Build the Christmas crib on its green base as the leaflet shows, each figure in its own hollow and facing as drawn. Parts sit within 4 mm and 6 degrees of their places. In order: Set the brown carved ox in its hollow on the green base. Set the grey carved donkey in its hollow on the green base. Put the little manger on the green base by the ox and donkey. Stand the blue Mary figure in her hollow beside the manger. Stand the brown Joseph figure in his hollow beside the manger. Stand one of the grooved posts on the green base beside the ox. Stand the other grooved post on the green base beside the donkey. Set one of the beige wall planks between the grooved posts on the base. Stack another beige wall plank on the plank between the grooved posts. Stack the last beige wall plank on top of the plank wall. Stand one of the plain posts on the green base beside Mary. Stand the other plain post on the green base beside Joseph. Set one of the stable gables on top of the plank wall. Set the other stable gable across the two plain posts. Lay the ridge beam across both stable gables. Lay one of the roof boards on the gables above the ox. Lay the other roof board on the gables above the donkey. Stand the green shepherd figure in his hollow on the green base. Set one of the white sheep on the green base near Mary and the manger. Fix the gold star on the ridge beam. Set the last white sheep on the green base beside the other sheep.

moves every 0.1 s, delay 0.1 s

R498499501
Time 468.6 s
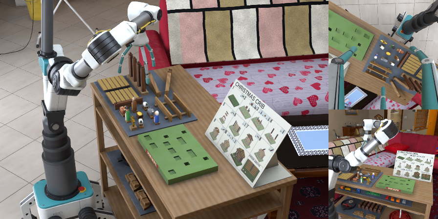C532 R472758749500600500462500593175t500404700i583548700m417548700e444687664

R498497500e496496499
R498491500e486483501
R497483500500500499500e477469504
R496475501e473459507
R497469501e472454508
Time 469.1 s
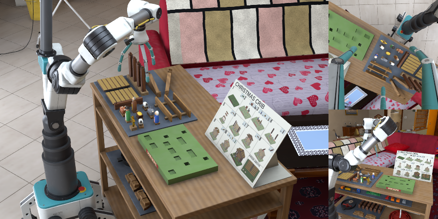C532 R472755749500600500462500593175t500404700i583548700m417548700e440682665

R498466501e473454509
R499468500e478458508
R499471500e483462507
R499472501e486464506
R499473501e487465506
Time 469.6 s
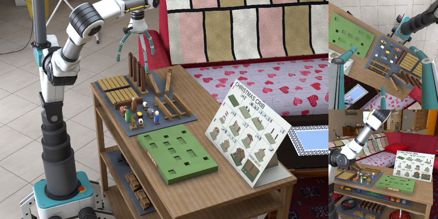C532 R472741749500600500462500593175t500404700i583548700m417548700e428660671

R499474501e489467505
R500475501e491468505
R500473501e492469504
R500474501e495471502
R499474501e499474500
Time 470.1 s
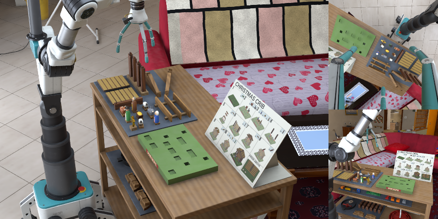C532 R472731749500600500462500593175t500404700i583548700m417548700e425648673

R499474501e501475499
R499474501e502476498
R499477501500500500500e503476498
R499483501e504480498
hold
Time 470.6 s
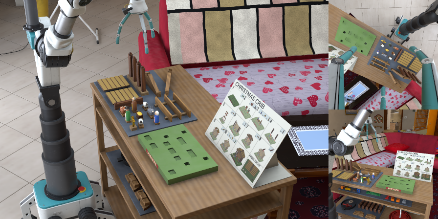C532 R472721749500600500462500593175t500404700i583548700m417548700e424636674

hold
hold
hold
B499500500
B491504500
B480510500
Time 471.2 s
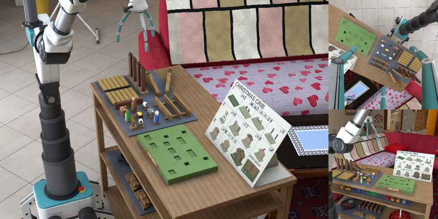C532 R472720749500600500462500593175t500404700i583548700m417548700e425633674

B472514500
B474513501
B485507501
hold
hold
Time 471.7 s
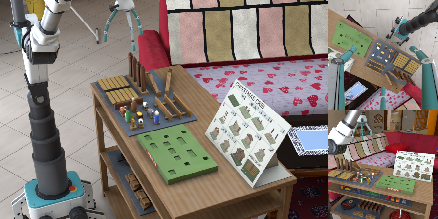C532 R458719751501600500462500593175t500404700i583548700m417548700e412633676

hold
hold
hold
hold
hold
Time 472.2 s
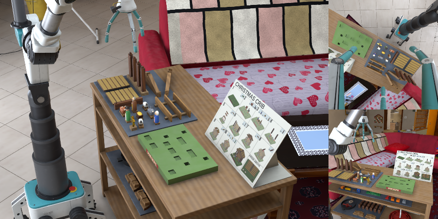C532 R460719749500600501462499593175t500404700i583548700m417548700e413633674

hold
hold
hold
hold
hold
R499498499
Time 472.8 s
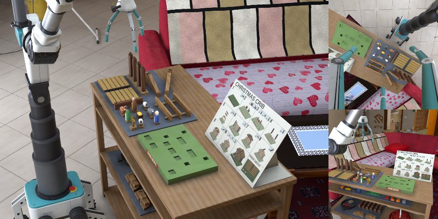C532 R460719750500600500462500593175t500404700i583548700m417548700e413633675

R501497494501499499500
R503496487
R505496480502498499500e493508478
R506495474503497498500e490510473
R508495468504495498500e487514467
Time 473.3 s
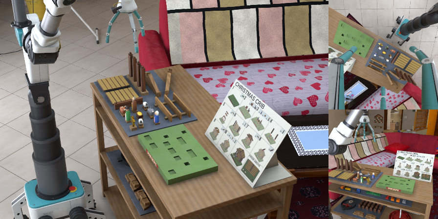C532 R462719745501600502461499592175t500404700i583548700m417548700e411634671

R508496462505494498500e486519461
R508499457505493498500e485524457
R507502454506492498500e485529454
R506506452507490498500e485535452
R504512453508488498500e485542450
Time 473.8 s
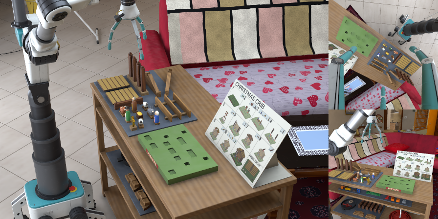C532 R466718728503599511452492587175t500404700i583548700m417548700e405642655

R502518455508485498500e488549450
R500525460508482498500e491556452
R498531467509479498500e495561456
R496538476510476498500
R495542487510473497500
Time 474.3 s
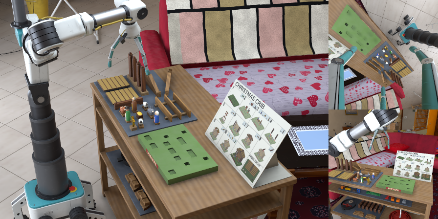C532 R467728711501597525432482571175t500404700i583548700m417548700e400663635

R495546499510470496500e514575473
R494547511510466495500e521577481
R493547523510463494500e528576490
R493546535510460493500e536573500
R491543545509457491500e541566509
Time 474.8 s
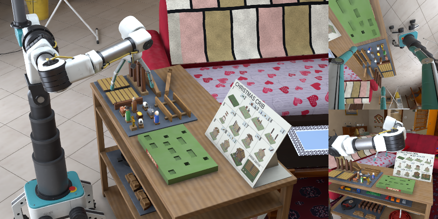C532 R464747713492592539406480529175t500404700i583548700m417548700e407694624

R490538553509455490500
R487533558508454488500e548547525
R485528561507453487500e549537532
R483524564506450485500e551525537
R480521565504449484500e555519546
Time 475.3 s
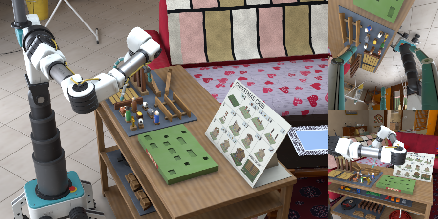C532 R459763735479589540407495463175t500404700i583548700m417548700e427720632

R481517560502451483500e551512548
R480513554501452483500e547503549
R480510549500454483500e542495548
R482508544499456483500e538488549
R483507538497459484500e533484546
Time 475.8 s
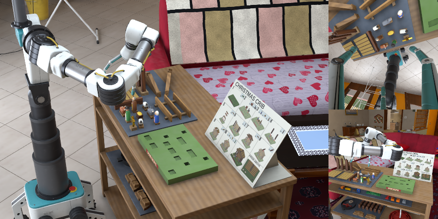C532 R452770758477594526456513411175t500404700i583548700m417548700e450725654

R485505532496461484500e529481546
R487504527495464485500e524479542
R490503522495468486500e519478538
R493503518494472488500e515477532
R494502514494476489500e512481528
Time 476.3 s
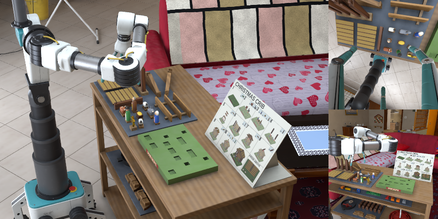C532 R447773770488599509511511401175t500404700i583548700m417548700e463717675

R496501511495480491500e508481525
R496501508496483492500e505484518
R498500506497488494500
R498500504498492496500
hold
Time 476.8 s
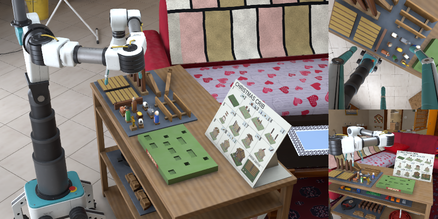C532 R447774773499600501537501407175t500404700i583548700m417548700e467709686

R499499501499498499500
hold
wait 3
R498498501
R497498502
hold
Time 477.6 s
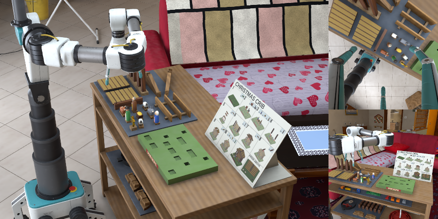C532 R447774773500600500540500408175t500404700i583548700m417548700e467709688

hold
hold
R498492500
R498489500t500503500i498499500m502499500
R498503501t500508500i493496500m507496500
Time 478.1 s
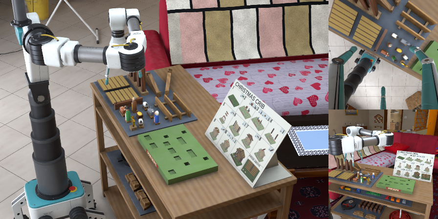C532 R447773773500600500540500408175t500404700i583548700m417548700e467708688

R497525501t500512500i490494500m510494500
R497548501t500511500i490494500m510494500
R498560501t500511500i490495500m510495500
R498566500t500511500i490495500m510495500
R498565500t500511500i491495500m509495500
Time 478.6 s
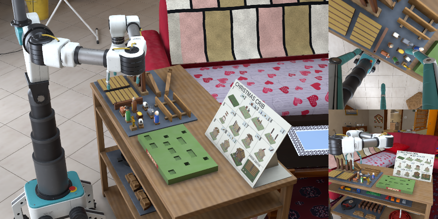C532 R446785773500600500540500408149t500419700i570540700m430540700e467714688

R498555500t500511500i491494500m509494500e497524495
R498542500t500511500i491494500m509494500
R498526501t500511500i490494500m510494500
R498514501t500511500i490495500m510495500
R499505501t500511500i490494500m510494500
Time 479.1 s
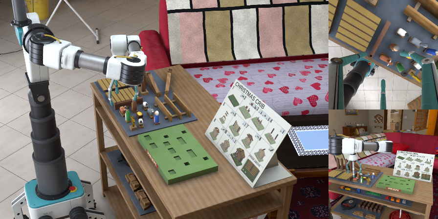C532 R446807773500600499540500408113t500438700i555531700m445531700e467724688

Rt500511500i490494500m510494500
Rt500512500i490494500m510494500
Rt500512500i490494500m510494500
Rt500512500i490494500m510494500
Rt500512500i489494500m511494500
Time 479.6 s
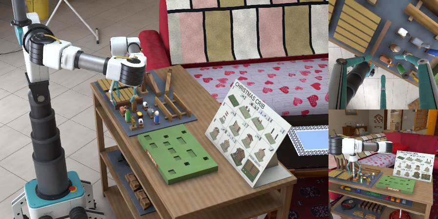C532 R446808773500600500540500408077t500456700i539523700m461523700e466725688

Rt500512500i489494500m511494500
Rt500512500i489494500m511494500
Rt500506500i495497500m505497500
Rt500504500i495497500m505497500
Rt500504499i496497499m504497499
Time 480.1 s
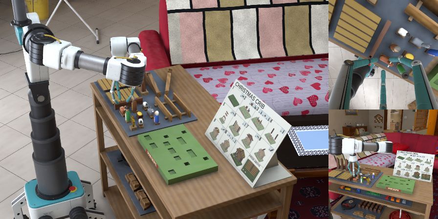C532 R446808773500600500540500408040t500475700i524514700m476514700e466725688

Rt500508498i490495497m510495497
Rt500501500i499499500m501499500
Rt500498501
Rt500496501
hold
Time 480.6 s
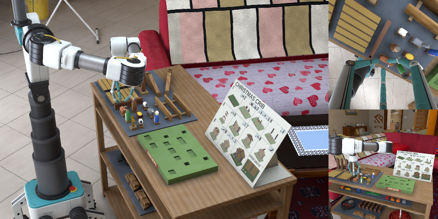C532 R446808773500600500540500408031t500478699i519511699m481511699e466725688

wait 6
R499504501
R499511501501500500500
R499520500
R500527500
R500525500
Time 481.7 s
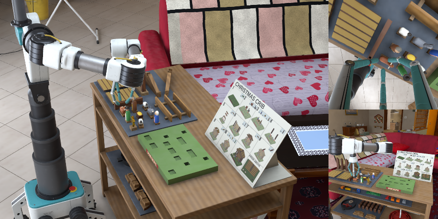C532 R446812773500600500540501408034t500477699i520511700m480511700e466727688

R499520501
R498511501
hold
hold
Rt500503500i497499500m503499500
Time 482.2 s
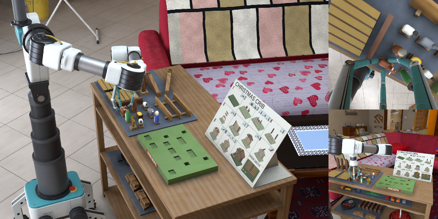C532 R446820773500600501540501408034t500477699i520511700m480511700e465731688

Rt500505500i495498500m505498500
Rt500505500
Rt500505500i496497500m504497500
Rt500501500i499500500m505497500
Rt500503499i495497498m505497498
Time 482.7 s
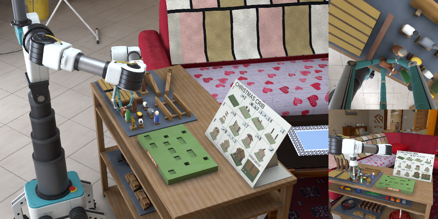C532 R446820773500600501540501408024t500482700i517509700m484509700e465731688

Rt500506497i490495496m510495496
Rt500506498i491496497m507497497
hold
Rt500504499m507497497
Rm508497497
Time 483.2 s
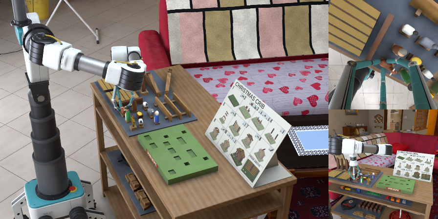C532 R446820773500600501540501408022t500484699i516509699m485508699e465731688

Ri491496497
Rm509497498
hold
Rt500504499
Rm509497497
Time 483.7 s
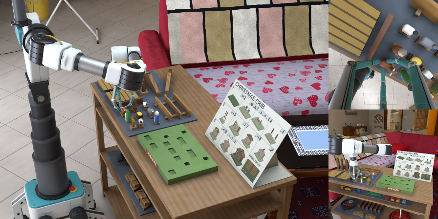C532 R446820773500600501540501408022t500484699i516509699m485508699e465731688

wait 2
R499491501
R499482501
R500465501
R500451500
R504439495
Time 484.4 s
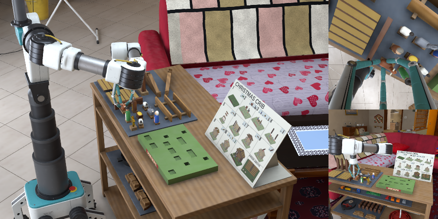C532 R446813773500600501540501408022t500484699i516509699m485509699e466729688

R510436489i490496497m510497497
R521442479e493468470
R532453469
R542470460
R547485455
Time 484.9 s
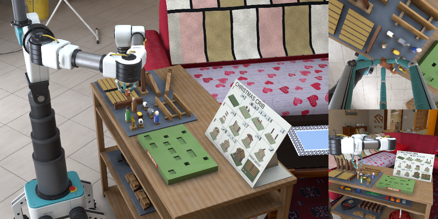C532 R455790766500600501540501408022t500484699i516509699m485509699e464716679

R550498453
R551505452
R551508452
R551509452
R551509452t500503499i490497497e482498475
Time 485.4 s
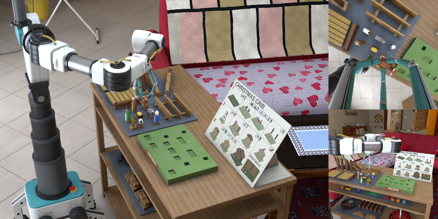C532 R477790746499600501540501408022t500484699i516509699m485509699e455715661

R551509452
R551508452
R550508452
R550509452
R549511453
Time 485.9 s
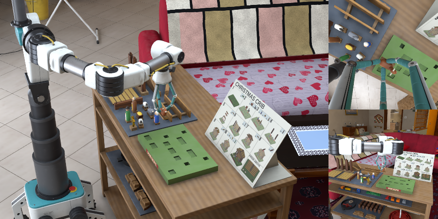C532 R499794725499600501540501408022t500484699i516509699m485509699e449715652

R545519458
R538528464499500499500
R525533476
R513531487
R504522495
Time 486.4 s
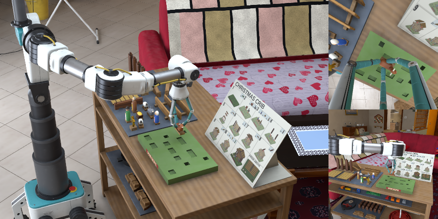C532 R516804710499600501540501408022t500484699i516509699m485509699e449718652

R500512499
hold
hold
hold
Rt500502500i489498497m511498497
hold
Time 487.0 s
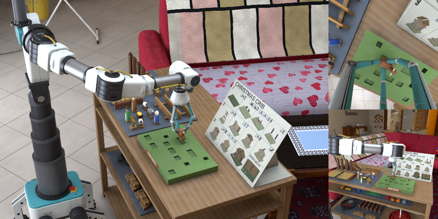C532 R516809709500600500540501408022t500484699i516509699m485509699e449720652

hold
Rm510498497
hold
hold
R499503501
R499507501
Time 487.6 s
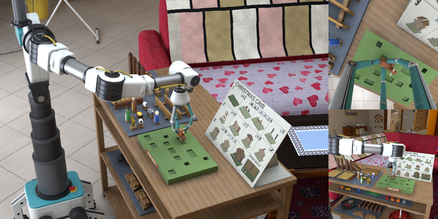C532 R517809709500600500540501408022t500483699i515509699m485509699e449721652

R499510501
R500510501
R499509501
R499507501
R498507501
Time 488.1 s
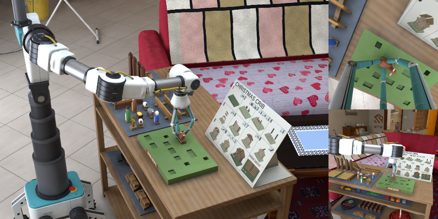C532 R517814709500600500540501408022t500483699i515509699m485509699e449722653

R499506501
R499504500
hold
hold
hold
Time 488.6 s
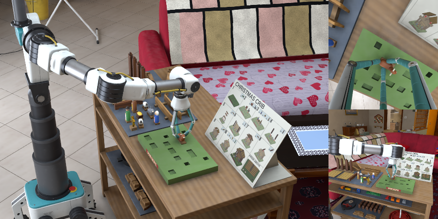C532 R517816709500600500540501408022t500483699i515509699m485509699e450723654

R498499501i492498498m508498498
Rt500501500i497499499m503499499
Rt500499500i501500500m499500500
Rt500498500i501501500m499501500
Rt500497500i501501500m498501500
Rt500497500i502501500m498501500
Rt500497500i503502500m497502500
Rt500497500
Ri501501500
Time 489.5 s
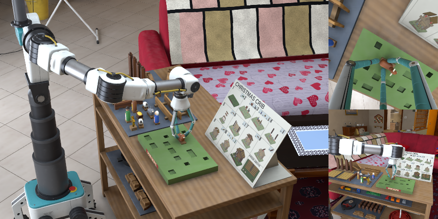C532 R517816709500600500540501408029t500480699i519511699m482511700e450723654

Rt500498500
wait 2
R499491500
R499482501
R498467502e499488497
R496455505500501499500t500497500i503501500m497502500e499483496
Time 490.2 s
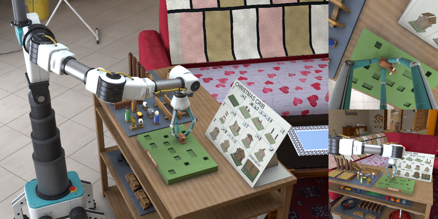C532 R517814709500600500540500408034t500477699i520512700m480512700e449722653

R488452518499504500500
R479457533499507500500
R471470548500508500500
R467483557500509500500
R464492561500509500500
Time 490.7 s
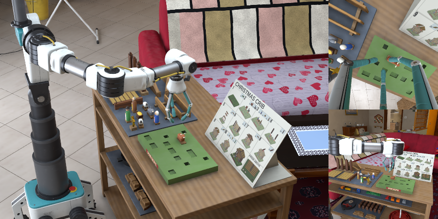C532 R512798718501600500534500406040t500474699i523513700m477513700e450716654

R463496563500510501500
R462497564500510501500
R462497564500510501500
R462497563500510500500e519500534
R463499562500510500500
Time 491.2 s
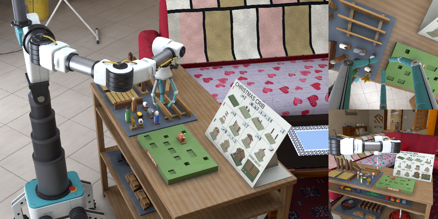C532 R497796744500600500520500402040t500474699i523513700m477513700e458717665

R465506559500509500500
R468516553500509500500
R477525538500507500500
R486528522501505500500
R493522509
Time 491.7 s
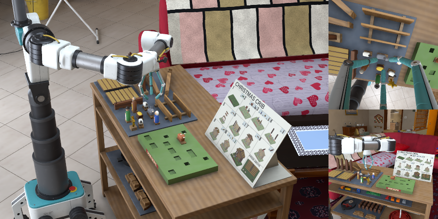C532 R483801769500600499507499400040t500474699i523513700m477513700e465721683

R497514502
R498506501
hold
hold
hold
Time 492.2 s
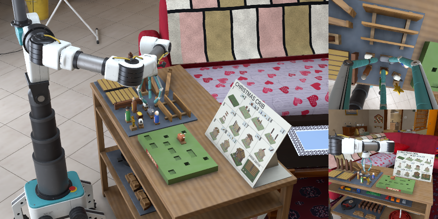C532 R482806770500600500505500400040t500474699i523513700m477513700e465723683

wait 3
R499505501
R499512501500501500500
R499524501
R499532501
R498532500
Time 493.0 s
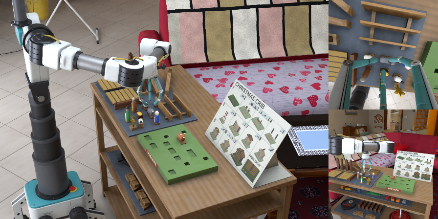C532 R482810770500600500504500400040t500474699i523513700m477513700e465725684

R498525500
R498514500
hold
hold
Rt500502500i497499500m502498500
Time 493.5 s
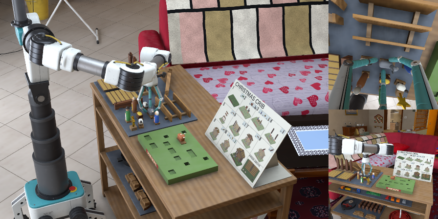C532 R482820770500600500504500400040t500474699i523513700m477513700e465729684

Rt500504500i495497500m504497500
Rt500504500m504497500
Rt500504500i496497500m505498500
Rt500504500i495497500m505498500
Rt500504500m505498500
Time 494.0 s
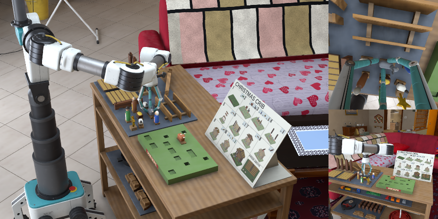C532 R482820770500600500504500400029t500479699i518510700m482510700e465729684

Rt500504501i499500500m500499500
Rt500504500m500500499
Rt500502499i495498498m505497498
Rt500505498i489495497m511494497
Rt500504498i489494497m511494497
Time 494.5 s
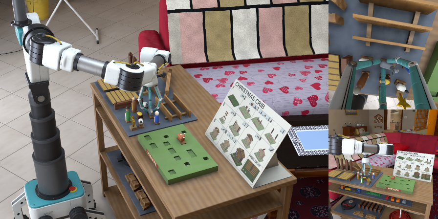C532 R482820770500600500504500400023t500484699i516509700m483509699e465729684

hold
Ri491497497
hold
Ri491498497
hold
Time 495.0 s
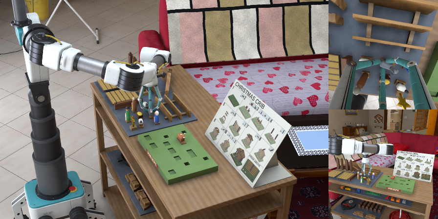C532 R482820770500600500504500400020t500484698i515507699m484508699e465729684

hold
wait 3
R499492500500501500500
R500482500500503500500
R501465497500511500500
R504452492500521499500
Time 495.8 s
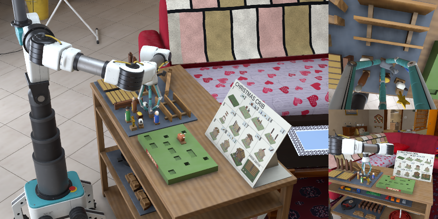C532 R482817770500600500502500400020t500485698i515507699m484508699e465728684

R509446480500534500500e496474480
R515449469499543500500e492476472
R522461456499550500500i490499497e487483465
R526474448500552500500e483488461
R529486441500553500500e480493459
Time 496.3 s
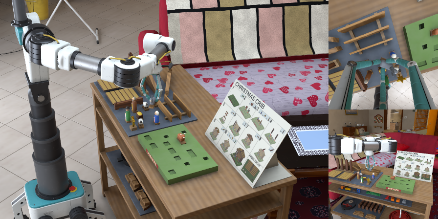C532 R488798758500600500449500414020t500485698i514507699m484508699e463719675

R531494438500552500500i491497497m511497496
R531498437499552500500
R531500437499553500500
R532501437499553500500m511497497
R532501437500553500500
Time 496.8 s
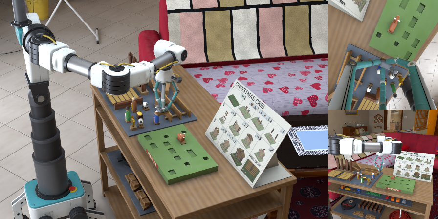C532 R502796732500600500403500474020t500485698i515508699m484507699e454718659

R532500437500552500500
R532500437499552500500
R531500437499550499500
R531501437499548499500t500502500e489497488
R531501436499545499500m512498497
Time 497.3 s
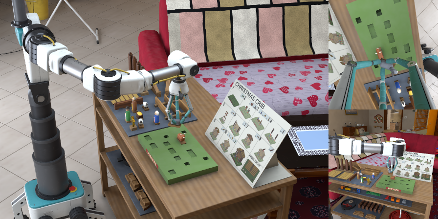C532 R516797705499600500412499547020t500485698i515508699m484508699e447718650

R531502437499543500500
R528512443499541500500
R524522451500538499500m511497497
R516528467499529499500
R508528482499519499500
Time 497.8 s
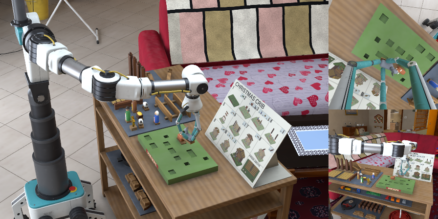C532 R529802681499600501455499589020t500485699i515507699m484508699e446718648

R502520494499510499500
R499512499
R499505500
hold
hold
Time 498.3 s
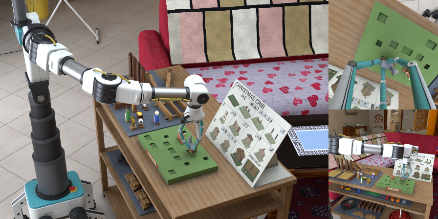C532 R530810678499600500467500594020t500485699i515507699m484508699e446721650

R498498501
hold
hold
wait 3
R498501501501502499500e501508500
R498504501501504499500e501507500
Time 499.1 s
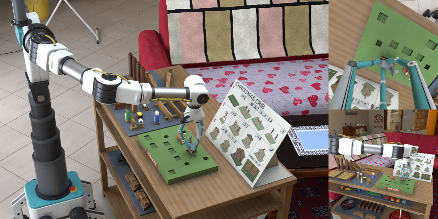C532 R530810678500600500467500594020t500485699i515507699m484508699e446721649

R498508501501506499500e500508500
R499507501501505499500
R499508501501504499500
R498508501
R498508501
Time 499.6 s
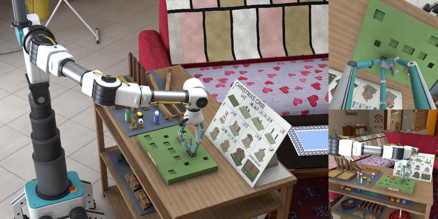C532 R530814678501600501473499596020t500485699i515507699m484508699e446723649

R498507501
R499505501
hold
hold
R498498500i490498497
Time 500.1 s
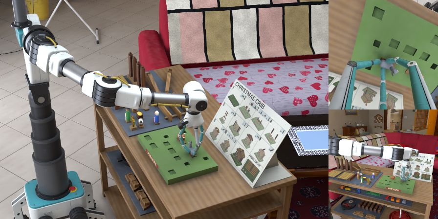C532 R530817678501600502474499596020t500485699i515507699m485508699e446724649

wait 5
R498498501
hold
hold
Rt500501500i495499499m506498499
Rt500499500i500500501m500500501
Ri501501500m499500500
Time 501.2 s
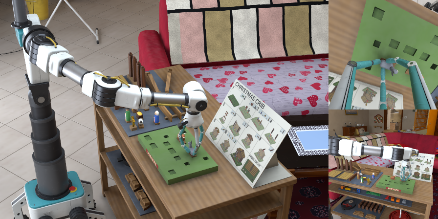C532 R530816678501600501474499596021t500484699i515507699m484508700e446724649

Rt500498500i501501500m499501500
Rt500498500i502501499m498501499
Rt500497500i502502500m498502500
Rt500493500i505504500m495504500
Rm496503500
hold
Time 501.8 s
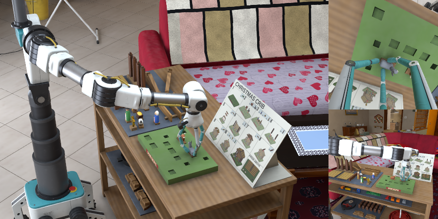C532 R530816678501600501474499596033t500478699i520511700m479511700e446724649

Rt500498501
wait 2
R499491501
R499482501
R499468501
R497457502500498500500m501500500
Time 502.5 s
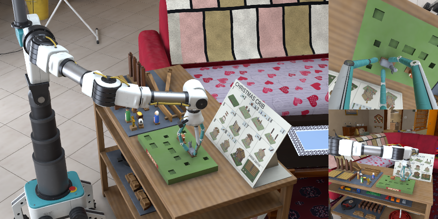C532 R530813678501600501473499596038t500475700i522512700m478512699e446724649

R491449510500489500500
R483450520500478500500
R473464535499470500500
R464480547499465500500
R458494554499462500500
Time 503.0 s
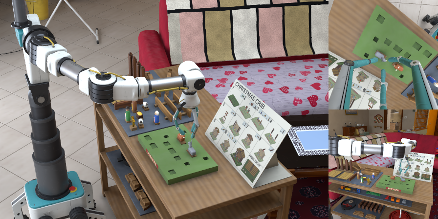C532 R523795688501600501446500584038t500475700i522512700m479512699e443718645

R456501557499460500500
R455503558500458501500
R455504558500456501500e505500505
R455504558500454501500
R455504558500453501500
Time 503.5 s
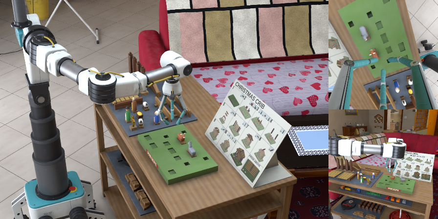C532 R505797712501600501407501537037t500475700i522512700m479512699e444718646

R456504558500453501500
R456504558500454500500
R456504558500455500500
R455504558500456500500
R455504558500458501500
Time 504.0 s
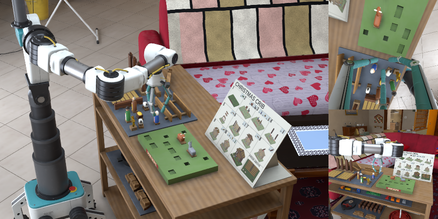C532 R488799733501600500403501476037t500475700i522512700m479512699e449720652

R456506557500460501500e522505533
R459514553500462500500
R463522547500465500500
R473529533500472500500
R484529519500481500500
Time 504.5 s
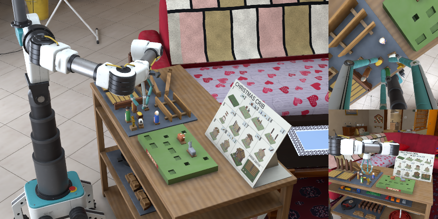C532 R471805756500600500431500428037t500475700i522512700m479512699e458723667

R493522507500489500500
R497514502
hold
hold
hold
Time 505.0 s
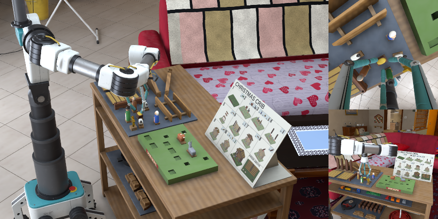C532 R469813758500600500441500419037t500475700i522512700m479512699e460727672

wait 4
R499503501
R499507500501501500500
R499514500
R500518500
R499517500
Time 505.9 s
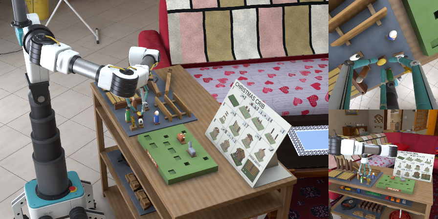C532 R469815758500600500440500420037t500475700i522512700m479512699e460729671

R499513501
hold
R499503500
hold
Rt500504500i497499500m502499500
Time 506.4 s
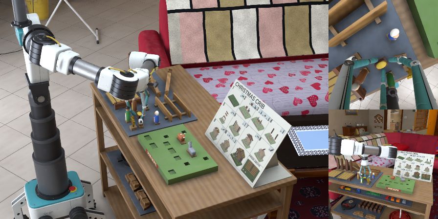C532 R469820758500600501440500420037t500475700i522512700m479512699e460731672

Rt500506500i495498500m504498500
Rt500506500m504498500
Rt500506500i495497500m504498500
Rt500506500i495497500m504497500
Rt500501500i495497500m500499500
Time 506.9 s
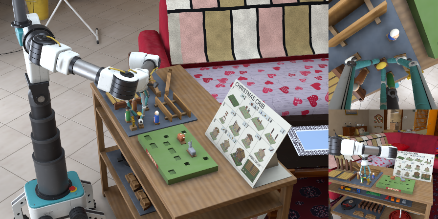C532 R469820758500600501440500420026t500482700i516509700m482511700e459731672

Rt500500499i499499500
Rt500507498i495497498m506496498
Rt500511497i492495497m511494497
Rm511494496
Ri492495497m510492496
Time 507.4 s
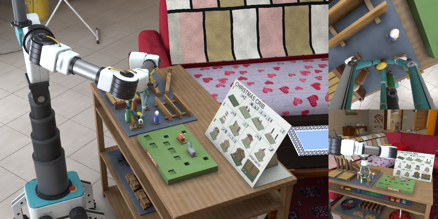C532 R469820758500600501440500420023t500483700i514508700m483511700e459731672

Rt500508498
Rm508492497
hold
hold
hold
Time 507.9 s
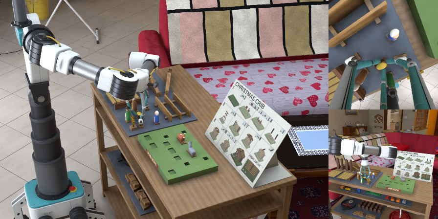C532 R469820758500600501440500420022t500484700i513508699m483511700e459731672

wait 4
R499500501
hold
hold
hold
R499492500
R499483499i492497497m508491497
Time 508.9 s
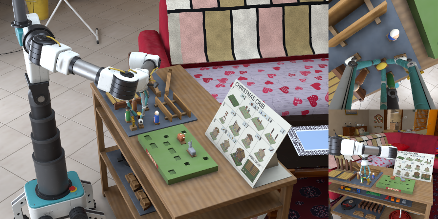C532 R469821758500600501440500420022t500484700i513508699m483511699e460731672

R502468494
R506457487
R514456473
R521463458i495496498e481478462
R527476446
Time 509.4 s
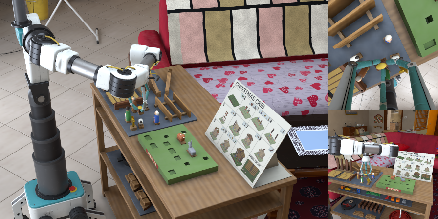C532 R472808754500600501440501420022t500484700i512509699m482510700e458726667

R530485441
R531491439i495496498m510493496
R531493438
R531494438
R531494438
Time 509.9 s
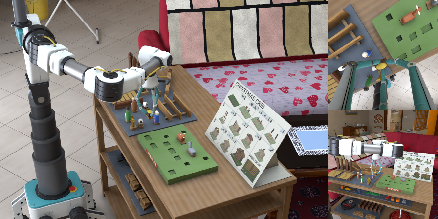C532 R485802730500600501440501420022t500484700i512508699m482510700e447720650

R531494438
R531494438
R531494438
R531496439
R529506444e491496492
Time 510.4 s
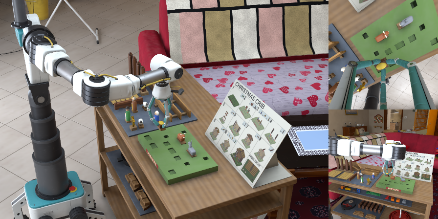C532 R500800701500600501440501420022t500484700i513508699m482511699e435718638

R524517452
R516525467
R508526482
R502520493
R500512499
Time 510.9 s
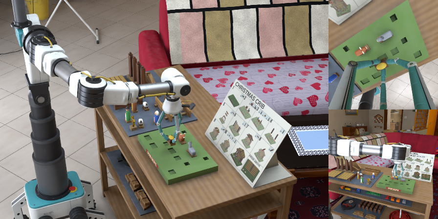C532 R508807685499600501440500420022t500484700i513508699m482511699e434718637

hold
hold
hold
hold
Rt499508497i496496499m510493497
hold
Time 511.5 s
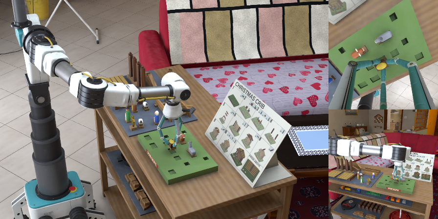C532 R509810685500600501440500420022t500484700i513508699m482511699e434719638

hold
R498500500501499500500
R499503500502499501500
R499505500504498501500
R500506500505497501500
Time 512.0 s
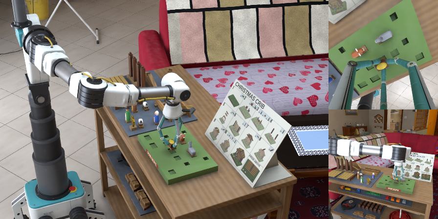C532 R508811685499600502441501419022t500484699i514508699m483511699e434719638

R499506500505498501500
R499507500504498501500i494497498m509491497
R498507501
R499507501
R498507501
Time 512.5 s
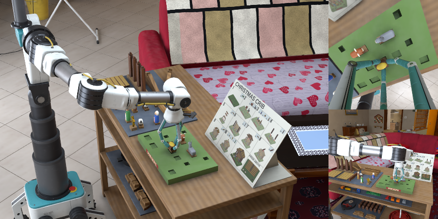C532 R509815685498600508443505418022t500484699i513508699m483511700e434720637

R498506501
R498504501
hold
hold
hold
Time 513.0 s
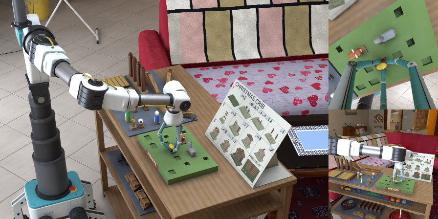C532 R509817685498600508443505418022t500484699i513508699m483511700e434721638

R499499500t500504499i497498499m505495498
Rt500501500i500500501m500500501
Rt500499500i501501500m499501500
Rt500498500i502501500m499501500
Ri502501499m498501499
Rt500497500i503502500m498501500
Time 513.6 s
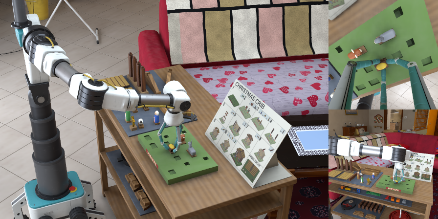C532 R509817685498600508443505418026t500482700i514509699m481512700e434721638

Rt500494500i506503500m496502500
Rm498500500
Ri504502500
hold
Ri501500500
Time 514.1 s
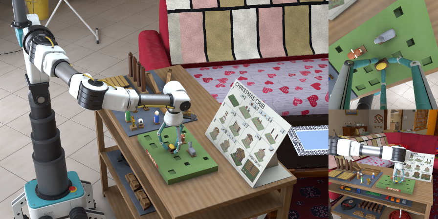C532 R509817685498600508443505418037t500475700i521513699m478513700e434721638

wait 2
R498492501
R498484502
R497469506499502500500
R496459512499503500500t500502500i498499500m503498500
R491458527498505500500t500504499i495497499m505497499
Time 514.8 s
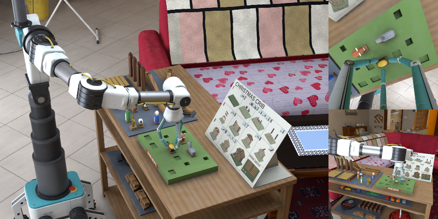C532 R508811686498600507443505418037t500475700i521512699m478513700e434720637

R486466543498506500500t500502500i499499500m502499500
R483476557498506500500
R481484563498507500500m499500500
R480488565498507500500
R479490565498508500500e525500524
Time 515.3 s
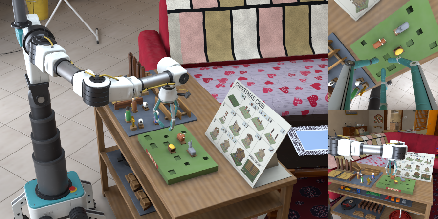C532 R503800705499600505436503424032t500478700i520511699m481511699e438718640

R479490565498508500500e527500528
R479490565498508500500e528500531
R480490566498508500500e528501533
R480493564498508500500e529503538
R481503560498507500500e526506537
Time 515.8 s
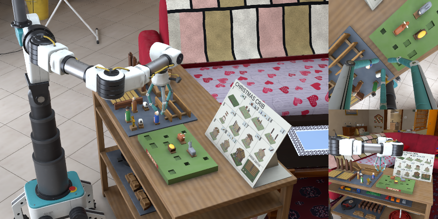C532 R495796733499600502427501432032t500478700i520511699m481511699e450718653

R483515552498507499500e522510535
R488523536499505499500e514510524
R492525519
R496519507500502500500
R498511502
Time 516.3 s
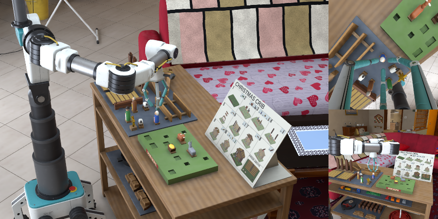C532 R490803749500600499422500437032t500478700i520511699m481511699e458722666

hold
R499501501
hold
hold
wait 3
R498505500
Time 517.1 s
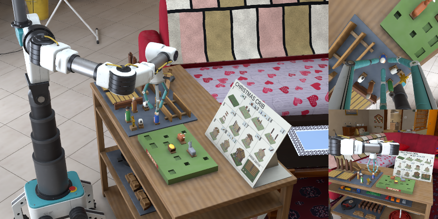C532 R490805749500600500422500438032t500478700i520511699m481511699e459723667

R498512500501499500500
R498524500
R499532500
R499531501
R499524501
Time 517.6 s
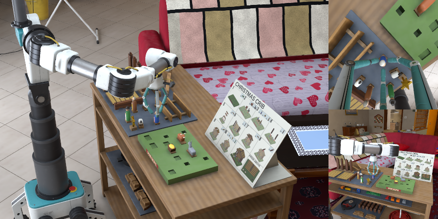C532 R489815749499600500422500437032t500478700i520511699m481511699e458727668

R499513501
hold
hold
Rt500503500i498499500m502499500
Rt500505500i496498500m504498500
Rt500505500
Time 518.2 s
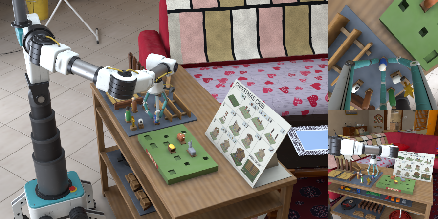C532 R489819749500600500422500437031t500478700i520511699m481511699e458728668

Rt500505500i496498500m504498500
Rt500505500i496498500m504498500
Rt500501500i496498500m504498500
Rt500502499i498499499m502498499
Rt500507497i493496497m507495497
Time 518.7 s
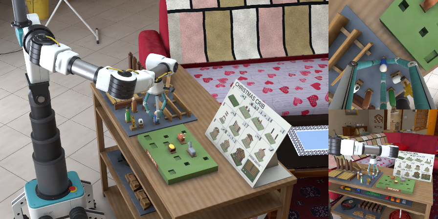C532 R489819750500600501422500437021t500484700i515509700m485509700e458728668

Rt500512496i488493495m512493495
Ri487492495m514492495
hold
Ri487492495
hold
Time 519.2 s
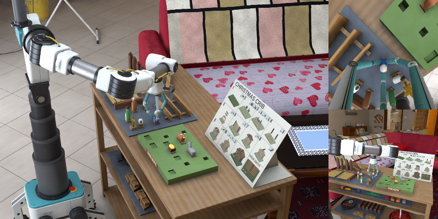C532 R489819749500600501422500437019t500486699i514508699m486509699e458728668

hold
R499492500
R499485498
R502475488
R504469475
R509471458
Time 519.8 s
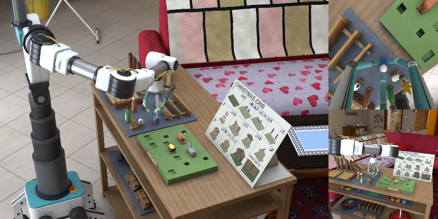C532 R490815748500600501422500437019t500486699i514508699m486509699e458727666

R512478446
R513483439
R514485436
R514485436
R514487436
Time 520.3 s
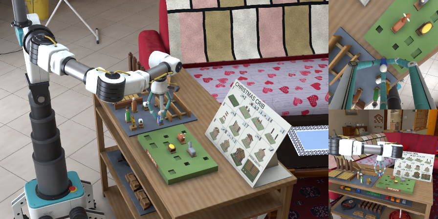C532 R495806727500600501422500437019t500486699i514508699m486509699e448722651

R513491439
R512498445
R508507461
R504514478e492500493
R501514492e498499498
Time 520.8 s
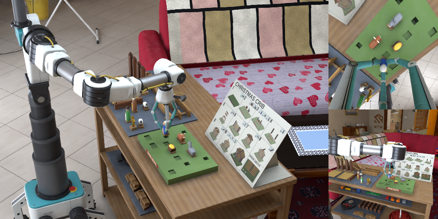C532 R501804702500600501422500437019t500486699i514508699m486509699e438719640

R500510498499500499500
R499504500
Ri486493495m513491494
hold
hold
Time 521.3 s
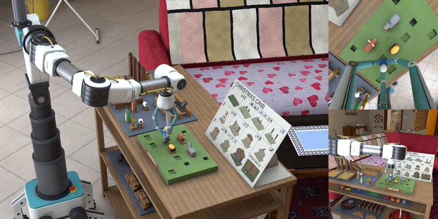C532 R502809700500600500422500437019t500486699i514508699m486509699e437719640

hold
hold
hold
R499503502500500501500
R500507503499499503500
R501510503
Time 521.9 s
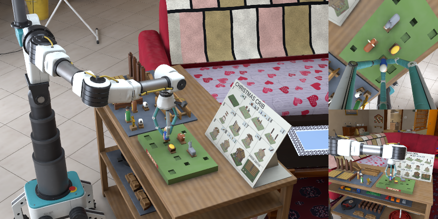C532 R502809700500600500422500437018t500486699i514508699m486508699e437719640

R501510502499499502500
R499509501
R498507500
R499507501i487493495m514492495
R499506501
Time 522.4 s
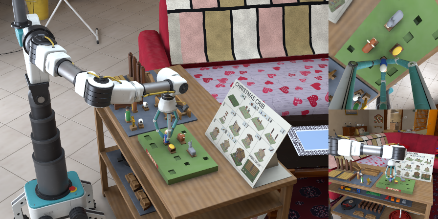C532 R502814700497600499423497436018t500486699i514508699m486508699e440721642

R499504501
hold
hold
hold
R498499501t500507498i490494497m511494497
Rt500502499i497498499m504498499
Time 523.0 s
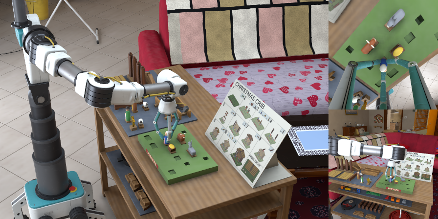C532 R502815700497600499423497436018t500486699i514509699m486508699e440721643

Rt500499500i501500500m499500500
Rt500499500i501501500m499500500
Rt500498500i501501500m498501500
Rt500498500i502501500
Rt500496500i503502500m497502500
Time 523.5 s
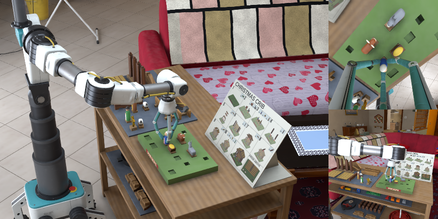C532 R502815700497600499423497436023t500483699i516510699m484510699e440721643

Rt500496500m498501500
Ri502501500
Rt500498500m499500500
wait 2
R499492500
R499483500
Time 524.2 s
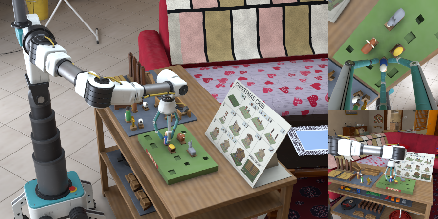C532 R502815700497600499423497436031t500478699i519511699m481511699e440721643

R499469501
R498458502
R494450509
R488449519
R480459535
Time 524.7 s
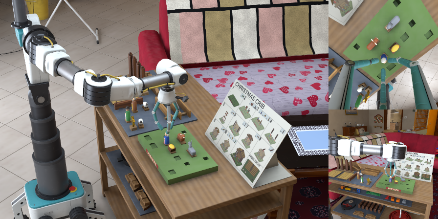C532 R501801702498600499423498436031t500478699i519511699m481511699e439719641

R473474549
R468486558
R467493562500501500500e520500520
R466495563e523500525
R465496563e524501528
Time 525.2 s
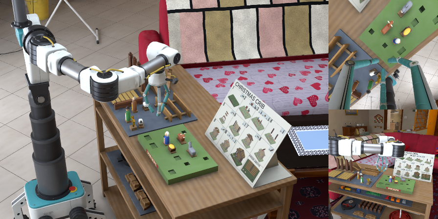C532 R490792723498600499422498437031t500478699i519511699m481511699e444717647

R465497563e525503531
R465497563501500499500e525502534
R465497563
R465496562
R466496562
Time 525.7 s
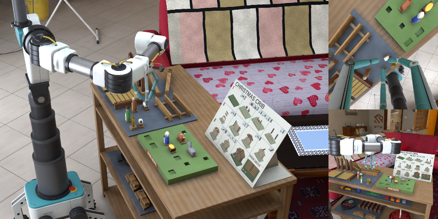C532 R475791752499600499422499437031t500478699i519511699m481511699e458718666

R466498562
R468507558500501500500
R471517551
R479525535
R487527520501500499500
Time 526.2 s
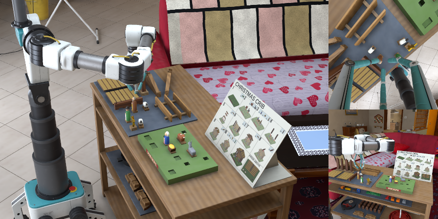C532 R462795775499600499422499438031t500478699i519511699m481511699e467722687

R494521508
R497513502
hold
hold
hold
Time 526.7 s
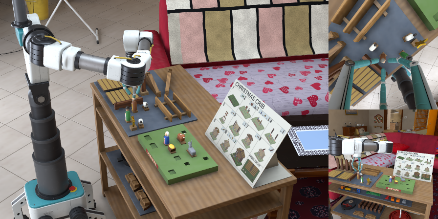C532 R461802777500600500422500438031t500478699i519511699m481511699e467725688

R499499501
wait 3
R499506500
R499514501
R499527500
R499536501e498513499
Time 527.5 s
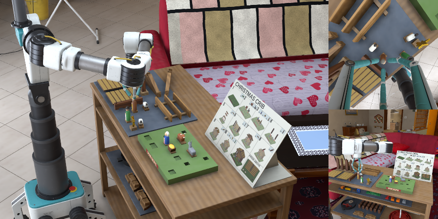C532 R461804777500600500422500438031t500478699i519511699m481511699e467726688

R499535500e497514499
R499527501e498510498
R498516500
hold
hold
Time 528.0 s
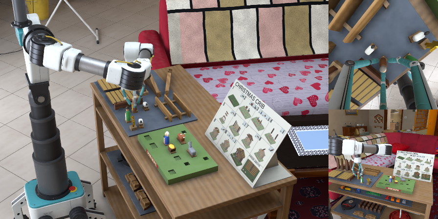C532 R461817777500600500422500438031t500478699i519511699m481511699e466731689

Rt500502500i498499500m502499500
Rt500504500i496497500m504498500
Rm504498500
Rt500504500i496498500m504498500
Rt500504500i496498500m504498500
Rt500504500i496498500m504498500
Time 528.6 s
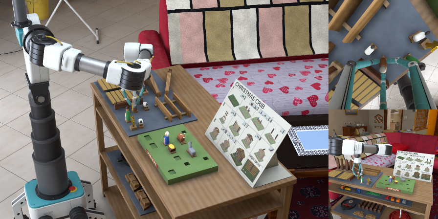C532 R461817777500600500422500438023t500482699i515509699m485509700e466731689

Rt500501500i498498499m503498499
Rt500505498i493496497m508495497
Rt500509497i488493495m513492495
Rt500511496i486493495m514492494
hold
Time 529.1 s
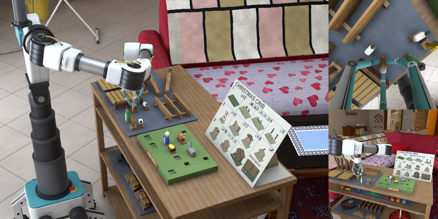C532 R461817777500600500422500438019t500484699i514508699m486508700e466731689

hold
R499492501t500509497
R500483499
R503469492
R508460482
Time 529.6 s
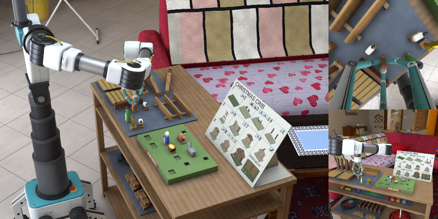C532 R462814776500600500422500438019t500485699i513508699m486508699e466730689

R515462467
R522471453
R527480443
R529485439
R529487438
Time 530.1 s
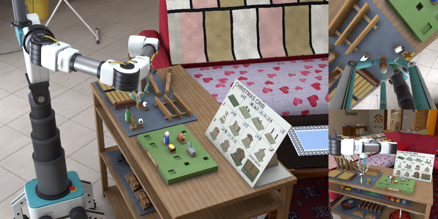C532 R470801759500600500422500438018t500485699i513508699m486508699e462723674

R530487438
R530487438
R529488439e469490458
R529488439e470490463
R530488438e471490467
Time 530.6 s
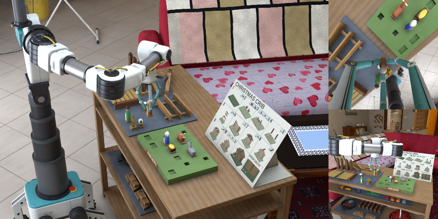C532 R483797733500600501422500438018t500485699i513508699m486508699e450719653

R529488438
R529487438
R529487438
R529487438
R529488438
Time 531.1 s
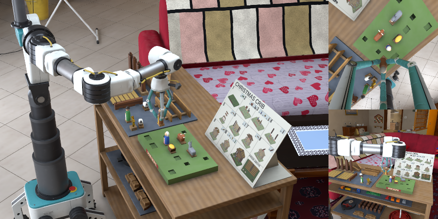C532 R497792707500600501422500438018t500485699i513508699m486508699e438716641

R529489439
R529496439
R528506441
R523524451
R517538464
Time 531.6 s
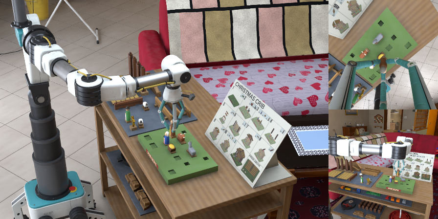C532 R509791681499600501422500438018t500485699i513508699m486508699e432715636

R509541479
R504534490499500499500
R500522497
R499512500
R498505501
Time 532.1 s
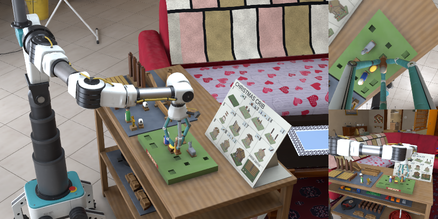C532 R513805673499600500422500438018t500485699i513508699m486508699e433718636

hold
hold
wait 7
R499497501
hold
hold
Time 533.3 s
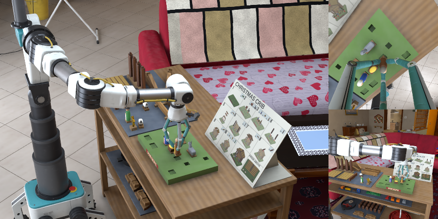C532 R513806673500600500422500438018t500485699i513508699m486508699e433719636

hold
R499503501500500501500e504499503
R499507501
R499509501
R499509501
R499508501
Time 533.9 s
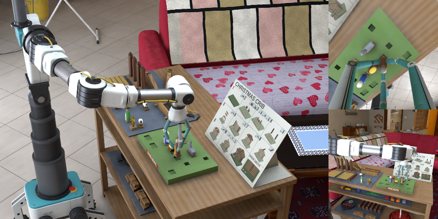C532 R513808673499600500422499438018t500485699i513508699m486508699e434718637

R499507501
R499506501
R498506501
hold
hold
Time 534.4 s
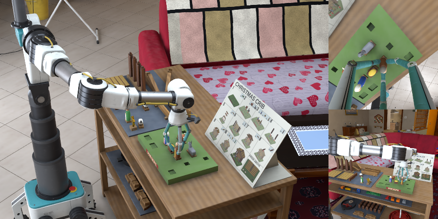C532 R513812673499600500422499438018t500485699i513508699m486508699e434719638

hold
hold
Rt500506498i489495496m510493496
Rt500502500i496498499m503498499
Rt500499500i501500500m500501500
Rt500499500i501501500m499501500
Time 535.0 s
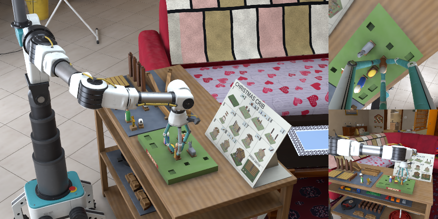C532 R513813673499600500422499438019t500484699i513508699m486508699e434719638

Rt500498500i502501500m499501500
Rt500498500i502501500m498501500
Rt500497500i503502500m497501500
Rm497502500
Rt500498500i502501500m498501500
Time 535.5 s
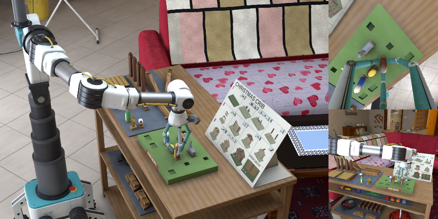C532 R513813674499600500422499438026t500481699i517510699m483510700e434719638

Rt500498500
Ri501500500
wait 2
R499492501
R499484501
R499470501
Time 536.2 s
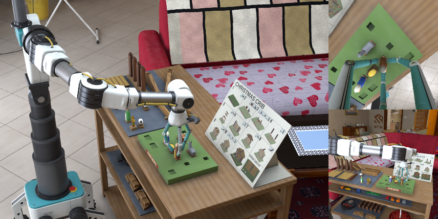C532 R513812674499600500422499438031t500478699i519511699m481511700e434719638

R498458501499501500500
R497449506499502500500
R494446514499503500500t500499500i501501500m499501500
R489454531500504500500
R484466547500505501500i501501500
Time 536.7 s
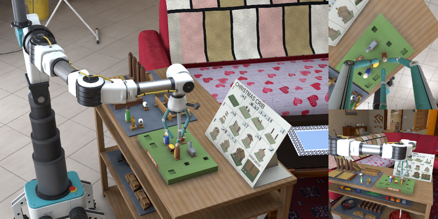C532 R513794676499600499420499440032t500477699i519511699m481511700e433716636

R480479559500505501500m499500500
R479486565500505501500e516497513
R478491566500506500500
R477492567500507500500
R477492567500507500500
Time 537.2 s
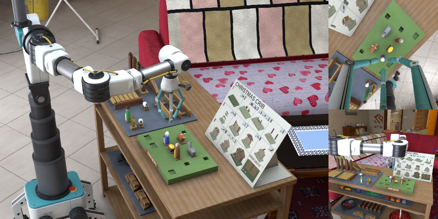C532 R505786701499600499416499446034t500477699i520512699m480512700e438714641

R478492567500507500500
R478492567500507500500
R478493567500508500500
R477493567501508501500e526499533
R477493567501508500500e527498538
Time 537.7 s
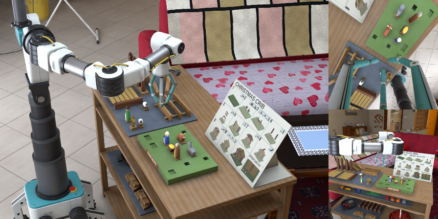C532 R495784732499600499410499457034t500477699i520512699m480512700e452715656

R477492567501508500500e526497540
R478492567500509500500
R478493566500509500500
R478493566500509500500
R477492567500509500500
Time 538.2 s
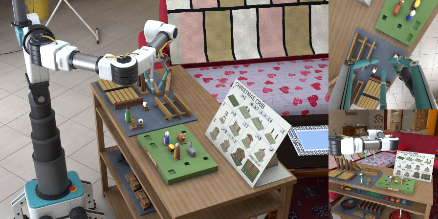C532 R486781760499600499405499469034t500477699i520512699m480512700e463714675

R477492567500509500500
R477492567501509500500
R478493567501508499500e513496557
R478493567501508499500e510496558
R477493566500508500500e506495559
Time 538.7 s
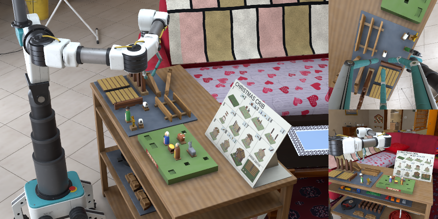C532 R478778785499600499402499480034t500477699i520512699m480512700e469713695

R477492566500509500500
R477492567500509500500
R477494567501508499500
R478493567501508499500
R478492566501507499500
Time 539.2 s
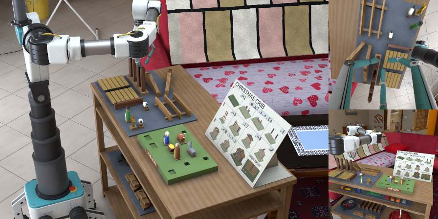C532 R469776813499600499400499492034t500477699i520512699m480512700e470711723

R477492566501507499500
R477493566501507499500
R477493567501507499500
R478493567500506500500
R478495566500506500500
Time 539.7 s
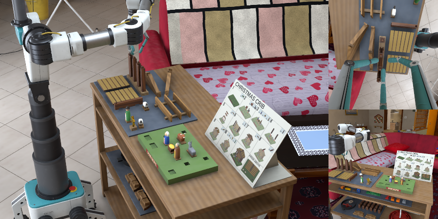C532 R460773841499600499400499503034t500477699i520512699m480512700e463709750

R479504562501506499500
R481514554501506499500
R486523538501505499500
R492526521
R496521508
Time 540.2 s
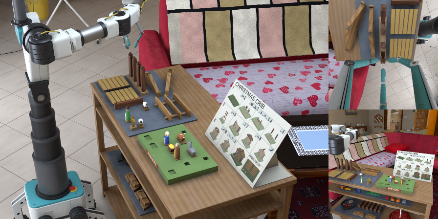C532 R453778864499600499401499511034t500477699i520512699m480512700e448709775

R499513502
R499505500
hold
hold
hold
hold
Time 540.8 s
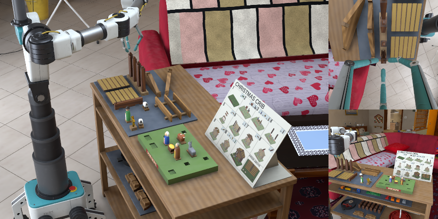C532 R453782865499600500401499511034t500477699i520512699m480512700e447712776

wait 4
R499500499
hold
hold
R499499499
hold
hold
hold
R497503500500501499500
R496509500
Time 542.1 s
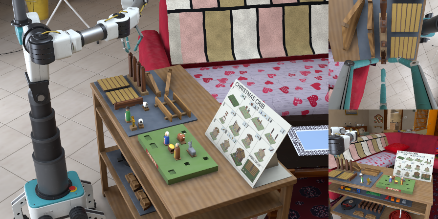C532 R453783865499600500401499511034t500477699i520512699m480512700e447712776

R496517500
R498522500501500499500
R499521500
R499517500
R498510500500500500500
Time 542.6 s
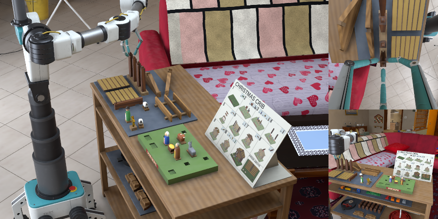C532 R452789865501600500401500512034t500477699i520512699m480512700e447716775

hold
hold
Rt500502501i498499500m503498500
Rt500504501i496497500m505497500
Rt500504500
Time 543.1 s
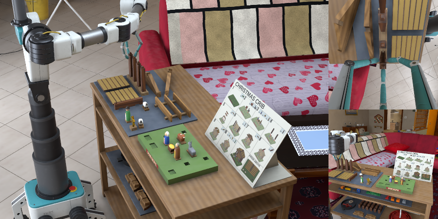C532 R452792865500600500401500512033t500477699i520512699m480511700e447717775

Rt500506500i496498500m505497500
Rt500506500i496498500m505497500
Ri496498500m505497500
Rt500503499i496497499m504498499
Rt500506497i491494496m508495496
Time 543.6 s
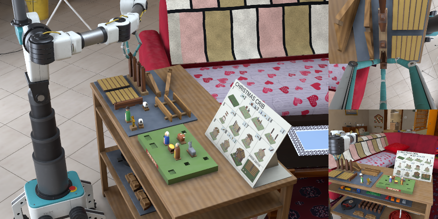C532 R452792865500600500401500512021t500484700i516509700m486508700e447717775

Rt500507497i490494496m508495496
Rm507496497
Ri492494497m506497498
hold
Ri493493497
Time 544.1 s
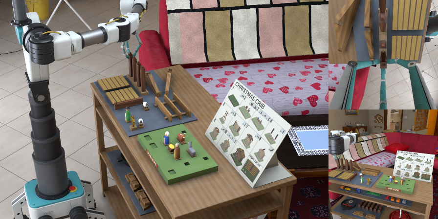C532 R452792865500600500401500512018t500484699i514509699m488507699e447717775

hold
hold
R499492500
R499484500
R499472500
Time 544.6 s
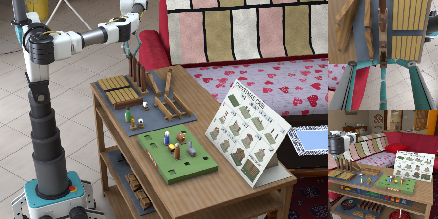C532 R452792865500600500401500512018t500484699i514509699m488507699e447717775

R498461499
R498448499
R499438500
R499432499i493492497
R500431496
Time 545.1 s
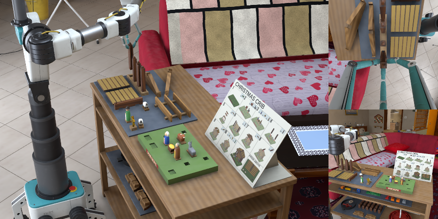C532 R452775865501600501401500512018t500484699i514509699m488507699e448708775

R504433487
R509438477
R517450463
R522464451
R527481443
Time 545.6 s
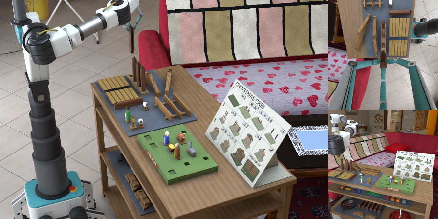C532 R456747857501600501401501512018t500484699i515508699m489507699e452692766

R528494438
R528502437m504497499
R528506437e525500440
R528508438
R528508438
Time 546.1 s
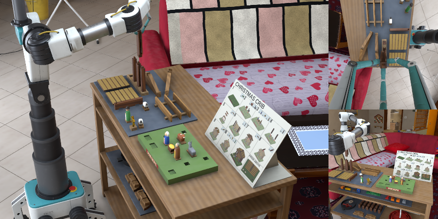C532 R468745833501600501401501512018t500484699i515508699m488507699e463693746

R528508439
R528508439
R528508439
R528508438
R528508438
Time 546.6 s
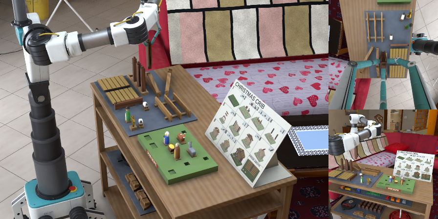C532 R480749807501600501401500512018t500484699i515508699m488507699e469695720

R528508438
R528508439
R528508439
R528508439
R528508439
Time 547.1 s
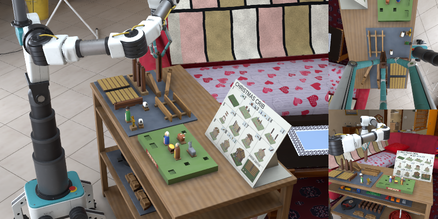C532 R493753781500600501401500512018t500484699i515508699m488507699e468699697

R528508438
R528508438m503498499
R528507438e485504459
R529507439
R529508439t500504499i495495498m501499500
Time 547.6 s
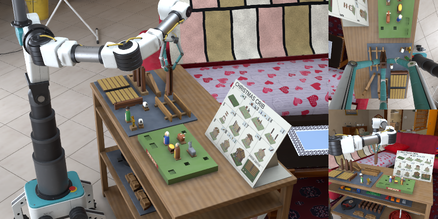C532 R506757754500600501401500512018t500484699i515508699m488507699e463703678

R528510440
R526519442t500505498m501499499
R524528447
R519540458
R513547470
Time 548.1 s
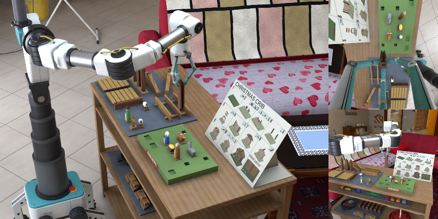C532 R518764729500600501401500512019t500484699i515509699m488507699e458706665

R506544483
R502535492
R500522498
R499512500
Ri494494498
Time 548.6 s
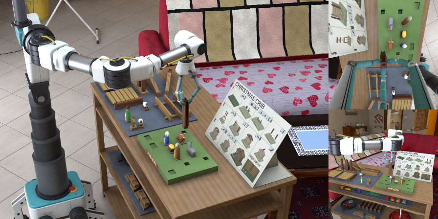C532 R522781721500600500401500512019t500484699i515509699m488507699e456712661

R498501501
hold
hold
hold
hold
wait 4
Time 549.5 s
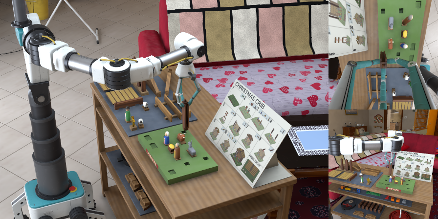C532 R522782721500600500401500512019t500484699i515509699m488507699e455713661

R498498501
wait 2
R497499502500499500500
R496501504
R494503505
R494504506
R495505505
R496506503
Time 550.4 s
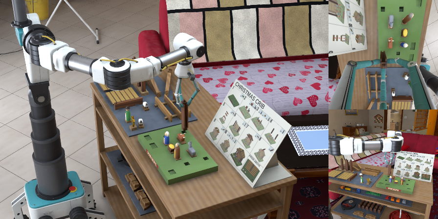C532 R521783722500600500401500511019t500484699i515509699m488507699e456713661

R497507502
R498508501
R498507500
R498506500
hold
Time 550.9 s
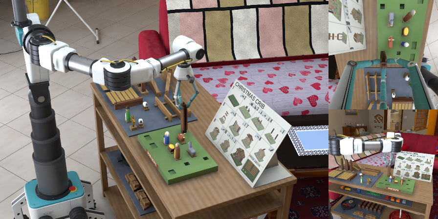C532 R521787723500600500401500511019t500484699i515509699m488507699e456715661

hold
R499499501
hold
hold
R500502501499500501500
R501506502
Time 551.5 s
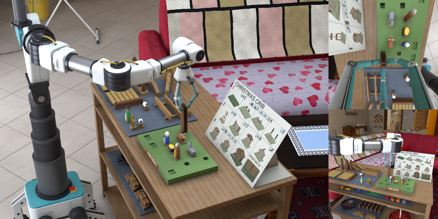C532 R521788723500600500401500511019t500484699i515509699m488507699e455715661

R502509502498500502500e506501510
R503509503498500502500
hold
hold
hold
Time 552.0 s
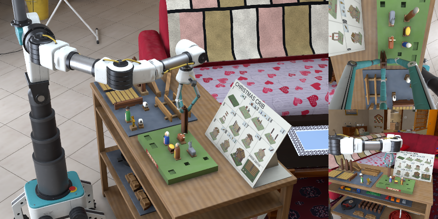C532 R522792723497600498401498511019t500484699i515509699m488507699e457715664

R498499500
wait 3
Rt500503500i495496498
Rt500501500i498499499m501500500
Rt500499500i501500500m499500500
Ri501500500m499501500
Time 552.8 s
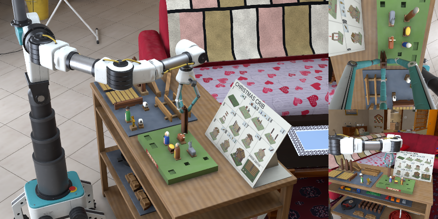C532 R522792723498600498401498511021t500482699i516510700m487508699e457715664

Rt500498500i502501500m498501500
Rt500498500i502501500m497502500
Rt500495500i504502500m494503500
Rm495503500
Rm496502500
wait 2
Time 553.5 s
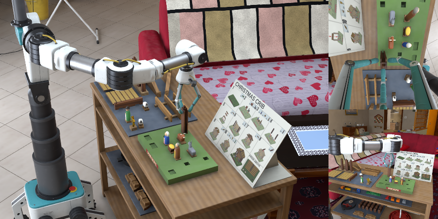C532 R522792723498600498401498511033t500477699i520512700m480511699e457715664

hold
R499492501
R499483501500499500500t500499500
R498468502500495500500
R496457505500489500500
R490454518501476501500
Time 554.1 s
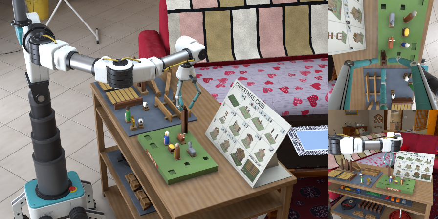C532 R522786723498600498400498508034t500476699i520512700m480511699e458714664

R483459532501463501500
R476472547501453501500
R471484556501449500500
R469493558501448501500
R470496557501447501500e511497525
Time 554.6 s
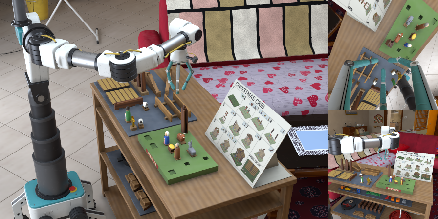C532 R514773739498600498412497452034t500476699i520512700m480511699e460709670

R471497555501447501500
R472497553502447500500
R473498551502447501500
R474498549502447501500
R474498548501447501500
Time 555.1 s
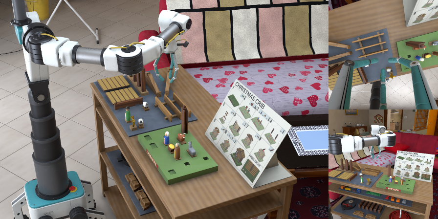C532 R503772762498600498471498404034t500476699i520512700m480511699e465708682

R474498548501447500500
R474498548501447500500
R475498547502447500500
R475498547502447500500
R475497547501447500500
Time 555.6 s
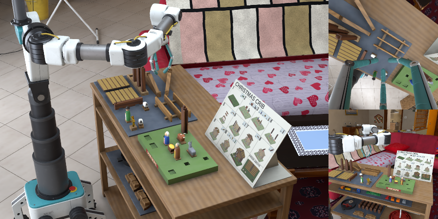C532 R492772782499600499547499412034t500476699i520512700m480511699e469708697

R475497548501447500500
R474497549501447500500
R474498549501447500500
R473498550501447500500
R473498552501447500500
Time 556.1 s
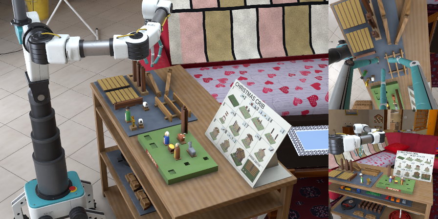C532 R482771802500600499595500470034t500476699i520512700m480511699e470708714

R472498554501447500500
R470498557501448500500
R469499558501448500500
R470508556501449499500
R474518549501451499500
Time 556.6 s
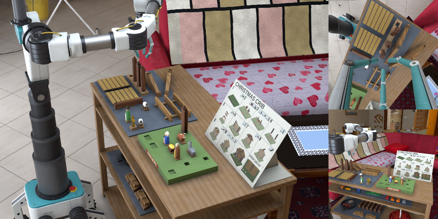C532 R470771825499600500589501545034t500476699i520512700m480511699e468708735

R481526534501461499500
R489528519500472500500
R495521507500484500500
R498513502
hold
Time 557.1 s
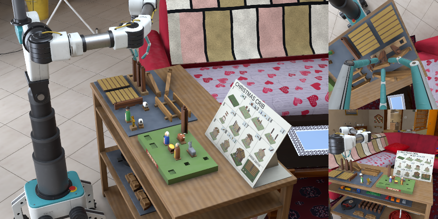C532 R465781837500600500560501580034t500476699i520512700m480511699e464712748

hold
hold
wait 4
R498504501e501507500
R498509501500501499500
R498518501
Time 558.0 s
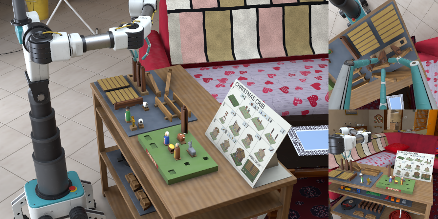C532 R465782837500600500559500581034t500476699i520512700m480511699e464713748

R498523501
R498523500
R498518500
R498510501
R498505501
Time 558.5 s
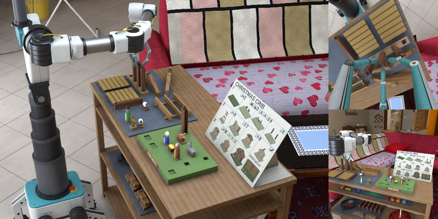C532 R465791837501600500560500580034t500476699i520512700m480511699e464718748

hold
Rt500502500i498498500m502499500
R499499500t500504500i496497500m504498500
Rt500504500i496497500
Rt500504500i495498500m504498500
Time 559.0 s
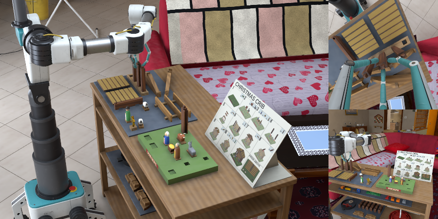C532 R464792837501600500560500580030t500478699i518510700m482510699e464719748

Rt500504500i495498500m504498500
Rt500504500i495498500m504498500
Rt500499500i499499500m499500500
Rt500503499i495497498m505497498
Rt500506498i493495497m508495497
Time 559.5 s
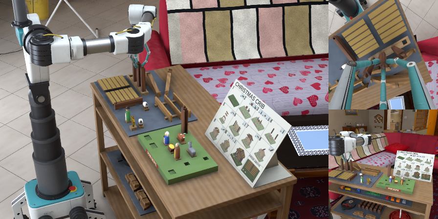C532 R465792837501600500560500580022t500482700i513508700m485509700e464719748

Ri493496497
Rt500506498
Ri493496498m507495498
hold
hold
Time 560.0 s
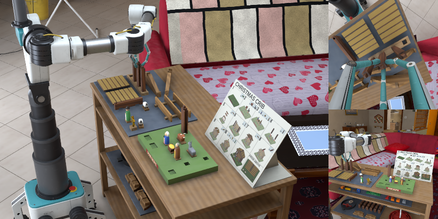C532 R465792837501600500560500580018t500483699i511507699m486509699e464719748

R499492501t500506499m508494497
R499484501
R499471501500502500500
R498461500500505500500
R498448500500509500500
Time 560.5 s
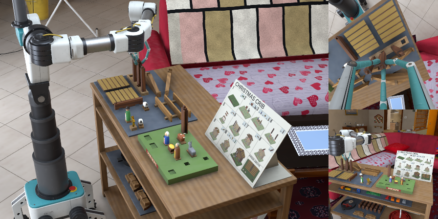C532 R465786837501600500561500579017t500483699i510506699m486509699e464717748

R498438500500512500500
R499432499500515500500t500506498i495497498m507493497
R500431497500517500500
R504433489500521500500
R509437479500525500500
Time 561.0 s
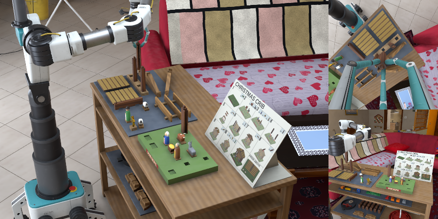C532 R465761836501600500575499566017t500483699i510506699m486508699e464704748

R515447466500528500500e504466471
R521458454500530500500e507471458
R525474445500530500500
R527486440500529501500
R528495439500528501500
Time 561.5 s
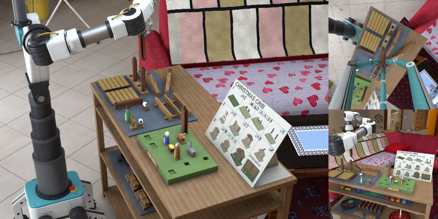C532 R473742819501600501595499530017t500483699i510506699m486508699e466691735

R529499438499527500500
R528501438499527500500e501493442
R528501438499528500500e498492443
R528500439500528500500e496496444
R528501438500529500500e495503446
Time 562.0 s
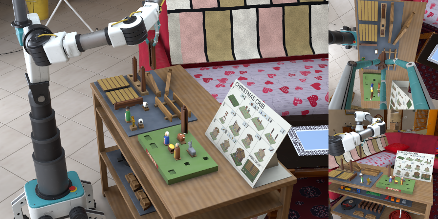C532 R486742793501600500599499490017t500483699i510506699m486508699e468690710

R529502438500529501500t500507498i495498498m507492497e494506450
R529502438499529501500e492507452
R529501438499529500500e490505455
R528501438499530500500
R528501438499530500500
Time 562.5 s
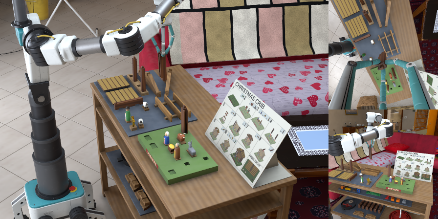C532 R499743766500600500586500449017t500483699i510507699m486508699e465691688

R529501438499530500500t500505498i498498499m506494497
R529501438499529500500t500504499i500499500m505495498
R529501439499529499500
R528501438499529499500t500505499m506494498
R528501438500529499500
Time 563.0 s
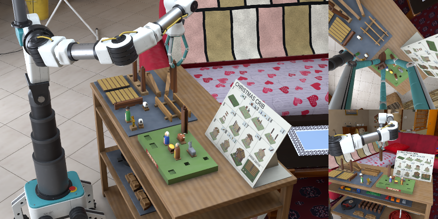C532 R512745740500600500557500418018t500483699i511506699m486508699e460694673

R528501438500529500500
R529501438500528500500e489501481
R528501438499528500500
R528500438499527499500
R528500438499526499500
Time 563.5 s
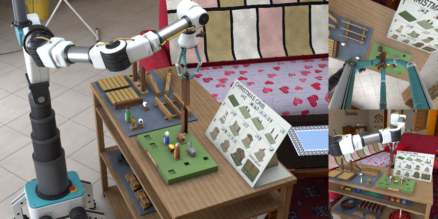C532 R525746713499600500518501402018t500483699i511507699m486508699e455695663

R528501438499525499500
R529504439499525499500
R528509440499526500500t500506498i497498499m507494497
R526519443499527500500t500507498i496498499m508493497
R523530448499527499500
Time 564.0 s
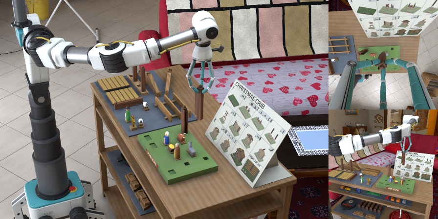C532 R538748687499600500480500402018t500483699i511506699m486508699e454696662

R518543459499526499500t500507498
R513553469499524499500
R507559482499520499500
R503560491499516499500t500506498i498498499m507493497
R499550497499511499500t500505499i499499500m505494498
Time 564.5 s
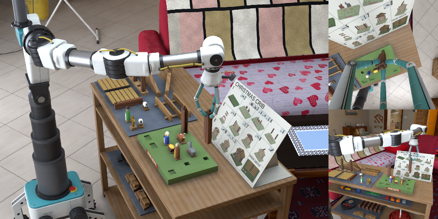C532 R546769672499600500448499415017t500483699i511506699m486508699e457703664

R498537500499508499500
R497522501t500505498i498499499m506494497
R497511501i498499499
R497504501
hold
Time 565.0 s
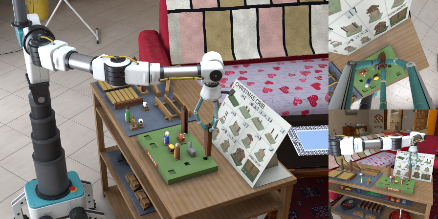C532 R546782671499600499440499420018t500483699i511507699m486508699e456710662

R498499501
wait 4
R495500502
R492503503501499500500
R491506503
R493507503
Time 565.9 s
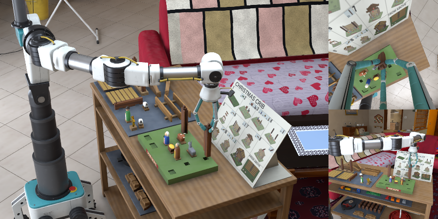C532 R545783672500600499440499420018t500483699i511507699m486508699e455710661

R495508502
R497508501
R498507501
R498506501
R498503501
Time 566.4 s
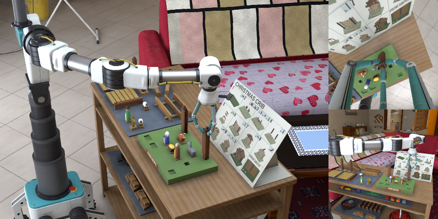C532 R544787672499600500441500419018t500483699i511507699m486508699e454712659

hold
hold
hold
R498502501
R498505500
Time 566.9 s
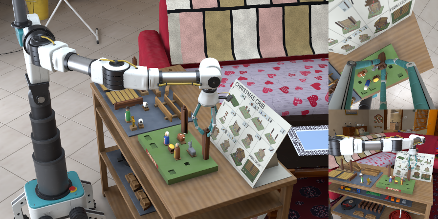C532 R544788672500600500441500419018t500483699i511507699m486508699e454712659

R498508500
R498508500
hold
hold
R498499501499500500500
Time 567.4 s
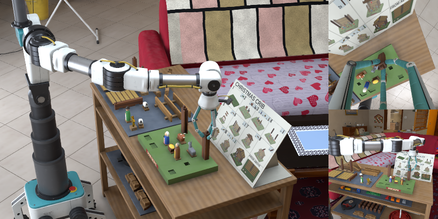C532 R544792672499600500441500419018t500483699i511507699m486508699e455714659

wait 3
R498499500t500502500i499500500m503497499
Rt500499500i499500500m500500501
Ri501500500m499500500
Rt500498500i502501500m499501500
Rt500498500i503501500m498501499
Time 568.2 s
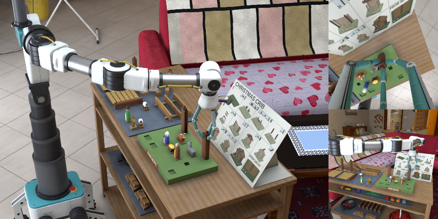C532 R544792672499600499441499419020t500482699i511507699m485509699e455714660

Rt500497500i503502500m497501500
Rt500497500i504503500m496502500
Ri506504500
hold
Rm499501500
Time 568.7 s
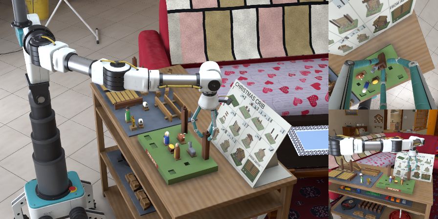C532 R544792672499600499441499419031t500478699i518511699m481511699e455714660

Rt500499500
Ri501500500
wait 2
R498491501
R498483501
R497468502
R496458506500499500500t500501500i498499500m502499500
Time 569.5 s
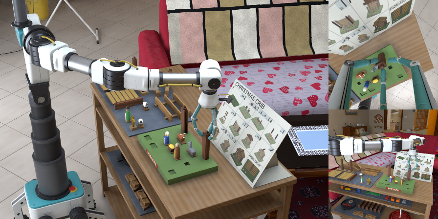C532 R544789672499600499441499419034t500477699i520512699m480512699e455713660

R490456520500497500500t500504500i497498500m503498500
R483462535500495500500i497498500
R477476550500494500500t500501500i496498499m503498499
R473490559500494501500t500505498i491495497m509495497
R471499563501493501500t500501500i498499500m501499500
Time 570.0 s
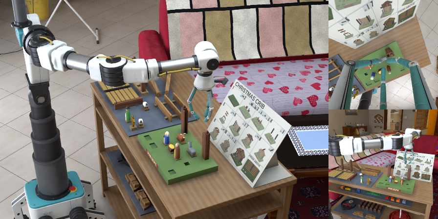C532 R538775686500600499446499416022t500481698i514508698m485509698e453708657

R471504564501493501500t500504499i496497499m504497499
R470504564501493500500t500498502i505503502m495503502e505501505
R470504564501492500500
R470504565501492500500
R471505565501492501500t500499500
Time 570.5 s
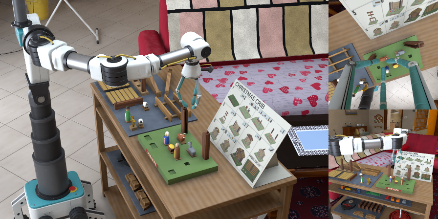C532 R527777710500600499455499411024t500481700i516509699m484509699e454708659

R471505564500492501500
R471505564500491500500
R470505564501491500500
R470505564501491500500
R471505564501492500500e515500530
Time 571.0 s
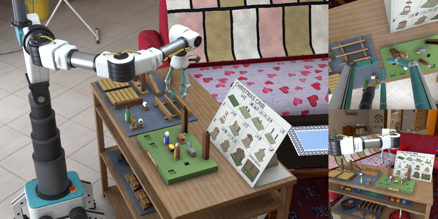C532 R515780737500600500466499406026t500481699i516510700m483510699e459709667

R471506564501492500500
R472511562500492500500
R472518560500491500500
R475531554500491500500
R479542546501491500500
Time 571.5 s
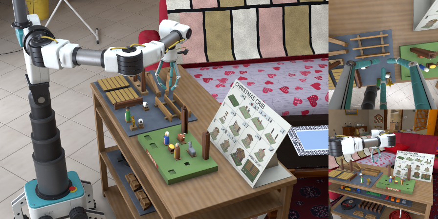C532 R504785763500600499478499402026t500481699i516510700m483510699e466710682

R484552533501493500500
R489556521501494500500
R493550511501496500500
R496539505501497500500
R498525502
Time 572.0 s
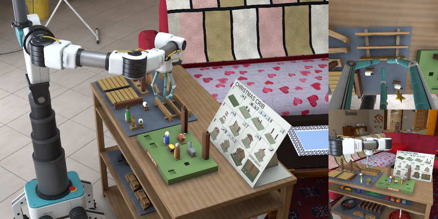C532 R499806775499600500487500401026t500480699i516510700m483510699e468719692

R498514501
hold
hold
hold
hold
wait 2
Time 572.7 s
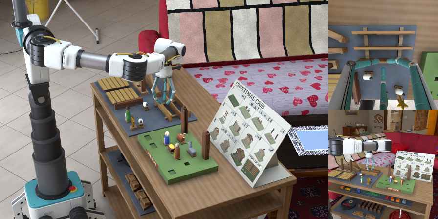C532 R499811775499600501488500401026t500481699i516510700m483510699e468723693

hold
R499502501
R499507501500500499500
R499513501
R499518501499499499500
R499517501
R499513501
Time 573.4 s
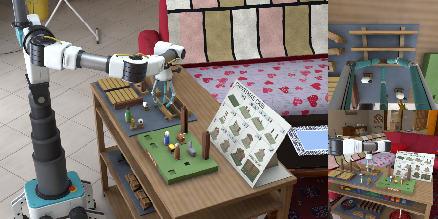C532 R499816775500600500489500401026t500481699i516510700m483510699e468724693

R499507501
hold
hold
Rt500503500i498499500m502499500
Rt500505500i496497500m504498500
hold
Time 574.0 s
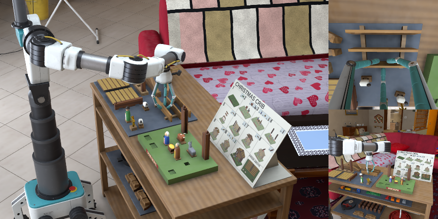C532 R499819775500600500489500401023t500482699i516509700m484509699e468726694

Rt500505500i496497500m504498500
Rt500505500i496498500m504498500
Rt500505500i495498500m504498500
Rt500505500i495498500m504497500
Rt500505500i495498500m499500500
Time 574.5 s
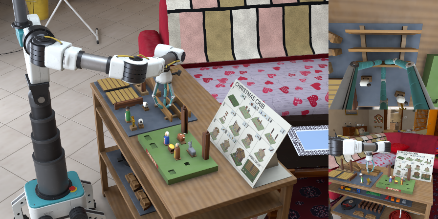C532 R499819775500600500489500401011t500489700i510505700m489507700e468726694

Rt500506500i499500500
Rt500506499m500500499
Rt500503498i496498498m506496498
Rt500505497i490494496m512493496
Rt500509496i485491494m517490494
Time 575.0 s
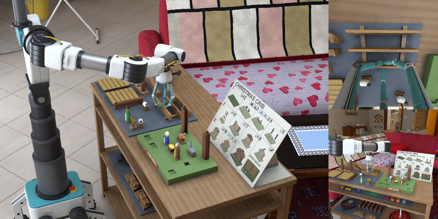C532 R499819775500600500489500401007t500495699i507504700m487508700e468726694

Rt500510496
hold
Rm516491494
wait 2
R499492501
R499483501
R499467501
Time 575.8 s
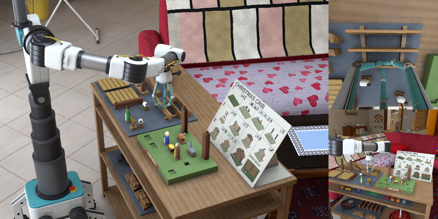C532 R499818775500600500489500401003t500495699i505502699m488507700e468725694

R499454500
R500442497
R501435493
R506433484
R510436475
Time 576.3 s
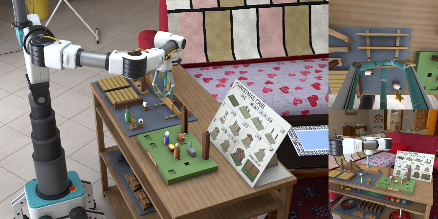C532 R499800775501600500489500401003t500495699i505502699m489507700e468718692

R516444463
R519453453
R523464445e487484464
R525472441m515490494
R526477439
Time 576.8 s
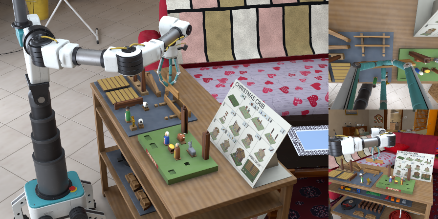C532 R507778759500600500489500401003t500495699i505502699m489507700e465709680

R527480438
R527481437
R527482437
R527481437
R527481437
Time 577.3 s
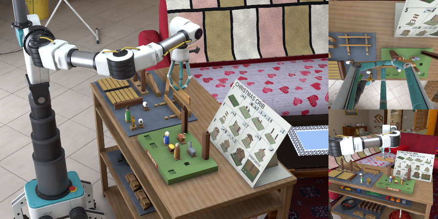C532 R519770732500600500489500401003t500495699i505502699m489507700e459706667

R527483437
R526488438
R523505444
R519521454
R512531470
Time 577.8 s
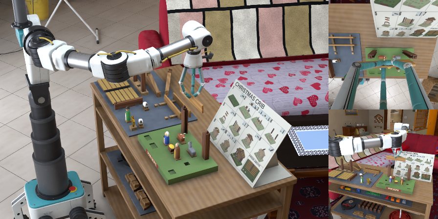C532 R531765706500600500489500401003t500495699i505502699m489507700e455705660

R506531485e499509496
R501522495
R499512500
R498505501
hold
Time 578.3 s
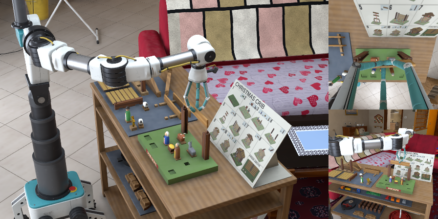C532 R534776698500600500489500401003t500495699i505502699m489507700e454708658

hold
hold
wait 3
R499501501500502501500
R499505501499503503500
R499508501499504503500
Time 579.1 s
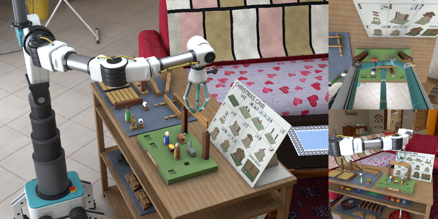C532 R534777698500600500489500401003t500495699i505502699m489507700e454709658

R499508501
R499508501499501501500
R498508500
R498510501
R499514501
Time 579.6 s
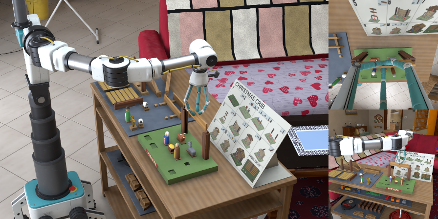C532 R534781698497600499486498401003t500495699i505502699m489507700e455710661

R498522501
R498531500
R498537500
R499540500
R498540501
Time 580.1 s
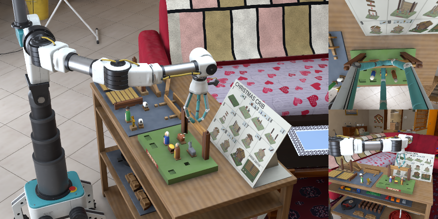C532 R534792698496600498486498401003t500495699i505502699m489507700e456714661

R498540501
R498537501
R498533501
R498526501
R498518500
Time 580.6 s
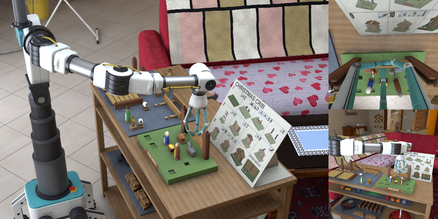C532 R534809698496600498486498401003t500495699i505502699m489507700e456721662

hold
R498503500
hold
hold
hold
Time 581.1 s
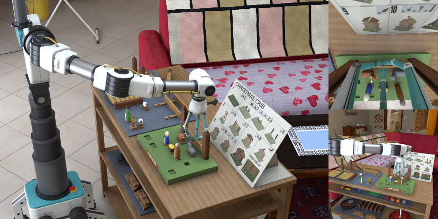C532 R534814698497600498486498401003t500495699i505502699m489507700e456723663

Rt500507498i491495496m512493496
Rt500502499i497498499m504498499
Rt500499500i501500500m499500500
Rt500499500i501501500m499501500
Rt500498500i502501500m499501500
Rt500498500i502501500m499501500
Rt500493500i506504500m496502499
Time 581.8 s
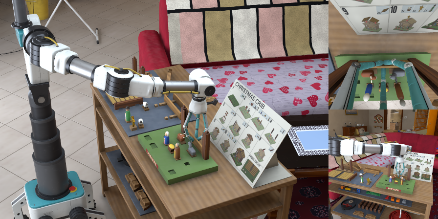C532 R534814698497600498486498401007t500493699i507503699m486508700e456723663

Rt500489500i509506500m493503499
Rm495502499
Rm499500500
Rm502499500
Ri501501500
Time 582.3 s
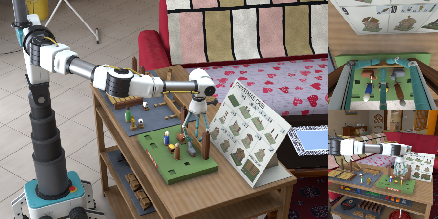C532 R534814698497600498486498401026t500481699i516509699m481511699e456723663

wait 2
R499491501
R499482501500501500500
R498465501500503500500
R498450502500505499500
R497438505500509499500
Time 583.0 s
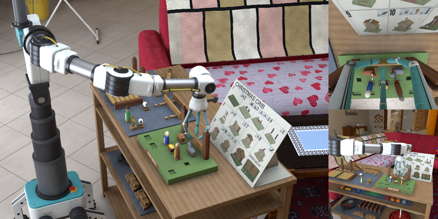C532 R534809698497600498485498401026t500481699i517510699m483510699e456721662

R494433512500512499500e501475499
R490438525499516500500
R486447539499519500500
R482464553499521500500
R479479562500521499500
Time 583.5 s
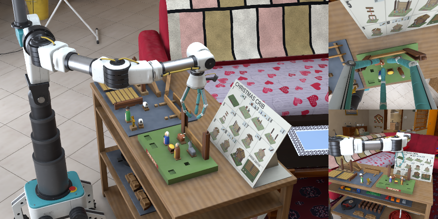C532 R532784705498600499467498406026t500481699i517510699m483510699e456711661

R477493566500520499500
R476501567500519499500
R476506568500519500500e513501526
R476508569500519500500
R477508569501518500500
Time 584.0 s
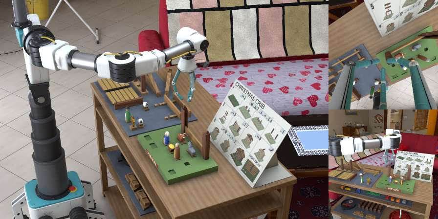C532 R522781735499600499439498421026t500481699i517510699m483510699e462710673

R476508568501518499500
R477510567501518499500
R477514566500518499500
R478524563500518499500
R480534557500518499500
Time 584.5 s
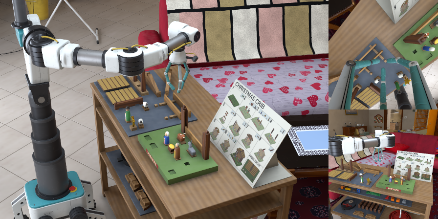C532 R514785760500600499422499438026t500481699i517510699m483510699e467711686

R484546545501517499500
R488553532501514500500
R492550519501511500500e501522514
R495541510501507499500
R497526504
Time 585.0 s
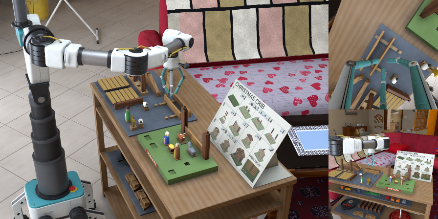C532 R508804778500600499410499457026t500481699i517510699m483510699e470720699

R498515501
hold
R499501500500500500500
hold
hold
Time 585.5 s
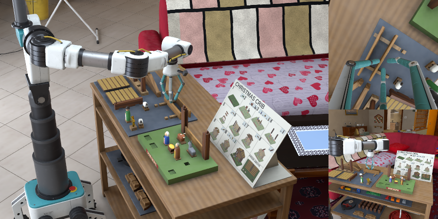C532 R508812779500600500408500460026t500481699i517510699m483510699e470723700

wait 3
R498502501
R498506501501500499500
R498513500
R498518500
R498518500
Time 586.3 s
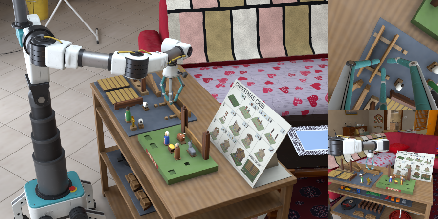C532 R508814779501600501408501460026t500481699i517510699m483510699e469724700

R498513501
R499507501
hold
R498500500
Rt500501500i498499500m502499500
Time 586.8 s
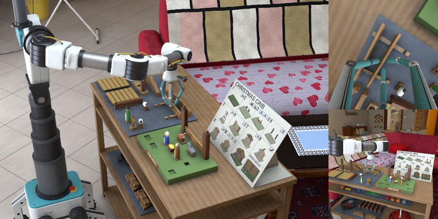C532 R508819779501600501408501460026t500481699i517510699m483510699e469726700

Rt500503500i496498500m504498500
hold
Rt500503500i496498500m504498500
Rt500503500i496498500m504498500
Rt500503500m504498500
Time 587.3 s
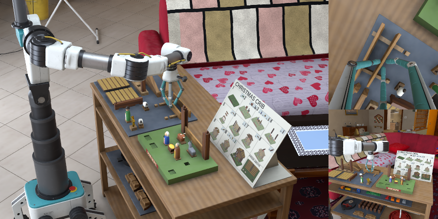C532 R508819779501600501408501460016t500485699i512507699m488507699e469726700

Rt500503500i497498500m504498500
Rt500503500i497498500m504498500
Rt500499500i496498500m504497500
Ri501500500m504497500
Rt500499500m504497500
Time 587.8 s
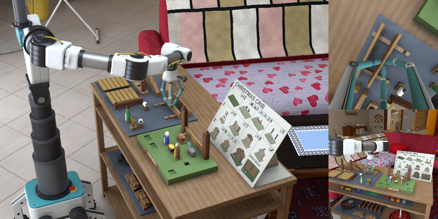C532 R508819779501600501408501460009t500486699i508505699m493505700e469726700

Rm504497500
Rt500503499i495497499m504497498
Rt500507498i489494497m508495496
Rt500511496i485491494m512492493
hold
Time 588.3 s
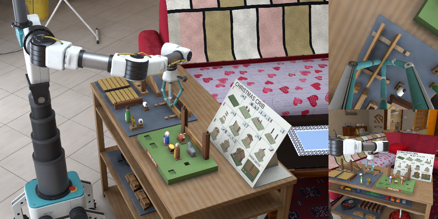C532 R508819779501600501408501460004t500486699i506503699m496503699e469726700

Rt500511497i488493495m512492494
hold
hold
R499492501
R499484501
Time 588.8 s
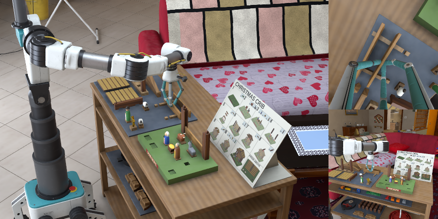C532 R508819779501600501408501460003t500487699i505503699m497503699e469726700

R499470500
R499458498
R501446493
R502440487
R506439477
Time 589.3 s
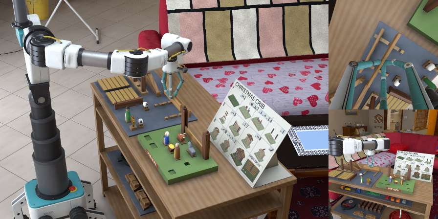C532 R508804778501600501408502460003t500487699i505503699m497503699e469721698

R508443467
R511452456
R513460449
R515469443
R516475439499500501500
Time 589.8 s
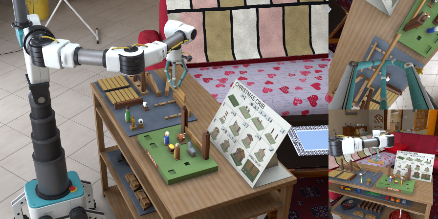C532 R513783762501600501408502460003t500487699i505503699m497503699e467711686

R516479437
R517480438e485492466
R517481438
R516481438
R516482437
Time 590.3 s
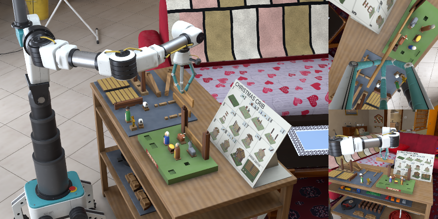C532 R521775735500600501408501460003t500487699i505503699m497503699e461708670

R516481437
R517481437
R516483438
R515495443
R512509451499500500500
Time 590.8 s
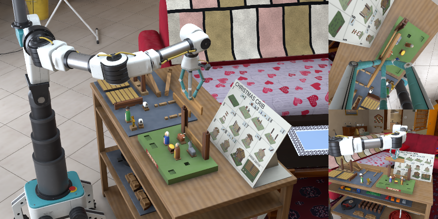C532 R528768708500600501408501460003t500487699i505503699m497503699e454706660

R508520467
R504522482
R500517494
R498510499
R498504501
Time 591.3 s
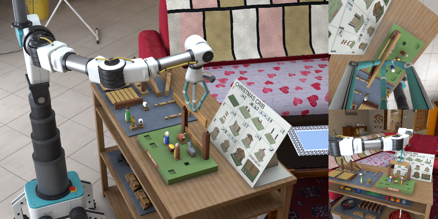C532 R532776697500600500408500460003t500487699i505503699m497503699e452709656

hold
hold
hold
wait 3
R498503501
R498507501501501499500
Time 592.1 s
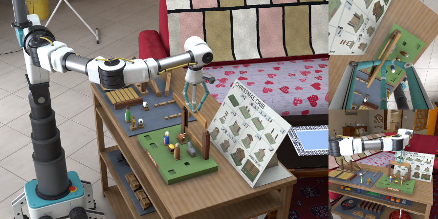C532 R532777697500600500408500460003t500487699i505503699m497503699e452709656

R498510501
R498509501
R499508501
R499509501
R498515500
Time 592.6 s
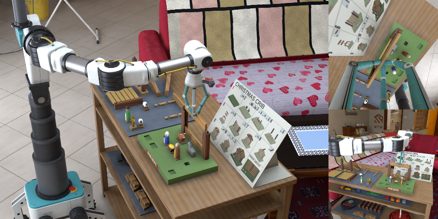C532 R532781697501600501408501461003t500487699i505503699m497503699e451711655

R498522500e500505500
R498531500
R499537501
R498539501
R498537501
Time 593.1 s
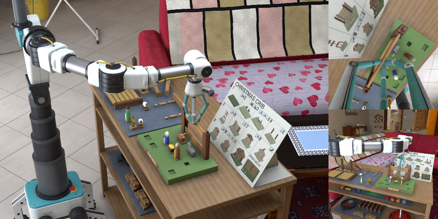C532 R532793697501600501408501461003t500487699i505503699m497503699e452714655

R498529500500500499500
R498520500
R498510501
hold
Rt500511496m511493495
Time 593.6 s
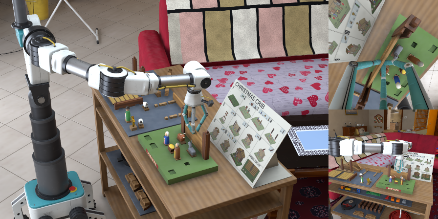C532 R532804697501600501408501461003t500487699i505503699m497503699e452718655

hold
hold
Rt500505499i494496498m506496498
Rt500499500i500499500m500499500
Ri501500500m499500500
R499499500t500498500i501500500m499500500
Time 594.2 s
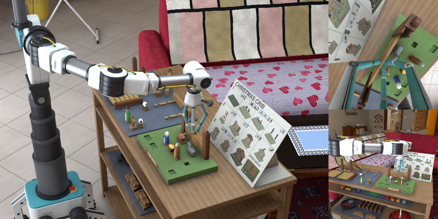C532 R532804697501600501408501461005t500486699i506504699m496504699e452718655

Rt500498500i502501500m498501500
Rt500497500i502501500m498501500
Rt500493500i508505500m489506500
Rt500495500i508504500
Rt500499500i507504500m491504500
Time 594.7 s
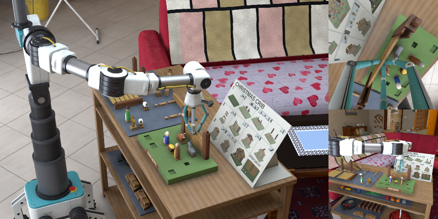C532 R532804697501600501408501461014t500481699i510506699m492506699e452718655

Rt500502500
hold
hold
R498492501
R498483501
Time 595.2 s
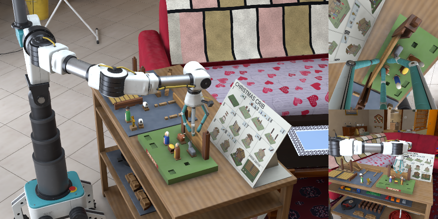C532 R532804697501600501408501461026t500480699i517510699m483510699e452718655

R499468502
R498455504
R497446511
R495443521
R494453537499500501500
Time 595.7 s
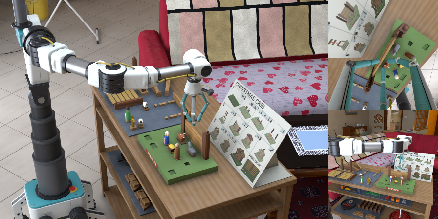C532 R531786700502600501408502461026t500480699i517510699m483510699e452712655

R492468550
R490488560499499501500e518493527
R490501564
R489511564
R489516564
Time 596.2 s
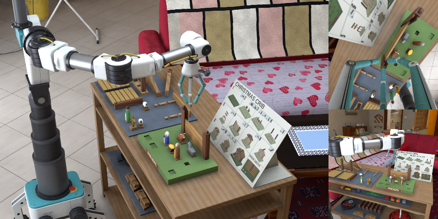C532 R528781724501600500408501460026t500480699i517510699m483510699e459709666

R489519564
R489519564
R489519564
R489519564
R489519564
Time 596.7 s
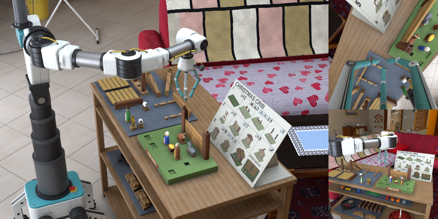C532 R524789750500600500408500460026t500480699i517510699m483510699e466713683

R490518564
R490519564500500500500
R490521562
R491529555
R492536544
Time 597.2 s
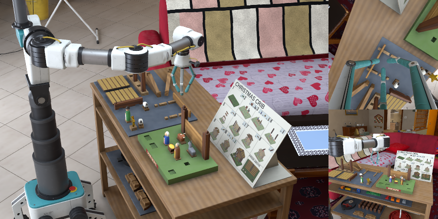C532 R521797774500600500408500460026t500480699i517510699m483510699e470716699

R494536529
R496531515
R498520506
R498512501
hold
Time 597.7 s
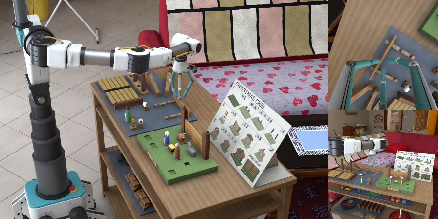C532 R519810784500600500408500460026t500480699i517510699m483510699e470724710

hold
hold
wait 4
R498502501
R498506501
R498513501501499499500
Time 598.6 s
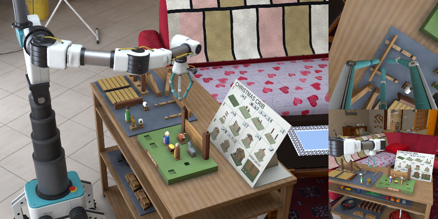C532 R519812784500600500408500460026t500480699i517510699m483510699e470724710

R498518501
R498517500
R499513501
hold
hold
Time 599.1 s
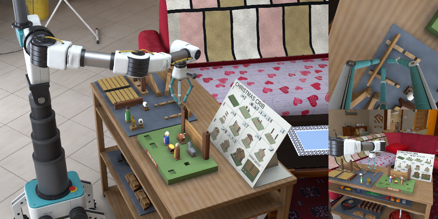C532 R519819784501600501409501460026t500480699i517510699m483510699e470728710

hold
Rt500502500i498499500m502498500
Rt500504500i496498500m504497500
hold
Rt500504500i497498500m504498500
Rt500504500i497498500m504498500
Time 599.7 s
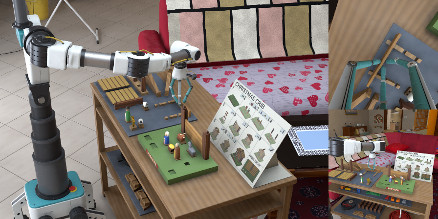C532 R519819784501600501409501460018t500484699i513508699m487507699e470728711

Rt500504500i497498500m504498500
Rt500504500i497498500m504498500
Rt500499500i496498500m500499500
Ri496497500
Ri496497500m499500500
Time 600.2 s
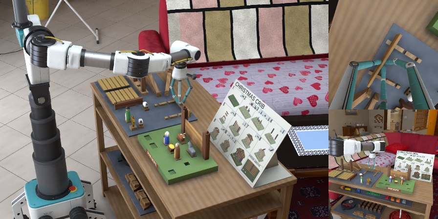C532 R519819784501600501409501460011t500486699i508505699m490506700e470728711

Ri496497500
R498499500i496497500
Ri499499500m501500500
Rt500505498i495496497m506496497
Rt500509497i490494495m511493496
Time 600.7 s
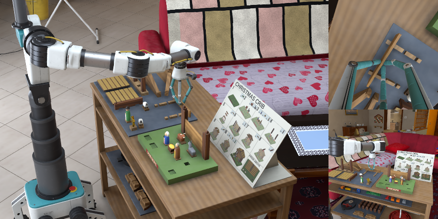C532 R519819784501600501409501460008t500485699i505504700m491505699e470728711

Rt500511496i487491493m513492494
Rm511494496
hold
Rt500510497i489492495m510494496
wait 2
R499491501
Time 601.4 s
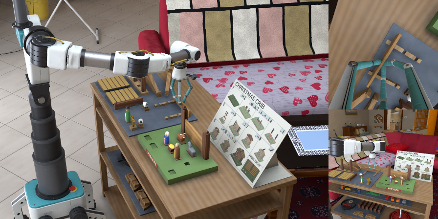C532 R519819784501600501409501460003t500487698i503503699m494504698e470728710

R499483500
R499468497e501483494
R499458490
R502452476
R504454460
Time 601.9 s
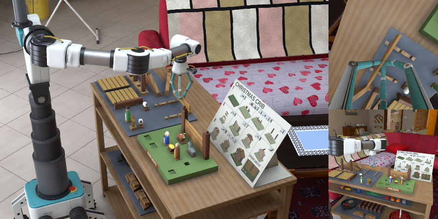C532 R519809782501600501409502460003t500487698i503503699m494504698e470723708

R506459447
R507464440
R507467437
R507468436
R507469437499500501500
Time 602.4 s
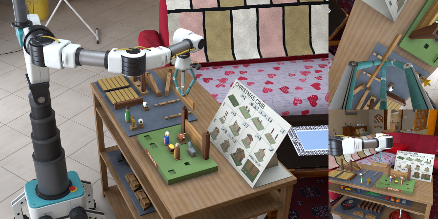C532 R523793759501600501409502460003t500487698i503503699m494504698e468715690

R507469436
R508469437
R507469436
R507469436
R507469436
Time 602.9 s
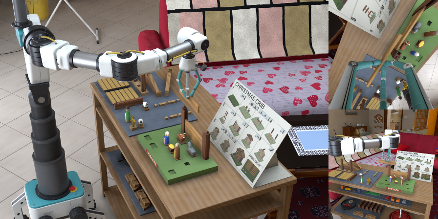C532 R527780732501600501409501460003t500487698i503503699m494504698e462710672

R507469436
R507471437e485489477
R507482439499500501500
R506494445
R504509461
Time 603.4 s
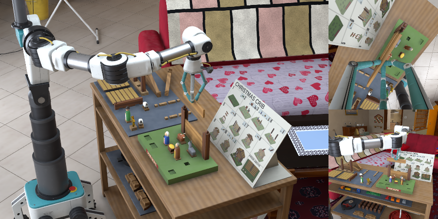C532 R530770705500600501409500460003t500487698i503503699m494504698e454706660

R502518479
R500517492
R498512499
hold
R498501501
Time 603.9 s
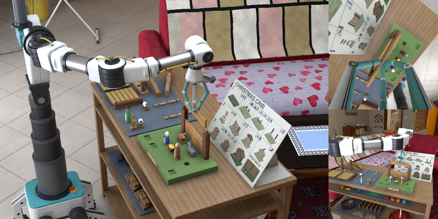C532 R531776697499600500409499460003t500487698i503503699m494504698e452709656

hold
hold
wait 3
R499502501
R499506501500499501500
R499509501
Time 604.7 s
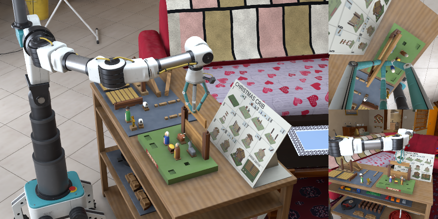C532 R532777697500600500409500460003t500487698i503503699m494504698e452709656

R499510501
R499509501
R498508501
R498512501
R498516501
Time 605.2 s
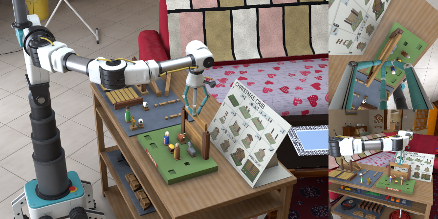C532 R532782697498600500409499459003t500487698i503503699m494504698e453710657

R498523500
R499526500
R499524500
R499518501
R498510501
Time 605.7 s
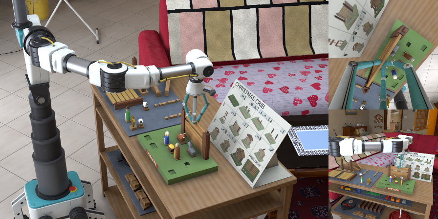C532 R532792697498600500409499459003t500487698i503503699m494504698e453714657

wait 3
Rt500508498i492493497m508495497
Rt500503499i497498499m503498499
Rt500499500i501500500m499500500
Rt500499500i501501500m499501500
Rt500498500i502501500m498501500
Rt500498500i502501500m498501500
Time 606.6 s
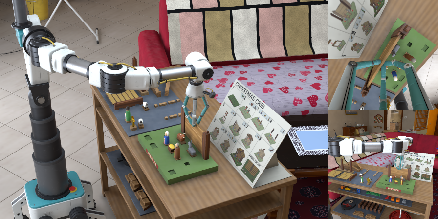C532 R532794697499600500409499459008t500485699i505505699m493505698e453715657

Rt500494500i507503500m493503500
Ri510505500m492504500
Rt500497500i509504500m493504501
Rt500501500
hold
Ri501500500
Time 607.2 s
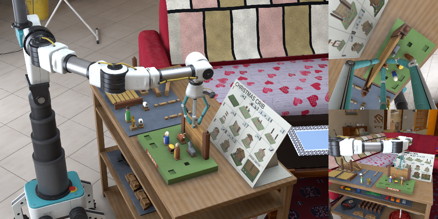C532 R532794697499600500409499459025t500480699i516510699m484509699e453715657

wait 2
R498492501
R498483502
R496469506
R493458513t500496500i503502500m496502500
R485460529i504502500
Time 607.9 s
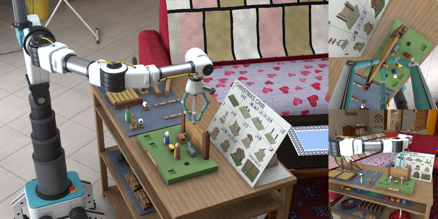C532 R531788698499600500409499459025t500481699i517510699m484510699e453713656

R478469544e505488507
R472482555
R470489560
R469493562
R468493563
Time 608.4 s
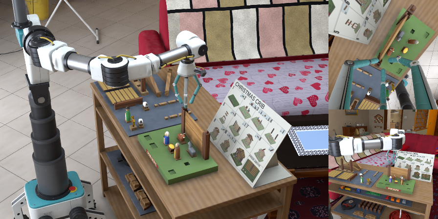C532 R522778718499600500409499459034t500477699i520512699m480512699e454709659

R468494562
R468494562
R469495562e515496527
R469495562
R469495562
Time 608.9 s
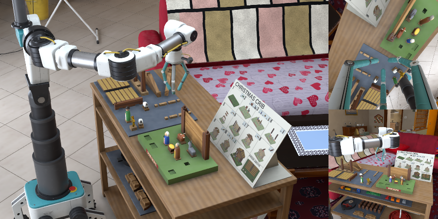C532 R509776744499600500409499459034t500477699i520512699m480512699e460708669

R468494562500501500500
R469494562
R468495563
R469495563
R469495562e511496545
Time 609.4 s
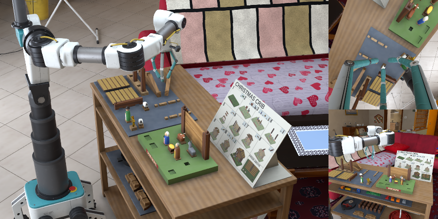C532 R497774770499600499409499460034t500477699i520512699m480512699e466706685

R469494562e508493548
R468494562e507495548
R468495562501500499500e505498550
R469495562
R469495562
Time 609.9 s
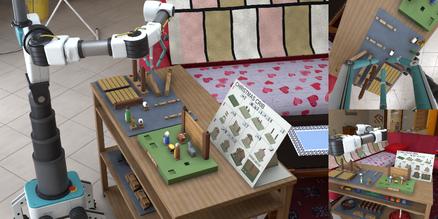C532 R484772796499600499408499460034t500477699i520512699m480512699e470704707

R469497562
R471506557
R474517550
R482525534
R490526519
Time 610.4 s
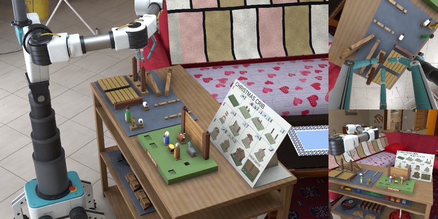C532 R472775820499600500408499460034t500477699i520512699m480512699e469704730

R495520507
R498512502
hold
hold
hold
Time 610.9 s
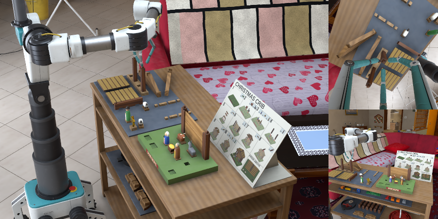C532 R471782823500600500408500460034t500477699i520512699m480512699e468709734

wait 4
R498504500500501499500
R497510500
R497519500
R498525500500501500500
R498525500
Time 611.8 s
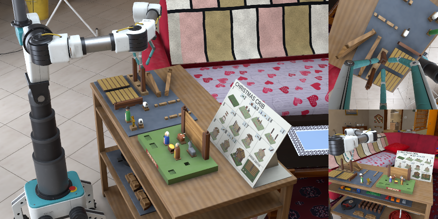C532 R471785823500600500408500460034t500477699i520512699m480512699e468710734

R498520500
hold
R498504501
hold
Rt500501500i498499500m502499500
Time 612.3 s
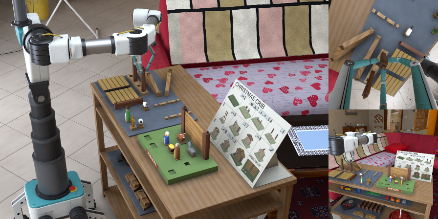C532 R471793823500600500408500461034t500477699i520512699m480512699e468714734

Rt500503500i496498500m504498500
hold
Rt500503500i496498500m504498500
Rt500503500i496498500m504498500
Rt500503500i496498500m504498500
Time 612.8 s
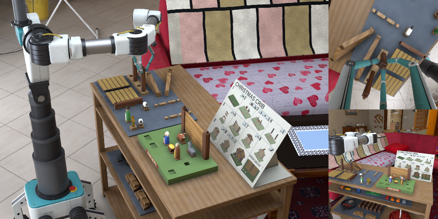C532 R471793823500600500408500461025t500480699i516509699m484509699e468714734

Rt500503501i501500500m499500500
Rt500503501i501501500m500501500
Rt500504501
Rt500506500
Rt500506500
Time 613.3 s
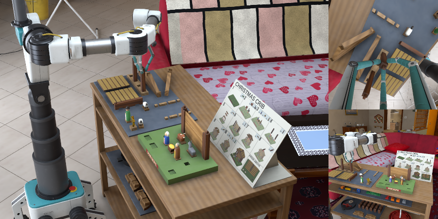C532 R471793823500600500408500461022t500486700i517509700m484510700e468714734

Rt500506500
Rt500506500
Rt500506500
Rt500503499i496498499m504497499
Rt500505497i491495497m509494497
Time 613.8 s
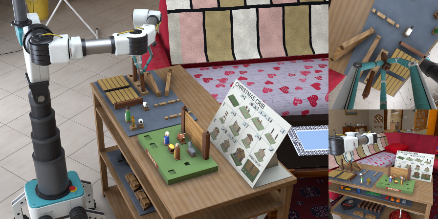C532 R471793823500600500408500461015t500495700i517509700m484510700e468714734

Ri490495497m509494497
Rt500506498i490495497m510495497
hold
hold
Rt500502499i496498499m505498499
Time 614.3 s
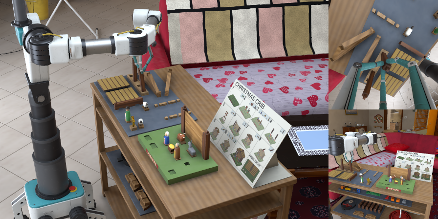C532 R471793823500600500408500461011t500497699i515508699m486507699e468714734

Rt500499500i499500500m499500500
Rt500498500i501500500
Rt500498500i501501500m499501500
Rt500498500i502501500m499501500
Rt500497500i502502500m498502500
Rt500487500i507504500m493505500
Rt500484501i507505500m493505500
Ri504503500m496503500
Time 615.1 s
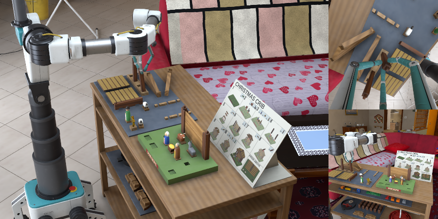C532 R471793823500600500408500461027t500486699i521511700m480511700e468714734

Rm501500500
R499497500i497499500
R499493500i497498500
R499485500t500499500
R499477501
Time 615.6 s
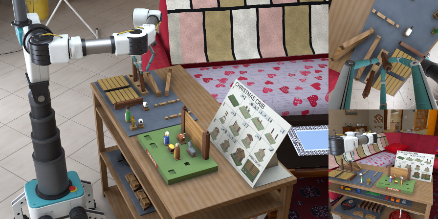C532 R471792823500600500408500461034t500477700i521512700m479512700e468714734

R499475501
R499477501
R498484500
R498489500
hold
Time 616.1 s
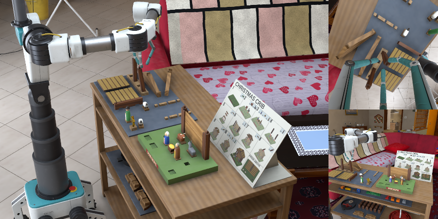C532 R471783823500600500408500461034t500476700i520512700m479512700e468710733

R499496501
hold
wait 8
R498500500
hold
hold
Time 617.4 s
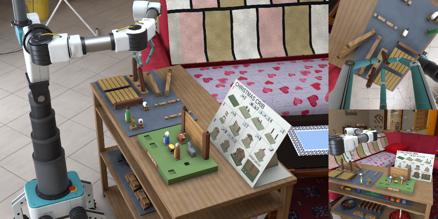C532 R471783823500600500408500461034t500476700i520512700m479512700e468709733

hold
R498494500500500499500
R496490499501500497500
R489488497502501494500
R482492494503501491500
R482500494503501491500
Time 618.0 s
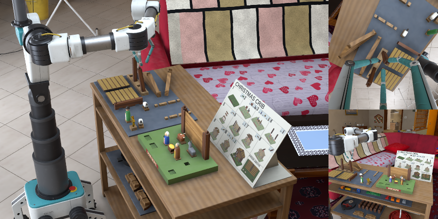C532 R470780822503600501408503461034t500476700i520512700m479512700e468707732

R487506496502501493500
R493508498501501496500
R497507500
hold
hold
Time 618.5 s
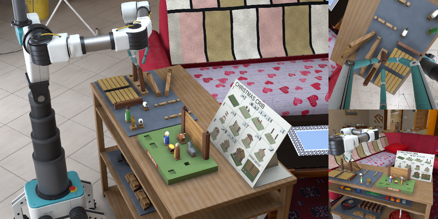C532 R466782821512599504408513463034t500476700i520512700m479512700e469706730

hold
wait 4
R499504500
R500509500501500500500
R501519501
R502525501
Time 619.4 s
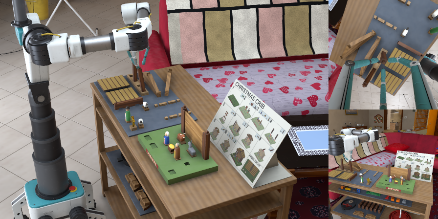C532 R466784821512599504408513463034t500476700i520512700m479512700e469707729

R501524502
R501518502
R500510501500500500500
hold
hold
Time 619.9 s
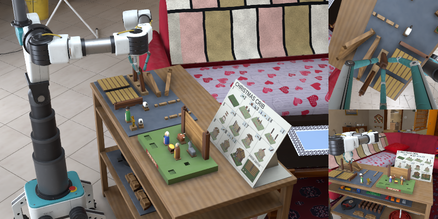C532 R467793821512599505408513463034t500476700i520512700m479512700e469712730

Rt500504500i497499500m503498500
Rt500506500i495497500m505497500
Rt500506500
Rt500506500i496497500m505497500
Rt500506500i496497500m505497500
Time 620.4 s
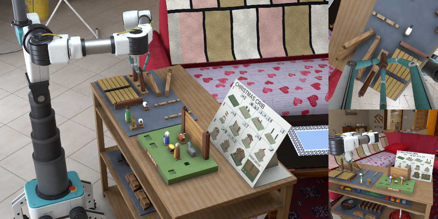C532 R467793821512599505408513463024t500482700i516509700m484509700e469712730

Rt500506500i495498500m501500500
Rt500503499i496499499m504498499
Rt500505497i491496496m510495496
Rt500505497i490495495m512493495
Ri490495496m511494496
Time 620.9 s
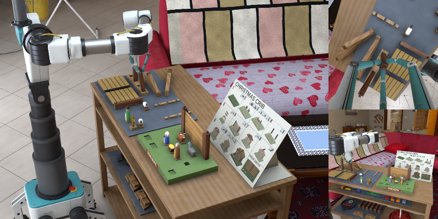C532 R467793821512599505408513463018t500487699i514508700m485508700e469712730

Rm511496497
Ri490497497m510497497
hold
hold
R498493500
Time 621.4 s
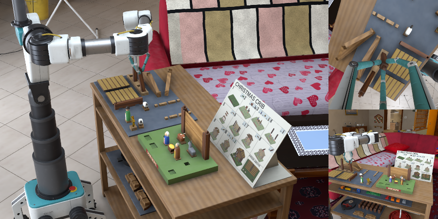C532 R467793821512599505408513463017t500488699i514508699m486508699e469712730

R498485500
R499472499
R501463494
R506460479499500501500
R512464463499500502500
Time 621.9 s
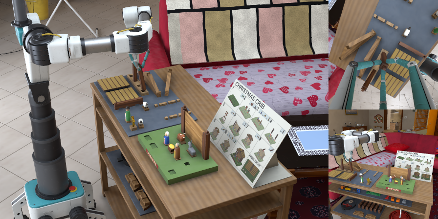C532 R467786820512599505408513463017t500488699i514508699m486508700e469709728

R516475447
R519485439499500502500
R520492436499499502500
R521494435499499502500t500503499i490497497m511497496
R521495435499499502500
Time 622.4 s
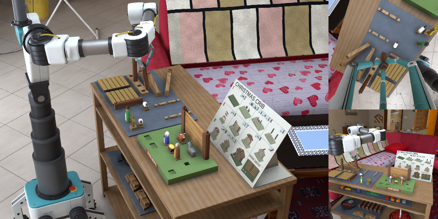C532 R474776799509599505408510463017t500488698i514508699m486508700e470705707

R520495435498500502500
R520495435498500502500
R520495435498500502500
R521495435498499502500
R521495435498499502500
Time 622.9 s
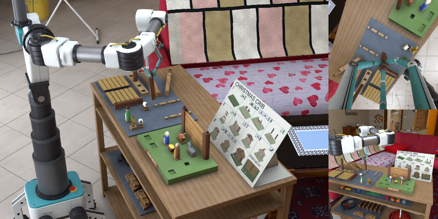C532 R484774772507600503408507462017t500488699i514508699m486508699e465706682

R521495435499499502500
R521495435499500502500
R521495435499500502500
R520495435498500502500
R520495435498499502500
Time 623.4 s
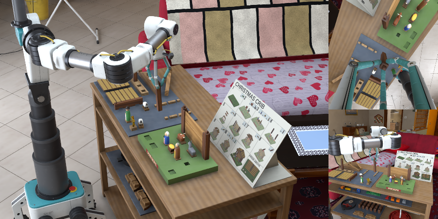C532 R493773744503600502408504461017t500488699i514508699m486508699e455708661

R520497436t500502500i489498497
R518508441499499501500
R515520450499500501500e481501477
R510527466499500501500m512498497
R505526483
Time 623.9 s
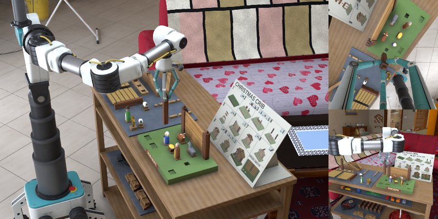C532 R502775717501600501408501460017t500487699i514508699m486508699e446709648

R501519494499500500500
R499511499
hold
R498501501
hold
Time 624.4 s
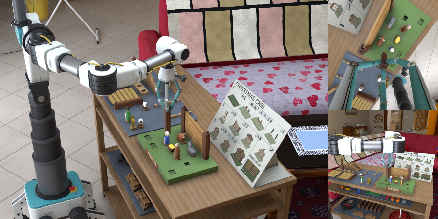C532 R503783713500600500408500460017t500488699i514508699m486508699e444710646

hold
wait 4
R496501503500501500500
R494504505500502500500
R494507506
R495508505
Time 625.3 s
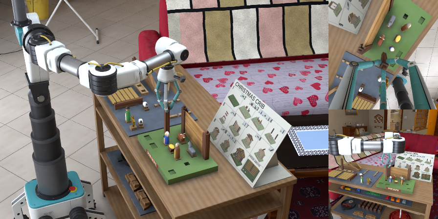C532 R502784714500600500408500461017t500488699i514508699m486508699e444711646

R496509503500501500500m512497496
R497509501
R498510501
R499510500
R499511500
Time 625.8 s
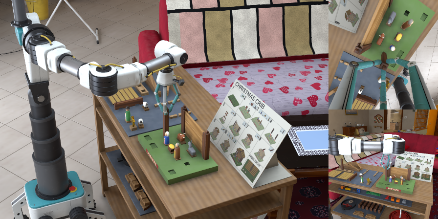C532 R502789714500600500407500462017t500488699i514508699m486508699e444712646

R499511500501500500500
R499508500
hold
hold
hold
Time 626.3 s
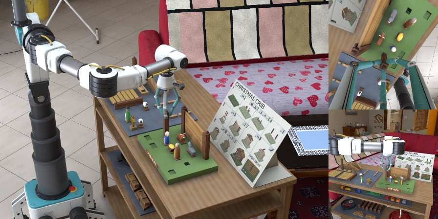C532 R502793714500600501407500462017t500488699i514508699m486508699e444713646

Ri492498498m509498498
Rt500501500i497499499m503499499
Rt500499500i501500500m499500500
Rt500498500i501501500m499501500
Rt500498500i501501500m499501500
Rt500497500i502502500m498501500
Rt500493500i505503500m496503500
Rt500492500m495503500
Ri502501500m497501500
Rt500497500m499500500
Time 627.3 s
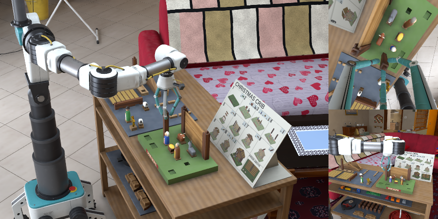C532 R502793714500600501407500462031t500480699i520511700m481512700e444713646

hold
hold
R499492501
R499484501
R498470501
R497460504
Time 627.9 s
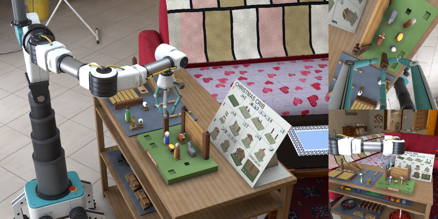C532 R502791714500600501407500462034t500477699i520511700m479512700e444713646

R493454516
R490455530
R485468546
R481481557499499500500
R479492564
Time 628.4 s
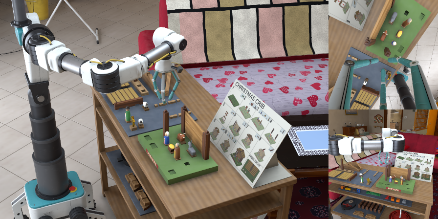C532 R500775722500600501407500463034t500477699i520511700m479512700e447709650

R478496566
R478497566
R478497565
R478498565
R478498566
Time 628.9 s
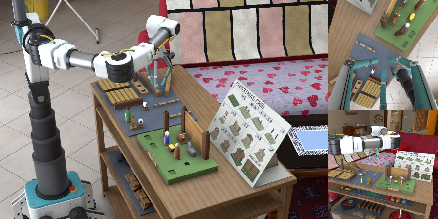C532 R491772749500600500408500462034t500477699i520511700m479512700e459708667

R478498566
R478498566
R478498565500499500500
R478498565
R478498566
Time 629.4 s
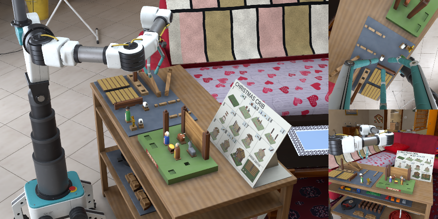C532 R482772779500600500408500461034t500477699i520511700m479512700e469708695

R478498566
R477497566
R477497565
R478497565
R478498565
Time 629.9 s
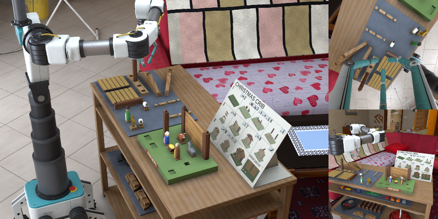C532 R474772804499600499408499461034t500477699i520511700m479512700e470707717

R478498566501499499500
R478498566
R478498565
R478500564
R480510559
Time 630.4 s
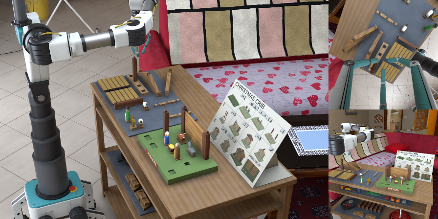C532 R465771832500600500408500460034t500477699i520511700m479512700e465706744

R482520551e477496548
R488527534
R493526519
R497520507
R498512502
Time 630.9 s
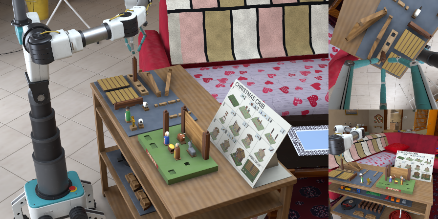C532 R459779851500600499408500460034t500477699i520511700m479512700e457706762

R498505500
hold
R499500500500500500500
hold
hold
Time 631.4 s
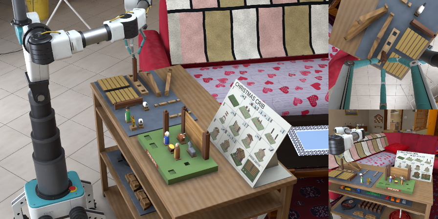C532 R459782851500600500408500460034t500477699i520511700m479512700e457708762

hold
hold
R498503500
R497509500500499500500
R497519500
R498525500
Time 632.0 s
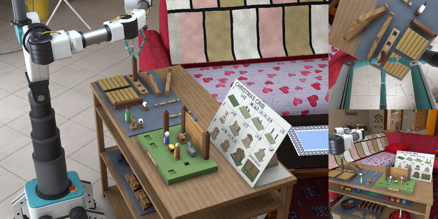C532 R458784851500600500408500460034t500477699i520511700m479512700e457709762

R499525500
R499520500
hold
R498504500
hold
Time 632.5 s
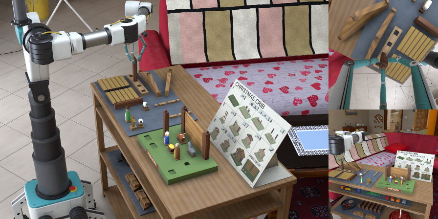C532 R458793851500600500409500459034t500477699i520511700m479512700e457713762

Rt500502500i497499500m503498500
Rt500504500i495498500m505497500
Rt500504500m505497500
Rt500504500i496497500m505497500
Rt500504500i496497500m505497500
Rt500504501i499500500m501500500
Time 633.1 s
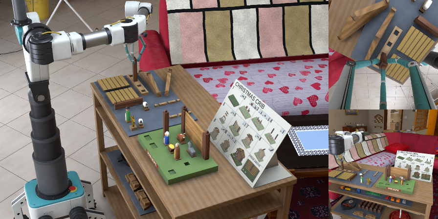C532 R458793851500600500409500459024t500481699i516509700m484509700e457713762

Rt500504500
Rt500501499i496498498m505498498
Rt500504498i490493497m511494496
Rt500505498i488493496m513493496
Ri489495497m511495497
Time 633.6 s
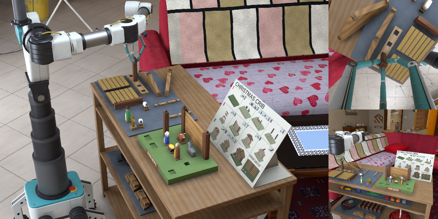C532 R458793851500600500409500459020t500484699i515508699m486507700e457713762

Ri489497497
hold
hold
R499493501
R499484501
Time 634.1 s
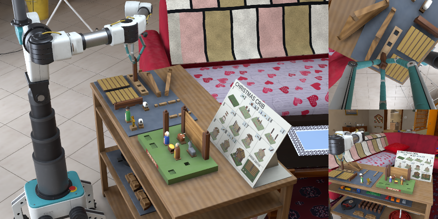C532 R458793851500600500409500459018t500485699i514507700m486507700e457713762

R499472500
R499461497
R502449491
R505443482
R509444470
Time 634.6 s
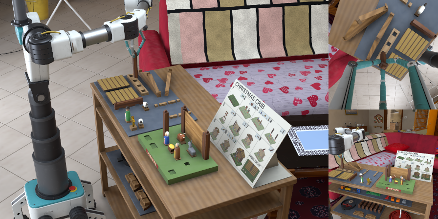C532 R459781850500600500409500459018t500485699i514507700m486507700e458707761

R513452458
R517464447
R520475440
R521483436m512497496
R521488435
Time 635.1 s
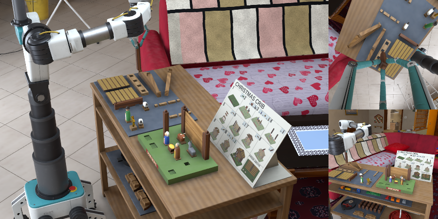C532 R465763833500600501409501459018t500485699i514507700m486507700e465698743

R520490435
R520491435
R521491436
R521491436
R521491436499500500500
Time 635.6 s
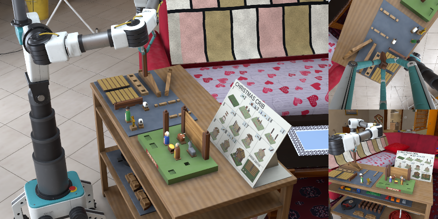C532 R475759805500600501409500459018t500485699i515508700m486508700e469697716

R521490435
R521490435
R521491435
R521491435i488497496
R521491435e483501447
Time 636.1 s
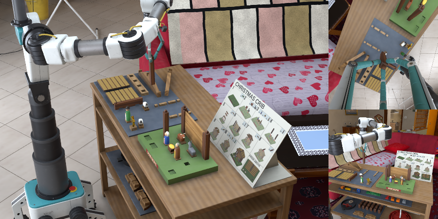C532 R485755777500600501409501459018t500485699i515508700m486508700e467698691

R521491435e481501449
R521491435e479501451
R521490435
R521491436
R521491436
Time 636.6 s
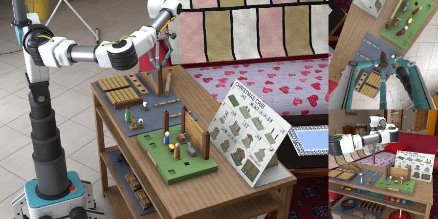C532 R495752746500600501409500459018t500486699i514508700m486508700e457698666

R521490435
R521490435
R521490435
R521491436
R521491436
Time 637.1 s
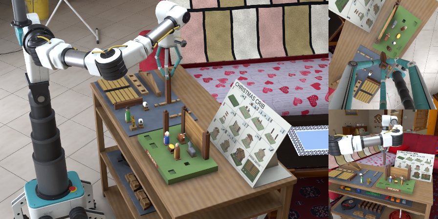C532 R505748719500600501409500459018t500486699i514508700m486508700e449700653

R521491435
R521491435e484498483
R520491435
R520492435
R520497436
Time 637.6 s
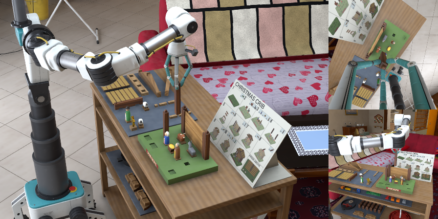C532 R515745691500600501409500459018t500486699i514508700m486508700e442700646

R520506437
R518521443
R515536452
R510551466
R506559479499501499500
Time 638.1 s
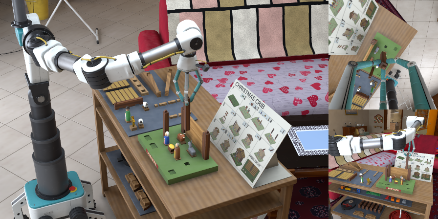C532 R523751668499600501409500459018t500486699i514508700m486508700e440702643

R502563490
R500561496
R498551499
R498538500
R498523502t500503499i488498496
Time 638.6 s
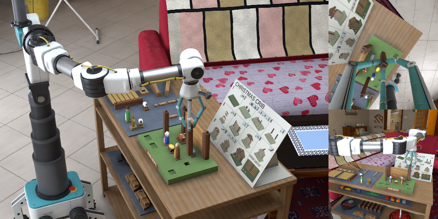C532 R525778662500600500408500460018t500486699i514508700m486508700e438710640

R498512502
hold
hold
R498499500
hold
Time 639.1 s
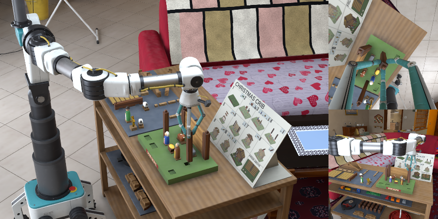C532 R525783662500600500408500460018t500486699i514509699m486508700e438711640

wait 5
R498497502m512497496
Ri488497496
hold
hold
hold
R496500502500499500500
R493502503
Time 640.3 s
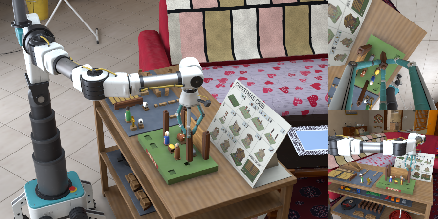C532 R525783663500600500408500460018t500486699i514508699m486508700e437711640

R491504504500498500500
R490505504
R493506503
R496507502
R498508502
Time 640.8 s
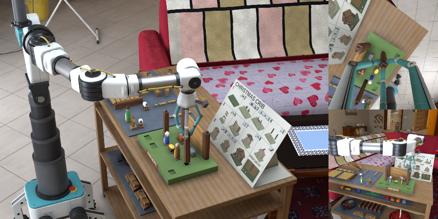C532 R522785664500600500409500458018t500486699i514508699m486508700e436712638

R498508501
R499508501
R501509500500500501500t500502499
R502510501500500502500
R502509501e511501508
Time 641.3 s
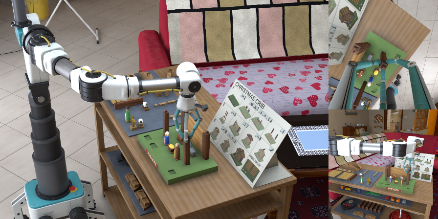C532 R523790664499600500409499458018t500486699i514508699m486508700e437713639

R501506500500500502500m513497496e506498506
Re506499505
hold
hold
hold
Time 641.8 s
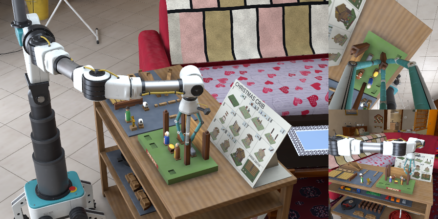C532 R523792664497600500409497458019t500485698i514508699m486508700e438713641

hold
Rt500501500i494498498m506499498
Rt500499500i500500501m500500501
Ri501501500m499500500
Rt500498500i501501500m499501500
Rt500498500i501501499m499501499
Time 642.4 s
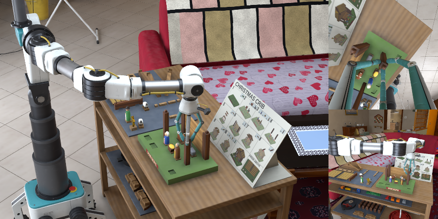C532 R523792664497600500409497458021t500484698i516509700m484508701e438713641

Rt500497500i502501500m498502500
Rt500495501i504502500m495503500
Rt500495501m496503500
hold
Rt500498500
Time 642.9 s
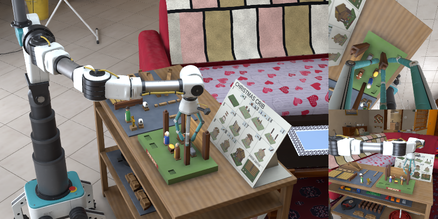C532 R523792664497600500409497458033t500478699i520511700m480512700e438713641

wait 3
R498491501
R498483501
R498468502
R497457506t500497500i502501500m498501500
R494454520t500492500i507504499m493504499
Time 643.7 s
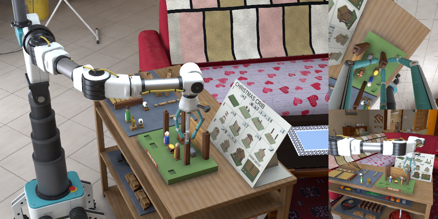C532 R523788664497600500409497458034t500477699i520511700m480512700e438712641

R489461536500500500500
R485476553t500495500i505503500
R482491563500500500500
R481501567
R480505568
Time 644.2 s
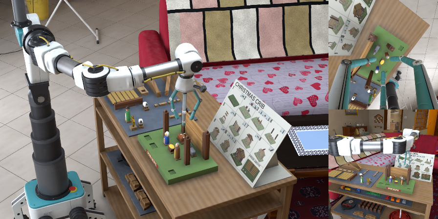C532 R519775679498600500409498458050t500469699i527516699m473516699e440709642

R480506569e516499515
R480507569e517498517
R480507569
R480507569
R480506569501501499500
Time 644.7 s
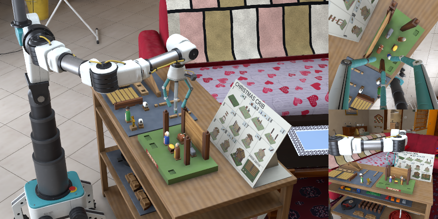C532 R512778708498600500409498458050t500469699i527516700m473516699e446709649

R480506569
R480506568
R481506568
R481506569e524500540
R480507569e523499543
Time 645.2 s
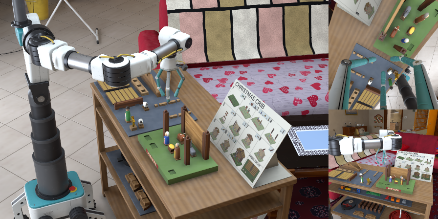C532 R504781736499600500409499459050t500469699i527516700m473516699e456709662

R480507569
R480506569
R480507568
R481507568500500499500
R481506568
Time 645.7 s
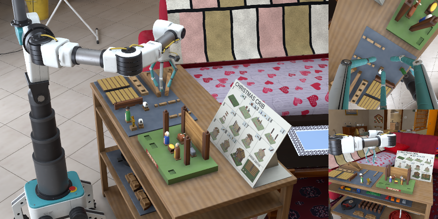C532 R495785768498600500409499459050t500469699i527516700m473516699e467710687

R480506569
R480506569
R480507569e505503558
R480507568501501499500
R480507568
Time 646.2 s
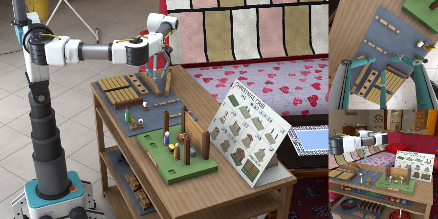C532 R489788794499600500409499459050t500469699i527516700m473516699e470711708

R480506568
R481506569
R481506569
R481508568
R481517562
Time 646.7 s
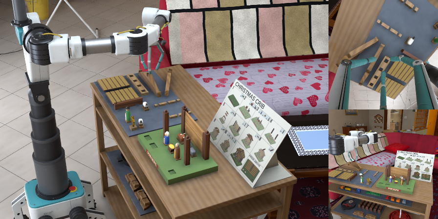C532 R480791826499600500408499460050t500469699i527516700m473516699e466714741

R484525554
R488531537
R493530521
R497523508
R499513502
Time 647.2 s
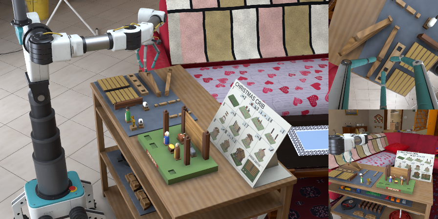C532 R475801844499600500408499460050t500469699i527516700m473516699e460719756

R498506501
R498501501500500499500
R498500501500500499500
hold
hold
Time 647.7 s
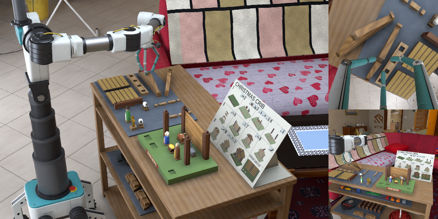C532 R475805844500600500408500460050t500469699i527516700m473516699e460721757

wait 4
R499499500
hold
hold
R498506499
R498515499
R498529499
R499538500
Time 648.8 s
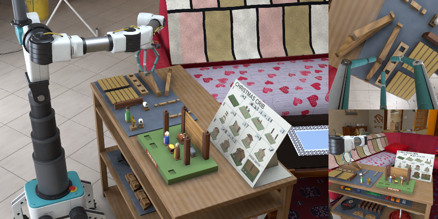C532 R475807844500600500408500460050t500469699i527516700m473516699e460722756

R498537500
R499529500
R499516500
R499507500
hold
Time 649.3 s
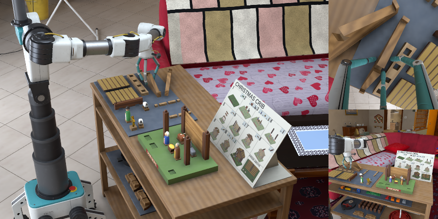C532 R475820844500600500408500460050t500469699i527516700m473516699e458729758

Rt500503500i497499500m502499500
Rt500505500i495498500m504498500
Rt500505500i496497500
Rt500505500i496497500m503498500
Rt500499500i496497500m503498500
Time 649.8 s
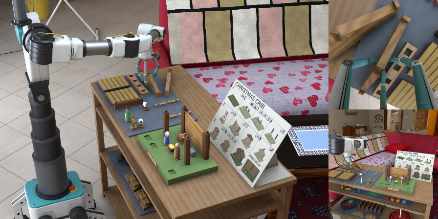C532 R475821844500600500408500460042t500473700i523514700m476514699e458729758

Rt500499500i496498500m503498501
Ri496498500m503498501
Ri496498500m504498500
Ri496498500m505497500
Ri496498500m505497500
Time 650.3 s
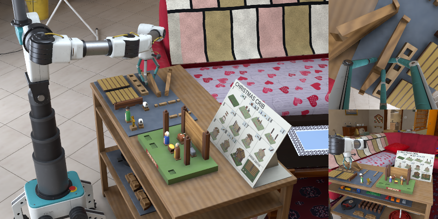C532 R475821844500600500408500460035t500472700i518510699m480512700e458729758

Ri496498500m504497500
Ri496498500m505497500
Ri496498500m505497500
Ri496497500m505497500
Ri496497500m505497500
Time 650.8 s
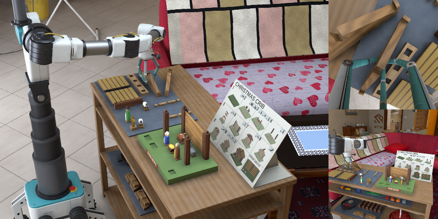C532 R475821844500600500408500460023t500472700i511507699m489506700e458729758

Ri496497500m505497500
Ri496498500m505497500
Ri496498500m505497500
Ri495497500m501499500
Rt500504499i496498498m505497498
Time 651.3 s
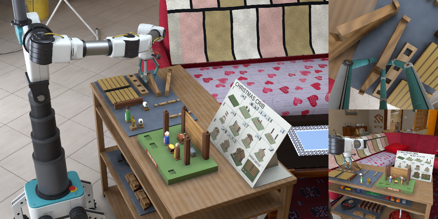C532 R475821844500600500408500460015t500472700i506504700m494503700e458729758

Rt500509498i490494495m511494495
Rt500514496i484491491m517490491
Rt500514496i484490492m518490491
Rt500514496i484490492m518490491
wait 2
R498491501
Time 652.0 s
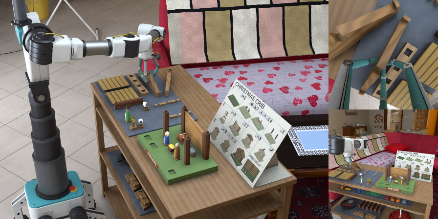C532 R475821844500600500408500460011t500475699i504503699m496503699e458730758

R499482500
R500466497
R502453492
R505443482
R509442472
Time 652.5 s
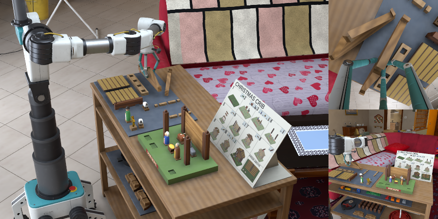C532 R476810842500600501408501460011t500475699i504503699m496503699e460725756

R514448459
R517458450
R520469442
R521477438
R522481436
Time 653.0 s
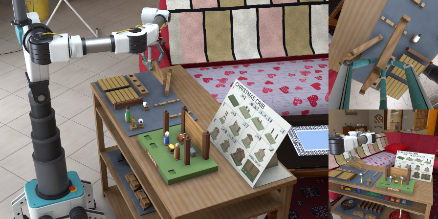C532 R484791821501600501408501460011t500475699i504503699m496503699e469713732

R522483436
R522484436
R522484436
R522484436
R522484436
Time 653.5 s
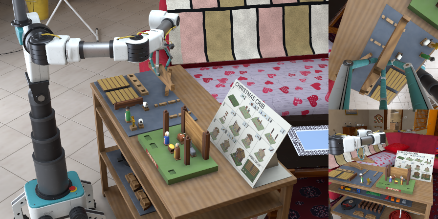C532 R493785796500600501408501460011t500475699i504503699m496503699e471710711

R522484436
R522484436e490493448
R522484436e488492451
R522484436
R522484436
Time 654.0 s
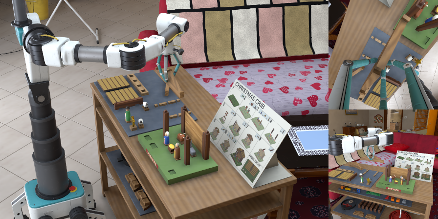C532 R503779768500600501408501460011t500475699i504503699m496503699e467708688

R522484436
R522484435
R522483435
R522483436
R522484436
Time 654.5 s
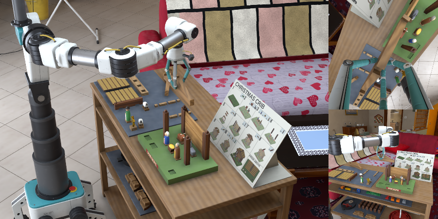C532 R514773741500600501408500460011t500475699i504503699m496503699e461706670

R522484436
R522484436
R522483436
R522486437
R520497441
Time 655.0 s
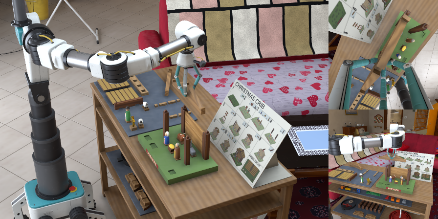C532 R524767713500600501408500460011t500475699i504503699m496503699e454705659

R517509448
R511519464
R505523481
R501518493
R499511499e501502499
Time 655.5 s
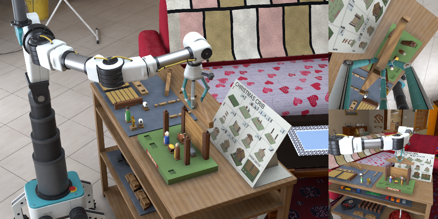C532 R530773696500600501408500460011t500475699i504503699m496503699e451707655

R498504501e500500500
Re501500500
hold
hold
hold
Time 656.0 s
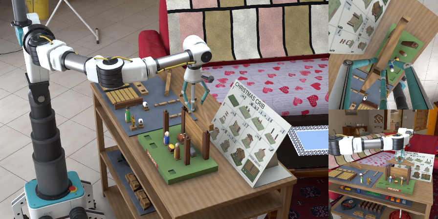C532 R530775696500600500408500460011t500475699i504503699m496503699e451708654

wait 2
R499503501
R499507501501501500500
R499509501
R498508501
R498507501
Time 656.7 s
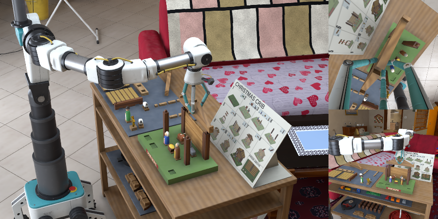C532 R530778696500600501408500461011t500475699i504503699m496503699e451708654

R498507501
R498508501
R498508501
R498505501
hold
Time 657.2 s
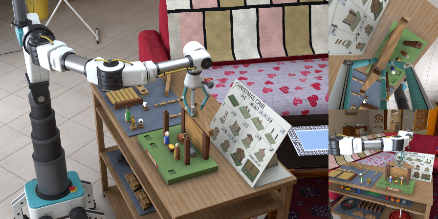C532 R530782696500600501408500461011t500475699i504503699m496503699e451710654

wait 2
R498499501t500510498i488493495m513492494
Rt500503499i496498498m504497498
Rt500499500i501500500m499500500
Rt500499500i501501500m499501500
Rt500499500i501501500m498501500
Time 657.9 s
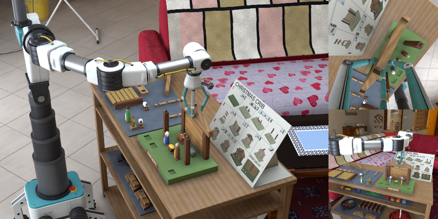C532 R530782696500600501408501461014t500473699i506504699m495504700e451710654

Rt500498500i502501500
Rt500494500i506503500m494503500
Rt500488500i516509500m484509500
Rt500489500i519511500m480511500
Rt500494500
Rt500500501
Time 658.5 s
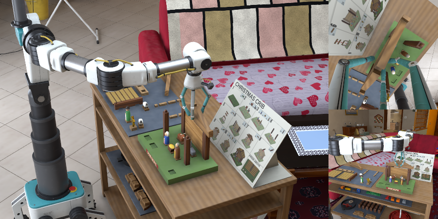C532 R530782696500600501408501461044t500461699i520512699m480512700e451710654

Rt500503500
Rt500504500
Rt500505500
Rt500505500
Rt500504500
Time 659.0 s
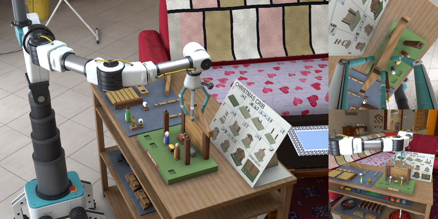C532 R530782696500600501408501461053t500464699i527516699m473516700e451710654

hold
hold
hold
R499492500
R499484500
R499470501
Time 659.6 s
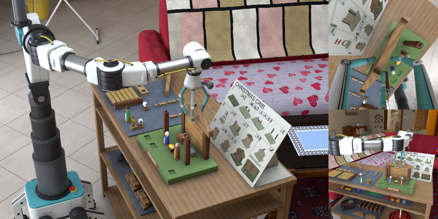C532 R530781696500600501408500461050t500468699i527516699m473516700e451710654

R498458501
R498449501
R498448501
R498457501
R498468501
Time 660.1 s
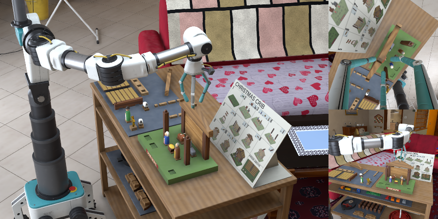C532 R530764696500600502408501461050t500468699i527516699m473516700e451705655

R498481501
hold
hold
hold
hold
B503504500
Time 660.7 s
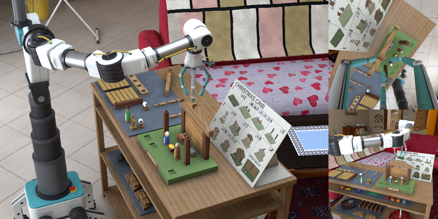C532 R530758696500600501408501461050t500468699i527516699m473516700e452702656

B511513500
B521524500
B526530500
B524528500
R496496503499500500500 B516518500
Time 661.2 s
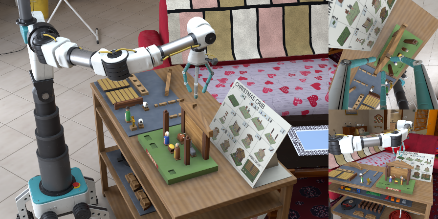C532 R535759707500600502408500461050t500468699i527516699m473516700e456702667

hold
hold
hold
hold
hold
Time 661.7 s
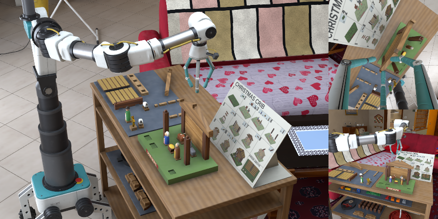C532 R536758712500600501408500461050t500468699i527516699m473516700e457703672

hold
hold
hold
hold
hold
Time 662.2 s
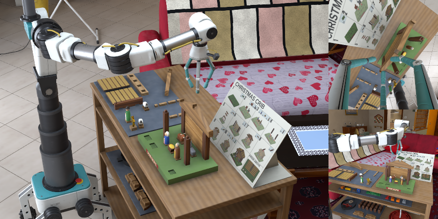C532 R536758713500600501408500461050t500468699i527516699m473516700e458702673

hold
R498491500
R498483503
R496471512500502500500
R492467525499503500500
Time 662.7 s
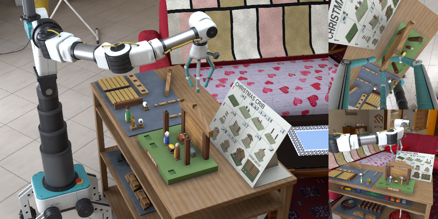C532 R536756713500600501408500461050t500468699i527516699m473516700e458702673

R489479542499504501500
R486497556499505501500
R484513564500505501500
R483520566500506501500
R483522567500506501500
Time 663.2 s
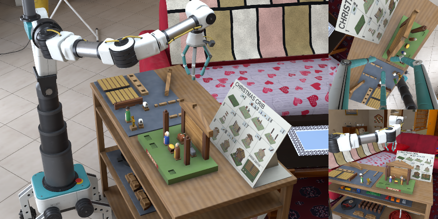C532 R532751733499600500406499467050t500468699i527516699m473516700e463700682

R483523566500506501500
R483523567500506501500e517506533
R483522567500507501500
R483522567500507502500
R483522567500507501500
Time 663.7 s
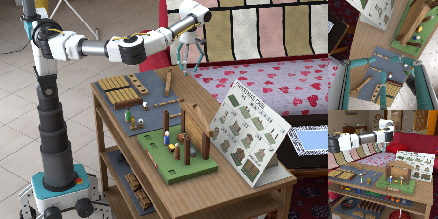C532 R526760758497600499403497475050t500468699i527516699m473516700e469702693

R483523567499507501500
R483522566499507501500
R483523566499507501500
R483522566500507501500
R483523567500507501500
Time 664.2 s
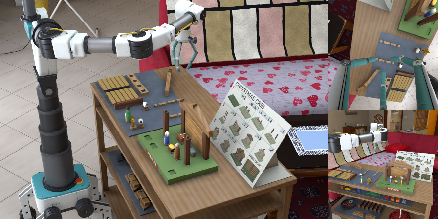C532 R519770786495600498401495485050t500468699i527516699m473516700e475706712

R483522567500507501500
R483523567500507501500
R484523566499507500500
R483522566499506500500
R483522566499506500500
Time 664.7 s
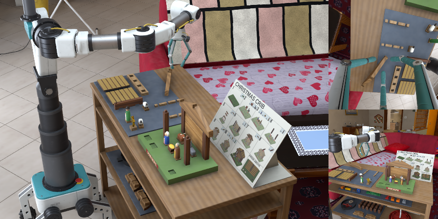C532 R512782817493600497400493497050t500468699i527516699m473516700e476712742

R483522567500506500500
R484524565500506500500
R485531559500505500500
R487537551500504500500
R490538535500503500500
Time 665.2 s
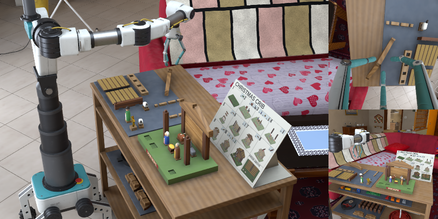C532 R506793844491600497401491505050t500468699i527516699m473516700e467718770

R493534519500503499500
R497524507
R498514501
hold
R498502500
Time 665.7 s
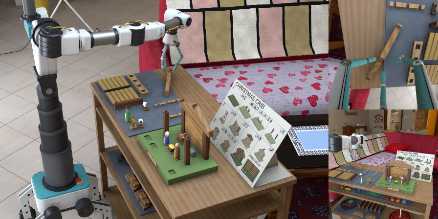C532 R504805850491600497401492508050t500468699i527516699m473516700e464723776

hold
hold
hold
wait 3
R497502500500500501500
R495507500499500501500
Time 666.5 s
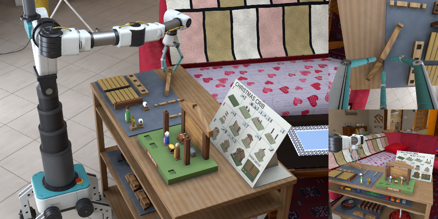C532 R504805850491600497401492508050t500468699i527516699m473516700e464723776

R494515499
R494521499
R495528498
R495531498
R496528499
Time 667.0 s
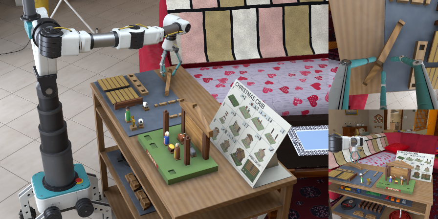C532 R502815850490599496401491508050t500468699i527516699m473516700e462728777

R496520500
R497511500
hold
hold
Rt500502500i498499500m503498500
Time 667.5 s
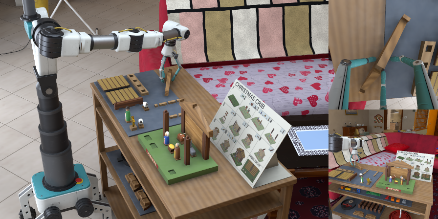C532 R502821850490599496401491508050t500468699i527516699m473516700e461731778

Rt500504500i496497500m504497500
Rt500504500m504497500
Rt500504500i496498500m504498500
Rt500504500i496498500m505498500
Rt500499500i496498500m505498500
Rt500499500i496498500m504497500
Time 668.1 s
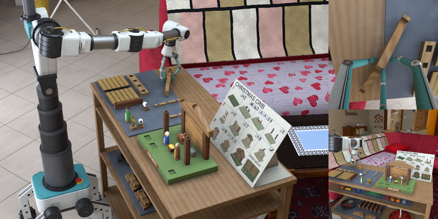C532 R502821850490599496401491508037t500473699i521512699m480512700e461731778

Ri497498500m504497500
Ri497498500m504497500
Ri497498500m504498500
Ri497498500m504498500
Ri497498500m504498500
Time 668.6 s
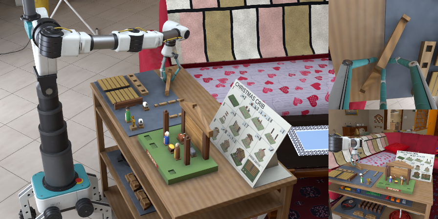C532 R502821850490599496401491508030t500472699i516510699m485508699e461731778

Ri497498500m504498500
Ri497498500m504498500
Ri497498500m504498500
Ri497498500m504498500
Ri497498500m504497500
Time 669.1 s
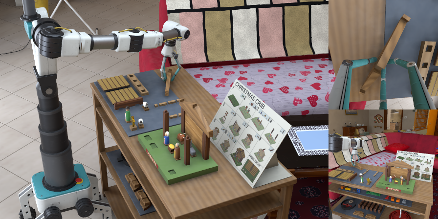C532 R502821850490599496401491508022t500472699i512507699m491505699e461731778

Ri497498500m504497500
Ri497498500m504497500
Ri496498500
hold
Ri496498500
Ri496498500
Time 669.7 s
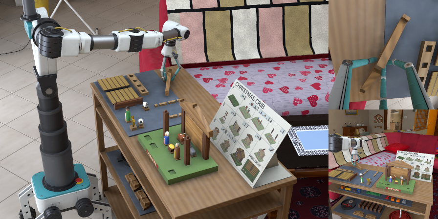C532 R502821850490599496401491508015t500472699i507504700m496503700e461731778

Rt500503499i496498498m506496497
Rt500509498i490494495m513493494
Rt500514496i484491492m519489491
Rt500514496i483491492m519489491
hold
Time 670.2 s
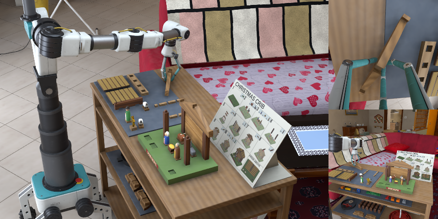C532 R502821850490599496401491508011t500474699i505502699m497502700e461731778

hold
hold
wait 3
R498491500
R498481499
R498464498500499500500
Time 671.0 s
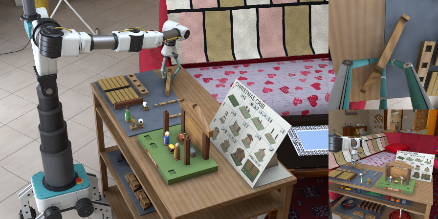C532 R502820850490599496401491508011t500474698i505502699m497502700e461731778

R498450494500498500500
R499440486500497500500
R499437477501496499500
R500442464501495499500
R500449453501495500500
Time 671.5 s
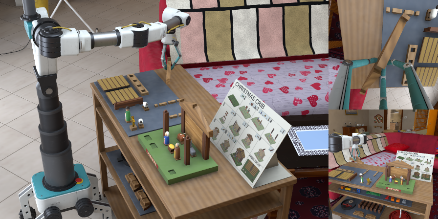C532 R502799845492600497400492504011t500474698i505502699m497502700e468721768

R500460442500495500500
R500469437500495500500
R500476433500495500500
R501479432500495500500e506489433
R501482431500495500500e502490434
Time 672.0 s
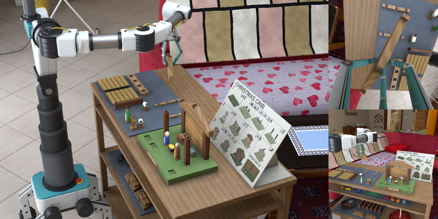C532 R503784820493600498400493497011t500474698i505502699m497502700e476713741

R501482432500494500500
R501483432500494500500
R501482432500494500500
R501482432500494499500
R500482431500494499500
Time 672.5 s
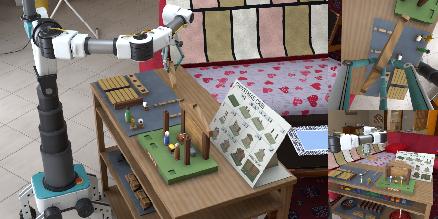C532 R505777787494600498401494488011t500474698i505502699m497502700e474709707

R500482431500494499500
R501483431500494500500
R501483432500494500500
R501482432500495499500
R501482432501495499500
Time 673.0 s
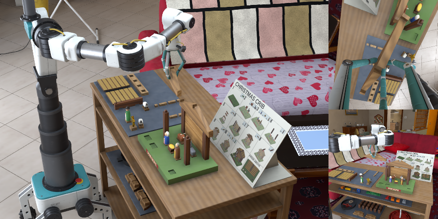C532 R506771761496600498402495480011t500474698i505502699m497502700e466708687

R501482432500495499500e468496453
R501482431500494499500
R501482432500494499500
R501482432500495499500
R501483432500495499500
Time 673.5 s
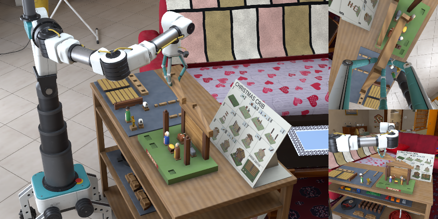C532 R507764732497600500404497472011t500474698i505502699m497502700e453706667

R501482432500495499500
R501483431500495499500
R501489431500495499500
R500499434500495499500
R500519444499495499500
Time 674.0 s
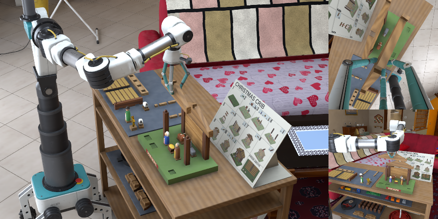C532 R508758702499600500406499465011t500474698i505502699m497502700e440707654

R500535458499496499500
R499539475
R499534488500498499500
R498522496
R498512500
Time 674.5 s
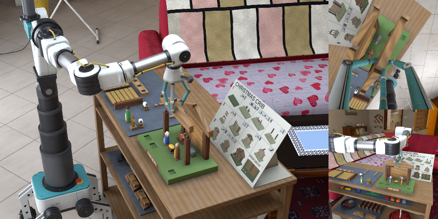C532 R509772688499600500408500460011t500474698i505502699m497502700e431710647

hold
hold
R499499501
hold
hold
R498498501
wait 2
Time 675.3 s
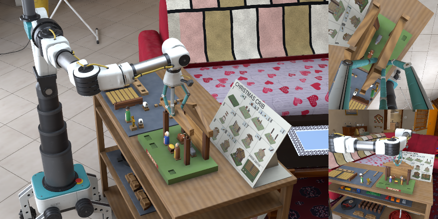C532 R509774688500600500408500460011t500474698i505502699m497502700e430711647

hold
hold
hold
R499498502
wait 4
R499502500499501501500
R500507500499502502500
R500510500499502503500
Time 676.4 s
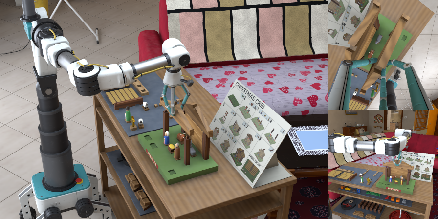C532 R509775688500600500408500460011t500474698i505502699m497502700e430711647

R499510500
R499508501
R498507501
R499507501
R498508501
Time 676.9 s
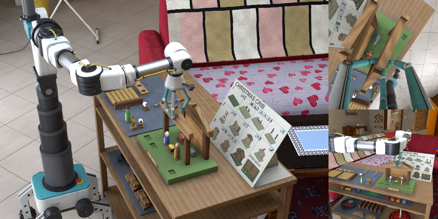C532 R509779688497600499408497462011t500474698i505502699m497502700e432711648

R498506501
hold
hold
hold
Rt500509498i487493495m514492494
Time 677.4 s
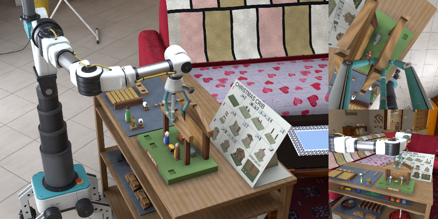C532 R509782688497600499408497462011t500474698i505502699m497502700e432712648

Rt500503499i496498498m505497498
Rt500499500i501500500m499500500
Rt500499500i501500500m499500500
Rt500499500i501501500m498501500
Rt500498500i502501500m498501500
Rt500494500i506503500m494503499
Rt500488500i516509500m484509499
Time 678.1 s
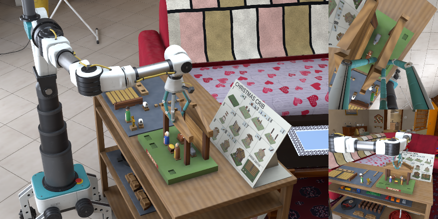C532 R509782688497600499408497462017t500471699i508504699m494504700e432712648

Rt500489501i518511500m480511500
Rt500494501m484509500
Rt500500501
Rt500503500
Rt500504500
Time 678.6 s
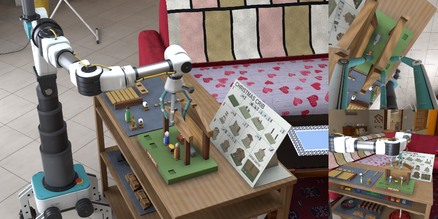C532 R509782688497600499408497462055t500460700i527515699m473516699e432712648

Rt500504500
Rt500504500
Rt500504500
Rt500504500
hold
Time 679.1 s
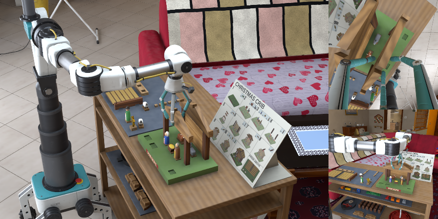C532 R509782688497600499408497462051t500466700i527515699m473516699e432712648

hold
hold
R499492501
R499483501
R499469501
R498457502500499500500
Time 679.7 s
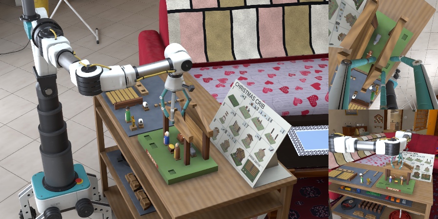C532 R510779688497600499408497462050t500468700i527515699m473516699e432712648

R495449507500495500500
R490449515500490500500t500503500i498499500m502499500
R481468530500485500500t500504499i496498499m504497499
R473490545500481500500t500508498i490494498m510494498
R468509555501478500500t500501500i498499500m501499500
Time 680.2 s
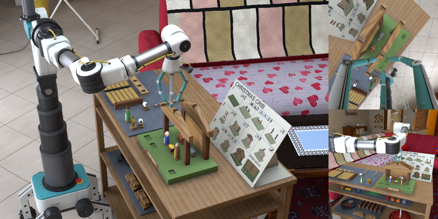C532 R506762694498600499413498451043t500472699i524514699m476514699e433709649

R467519559501477500500i502501501
R466523559501476500500
R466524559501475500500
R465525559501474500500
R465525559502473500500
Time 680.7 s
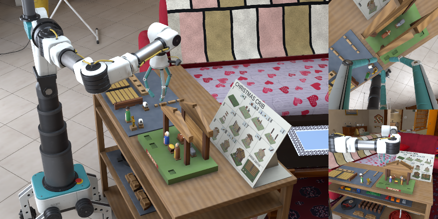C532 R493771718499600499435498424043t500472699i524514699m476514699e437711651

R466525559502472500500e520497515
R466524559501472500500e523495519
R466523559501472500500e526496523
R466524559501472500500
R466525558501472500500
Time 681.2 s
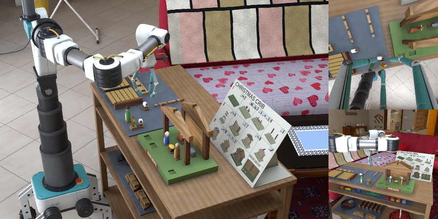C532 R479782743499600499471499404043t500472699i524514699m476514699e447710660

R466525558501472500500
R466525559501474500500
R465524559501475500500
R466524559501476500500e530512549
R466526558501477500500e528512553
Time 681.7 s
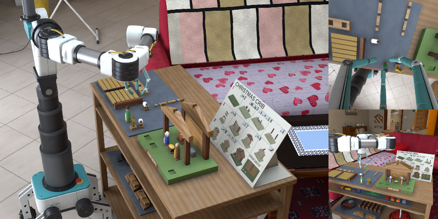C532 R465793768499600499509499400043t500472699i524514699m476514699e461714678

R469532553501479500500e523516551
R473539545501481500500e517521545
R482539530501485500500e509521530
R489535516501490499500e504516515
R495524506501494499500e500512504
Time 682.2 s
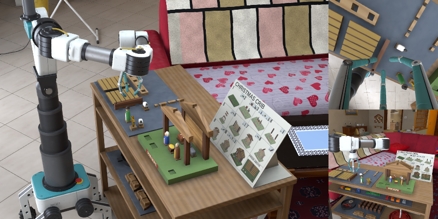C532 R454807787499600500537500407043t500472699i524514699m476514699e471721700

R497514502e499507499
R498506501
hold
hold
hold
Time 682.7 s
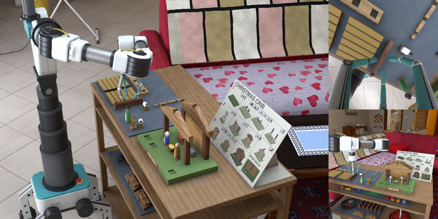C532 R454813787500600500540500408043t500472699i524514699m476514699e472724702

hold
hold
R499499501
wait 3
R499502500
R500506500
R500513500
R500518500
R499517501
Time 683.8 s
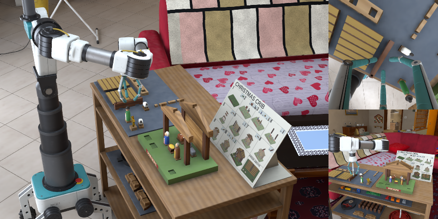C532 R454816787500600500540500408043t500472699i524514699m476514699e472725702

R499513501500500500500
R499507501
hold
hold
Rt500502500i498499500m502499500
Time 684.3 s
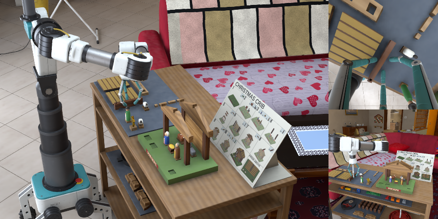C532 R454820787500600500540500408043t500472699i524514699m476514699e471728703

Rt500505500i496498500m504498500
hold
Rt500505500i496498500m504498500
Rt500505500i496498500m503498500
Rt500505500i496498500m503498500
Rt500505500i496498500m503498500
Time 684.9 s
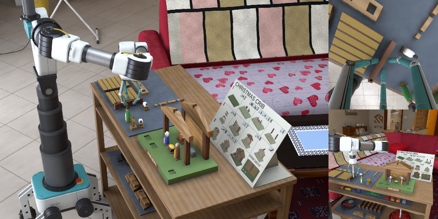C532 R454820787500600500540500408029t500480699i518511699m482511699e471728703

Rt500505500i496497500m503498500
Rt500499500i496497500m504498500
Rt500499500i496497500
Ri495497500m504497500
Ri495497500m504498501
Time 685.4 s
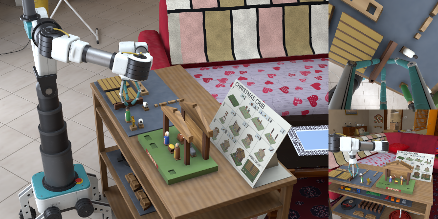C532 R454820787500600500540500408022t500481700i514508700m486509699e471728703

Ri495497499m504498500
Ri495496500m505497500
Ri495496499m505496499
Ri495496500m505496500
Ri500499499m505496499
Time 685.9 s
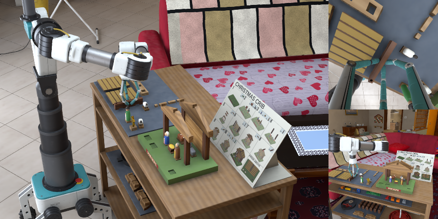C532 R454820787500600500540500408015t500479700i508506700m491506700e471728703

Rt500506498i496496498m503497498
Rt500511496i490493495m508494495
Rt500516495i483489493m514490493
Rt500516495i484489492m516489492
Ri486488493m515489493
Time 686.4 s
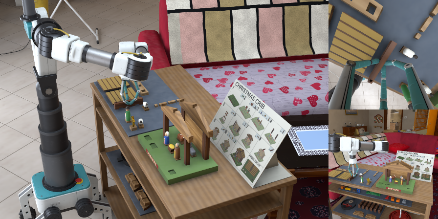C532 R454820787500600500540500408009t500481699i504505699m495505699e471728703

hold
hold
R499492500
R499484499
R503469494
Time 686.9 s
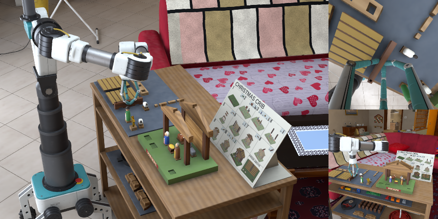C532 R454820787500600500540500408008t500481699i504504699m495504698e471728703

R508457487
R517453475501500501500
R525456463
R531462455502500501500
R534466451502500501500
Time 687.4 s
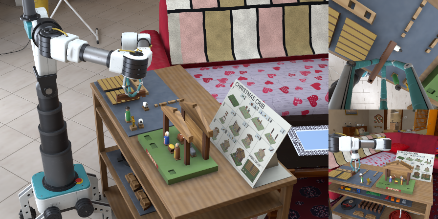C532 R461803778499600501540502408008t500481699i504504699m495504698e466718687

R535467450502500501500m513489493e468484445
R535468449e467486449
R535468449501500501500e467488455
R535468449502500501500e467491460
R535468449502500501500e469491465
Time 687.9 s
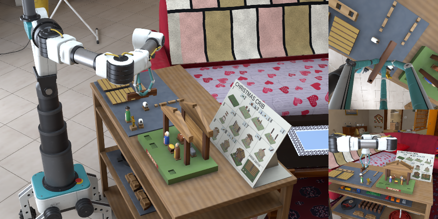C532 R475791759498600504540505408008t500481699i504504699m495504698e456713670

R535469449502500501500i487487492
R535468449
R535468449502500501500
R535468449
R535468449502500501500
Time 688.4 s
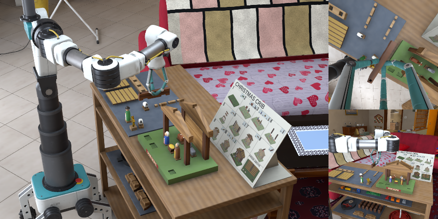C532 R490778737496600508540509409008t500480699i504504699m495504698e444710658

R535468449502500500500
R535468449502500500500i487488493m512489494
R535468449501500500500
R535468449501500501500
R535468450501500501500
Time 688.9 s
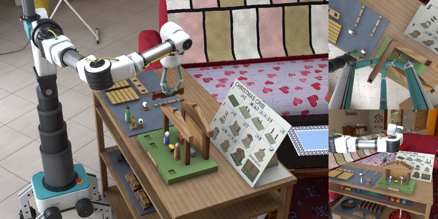C532 R506765715495599511540513409008t500480699i504504699m495504698e440709654

R534470450501500500500e507491507
R532481452501500500500e508490508
R529494457501500500500e508493508
R520510469e508501506
R511518483i488487493e504505503
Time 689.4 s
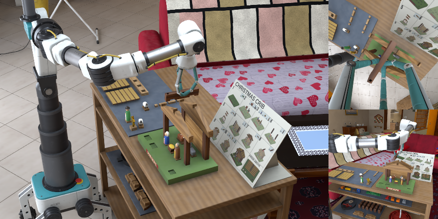C532 R521756695493599514539516409008t500480699i504504699m495504698e443706657

R503517494
R499510499
R498504501
hold
hold
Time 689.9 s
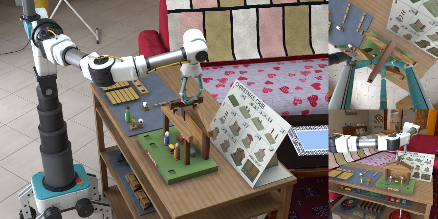C532 R524762690493599514539516409008t500480699i504504699m495504698e443707657

hold
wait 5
R498502502501500499500t499516495i489487494m512488494
R498506502
R498508502501499499500
R498508502501499499500
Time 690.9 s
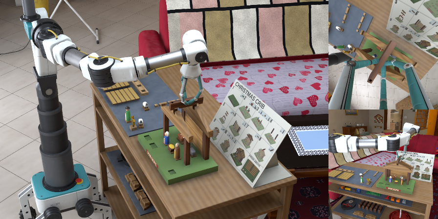C532 R524763691494599515540516410008t500480699i504504699m495504698e443708656

R499506501
hold
R499501499
R499500499
R499501500
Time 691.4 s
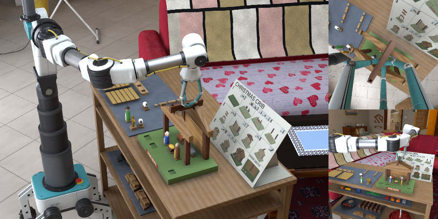C532 R524766691494599515541516410008t500480699i504504699m495504698e442709656

R498501501
R498501502498500498500
R497500503495500497500
R496500505491500496500
R496501506489500495500
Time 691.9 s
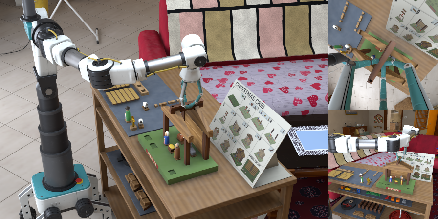C532 R524767691496599512541513410008t500480699i504504699m495504698e442709655

R497502506490500496500
R497503504493500497500
R498505503
R498506501t499517495i490487494m511489495
hold
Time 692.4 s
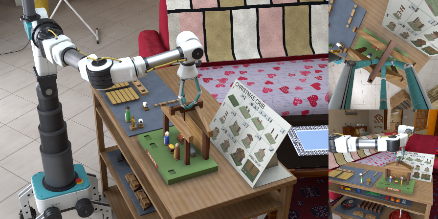C532 R524769692501600501541501409008t500480699i504504699m495504698e441708655

hold
R498499501
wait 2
Rt500509497i495493497m505494497
Rt500499500i500500501m500500501
Ri501500500m499500500
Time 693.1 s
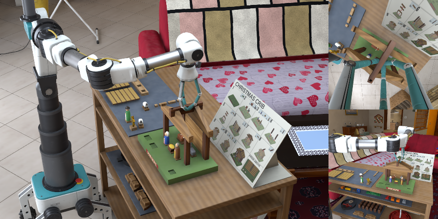C532 R524770691501600501541501409008t500480699i504504699m495504699e441709655

Rt500499500i501501500m499501500
Rt500499500i502501499m498501499
Rt500498500i503501500m497501500
Rt500492500i513506500m488506500
Rt500488500i517509501m483509501
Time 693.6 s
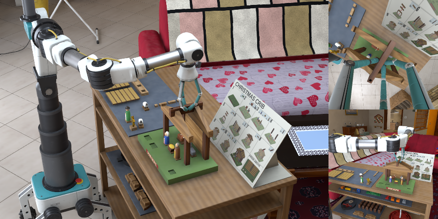C532 R524770691501600501541501409016t500476700i508506699m492506699e441709655

Rt500492499
Rt500499500
Rt500503500i503501500
Rt500504501
Rt500503500
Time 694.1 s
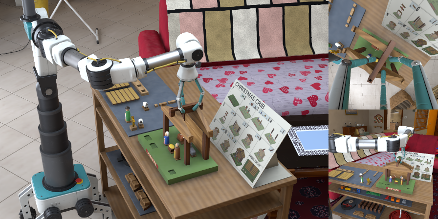C532 R524770691501600501541501409045t500469700i524514700m476514700e441709655

hold
hold
R498492501
R498484502
R495469507
R491461514t500498500i502501500m497501500
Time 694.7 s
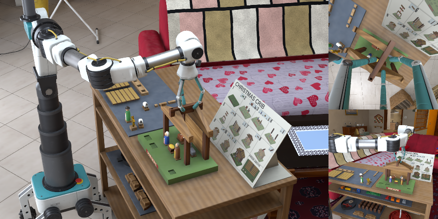C532 R524767692501600501541501409044t500471700i525514700m476514700e441708655

R481470529t500492500i507504500m492504500
R472487543t500487500i511507500m488506500
R466503553t500484500i514508500m486508500
R464511557t500483500i515509500m485509500
R463515558t500483500i516509500m485509500e504501504
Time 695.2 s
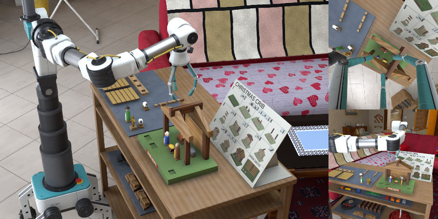C532 R513761709502600501541500409081t500453700i540523700m460523700e442707656

R463517558t500483500i516509500m484509500e506501506
R464517558t500483500i516509500m485509500e509500508
R463517558t500483500i515509500m485509500
R464517558t500483499i515509499m485509499
R463517557t500483499i515508499m485509499
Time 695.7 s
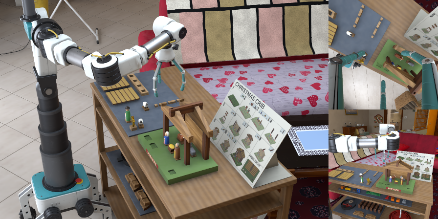C532 R498768733502600501541500409138t500424700i565538700m435538700e447708660

R463517557500501501500t500483500i515508500m485509500
R464517557t500485500i514508500m486508500
R464517558i508505500e524501527
R464517558
R463517558
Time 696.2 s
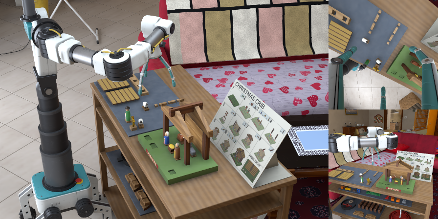C532 R485776755501600500540500408175t500404699i583548700m417548699e455709669

R463517557
R463518557
R464517557
R463517557
R464517557e521507553
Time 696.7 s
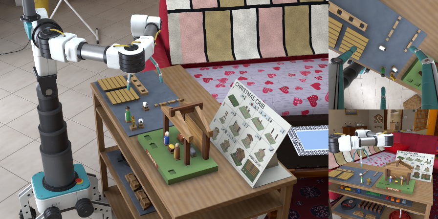C532 R470783779501600500540500408175t500404699i583548700m416549699e467710688

R463517557e518507556
R464517557e515508559
R464517558e512509560
R463518557
R463518557
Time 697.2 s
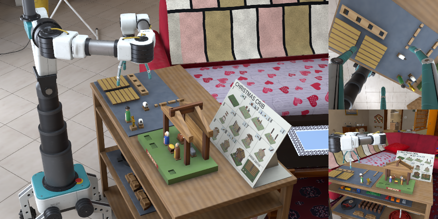C532 R455791803501600500540500408175t500404699i583548700m416549699e475713714

R464517557
R464517558
R463517557
R463518557
R465519556
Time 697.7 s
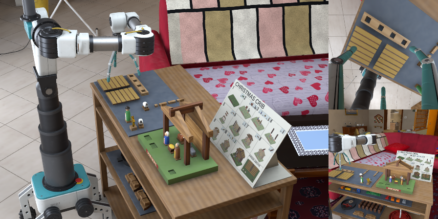C532 R440799827500600500540500408175t500404699i583548700m416549699e475719743

R468527550
R473534542
R482536528501500500500
R489532515
R495523506
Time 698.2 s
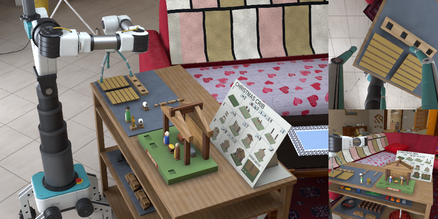C532 R429812845500600500540500408175t500404699i583548700m416549699e468726765

R498513502
hold
R499502500500500500500
hold
hold
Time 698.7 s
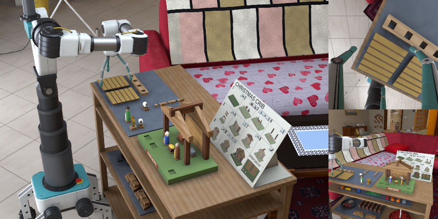C532 R429816846500600500540500408175t500404699i583548700m416549699e467730766

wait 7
R499503500
R499507500
R498514499499501500500
R498518499
R498517500
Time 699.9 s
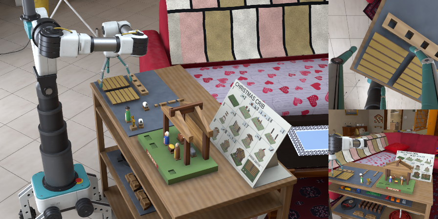C532 R429819845500600500540500408175t500404699i583548700m416549699e467731766

R499513501
R499507501
R499503500
hold
Rt500504500i498499500m503498500
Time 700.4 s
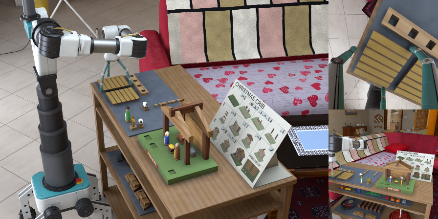C532 R429824845500600500539500408175t500404699i583548700m416549699e466734767

Rt500509500i493496500m507495500
Rt500513500i490494500m510494500
Rt500513500i501500500m500501500
Rt500513500m499502501
Rt500512500
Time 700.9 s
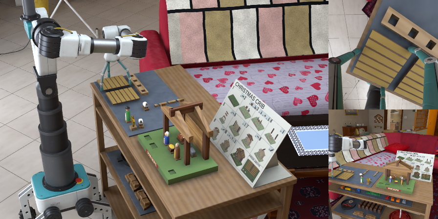C532 R429824845500600500539500408164t500418699i580545699m420544698e466734767

Rt500512500i499501500
Rt500503501i492496502m508496502
Rt500505501i484491504m515491504
Rt500509501i479488505m522488505
Rt500510501
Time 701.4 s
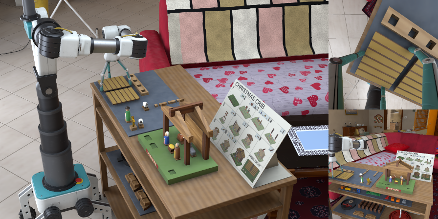C532 R429824845500600500539500408156t500430700i580545700m421545700e466734767

Ri480491505
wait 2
R499493501
R500484500
R503470494499500500500
R508459486498500500500
R516457473497500499500
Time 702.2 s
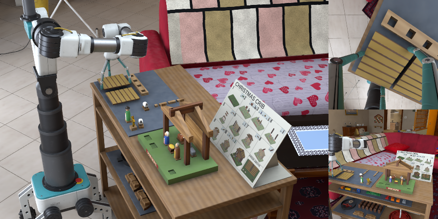C532 R429820845500600499539499408154t500431700i579544700m421543700e467732766

R525462460497500499500
R530469451496500499500
R533474447496500499500i480492505m521492505
R533476446495500498500e513477447
R533477446495500498500
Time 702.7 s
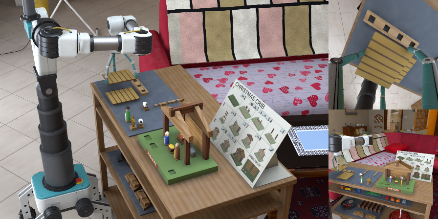C532 R440805828501600496539495408154t500431700i579544700m421543700e474722750

R533477446495500498500
R533477446495500498500
R533477447495500498500
R533476447494500498500
R533476447494500498500
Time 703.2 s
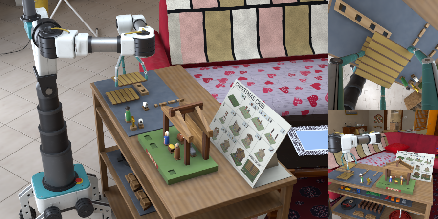C532 R455796805504599490539489409154t500431700i579544700m421544700e476714728

R534476446494500497500i479493505
R533477446494500497500
R533477446494500497500e489483451
R533477446494500498500
R534477447494500498500
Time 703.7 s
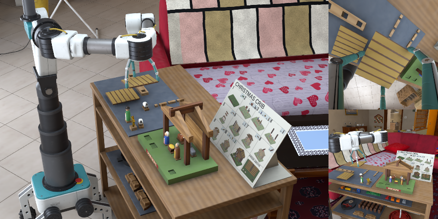C532 R470786781508598482539481410154t500431700i579544700m421544700e473707707

R533477446494500498500m522493505
R533477446494500498500
R533476446495500497500
R533476446495500497500
R534476447495500497500e479493463
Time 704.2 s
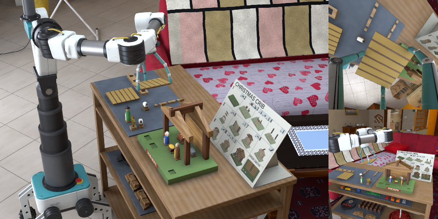C532 R485777758510596475538473412154t500431700i579544700m422544700e467702688

R533477447494500498500e480492468
R534477447495500498500
R533477446495500498500
R533476446496500498500
R532478446496500498500
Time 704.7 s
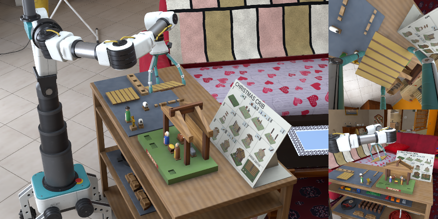C532 R500768734513594469537466414154t500431700i579544700m422544700e458700674

R531490450495500498500
R527504456495500498500
R518516470496500498500
R510521483i478494505
R503517493
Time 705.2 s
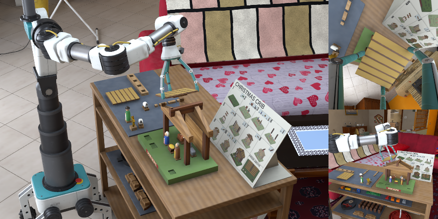C532 R513766714515592464537461416154t500431700i579544700m422544700e452701667

R500510497
R499504500
hold
R498499501
hold
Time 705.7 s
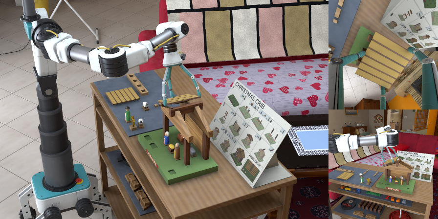C532 R515771712516592463536460416154t500432700i579545700m421545700e452703666

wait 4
Ri479493505m523493505
hold
R498497501
hold
hold
hold
R499502500
R499506499499500499500
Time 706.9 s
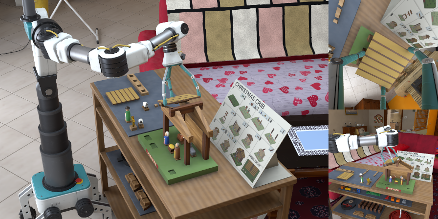C532 R514770712516592463536460416154t500432700i579545700m422545700e452703666

R499509498e499501499
R499510498e498500498
R500508499
R499506499
R499504500
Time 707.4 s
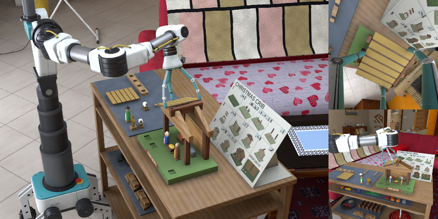C532 R515774711516591462536459416154t500432700i579545700m422545700e452703666

R498503501
R498501502
hold
hold
hold
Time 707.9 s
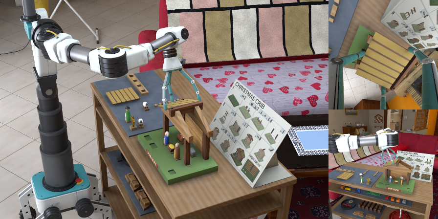C532 R515776711516591462536459416154t500432700i580545700m422545700e452703666

Rt500503501i489496503m512496503
Rt500499500i500500501m500500501
Ri501501500m499501500
Rt500499500i501501500m499501500
Rt500498500i501501500m499501500
Rt500497500m499501500
Rt500487500i501501500m498501500
Rt500477500
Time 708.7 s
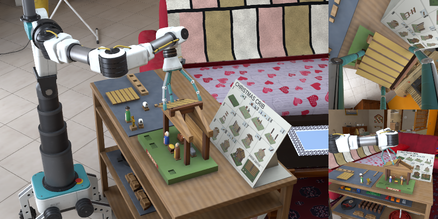C532 R515776711516591462536459416161t500428701i582547700m419547700e452703666

Rt500479499m499501499
Rt500488499i501501500
hold
Rm499501500
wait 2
R497493503
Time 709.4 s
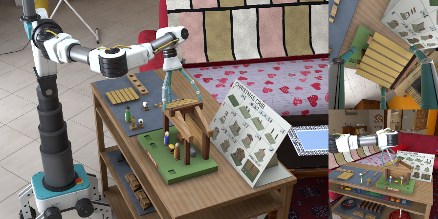C532 R515776711516591462536459416175t500404700i584548700m416549699e452703666

R496485506501501500500
R492473513502503499500
R486466519504507499500
R477476531505509498500
R469493542506511498500
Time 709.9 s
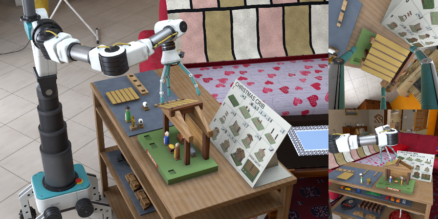C532 R512768715516592464532461413175t500404700i584548700m416549699e452702666

R464510550506512498500
R462517553507513498500
R461520553507514498500
R461521553508514498500e515506520
R461521553508515499500e516505523
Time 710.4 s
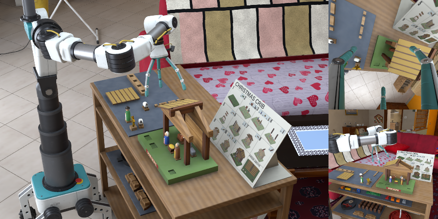C532 R497773736513595470514469406175t500404700i584548700m416549699e458702673

R461521553508515499500e516506524
R461521552509516499500e515508524
R461521552509516499500
R461521552509517499500
R461522553508517500500
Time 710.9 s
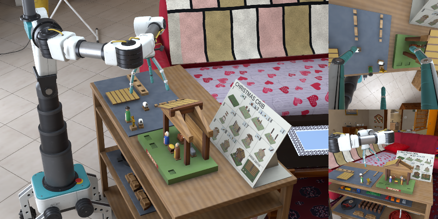C532 R481782759509597479491480402175t500404700i584548700m416549699e465704685

R461521553508517500500
R461521553508517500500
R461521552508516501500e512515537
R461521552508516501500e511515540
R462521552507515501500e510515542
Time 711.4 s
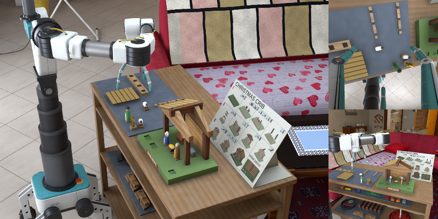C532 R465792782505599488468490406175t500404700i584548700m416549699e472711702

R462522552506515501500e509518543
R462521553506514501500e507519544
R462523552506513502500e504521545
R465530546506512502500
R471537538505511501500
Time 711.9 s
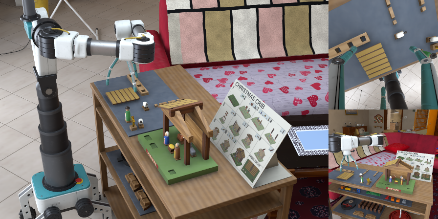C532 R449802804502600496449497414175t500404700i584548700m416549699e476717722

R481538525504508501500
R489533514503506501500
R495523505
R497513501
hold
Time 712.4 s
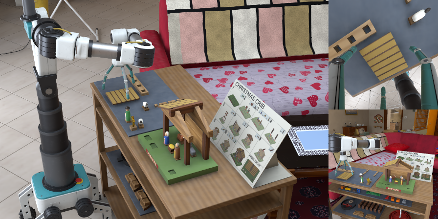C532 R443816813500600500440500420175t500404700i584548700m416549699e475728732

hold
R499500501
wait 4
R499502500
R499507500
R499513499
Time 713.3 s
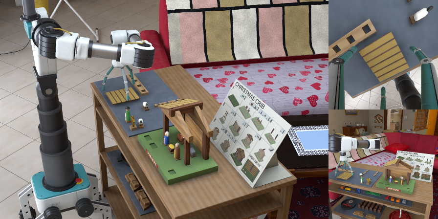C532 R443817813500600500440500420175t500404700i584548700m416549699e475729732

R499518499
R499517500
R499513500
R498507500
R498503500
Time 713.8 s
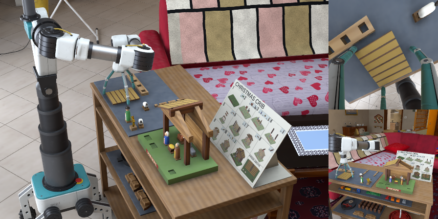C532 R443823812500600500440500420175t500404700i584548700m416549699e474732732

hold
Rt500503500i497499500m503498500
Rt500508500i492496500m507495500
R499499501t500511500i490494500m510494500
Rt500498500i491495499m499500500
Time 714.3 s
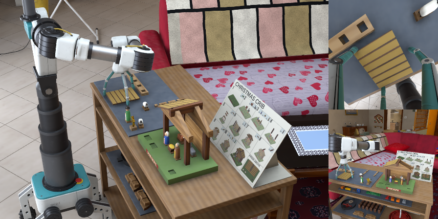C532 R443824812500600500440500420170t500408699i578545700m420547699e474733732

Ri492495499
Ri491495499
Ri490494500
Ri489494500
Rt500503501i497498501m504498502
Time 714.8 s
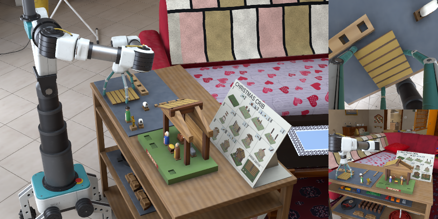C532 R443824812500600500440500420163t500404700i564537699m418547699e474733732

Rt500509503i492496502m512493504
Rt500514504i487493502m519489505
Rt500515504i484491501m520488505
hold
R499500500500499500500m517487504
Rt500513503
hold
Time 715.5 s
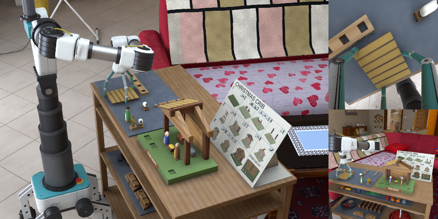C532 R443824812500600500440500420154t500408701i558534701m422547701e474733732

hold
hold
R499493501
R499484500
R501468497501500500500m517486505
R505455490
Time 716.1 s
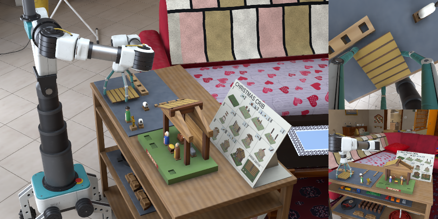C532 R443821812500600500441500419154t500408700i558534701m422546700e474732731

R512449479502500501500
R519450467503500501500e500469448
R526457457503500501500
R530465450503500501500
R532470447503500502500
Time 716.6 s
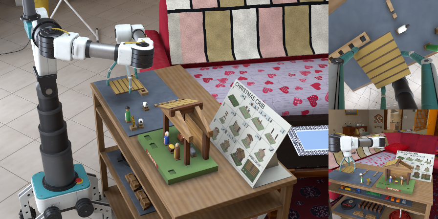C532 R451802801499600504441503419154t500408700i558534701m422546700e475721716

R533472446503500502500
R532473446503500502500i487492501m517485505
R533473446503500501500
R533473446503500501500
R533474445503500501500e464491444
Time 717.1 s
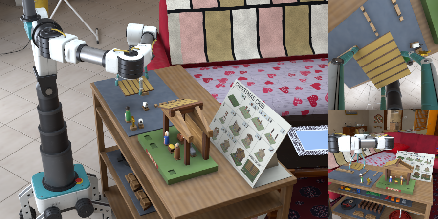C532 R465791778496599510441506420153t500408700i557533701m421545700e466716685

R533474445503500502500e463491448
R533473445503500502500
R533473445504500502500
R533473445504500501500
R533473445504501501500
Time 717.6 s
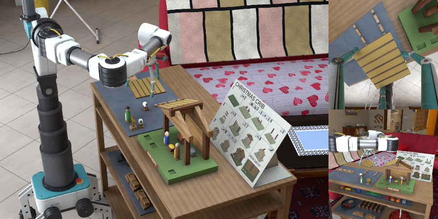C532 R480780755493599515441508420153t500408700i557533701m421545700e451712664

R533473446504501501500
R533473446504500502500
R533473445504500502500
R533473445503500502500
R533473445503500501500
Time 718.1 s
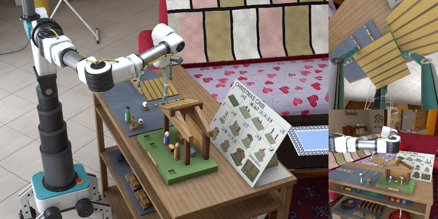C532 R494769732491597522440512421153t500408700i557533701m421545700e440711654

R533473446503500501500
R533473446504500501500
R532473446504500501500
R532473446504500501500
R532473446503500501500
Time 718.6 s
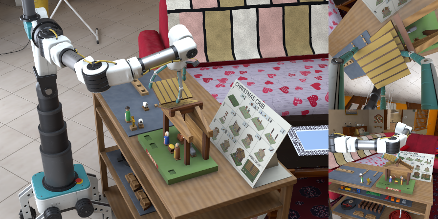C532 R509758709488595528440515422153t500408700i557533701m421545700e438710652

R532474446503500501500
R533477445503500501500e523486522
R533484445503500501500
R531500448503500501500t499514504i489492501m517485505
R528517453503500501500
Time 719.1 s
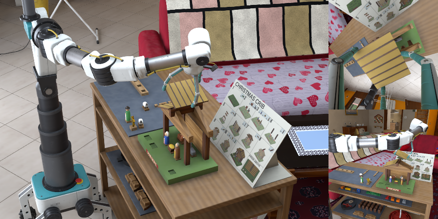C532 R524750685486593534440519423154t500408700i557533701m421545700e445706659

R520536465502500501500
R512548478502500501500
R504547490
R499538497
R497524501
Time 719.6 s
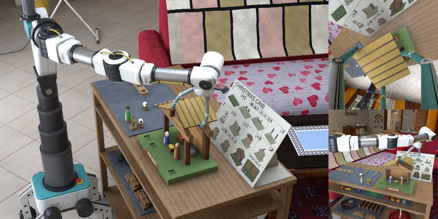C532 R531766674484591538439521423154t500408700i558533701m421545700e455708669

R496512502
R496504503
R497501503
Rt499514504i489493500m517484505
Rt499514504
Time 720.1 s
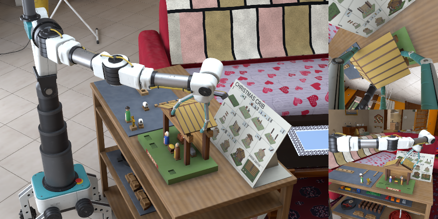C532 R531771674484591537439521423154t500408700i558533701m421545700e454711668

Rt499515504
Rt499515504
Rt499515504
Rt499515504
Rt499515504
Rt499515504
Rt498515504
Rt498515504
Rt498515504
R496498502t498515504
R495498502t498515504
R495498502t498515504i490493500m518485505
R495498502t498515504
Rt498515504
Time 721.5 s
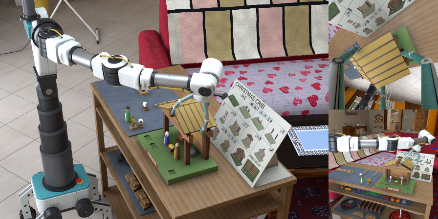C532 R531771674484591537439521423154t500407700i558533701m421545701e454712667

Rt498515504
Rt498515504
Rt498515504
R497500502t498515504
R496503504t498515504
R496506505500500501500t498515504
R496508505t498515504
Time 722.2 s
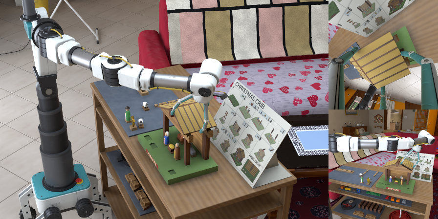C532 R530772675484591537439521423154t500407700i558533701m421545701e453712667

R496509505t498515504m518484505
R496508505t498515504i491494501
R496505503t498514504
R497503501t498514504
R497502500t498514504
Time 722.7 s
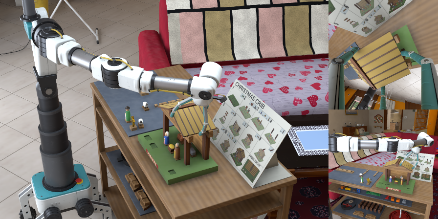C532 R530775676483591537439520423154t500407700i558533701m421545701e453714667

Rt498515503
Rt498515503
R497498501t498514503m517485504
Rt498514504
Rt498514504
Rt498511503i492495500m513488504
Rt499504501i497498500m505495502
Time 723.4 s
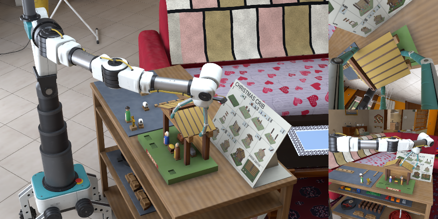C532 R530776675483591537439520423155t500406700i559533701m421545700e453714667

Rt500499500i500501500m499500500
Ri501501500m499501500
Rt500499500i502501500m499501500
Rt500499500i502501500m499501500
Ri506503500m499500500
Ri513508500m498501500
Ri517510499
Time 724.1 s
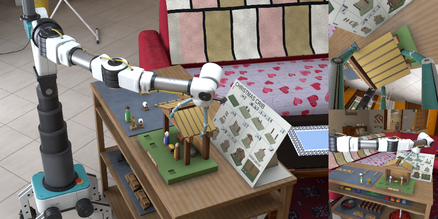C532 R530776675483591537439520423162t500404699i563536701m419547700e453714667

Ri517510499m498501500
hold
Rt500499500
Ri501501500
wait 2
R498493500
R498486498
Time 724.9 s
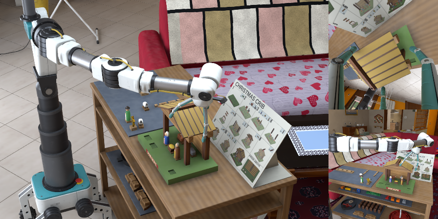C532 R530776675483591537439520423175t500403699i584548700m416548700e453714667

R498475498
R498467499
R498467501
R497473502
R496484502
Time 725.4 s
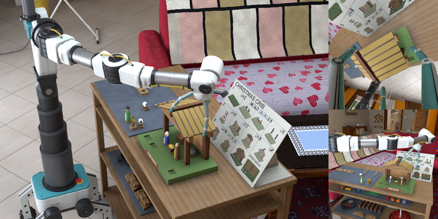C532 R531767674483591538439520423175t500403699i583548700m416548700e455710669

R496492501
hold
hold
hold
B496498500
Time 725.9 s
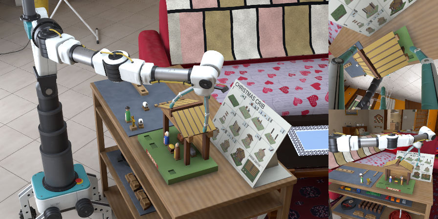C532 R531763674483591537439520423175t500403699i583548700m416548700e455708669

B487490500
B476481500
B469476500
B471477499
B480484499
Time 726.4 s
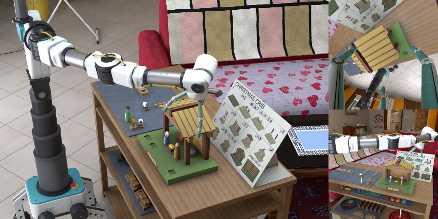C532 R523763662483591538439520423175t500403699i583548700m416548700e450708660

hold
hold
hold
hold
R494498501
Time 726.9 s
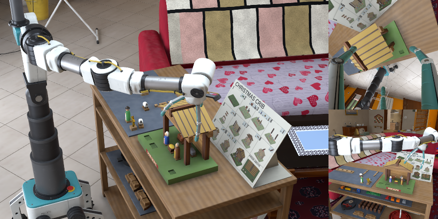C532 R522763659483591537439520423175t500403699i583548700m416548700e446708653

R496501499
hold
hold
hold
R497498502
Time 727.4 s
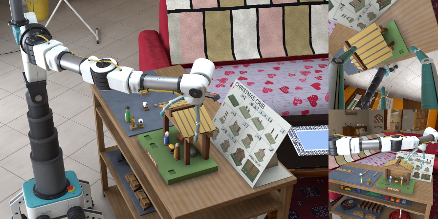C532 R521763658483591538439520424175t500403699i583548700m416548700e446708653

hold
hold
hold
R496491502
R495483503499501500500t500503500i498499500m502499500
R491472511498504501500t500509500i493496500m507496500
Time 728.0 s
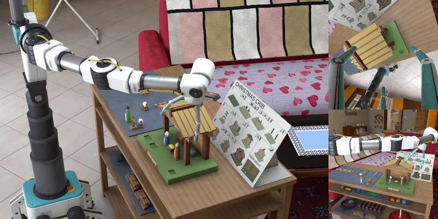C532 R521763659483591538439520423175t500403699i583548700m416548700e446708654

R484466521496508501500t500512500i490494500m510494500
R475478534494510502500t500512500i491495499m509495499
R468495544494511502500t500512500i491495499m509495499
R463511552493512502500t500512500i490495500m509495500
R461517556494514502500t500512500i489494500m510494500
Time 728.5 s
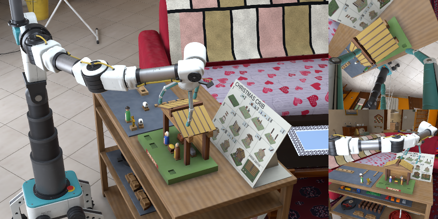C532 R515754668485593533431514429149t500420700i571541699m429541700e438707645

R459520558493515502500t500512500i489494500m510494500
R458521558493516503500t500512500i490494500m510494500
R458522558493516503500t500512500i489494500m510494500
R459522558493517502500t500512500i489493500m510494500
R459523558493518502500t500512500i490494500m510494500
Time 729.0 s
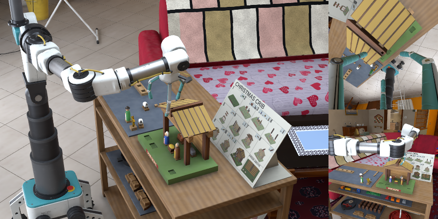C532 R499763690489596524417505444111t500440700i554531699m445532700e427711636

R459522558493518501500t500512500i490494500m510494500
R460522558493518501500t500512500i489494500m510494500e508501505
R460522558493518501500t500512500i490494500m510494500e513500509
R460521558493518500500t500512500i490494500m511494500
R459522558493518500500t500512500i490494500m511494500
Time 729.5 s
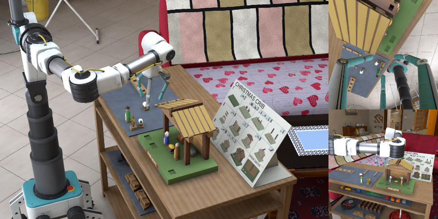C532 R483773714493599515405499468073t500459700i537522699m461522700e429711637

R460521557493517499500t500512500i490494500m511494500
R460522557494517499500t500506500i490494500m511494500
R460522557495516499500t500505500i491495500m510494500
R460523557495515499500t500504500i496498500m505497500e535507539
R463528552495514499500t500503499m502499499e534508542
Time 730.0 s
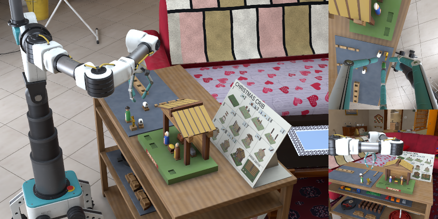C532 R467783737497600506400498492039t500474700i522513699m478513700e442713649

R467535546495513499500t500507498i493496498m507496498e531510543
R476538532496510499500t500501500i499499500m501500500e521515532
R485535519498507499500t500499501e511515519
R493526508499504499500
R496516503
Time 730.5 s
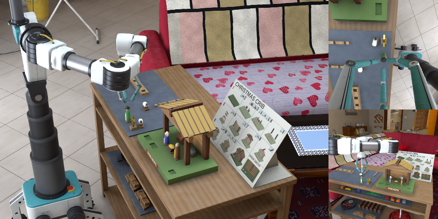C532 R455798754500600500401500510031t500478699i519511699m481511699e455719667

R499507501
hold
hold
hold
hold
hold
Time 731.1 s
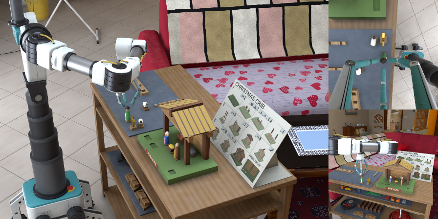C532 R455802755500600500401500511032t500478700i519511699m481511699e455720667

hold
hold
hold
R499499500
R500499499
hold
R500499499
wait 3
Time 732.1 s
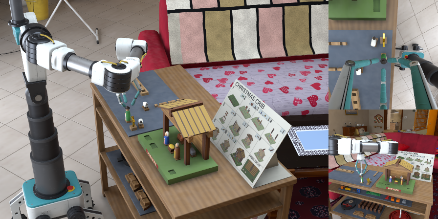C532 R455802754500600500401500511032t500478700i519511699m481511699e454720667

R498506500500501500500
R498514500501501500500
R498526500
R498535500
R498533500
R498526501
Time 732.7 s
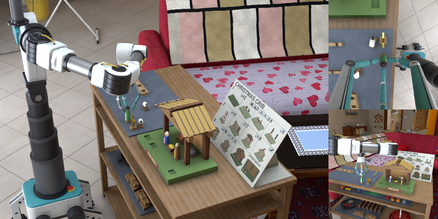C532 R455809754500600500401500512032t500478700i519511699m481511699e454723666

R498514501
R498506501
hold
Rt500503500i498499500m502498500
Rt500505500i496498500m504497500
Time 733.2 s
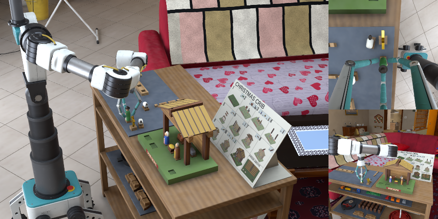C532 R455816754500600501401500512032t500478700i519511699m481511699e454726667

R499499500t500505500
Rt500505500i496498500m504498500
Rt500505500i496498500m504498500
Rt500501500i496498500m501500500
Rt500503499i497498499m504498499
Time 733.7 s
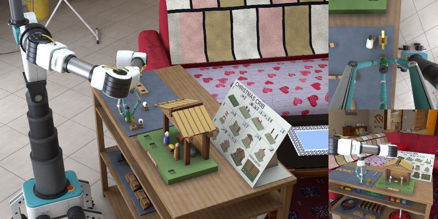C532 R455816754500600501401500512021t500484700i515509700m485509700e454726667

Rt500507497i492495496m509494496
Rt500511496i489493495m513492495
Rt500508497i491494496m510494496
Rt500507498
hold
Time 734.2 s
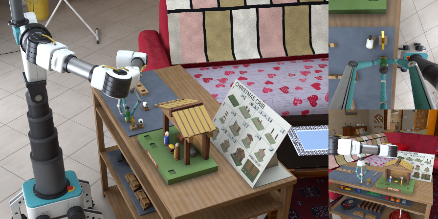C532 R455816754500600501401500512019t500485699i514508699m486508699e454726667

hold
R499493501
R499484500
R500469498
R502456493e495479488
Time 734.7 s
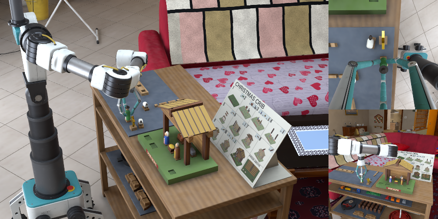C532 R455815754500600501401500512019t500485699i514508699m486508699e454726667

R506448484
R511448472
R517457460
R521469450
R524482443
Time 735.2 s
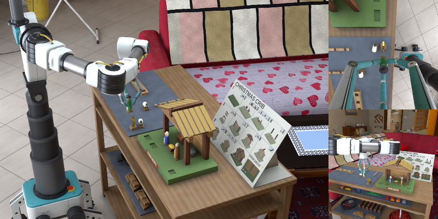C532 R459796746500600501401500512019t500485699i514508699m486508699e449717657

R526491441
R526496439
R526498439
R526499439i490495497
R526499439
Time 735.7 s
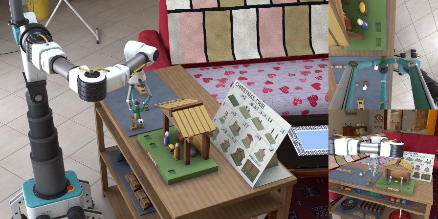C532 R470791721500600501401500512019t500485699i514508699m486508699e433714640

R526500439
R526499439
R526499439
R526499439
R526499439
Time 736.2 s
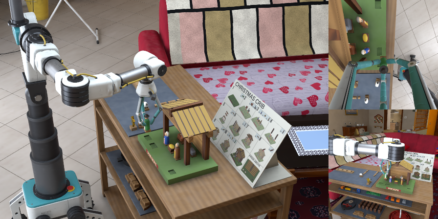C532 R482792695499600501401499512019t500485699i514509699m486508699e420713631

R526499438
R526499439
R526499439
R526501439
R526505441
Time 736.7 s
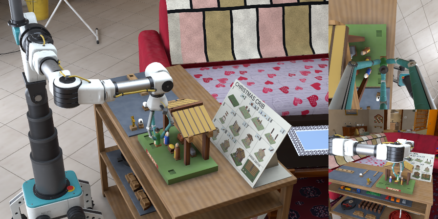C532 R495792666499600501401499512019t500485699i514509699m486508699e414712628

R521519450
R516532463t500508498i488493496m511493496
R514534481t500510497i487493495m513492495
R513528494i486492495
R510517502
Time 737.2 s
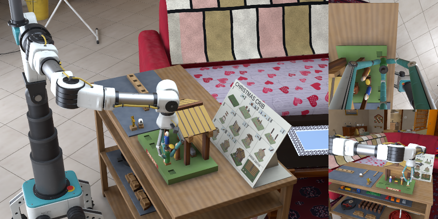C532 R503801649499600501401499512019t500485699i514508699m486508699e417714629

R506509503499500499500m514492495
hold
R499500502
hold
hold
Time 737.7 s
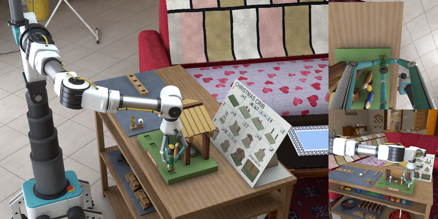C532 R506806649500600500401500512019t500485699i514508699m486508699e420715631

hold
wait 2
R501502501
R502506501500500501500
R503509501
R502509501501500501500
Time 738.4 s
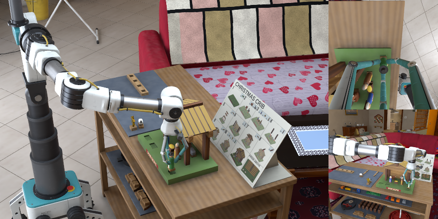C532 R507808650499600500401499512019t500485699i514508699m486508699e421716631

R500507501
R499506501
R499506501500499500500
R499506501
R499504501
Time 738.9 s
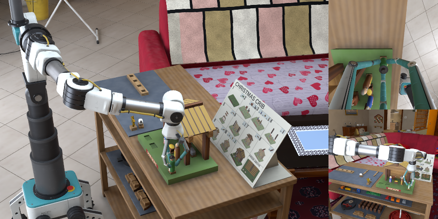C532 R508812650499600501401498511019t500485699i514508699m486508699e422717633

hold
hold
hold
Rt500508497i490494496m510494496
Rt500503499i497498499m504498499
Rt500499500i501500500m499500500
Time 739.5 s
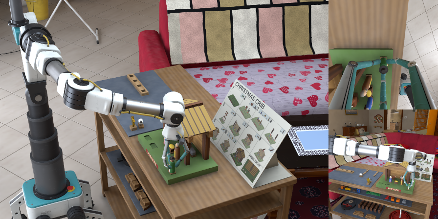C532 R508813650498600501401498511019t500485699i514508699m486508699e423717633

Rt500499500i501501500m499501500
Rt500498500i501501500m498501500
Rt500498500i502501500m498501500
Rt500495500i503502500m497502500
Ri503501500
Ri502501500m498501500
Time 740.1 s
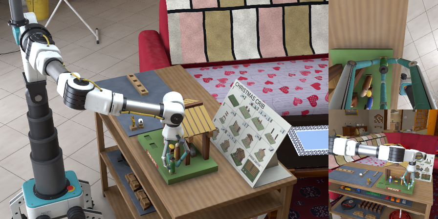C532 R508813650499600501401498511026t500481699i517510699m483510699e423717633

Rt500499500
Rt500499500
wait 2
R498492501500500499500
R497484501501500497500
R496473500503500494500
R494466499504500492500
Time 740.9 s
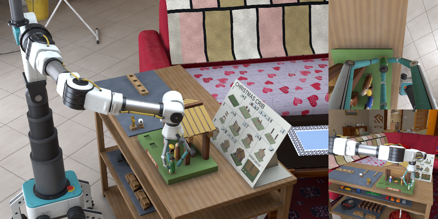C532 R508811650500600501401499511032t500478699i519511699m481511699e422717632

R490462497503500492500
R486460497503500494500
R483455504
R481452514501500499500t500499500i501500500m499501500
R477463533
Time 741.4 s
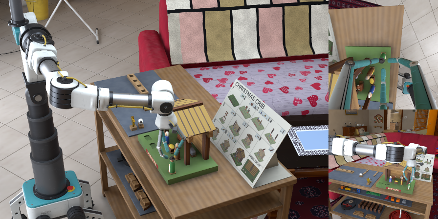C532 R505796649509599506401509511032t500478699i519511699m481511699e410712626

R472479548499500501500
R468495559
R466503562499500502500
R466506564
R465506564500500502500
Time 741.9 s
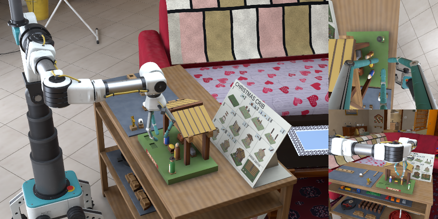C532 R493787668509599504401509511034t500477699i520511699m480512699e407710625

R465507564500500502500
R465506563500500502500
R466507563500500502500
R466507563500500502500
R466507564499500502500
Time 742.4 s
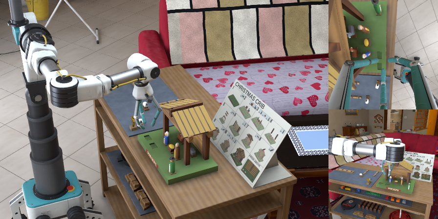C532 R479791694507600504401507511034t500477699i520511699m480512699e413712627

R468507565499500502500e537510521
R473507567
R479506568499500502500
R486507570
R493508571499500502500
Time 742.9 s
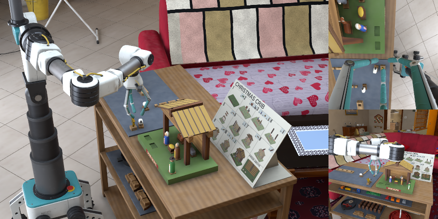C532 R466795724504600502401504511034t500477699i520511699m480512699e435718642

R501507571e549515554
R506507571500500501500e545514558
R511506570500500501500e541510562
R512507570500500501500
R513507570500500501500
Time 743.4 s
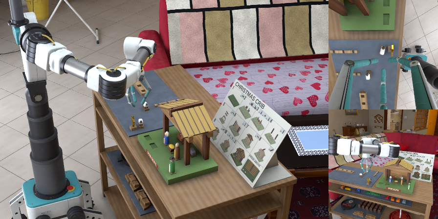C532 R468798751502600501401502511034t500477699i520511699m480512699e452724663

R513508569
R512516564500500500500
R510525556500500500500
R506531539
R503530522500500500500
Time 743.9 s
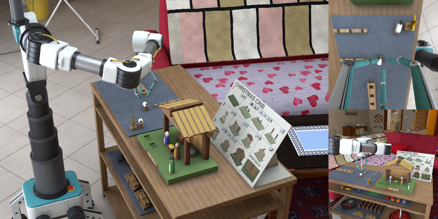C532 R473804779500600500401500511034t500477699i520511699m480512699e463729691

R500522509
R499513503
R499506501
hold
hold
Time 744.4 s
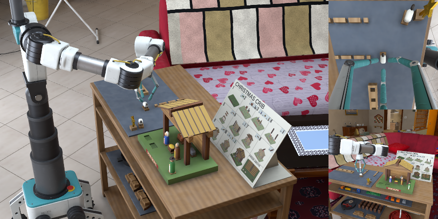C532 R474813784500600500401500511034t500477699i520511699m480512699e463733697

hold
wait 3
R498502500
R498506500
R498513500
R499518500500501500500
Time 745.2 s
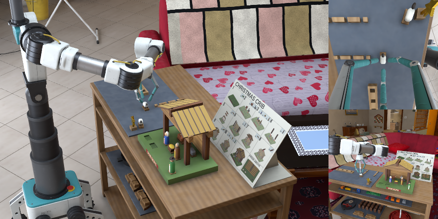C532 R474815784500600500401500511034t500477699i520511699m480512699e463734697

R499518500
R498514501
R498507501
hold
hold
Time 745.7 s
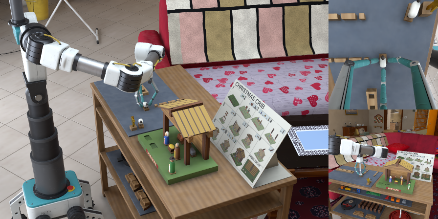C532 R474821784500600500401500512034t500477699i520511699m480512699e462737697

Rt500502500i498499500m502498500
Rt500504500i496498500m504497500
Rt500504500
Rt500504500i496498500m504498500
Rt500504500i496498500m504498500
Rt500504500i496498500m504498500
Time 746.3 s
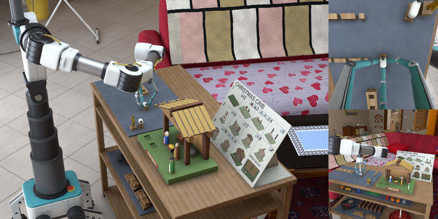C532 R474821784500600500401500512024t500481699i516509699m484509699e462737697

Rt500499500i501500500m504498500
Rt500502499i498498499m502499499
Rt500506498i492495497m507496497
Rt500508498i490494497m508495497
hold
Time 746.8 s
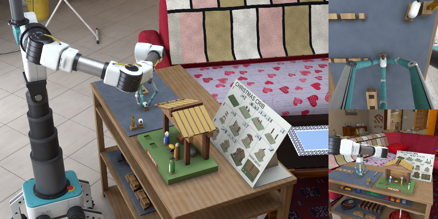C532 R474821784500600500401500512020t500483699i515509699m488507699e462737697

hold
hold
Rm507497497
hold
hold
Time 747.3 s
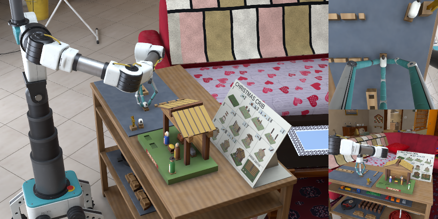C532 R474821784500600500401500512018t500483699i514509699m489506699e462737697

hold
hold
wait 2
R499492501i492493497m505497498
R499483500
R498466495
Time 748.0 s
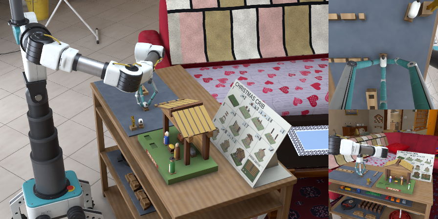C532 R474820784500600500401500512017t500484699i514509699m489507698e462737697

R496453488
R493449473
R490454458
R487468444
R485480436e478484435
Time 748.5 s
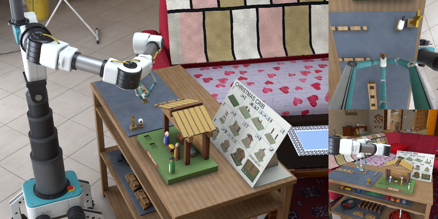C532 R472802774500600501401500512018t500483699i514509699m489506698e461728683

R484490432
R484495430
R485496430
R487497430
R493496430
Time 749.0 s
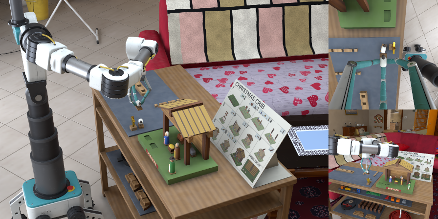C532 R467799748500600501401500512018t500483699i514509699m489506698e450724661

R499496430
R508496431i492492497m505498499
R517497433
R526497435
R531500438499499500500
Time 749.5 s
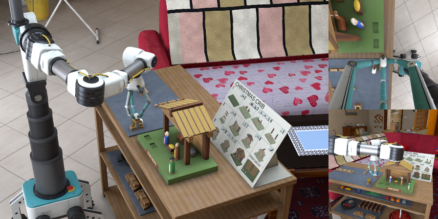C532 R470798716500600501401500512018t500483699i514508699m489507699e427717636

R530513446
R526527457
R520534474
R516531490
R511522500
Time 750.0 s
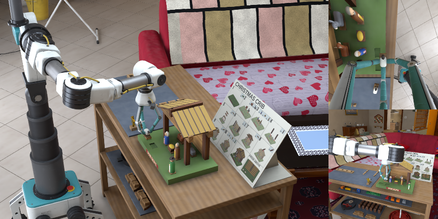C532 R480805697499600500401499511018t500483699i514508699m489507699e422716632

R507512504
hold
hold
hold
hold
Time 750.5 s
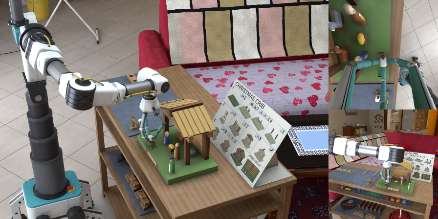C532 R484811697500600500401500511018t500483699i514508699m489507699e424718634

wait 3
R502502502499501499500
R504505504499502499500
R505508505498502500500
R504508505
R502508504499501500500
R500507502e503499502
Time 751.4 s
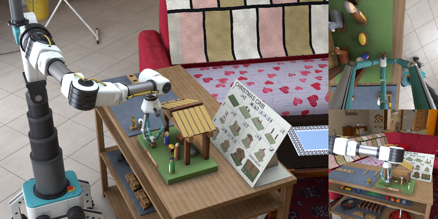C532 R486814698500600498401500513018t500483699i514508699m489507699e427720636

R499507501
R499507500
Rt500507498i491492496m504497499
hold
hold
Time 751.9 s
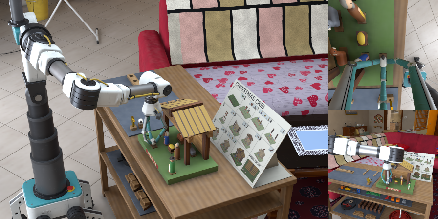C532 R486817699500600498401500514018t500483699i514508699m489507699e428720637

hold
R499499501t500504499i496496498m502499499
Rt500501500i500500501m500501500
Rt500499500i501500500m499501500
Rt500498500i501501500m498501500
Rt500497500i502501499m498501500
Rt500497500i502501500m497501500
Rt500495500i504502500m493504500
Rt500497500
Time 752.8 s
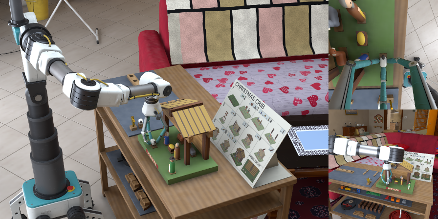C532 R486817699500600498401500514025t500479699i517510699m486508699e428720637

Ri503501500
hold
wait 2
R498494500500500498500
R497488500501500496500
R495480499503500492500
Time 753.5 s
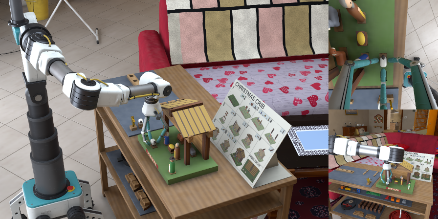C532 R486817699501600498401501514033t500477699i520512700m480512699e428720637

R492474498505499490500
R488465496504497492500
R484458496502493496500t500502500i497499500m502499500
R485449502499483500500i497498499m502498499
R486444510496473502500t500504499i494497498m505497499
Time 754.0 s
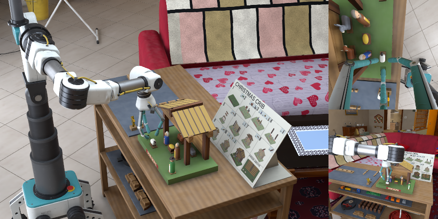C532 R483804697511599503401511509031t500478699i519511699m481511699e417714629

R484450520495463503500t500499500i500499500m499500500
R481461528495457504500t500503499i496498499m504498499
R475477536495454505500t500500501i501501501m500500501
R472490542496453505500t500502500i498499500m503499500
R468502549497456505500t500502500i497498500m503498500
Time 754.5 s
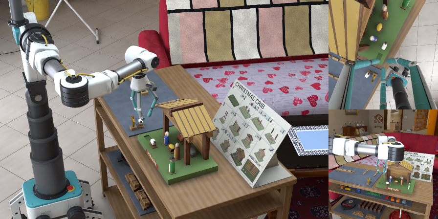C532 R476788705506600501408506460024t500481699i515509698m484509698e421714632

R468509553498458505500t500500501i501500501m499501501e534509526
R472512555498458505500t500499501m498501501e537509529
R479513555499456505500i503502501
R488522550499457505500
R495531541500461505500
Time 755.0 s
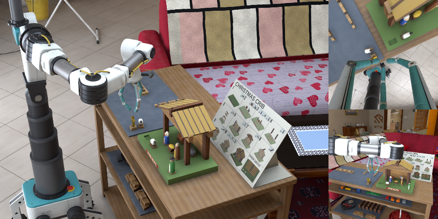C532 R464792729498600499457498410025t500480700i516509700m484510700e440719647

R498534527500472504500
R499530514501482502500
R499520506
R499512502
hold
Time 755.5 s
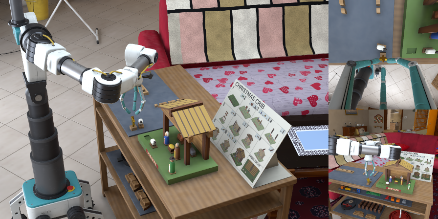C532 R463803738494600498488497401026t500480700i516510700m484510700e445724654

hold
hold
hold
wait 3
R498503500499499500500
R498509500498498500500
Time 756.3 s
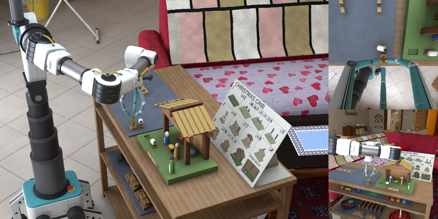C532 R463805738495600498489498401026t500480700i516510700m484510700e445725654

R498518500498497500500
R499524500
R499523500
R499518501
R499510501
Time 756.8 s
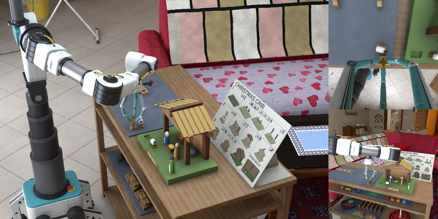C532 R463813738494600496492496400026t500480700i516510700m484510700e446727655

hold
hold
Rt500504500i497498500m503498500
Rt500506500i495497500m504497500
Rt500506500m505497500
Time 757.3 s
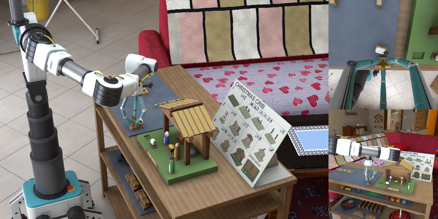C532 R463815738495600496492496400020t500484700i514508700m486508700e446728656

Rt500506500i495497500m505497500
Rt500506500i495497500m505498500
Rt500506500i495497500m505498500
Rt500501500i495497500m500500499
Rt500500499i494497499
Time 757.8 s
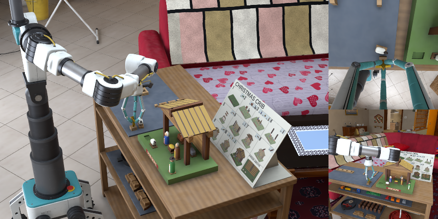C532 R463815738495600496492496400008t500491700i509504700m490507700e446728656

Ri494497499m500499499
Rt500507498i494498498m508495498
Ri496498498m509495498
hold
hold
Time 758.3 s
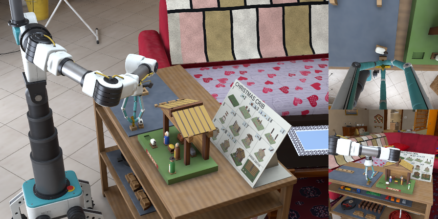C532 R463815738495600496492496400004t500493699i505502700m489506700e446728656

R498492500
R499484500
R499472500
R501461499
R506450493
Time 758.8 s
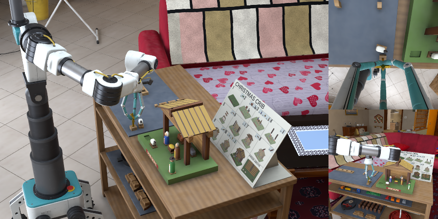C532 R463809738495600496492496400004t500493699i506502700m489506700e446727655

R511443487
R518442478e489476483
R525445471500501500500
R530449465
R533452462
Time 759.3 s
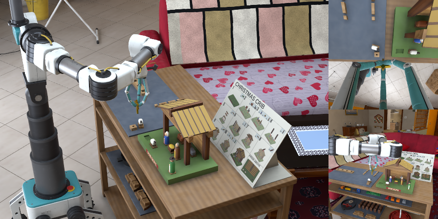C532 R471787730495600497491496400004t500493699i506502700m489506700e443719650

R534454460
R535455460
R535456460500501500500
R535455460
R534455460
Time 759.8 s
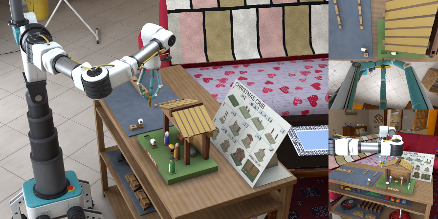C532 R486768713494600497490497401004t500493699i506502700m489506700e438713645

R534455460
R534455460
R535457461499501500500
R534468461
R531482464
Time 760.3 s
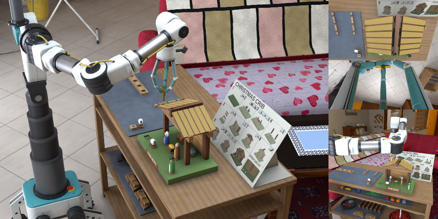C532 R501750695494600498489497401004t500493699i506502700m489506700e439708646

R521500474
R511512486500500499500e497500498
R503515495
R499510499
hold
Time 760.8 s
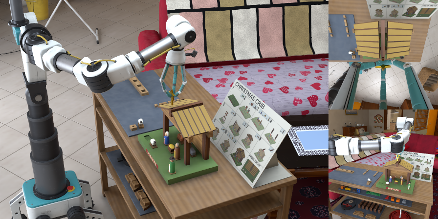C532 R509751687494600498489497401004t500493699i506502700m489506700e440707647

R498501501
Ri495499498
hold
hold
hold
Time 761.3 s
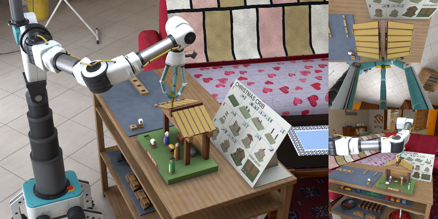C532 R509752687494600498489497401004t500493699i505502699m489506700e439707646

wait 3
R499501501499501501500
R500504502499501502500
R500506502499501503500
R499505502
R498504501
R498504501
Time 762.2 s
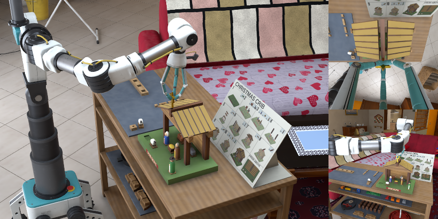C532 R509755687491600497488496401004t500493699i505502699m489506700e441708648

R498505501
R499507501
R499508501
R498508501
R498505501
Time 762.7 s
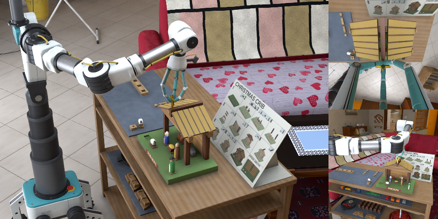C532 R509758687491600497488496401004t500493699i505502699m489506700e440709647

hold
hold
hold
Rt500503499i497499499m506496498
Rt500501500i499500500m502499500
Rt500499500i501500500m499500500
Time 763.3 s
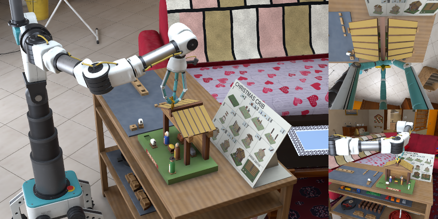C532 R509759687491600497488496401004t500493699i506502699m489507700e440709647

Rt500499500i501501500m499501500
Rt500498500i502501500m499501500
Rt500497500i502502500m498501500
Rt500494500i506504500m496502499
Rt500490500i509506500m493504499
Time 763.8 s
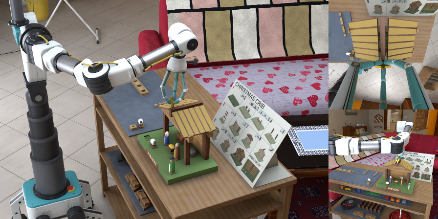C532 R509759687491600497488496401010t500490700i508504700m486508701e440709647

Rm496502499
Rm499500500
Rm502499500
hold
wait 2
R498492501
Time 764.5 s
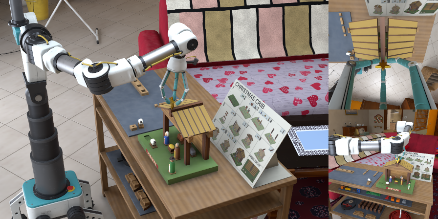C532 R509759687491600497488496401026t500481700i517509700m483510700e440709647

R498482501
R497467502500503500500
R495458506500508499500t500498500i502501500m498501500e503484505
R486469520499518498500t500496500i504502500m496502500e501487502
R476489535498527498500m497502500e497494498
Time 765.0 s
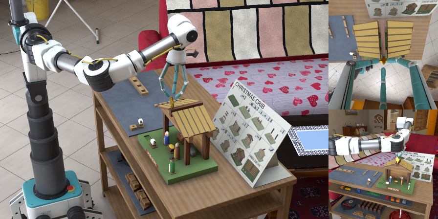C532 R508748689492600498479496402030t500479700i518510700m482511700e441705648

R468512545498533498500
R466527549498535498500
R465536550499536498500
R464539550499537498500
R464540551499538498500
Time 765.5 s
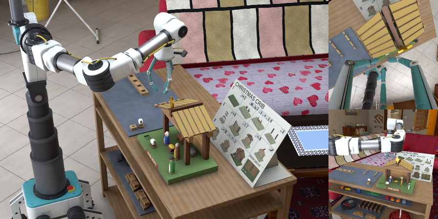C532 R495758709495600498435495424034t500477700i520511700m480512700e440708647

R465540550499539498500
R465540550500540497500
R465540550500540497500
R466542548500540498500e510511511
R468546546500539498500e512512514
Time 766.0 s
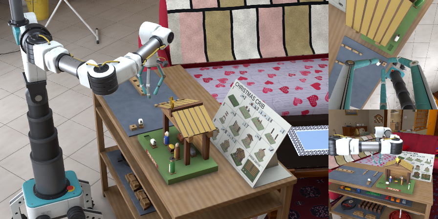C532 R482774728498600498406497466034t500477700i520511700m480512700e443712650

R471551541501538498500
R474556535501537498500
R480561527501534498500
R485562519501529499500
R490554512501522499500
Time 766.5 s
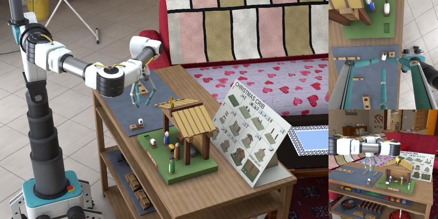C532 R472798743500600499402500519034t500477700i520511700m480512700e449719658

R494542506501515499500
R497527503
R498515501500504499500
hold
R499502500
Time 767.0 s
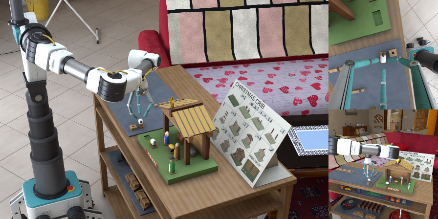C532 R470812745500600500407500536034t500477700i520511700m480512700e450726660

R499500500500500500500
hold
hold
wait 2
R499505501
R499512501
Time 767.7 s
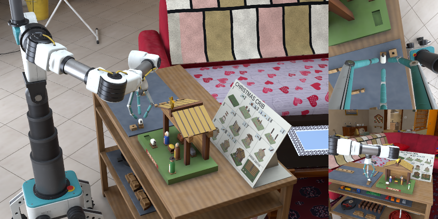C532 R470813745500600500407500536034t500477700i520511700m480512700e450726660

R499518500e499505500
R499518500e499504500
R499513501e499503499
R498506501e499501498
hold
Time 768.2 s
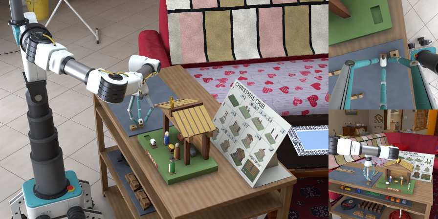C532 R470819745500600500407500536034t500477700i520511700m480512700e450728661

Rt500503500i497498500m503498500
Rt500505500i495497500m505497500
Rt500505500i495497500
Rt500505500i495497500m505497500
Rt500505500i495497500m505497500
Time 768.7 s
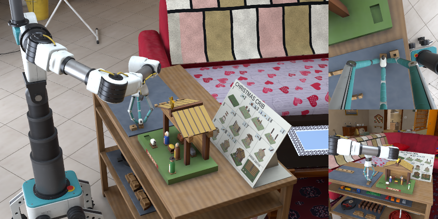C532 R470820745500600500407500536024t500481700i516509700m484509700e450728661

Rt500501500i499500500m505497500
Rt500503499i496498499m503498499
Rt500507497i491494496m508495496
Rt500506498m505497497
Ri492494497
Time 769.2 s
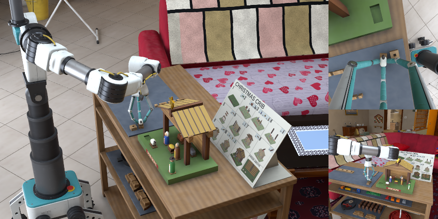C532 R470820745500600500407500536019t500483700i515509700m488507700e450728661

hold
hold
Ri493494497
hold
Rt500506498i493493497m505497498
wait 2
Ri492493497
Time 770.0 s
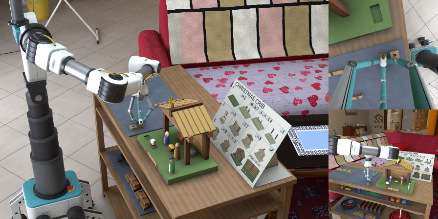C532 R470820745500600500407500536018t500484699i514508700m488507699e450728661

Rm506497499
Rt500507498
Rm506497498
Ri492492496
hold
R499496500
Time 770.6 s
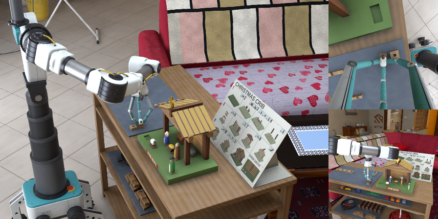C532 R470820745500600500407500536018t500484699i515508700m489507699e450728661

R499490500
R499480495500498500500i491492497
R500470485500496500500
R501466471500493500500
R503469455500491500500
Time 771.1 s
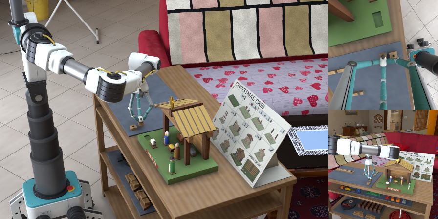C532 R471812741501600500405501532018t500484699i515508700m489507699e447724656

R504474445500489501500
R505477439500488500500
R504485442500488500500
R503498448500488500500
R505510462499491500500
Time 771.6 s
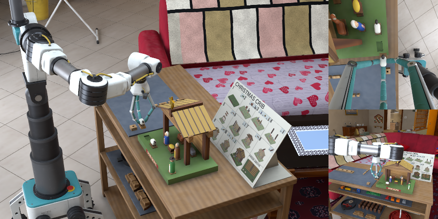C532 R473804719500600501402500518018t500484699i515508700m489507699e434719642

R509516481
R510516495
R508511502m504497498
R504505503
hold
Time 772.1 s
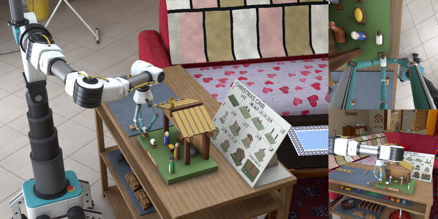C532 R477810712500600500401500511018t500484699i515508700m489507699e430719638

hold
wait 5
R501502503500500499500
R504505504499501498500
R504508505498501498500i490492496m503497499
R504509504
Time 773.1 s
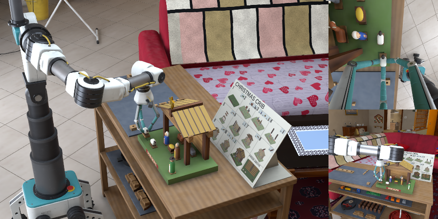C532 R478811713501600500401501512018t500484699i515508700m489507699e431720639

R501508503
R500507501
R499507501500500499500
R499507501
hold
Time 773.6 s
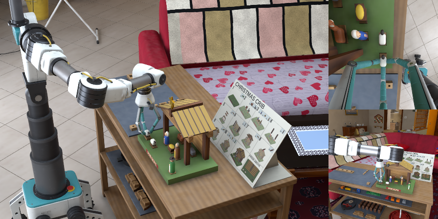C532 R479815714502600498401502512018t500484699i514508700m488507699e433721641

R499502501
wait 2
Rt500506498i493494497m503498499
Rt500502500i498498500m501499500
Rt500499500i501500500m499500500
Rt500499500i501501500m499501500
Rt500498500i502501500m498501500
Rt500498500i502501500m497502500
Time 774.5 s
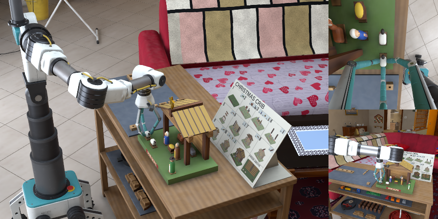C532 R479817714503600498401503512021t500482699i516509700m487507699e433722641

Rt500494500i505502500m493504500
Rt500496500i504502500
hold
hold
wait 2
R498494500500500498500
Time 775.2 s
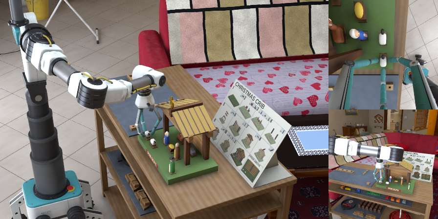C532 R479817714503600498401503512034t500477699i521511700m480511699e433722641

R498489500501500496500
R496482499503500493500
R493476498504500490500
R487468495504500492500
R481461493
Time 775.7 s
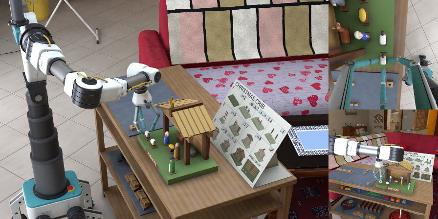C532 R478811713511599502401511513034t500477699i521511700m480511699e429719638

R479452492501500498500
R480446493
R482444494
R484448495
R487459496
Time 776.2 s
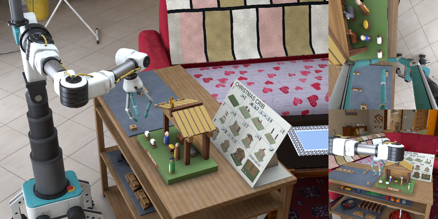C532 R471790710514599503402514513034t500477699i521511700m480511699e419714631

R491471497
R494483499
hold
hold
hold
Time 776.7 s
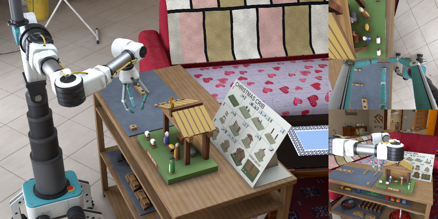C532 R468781709514599503402513513034t500477699i521511700m480511699e416712629

hold
hold
hold
hold
hold
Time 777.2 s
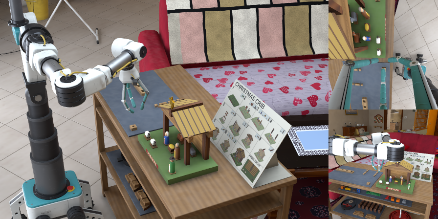C532 R468781709514599503402513513034t500477699i521511700m480511699e417712629

hold
hold
hold
hold
hold
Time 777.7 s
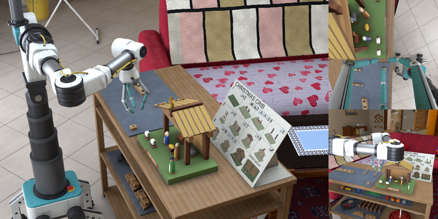C532 R468781709514599503402513513034t500477699i521511700m480511699e417712629

done
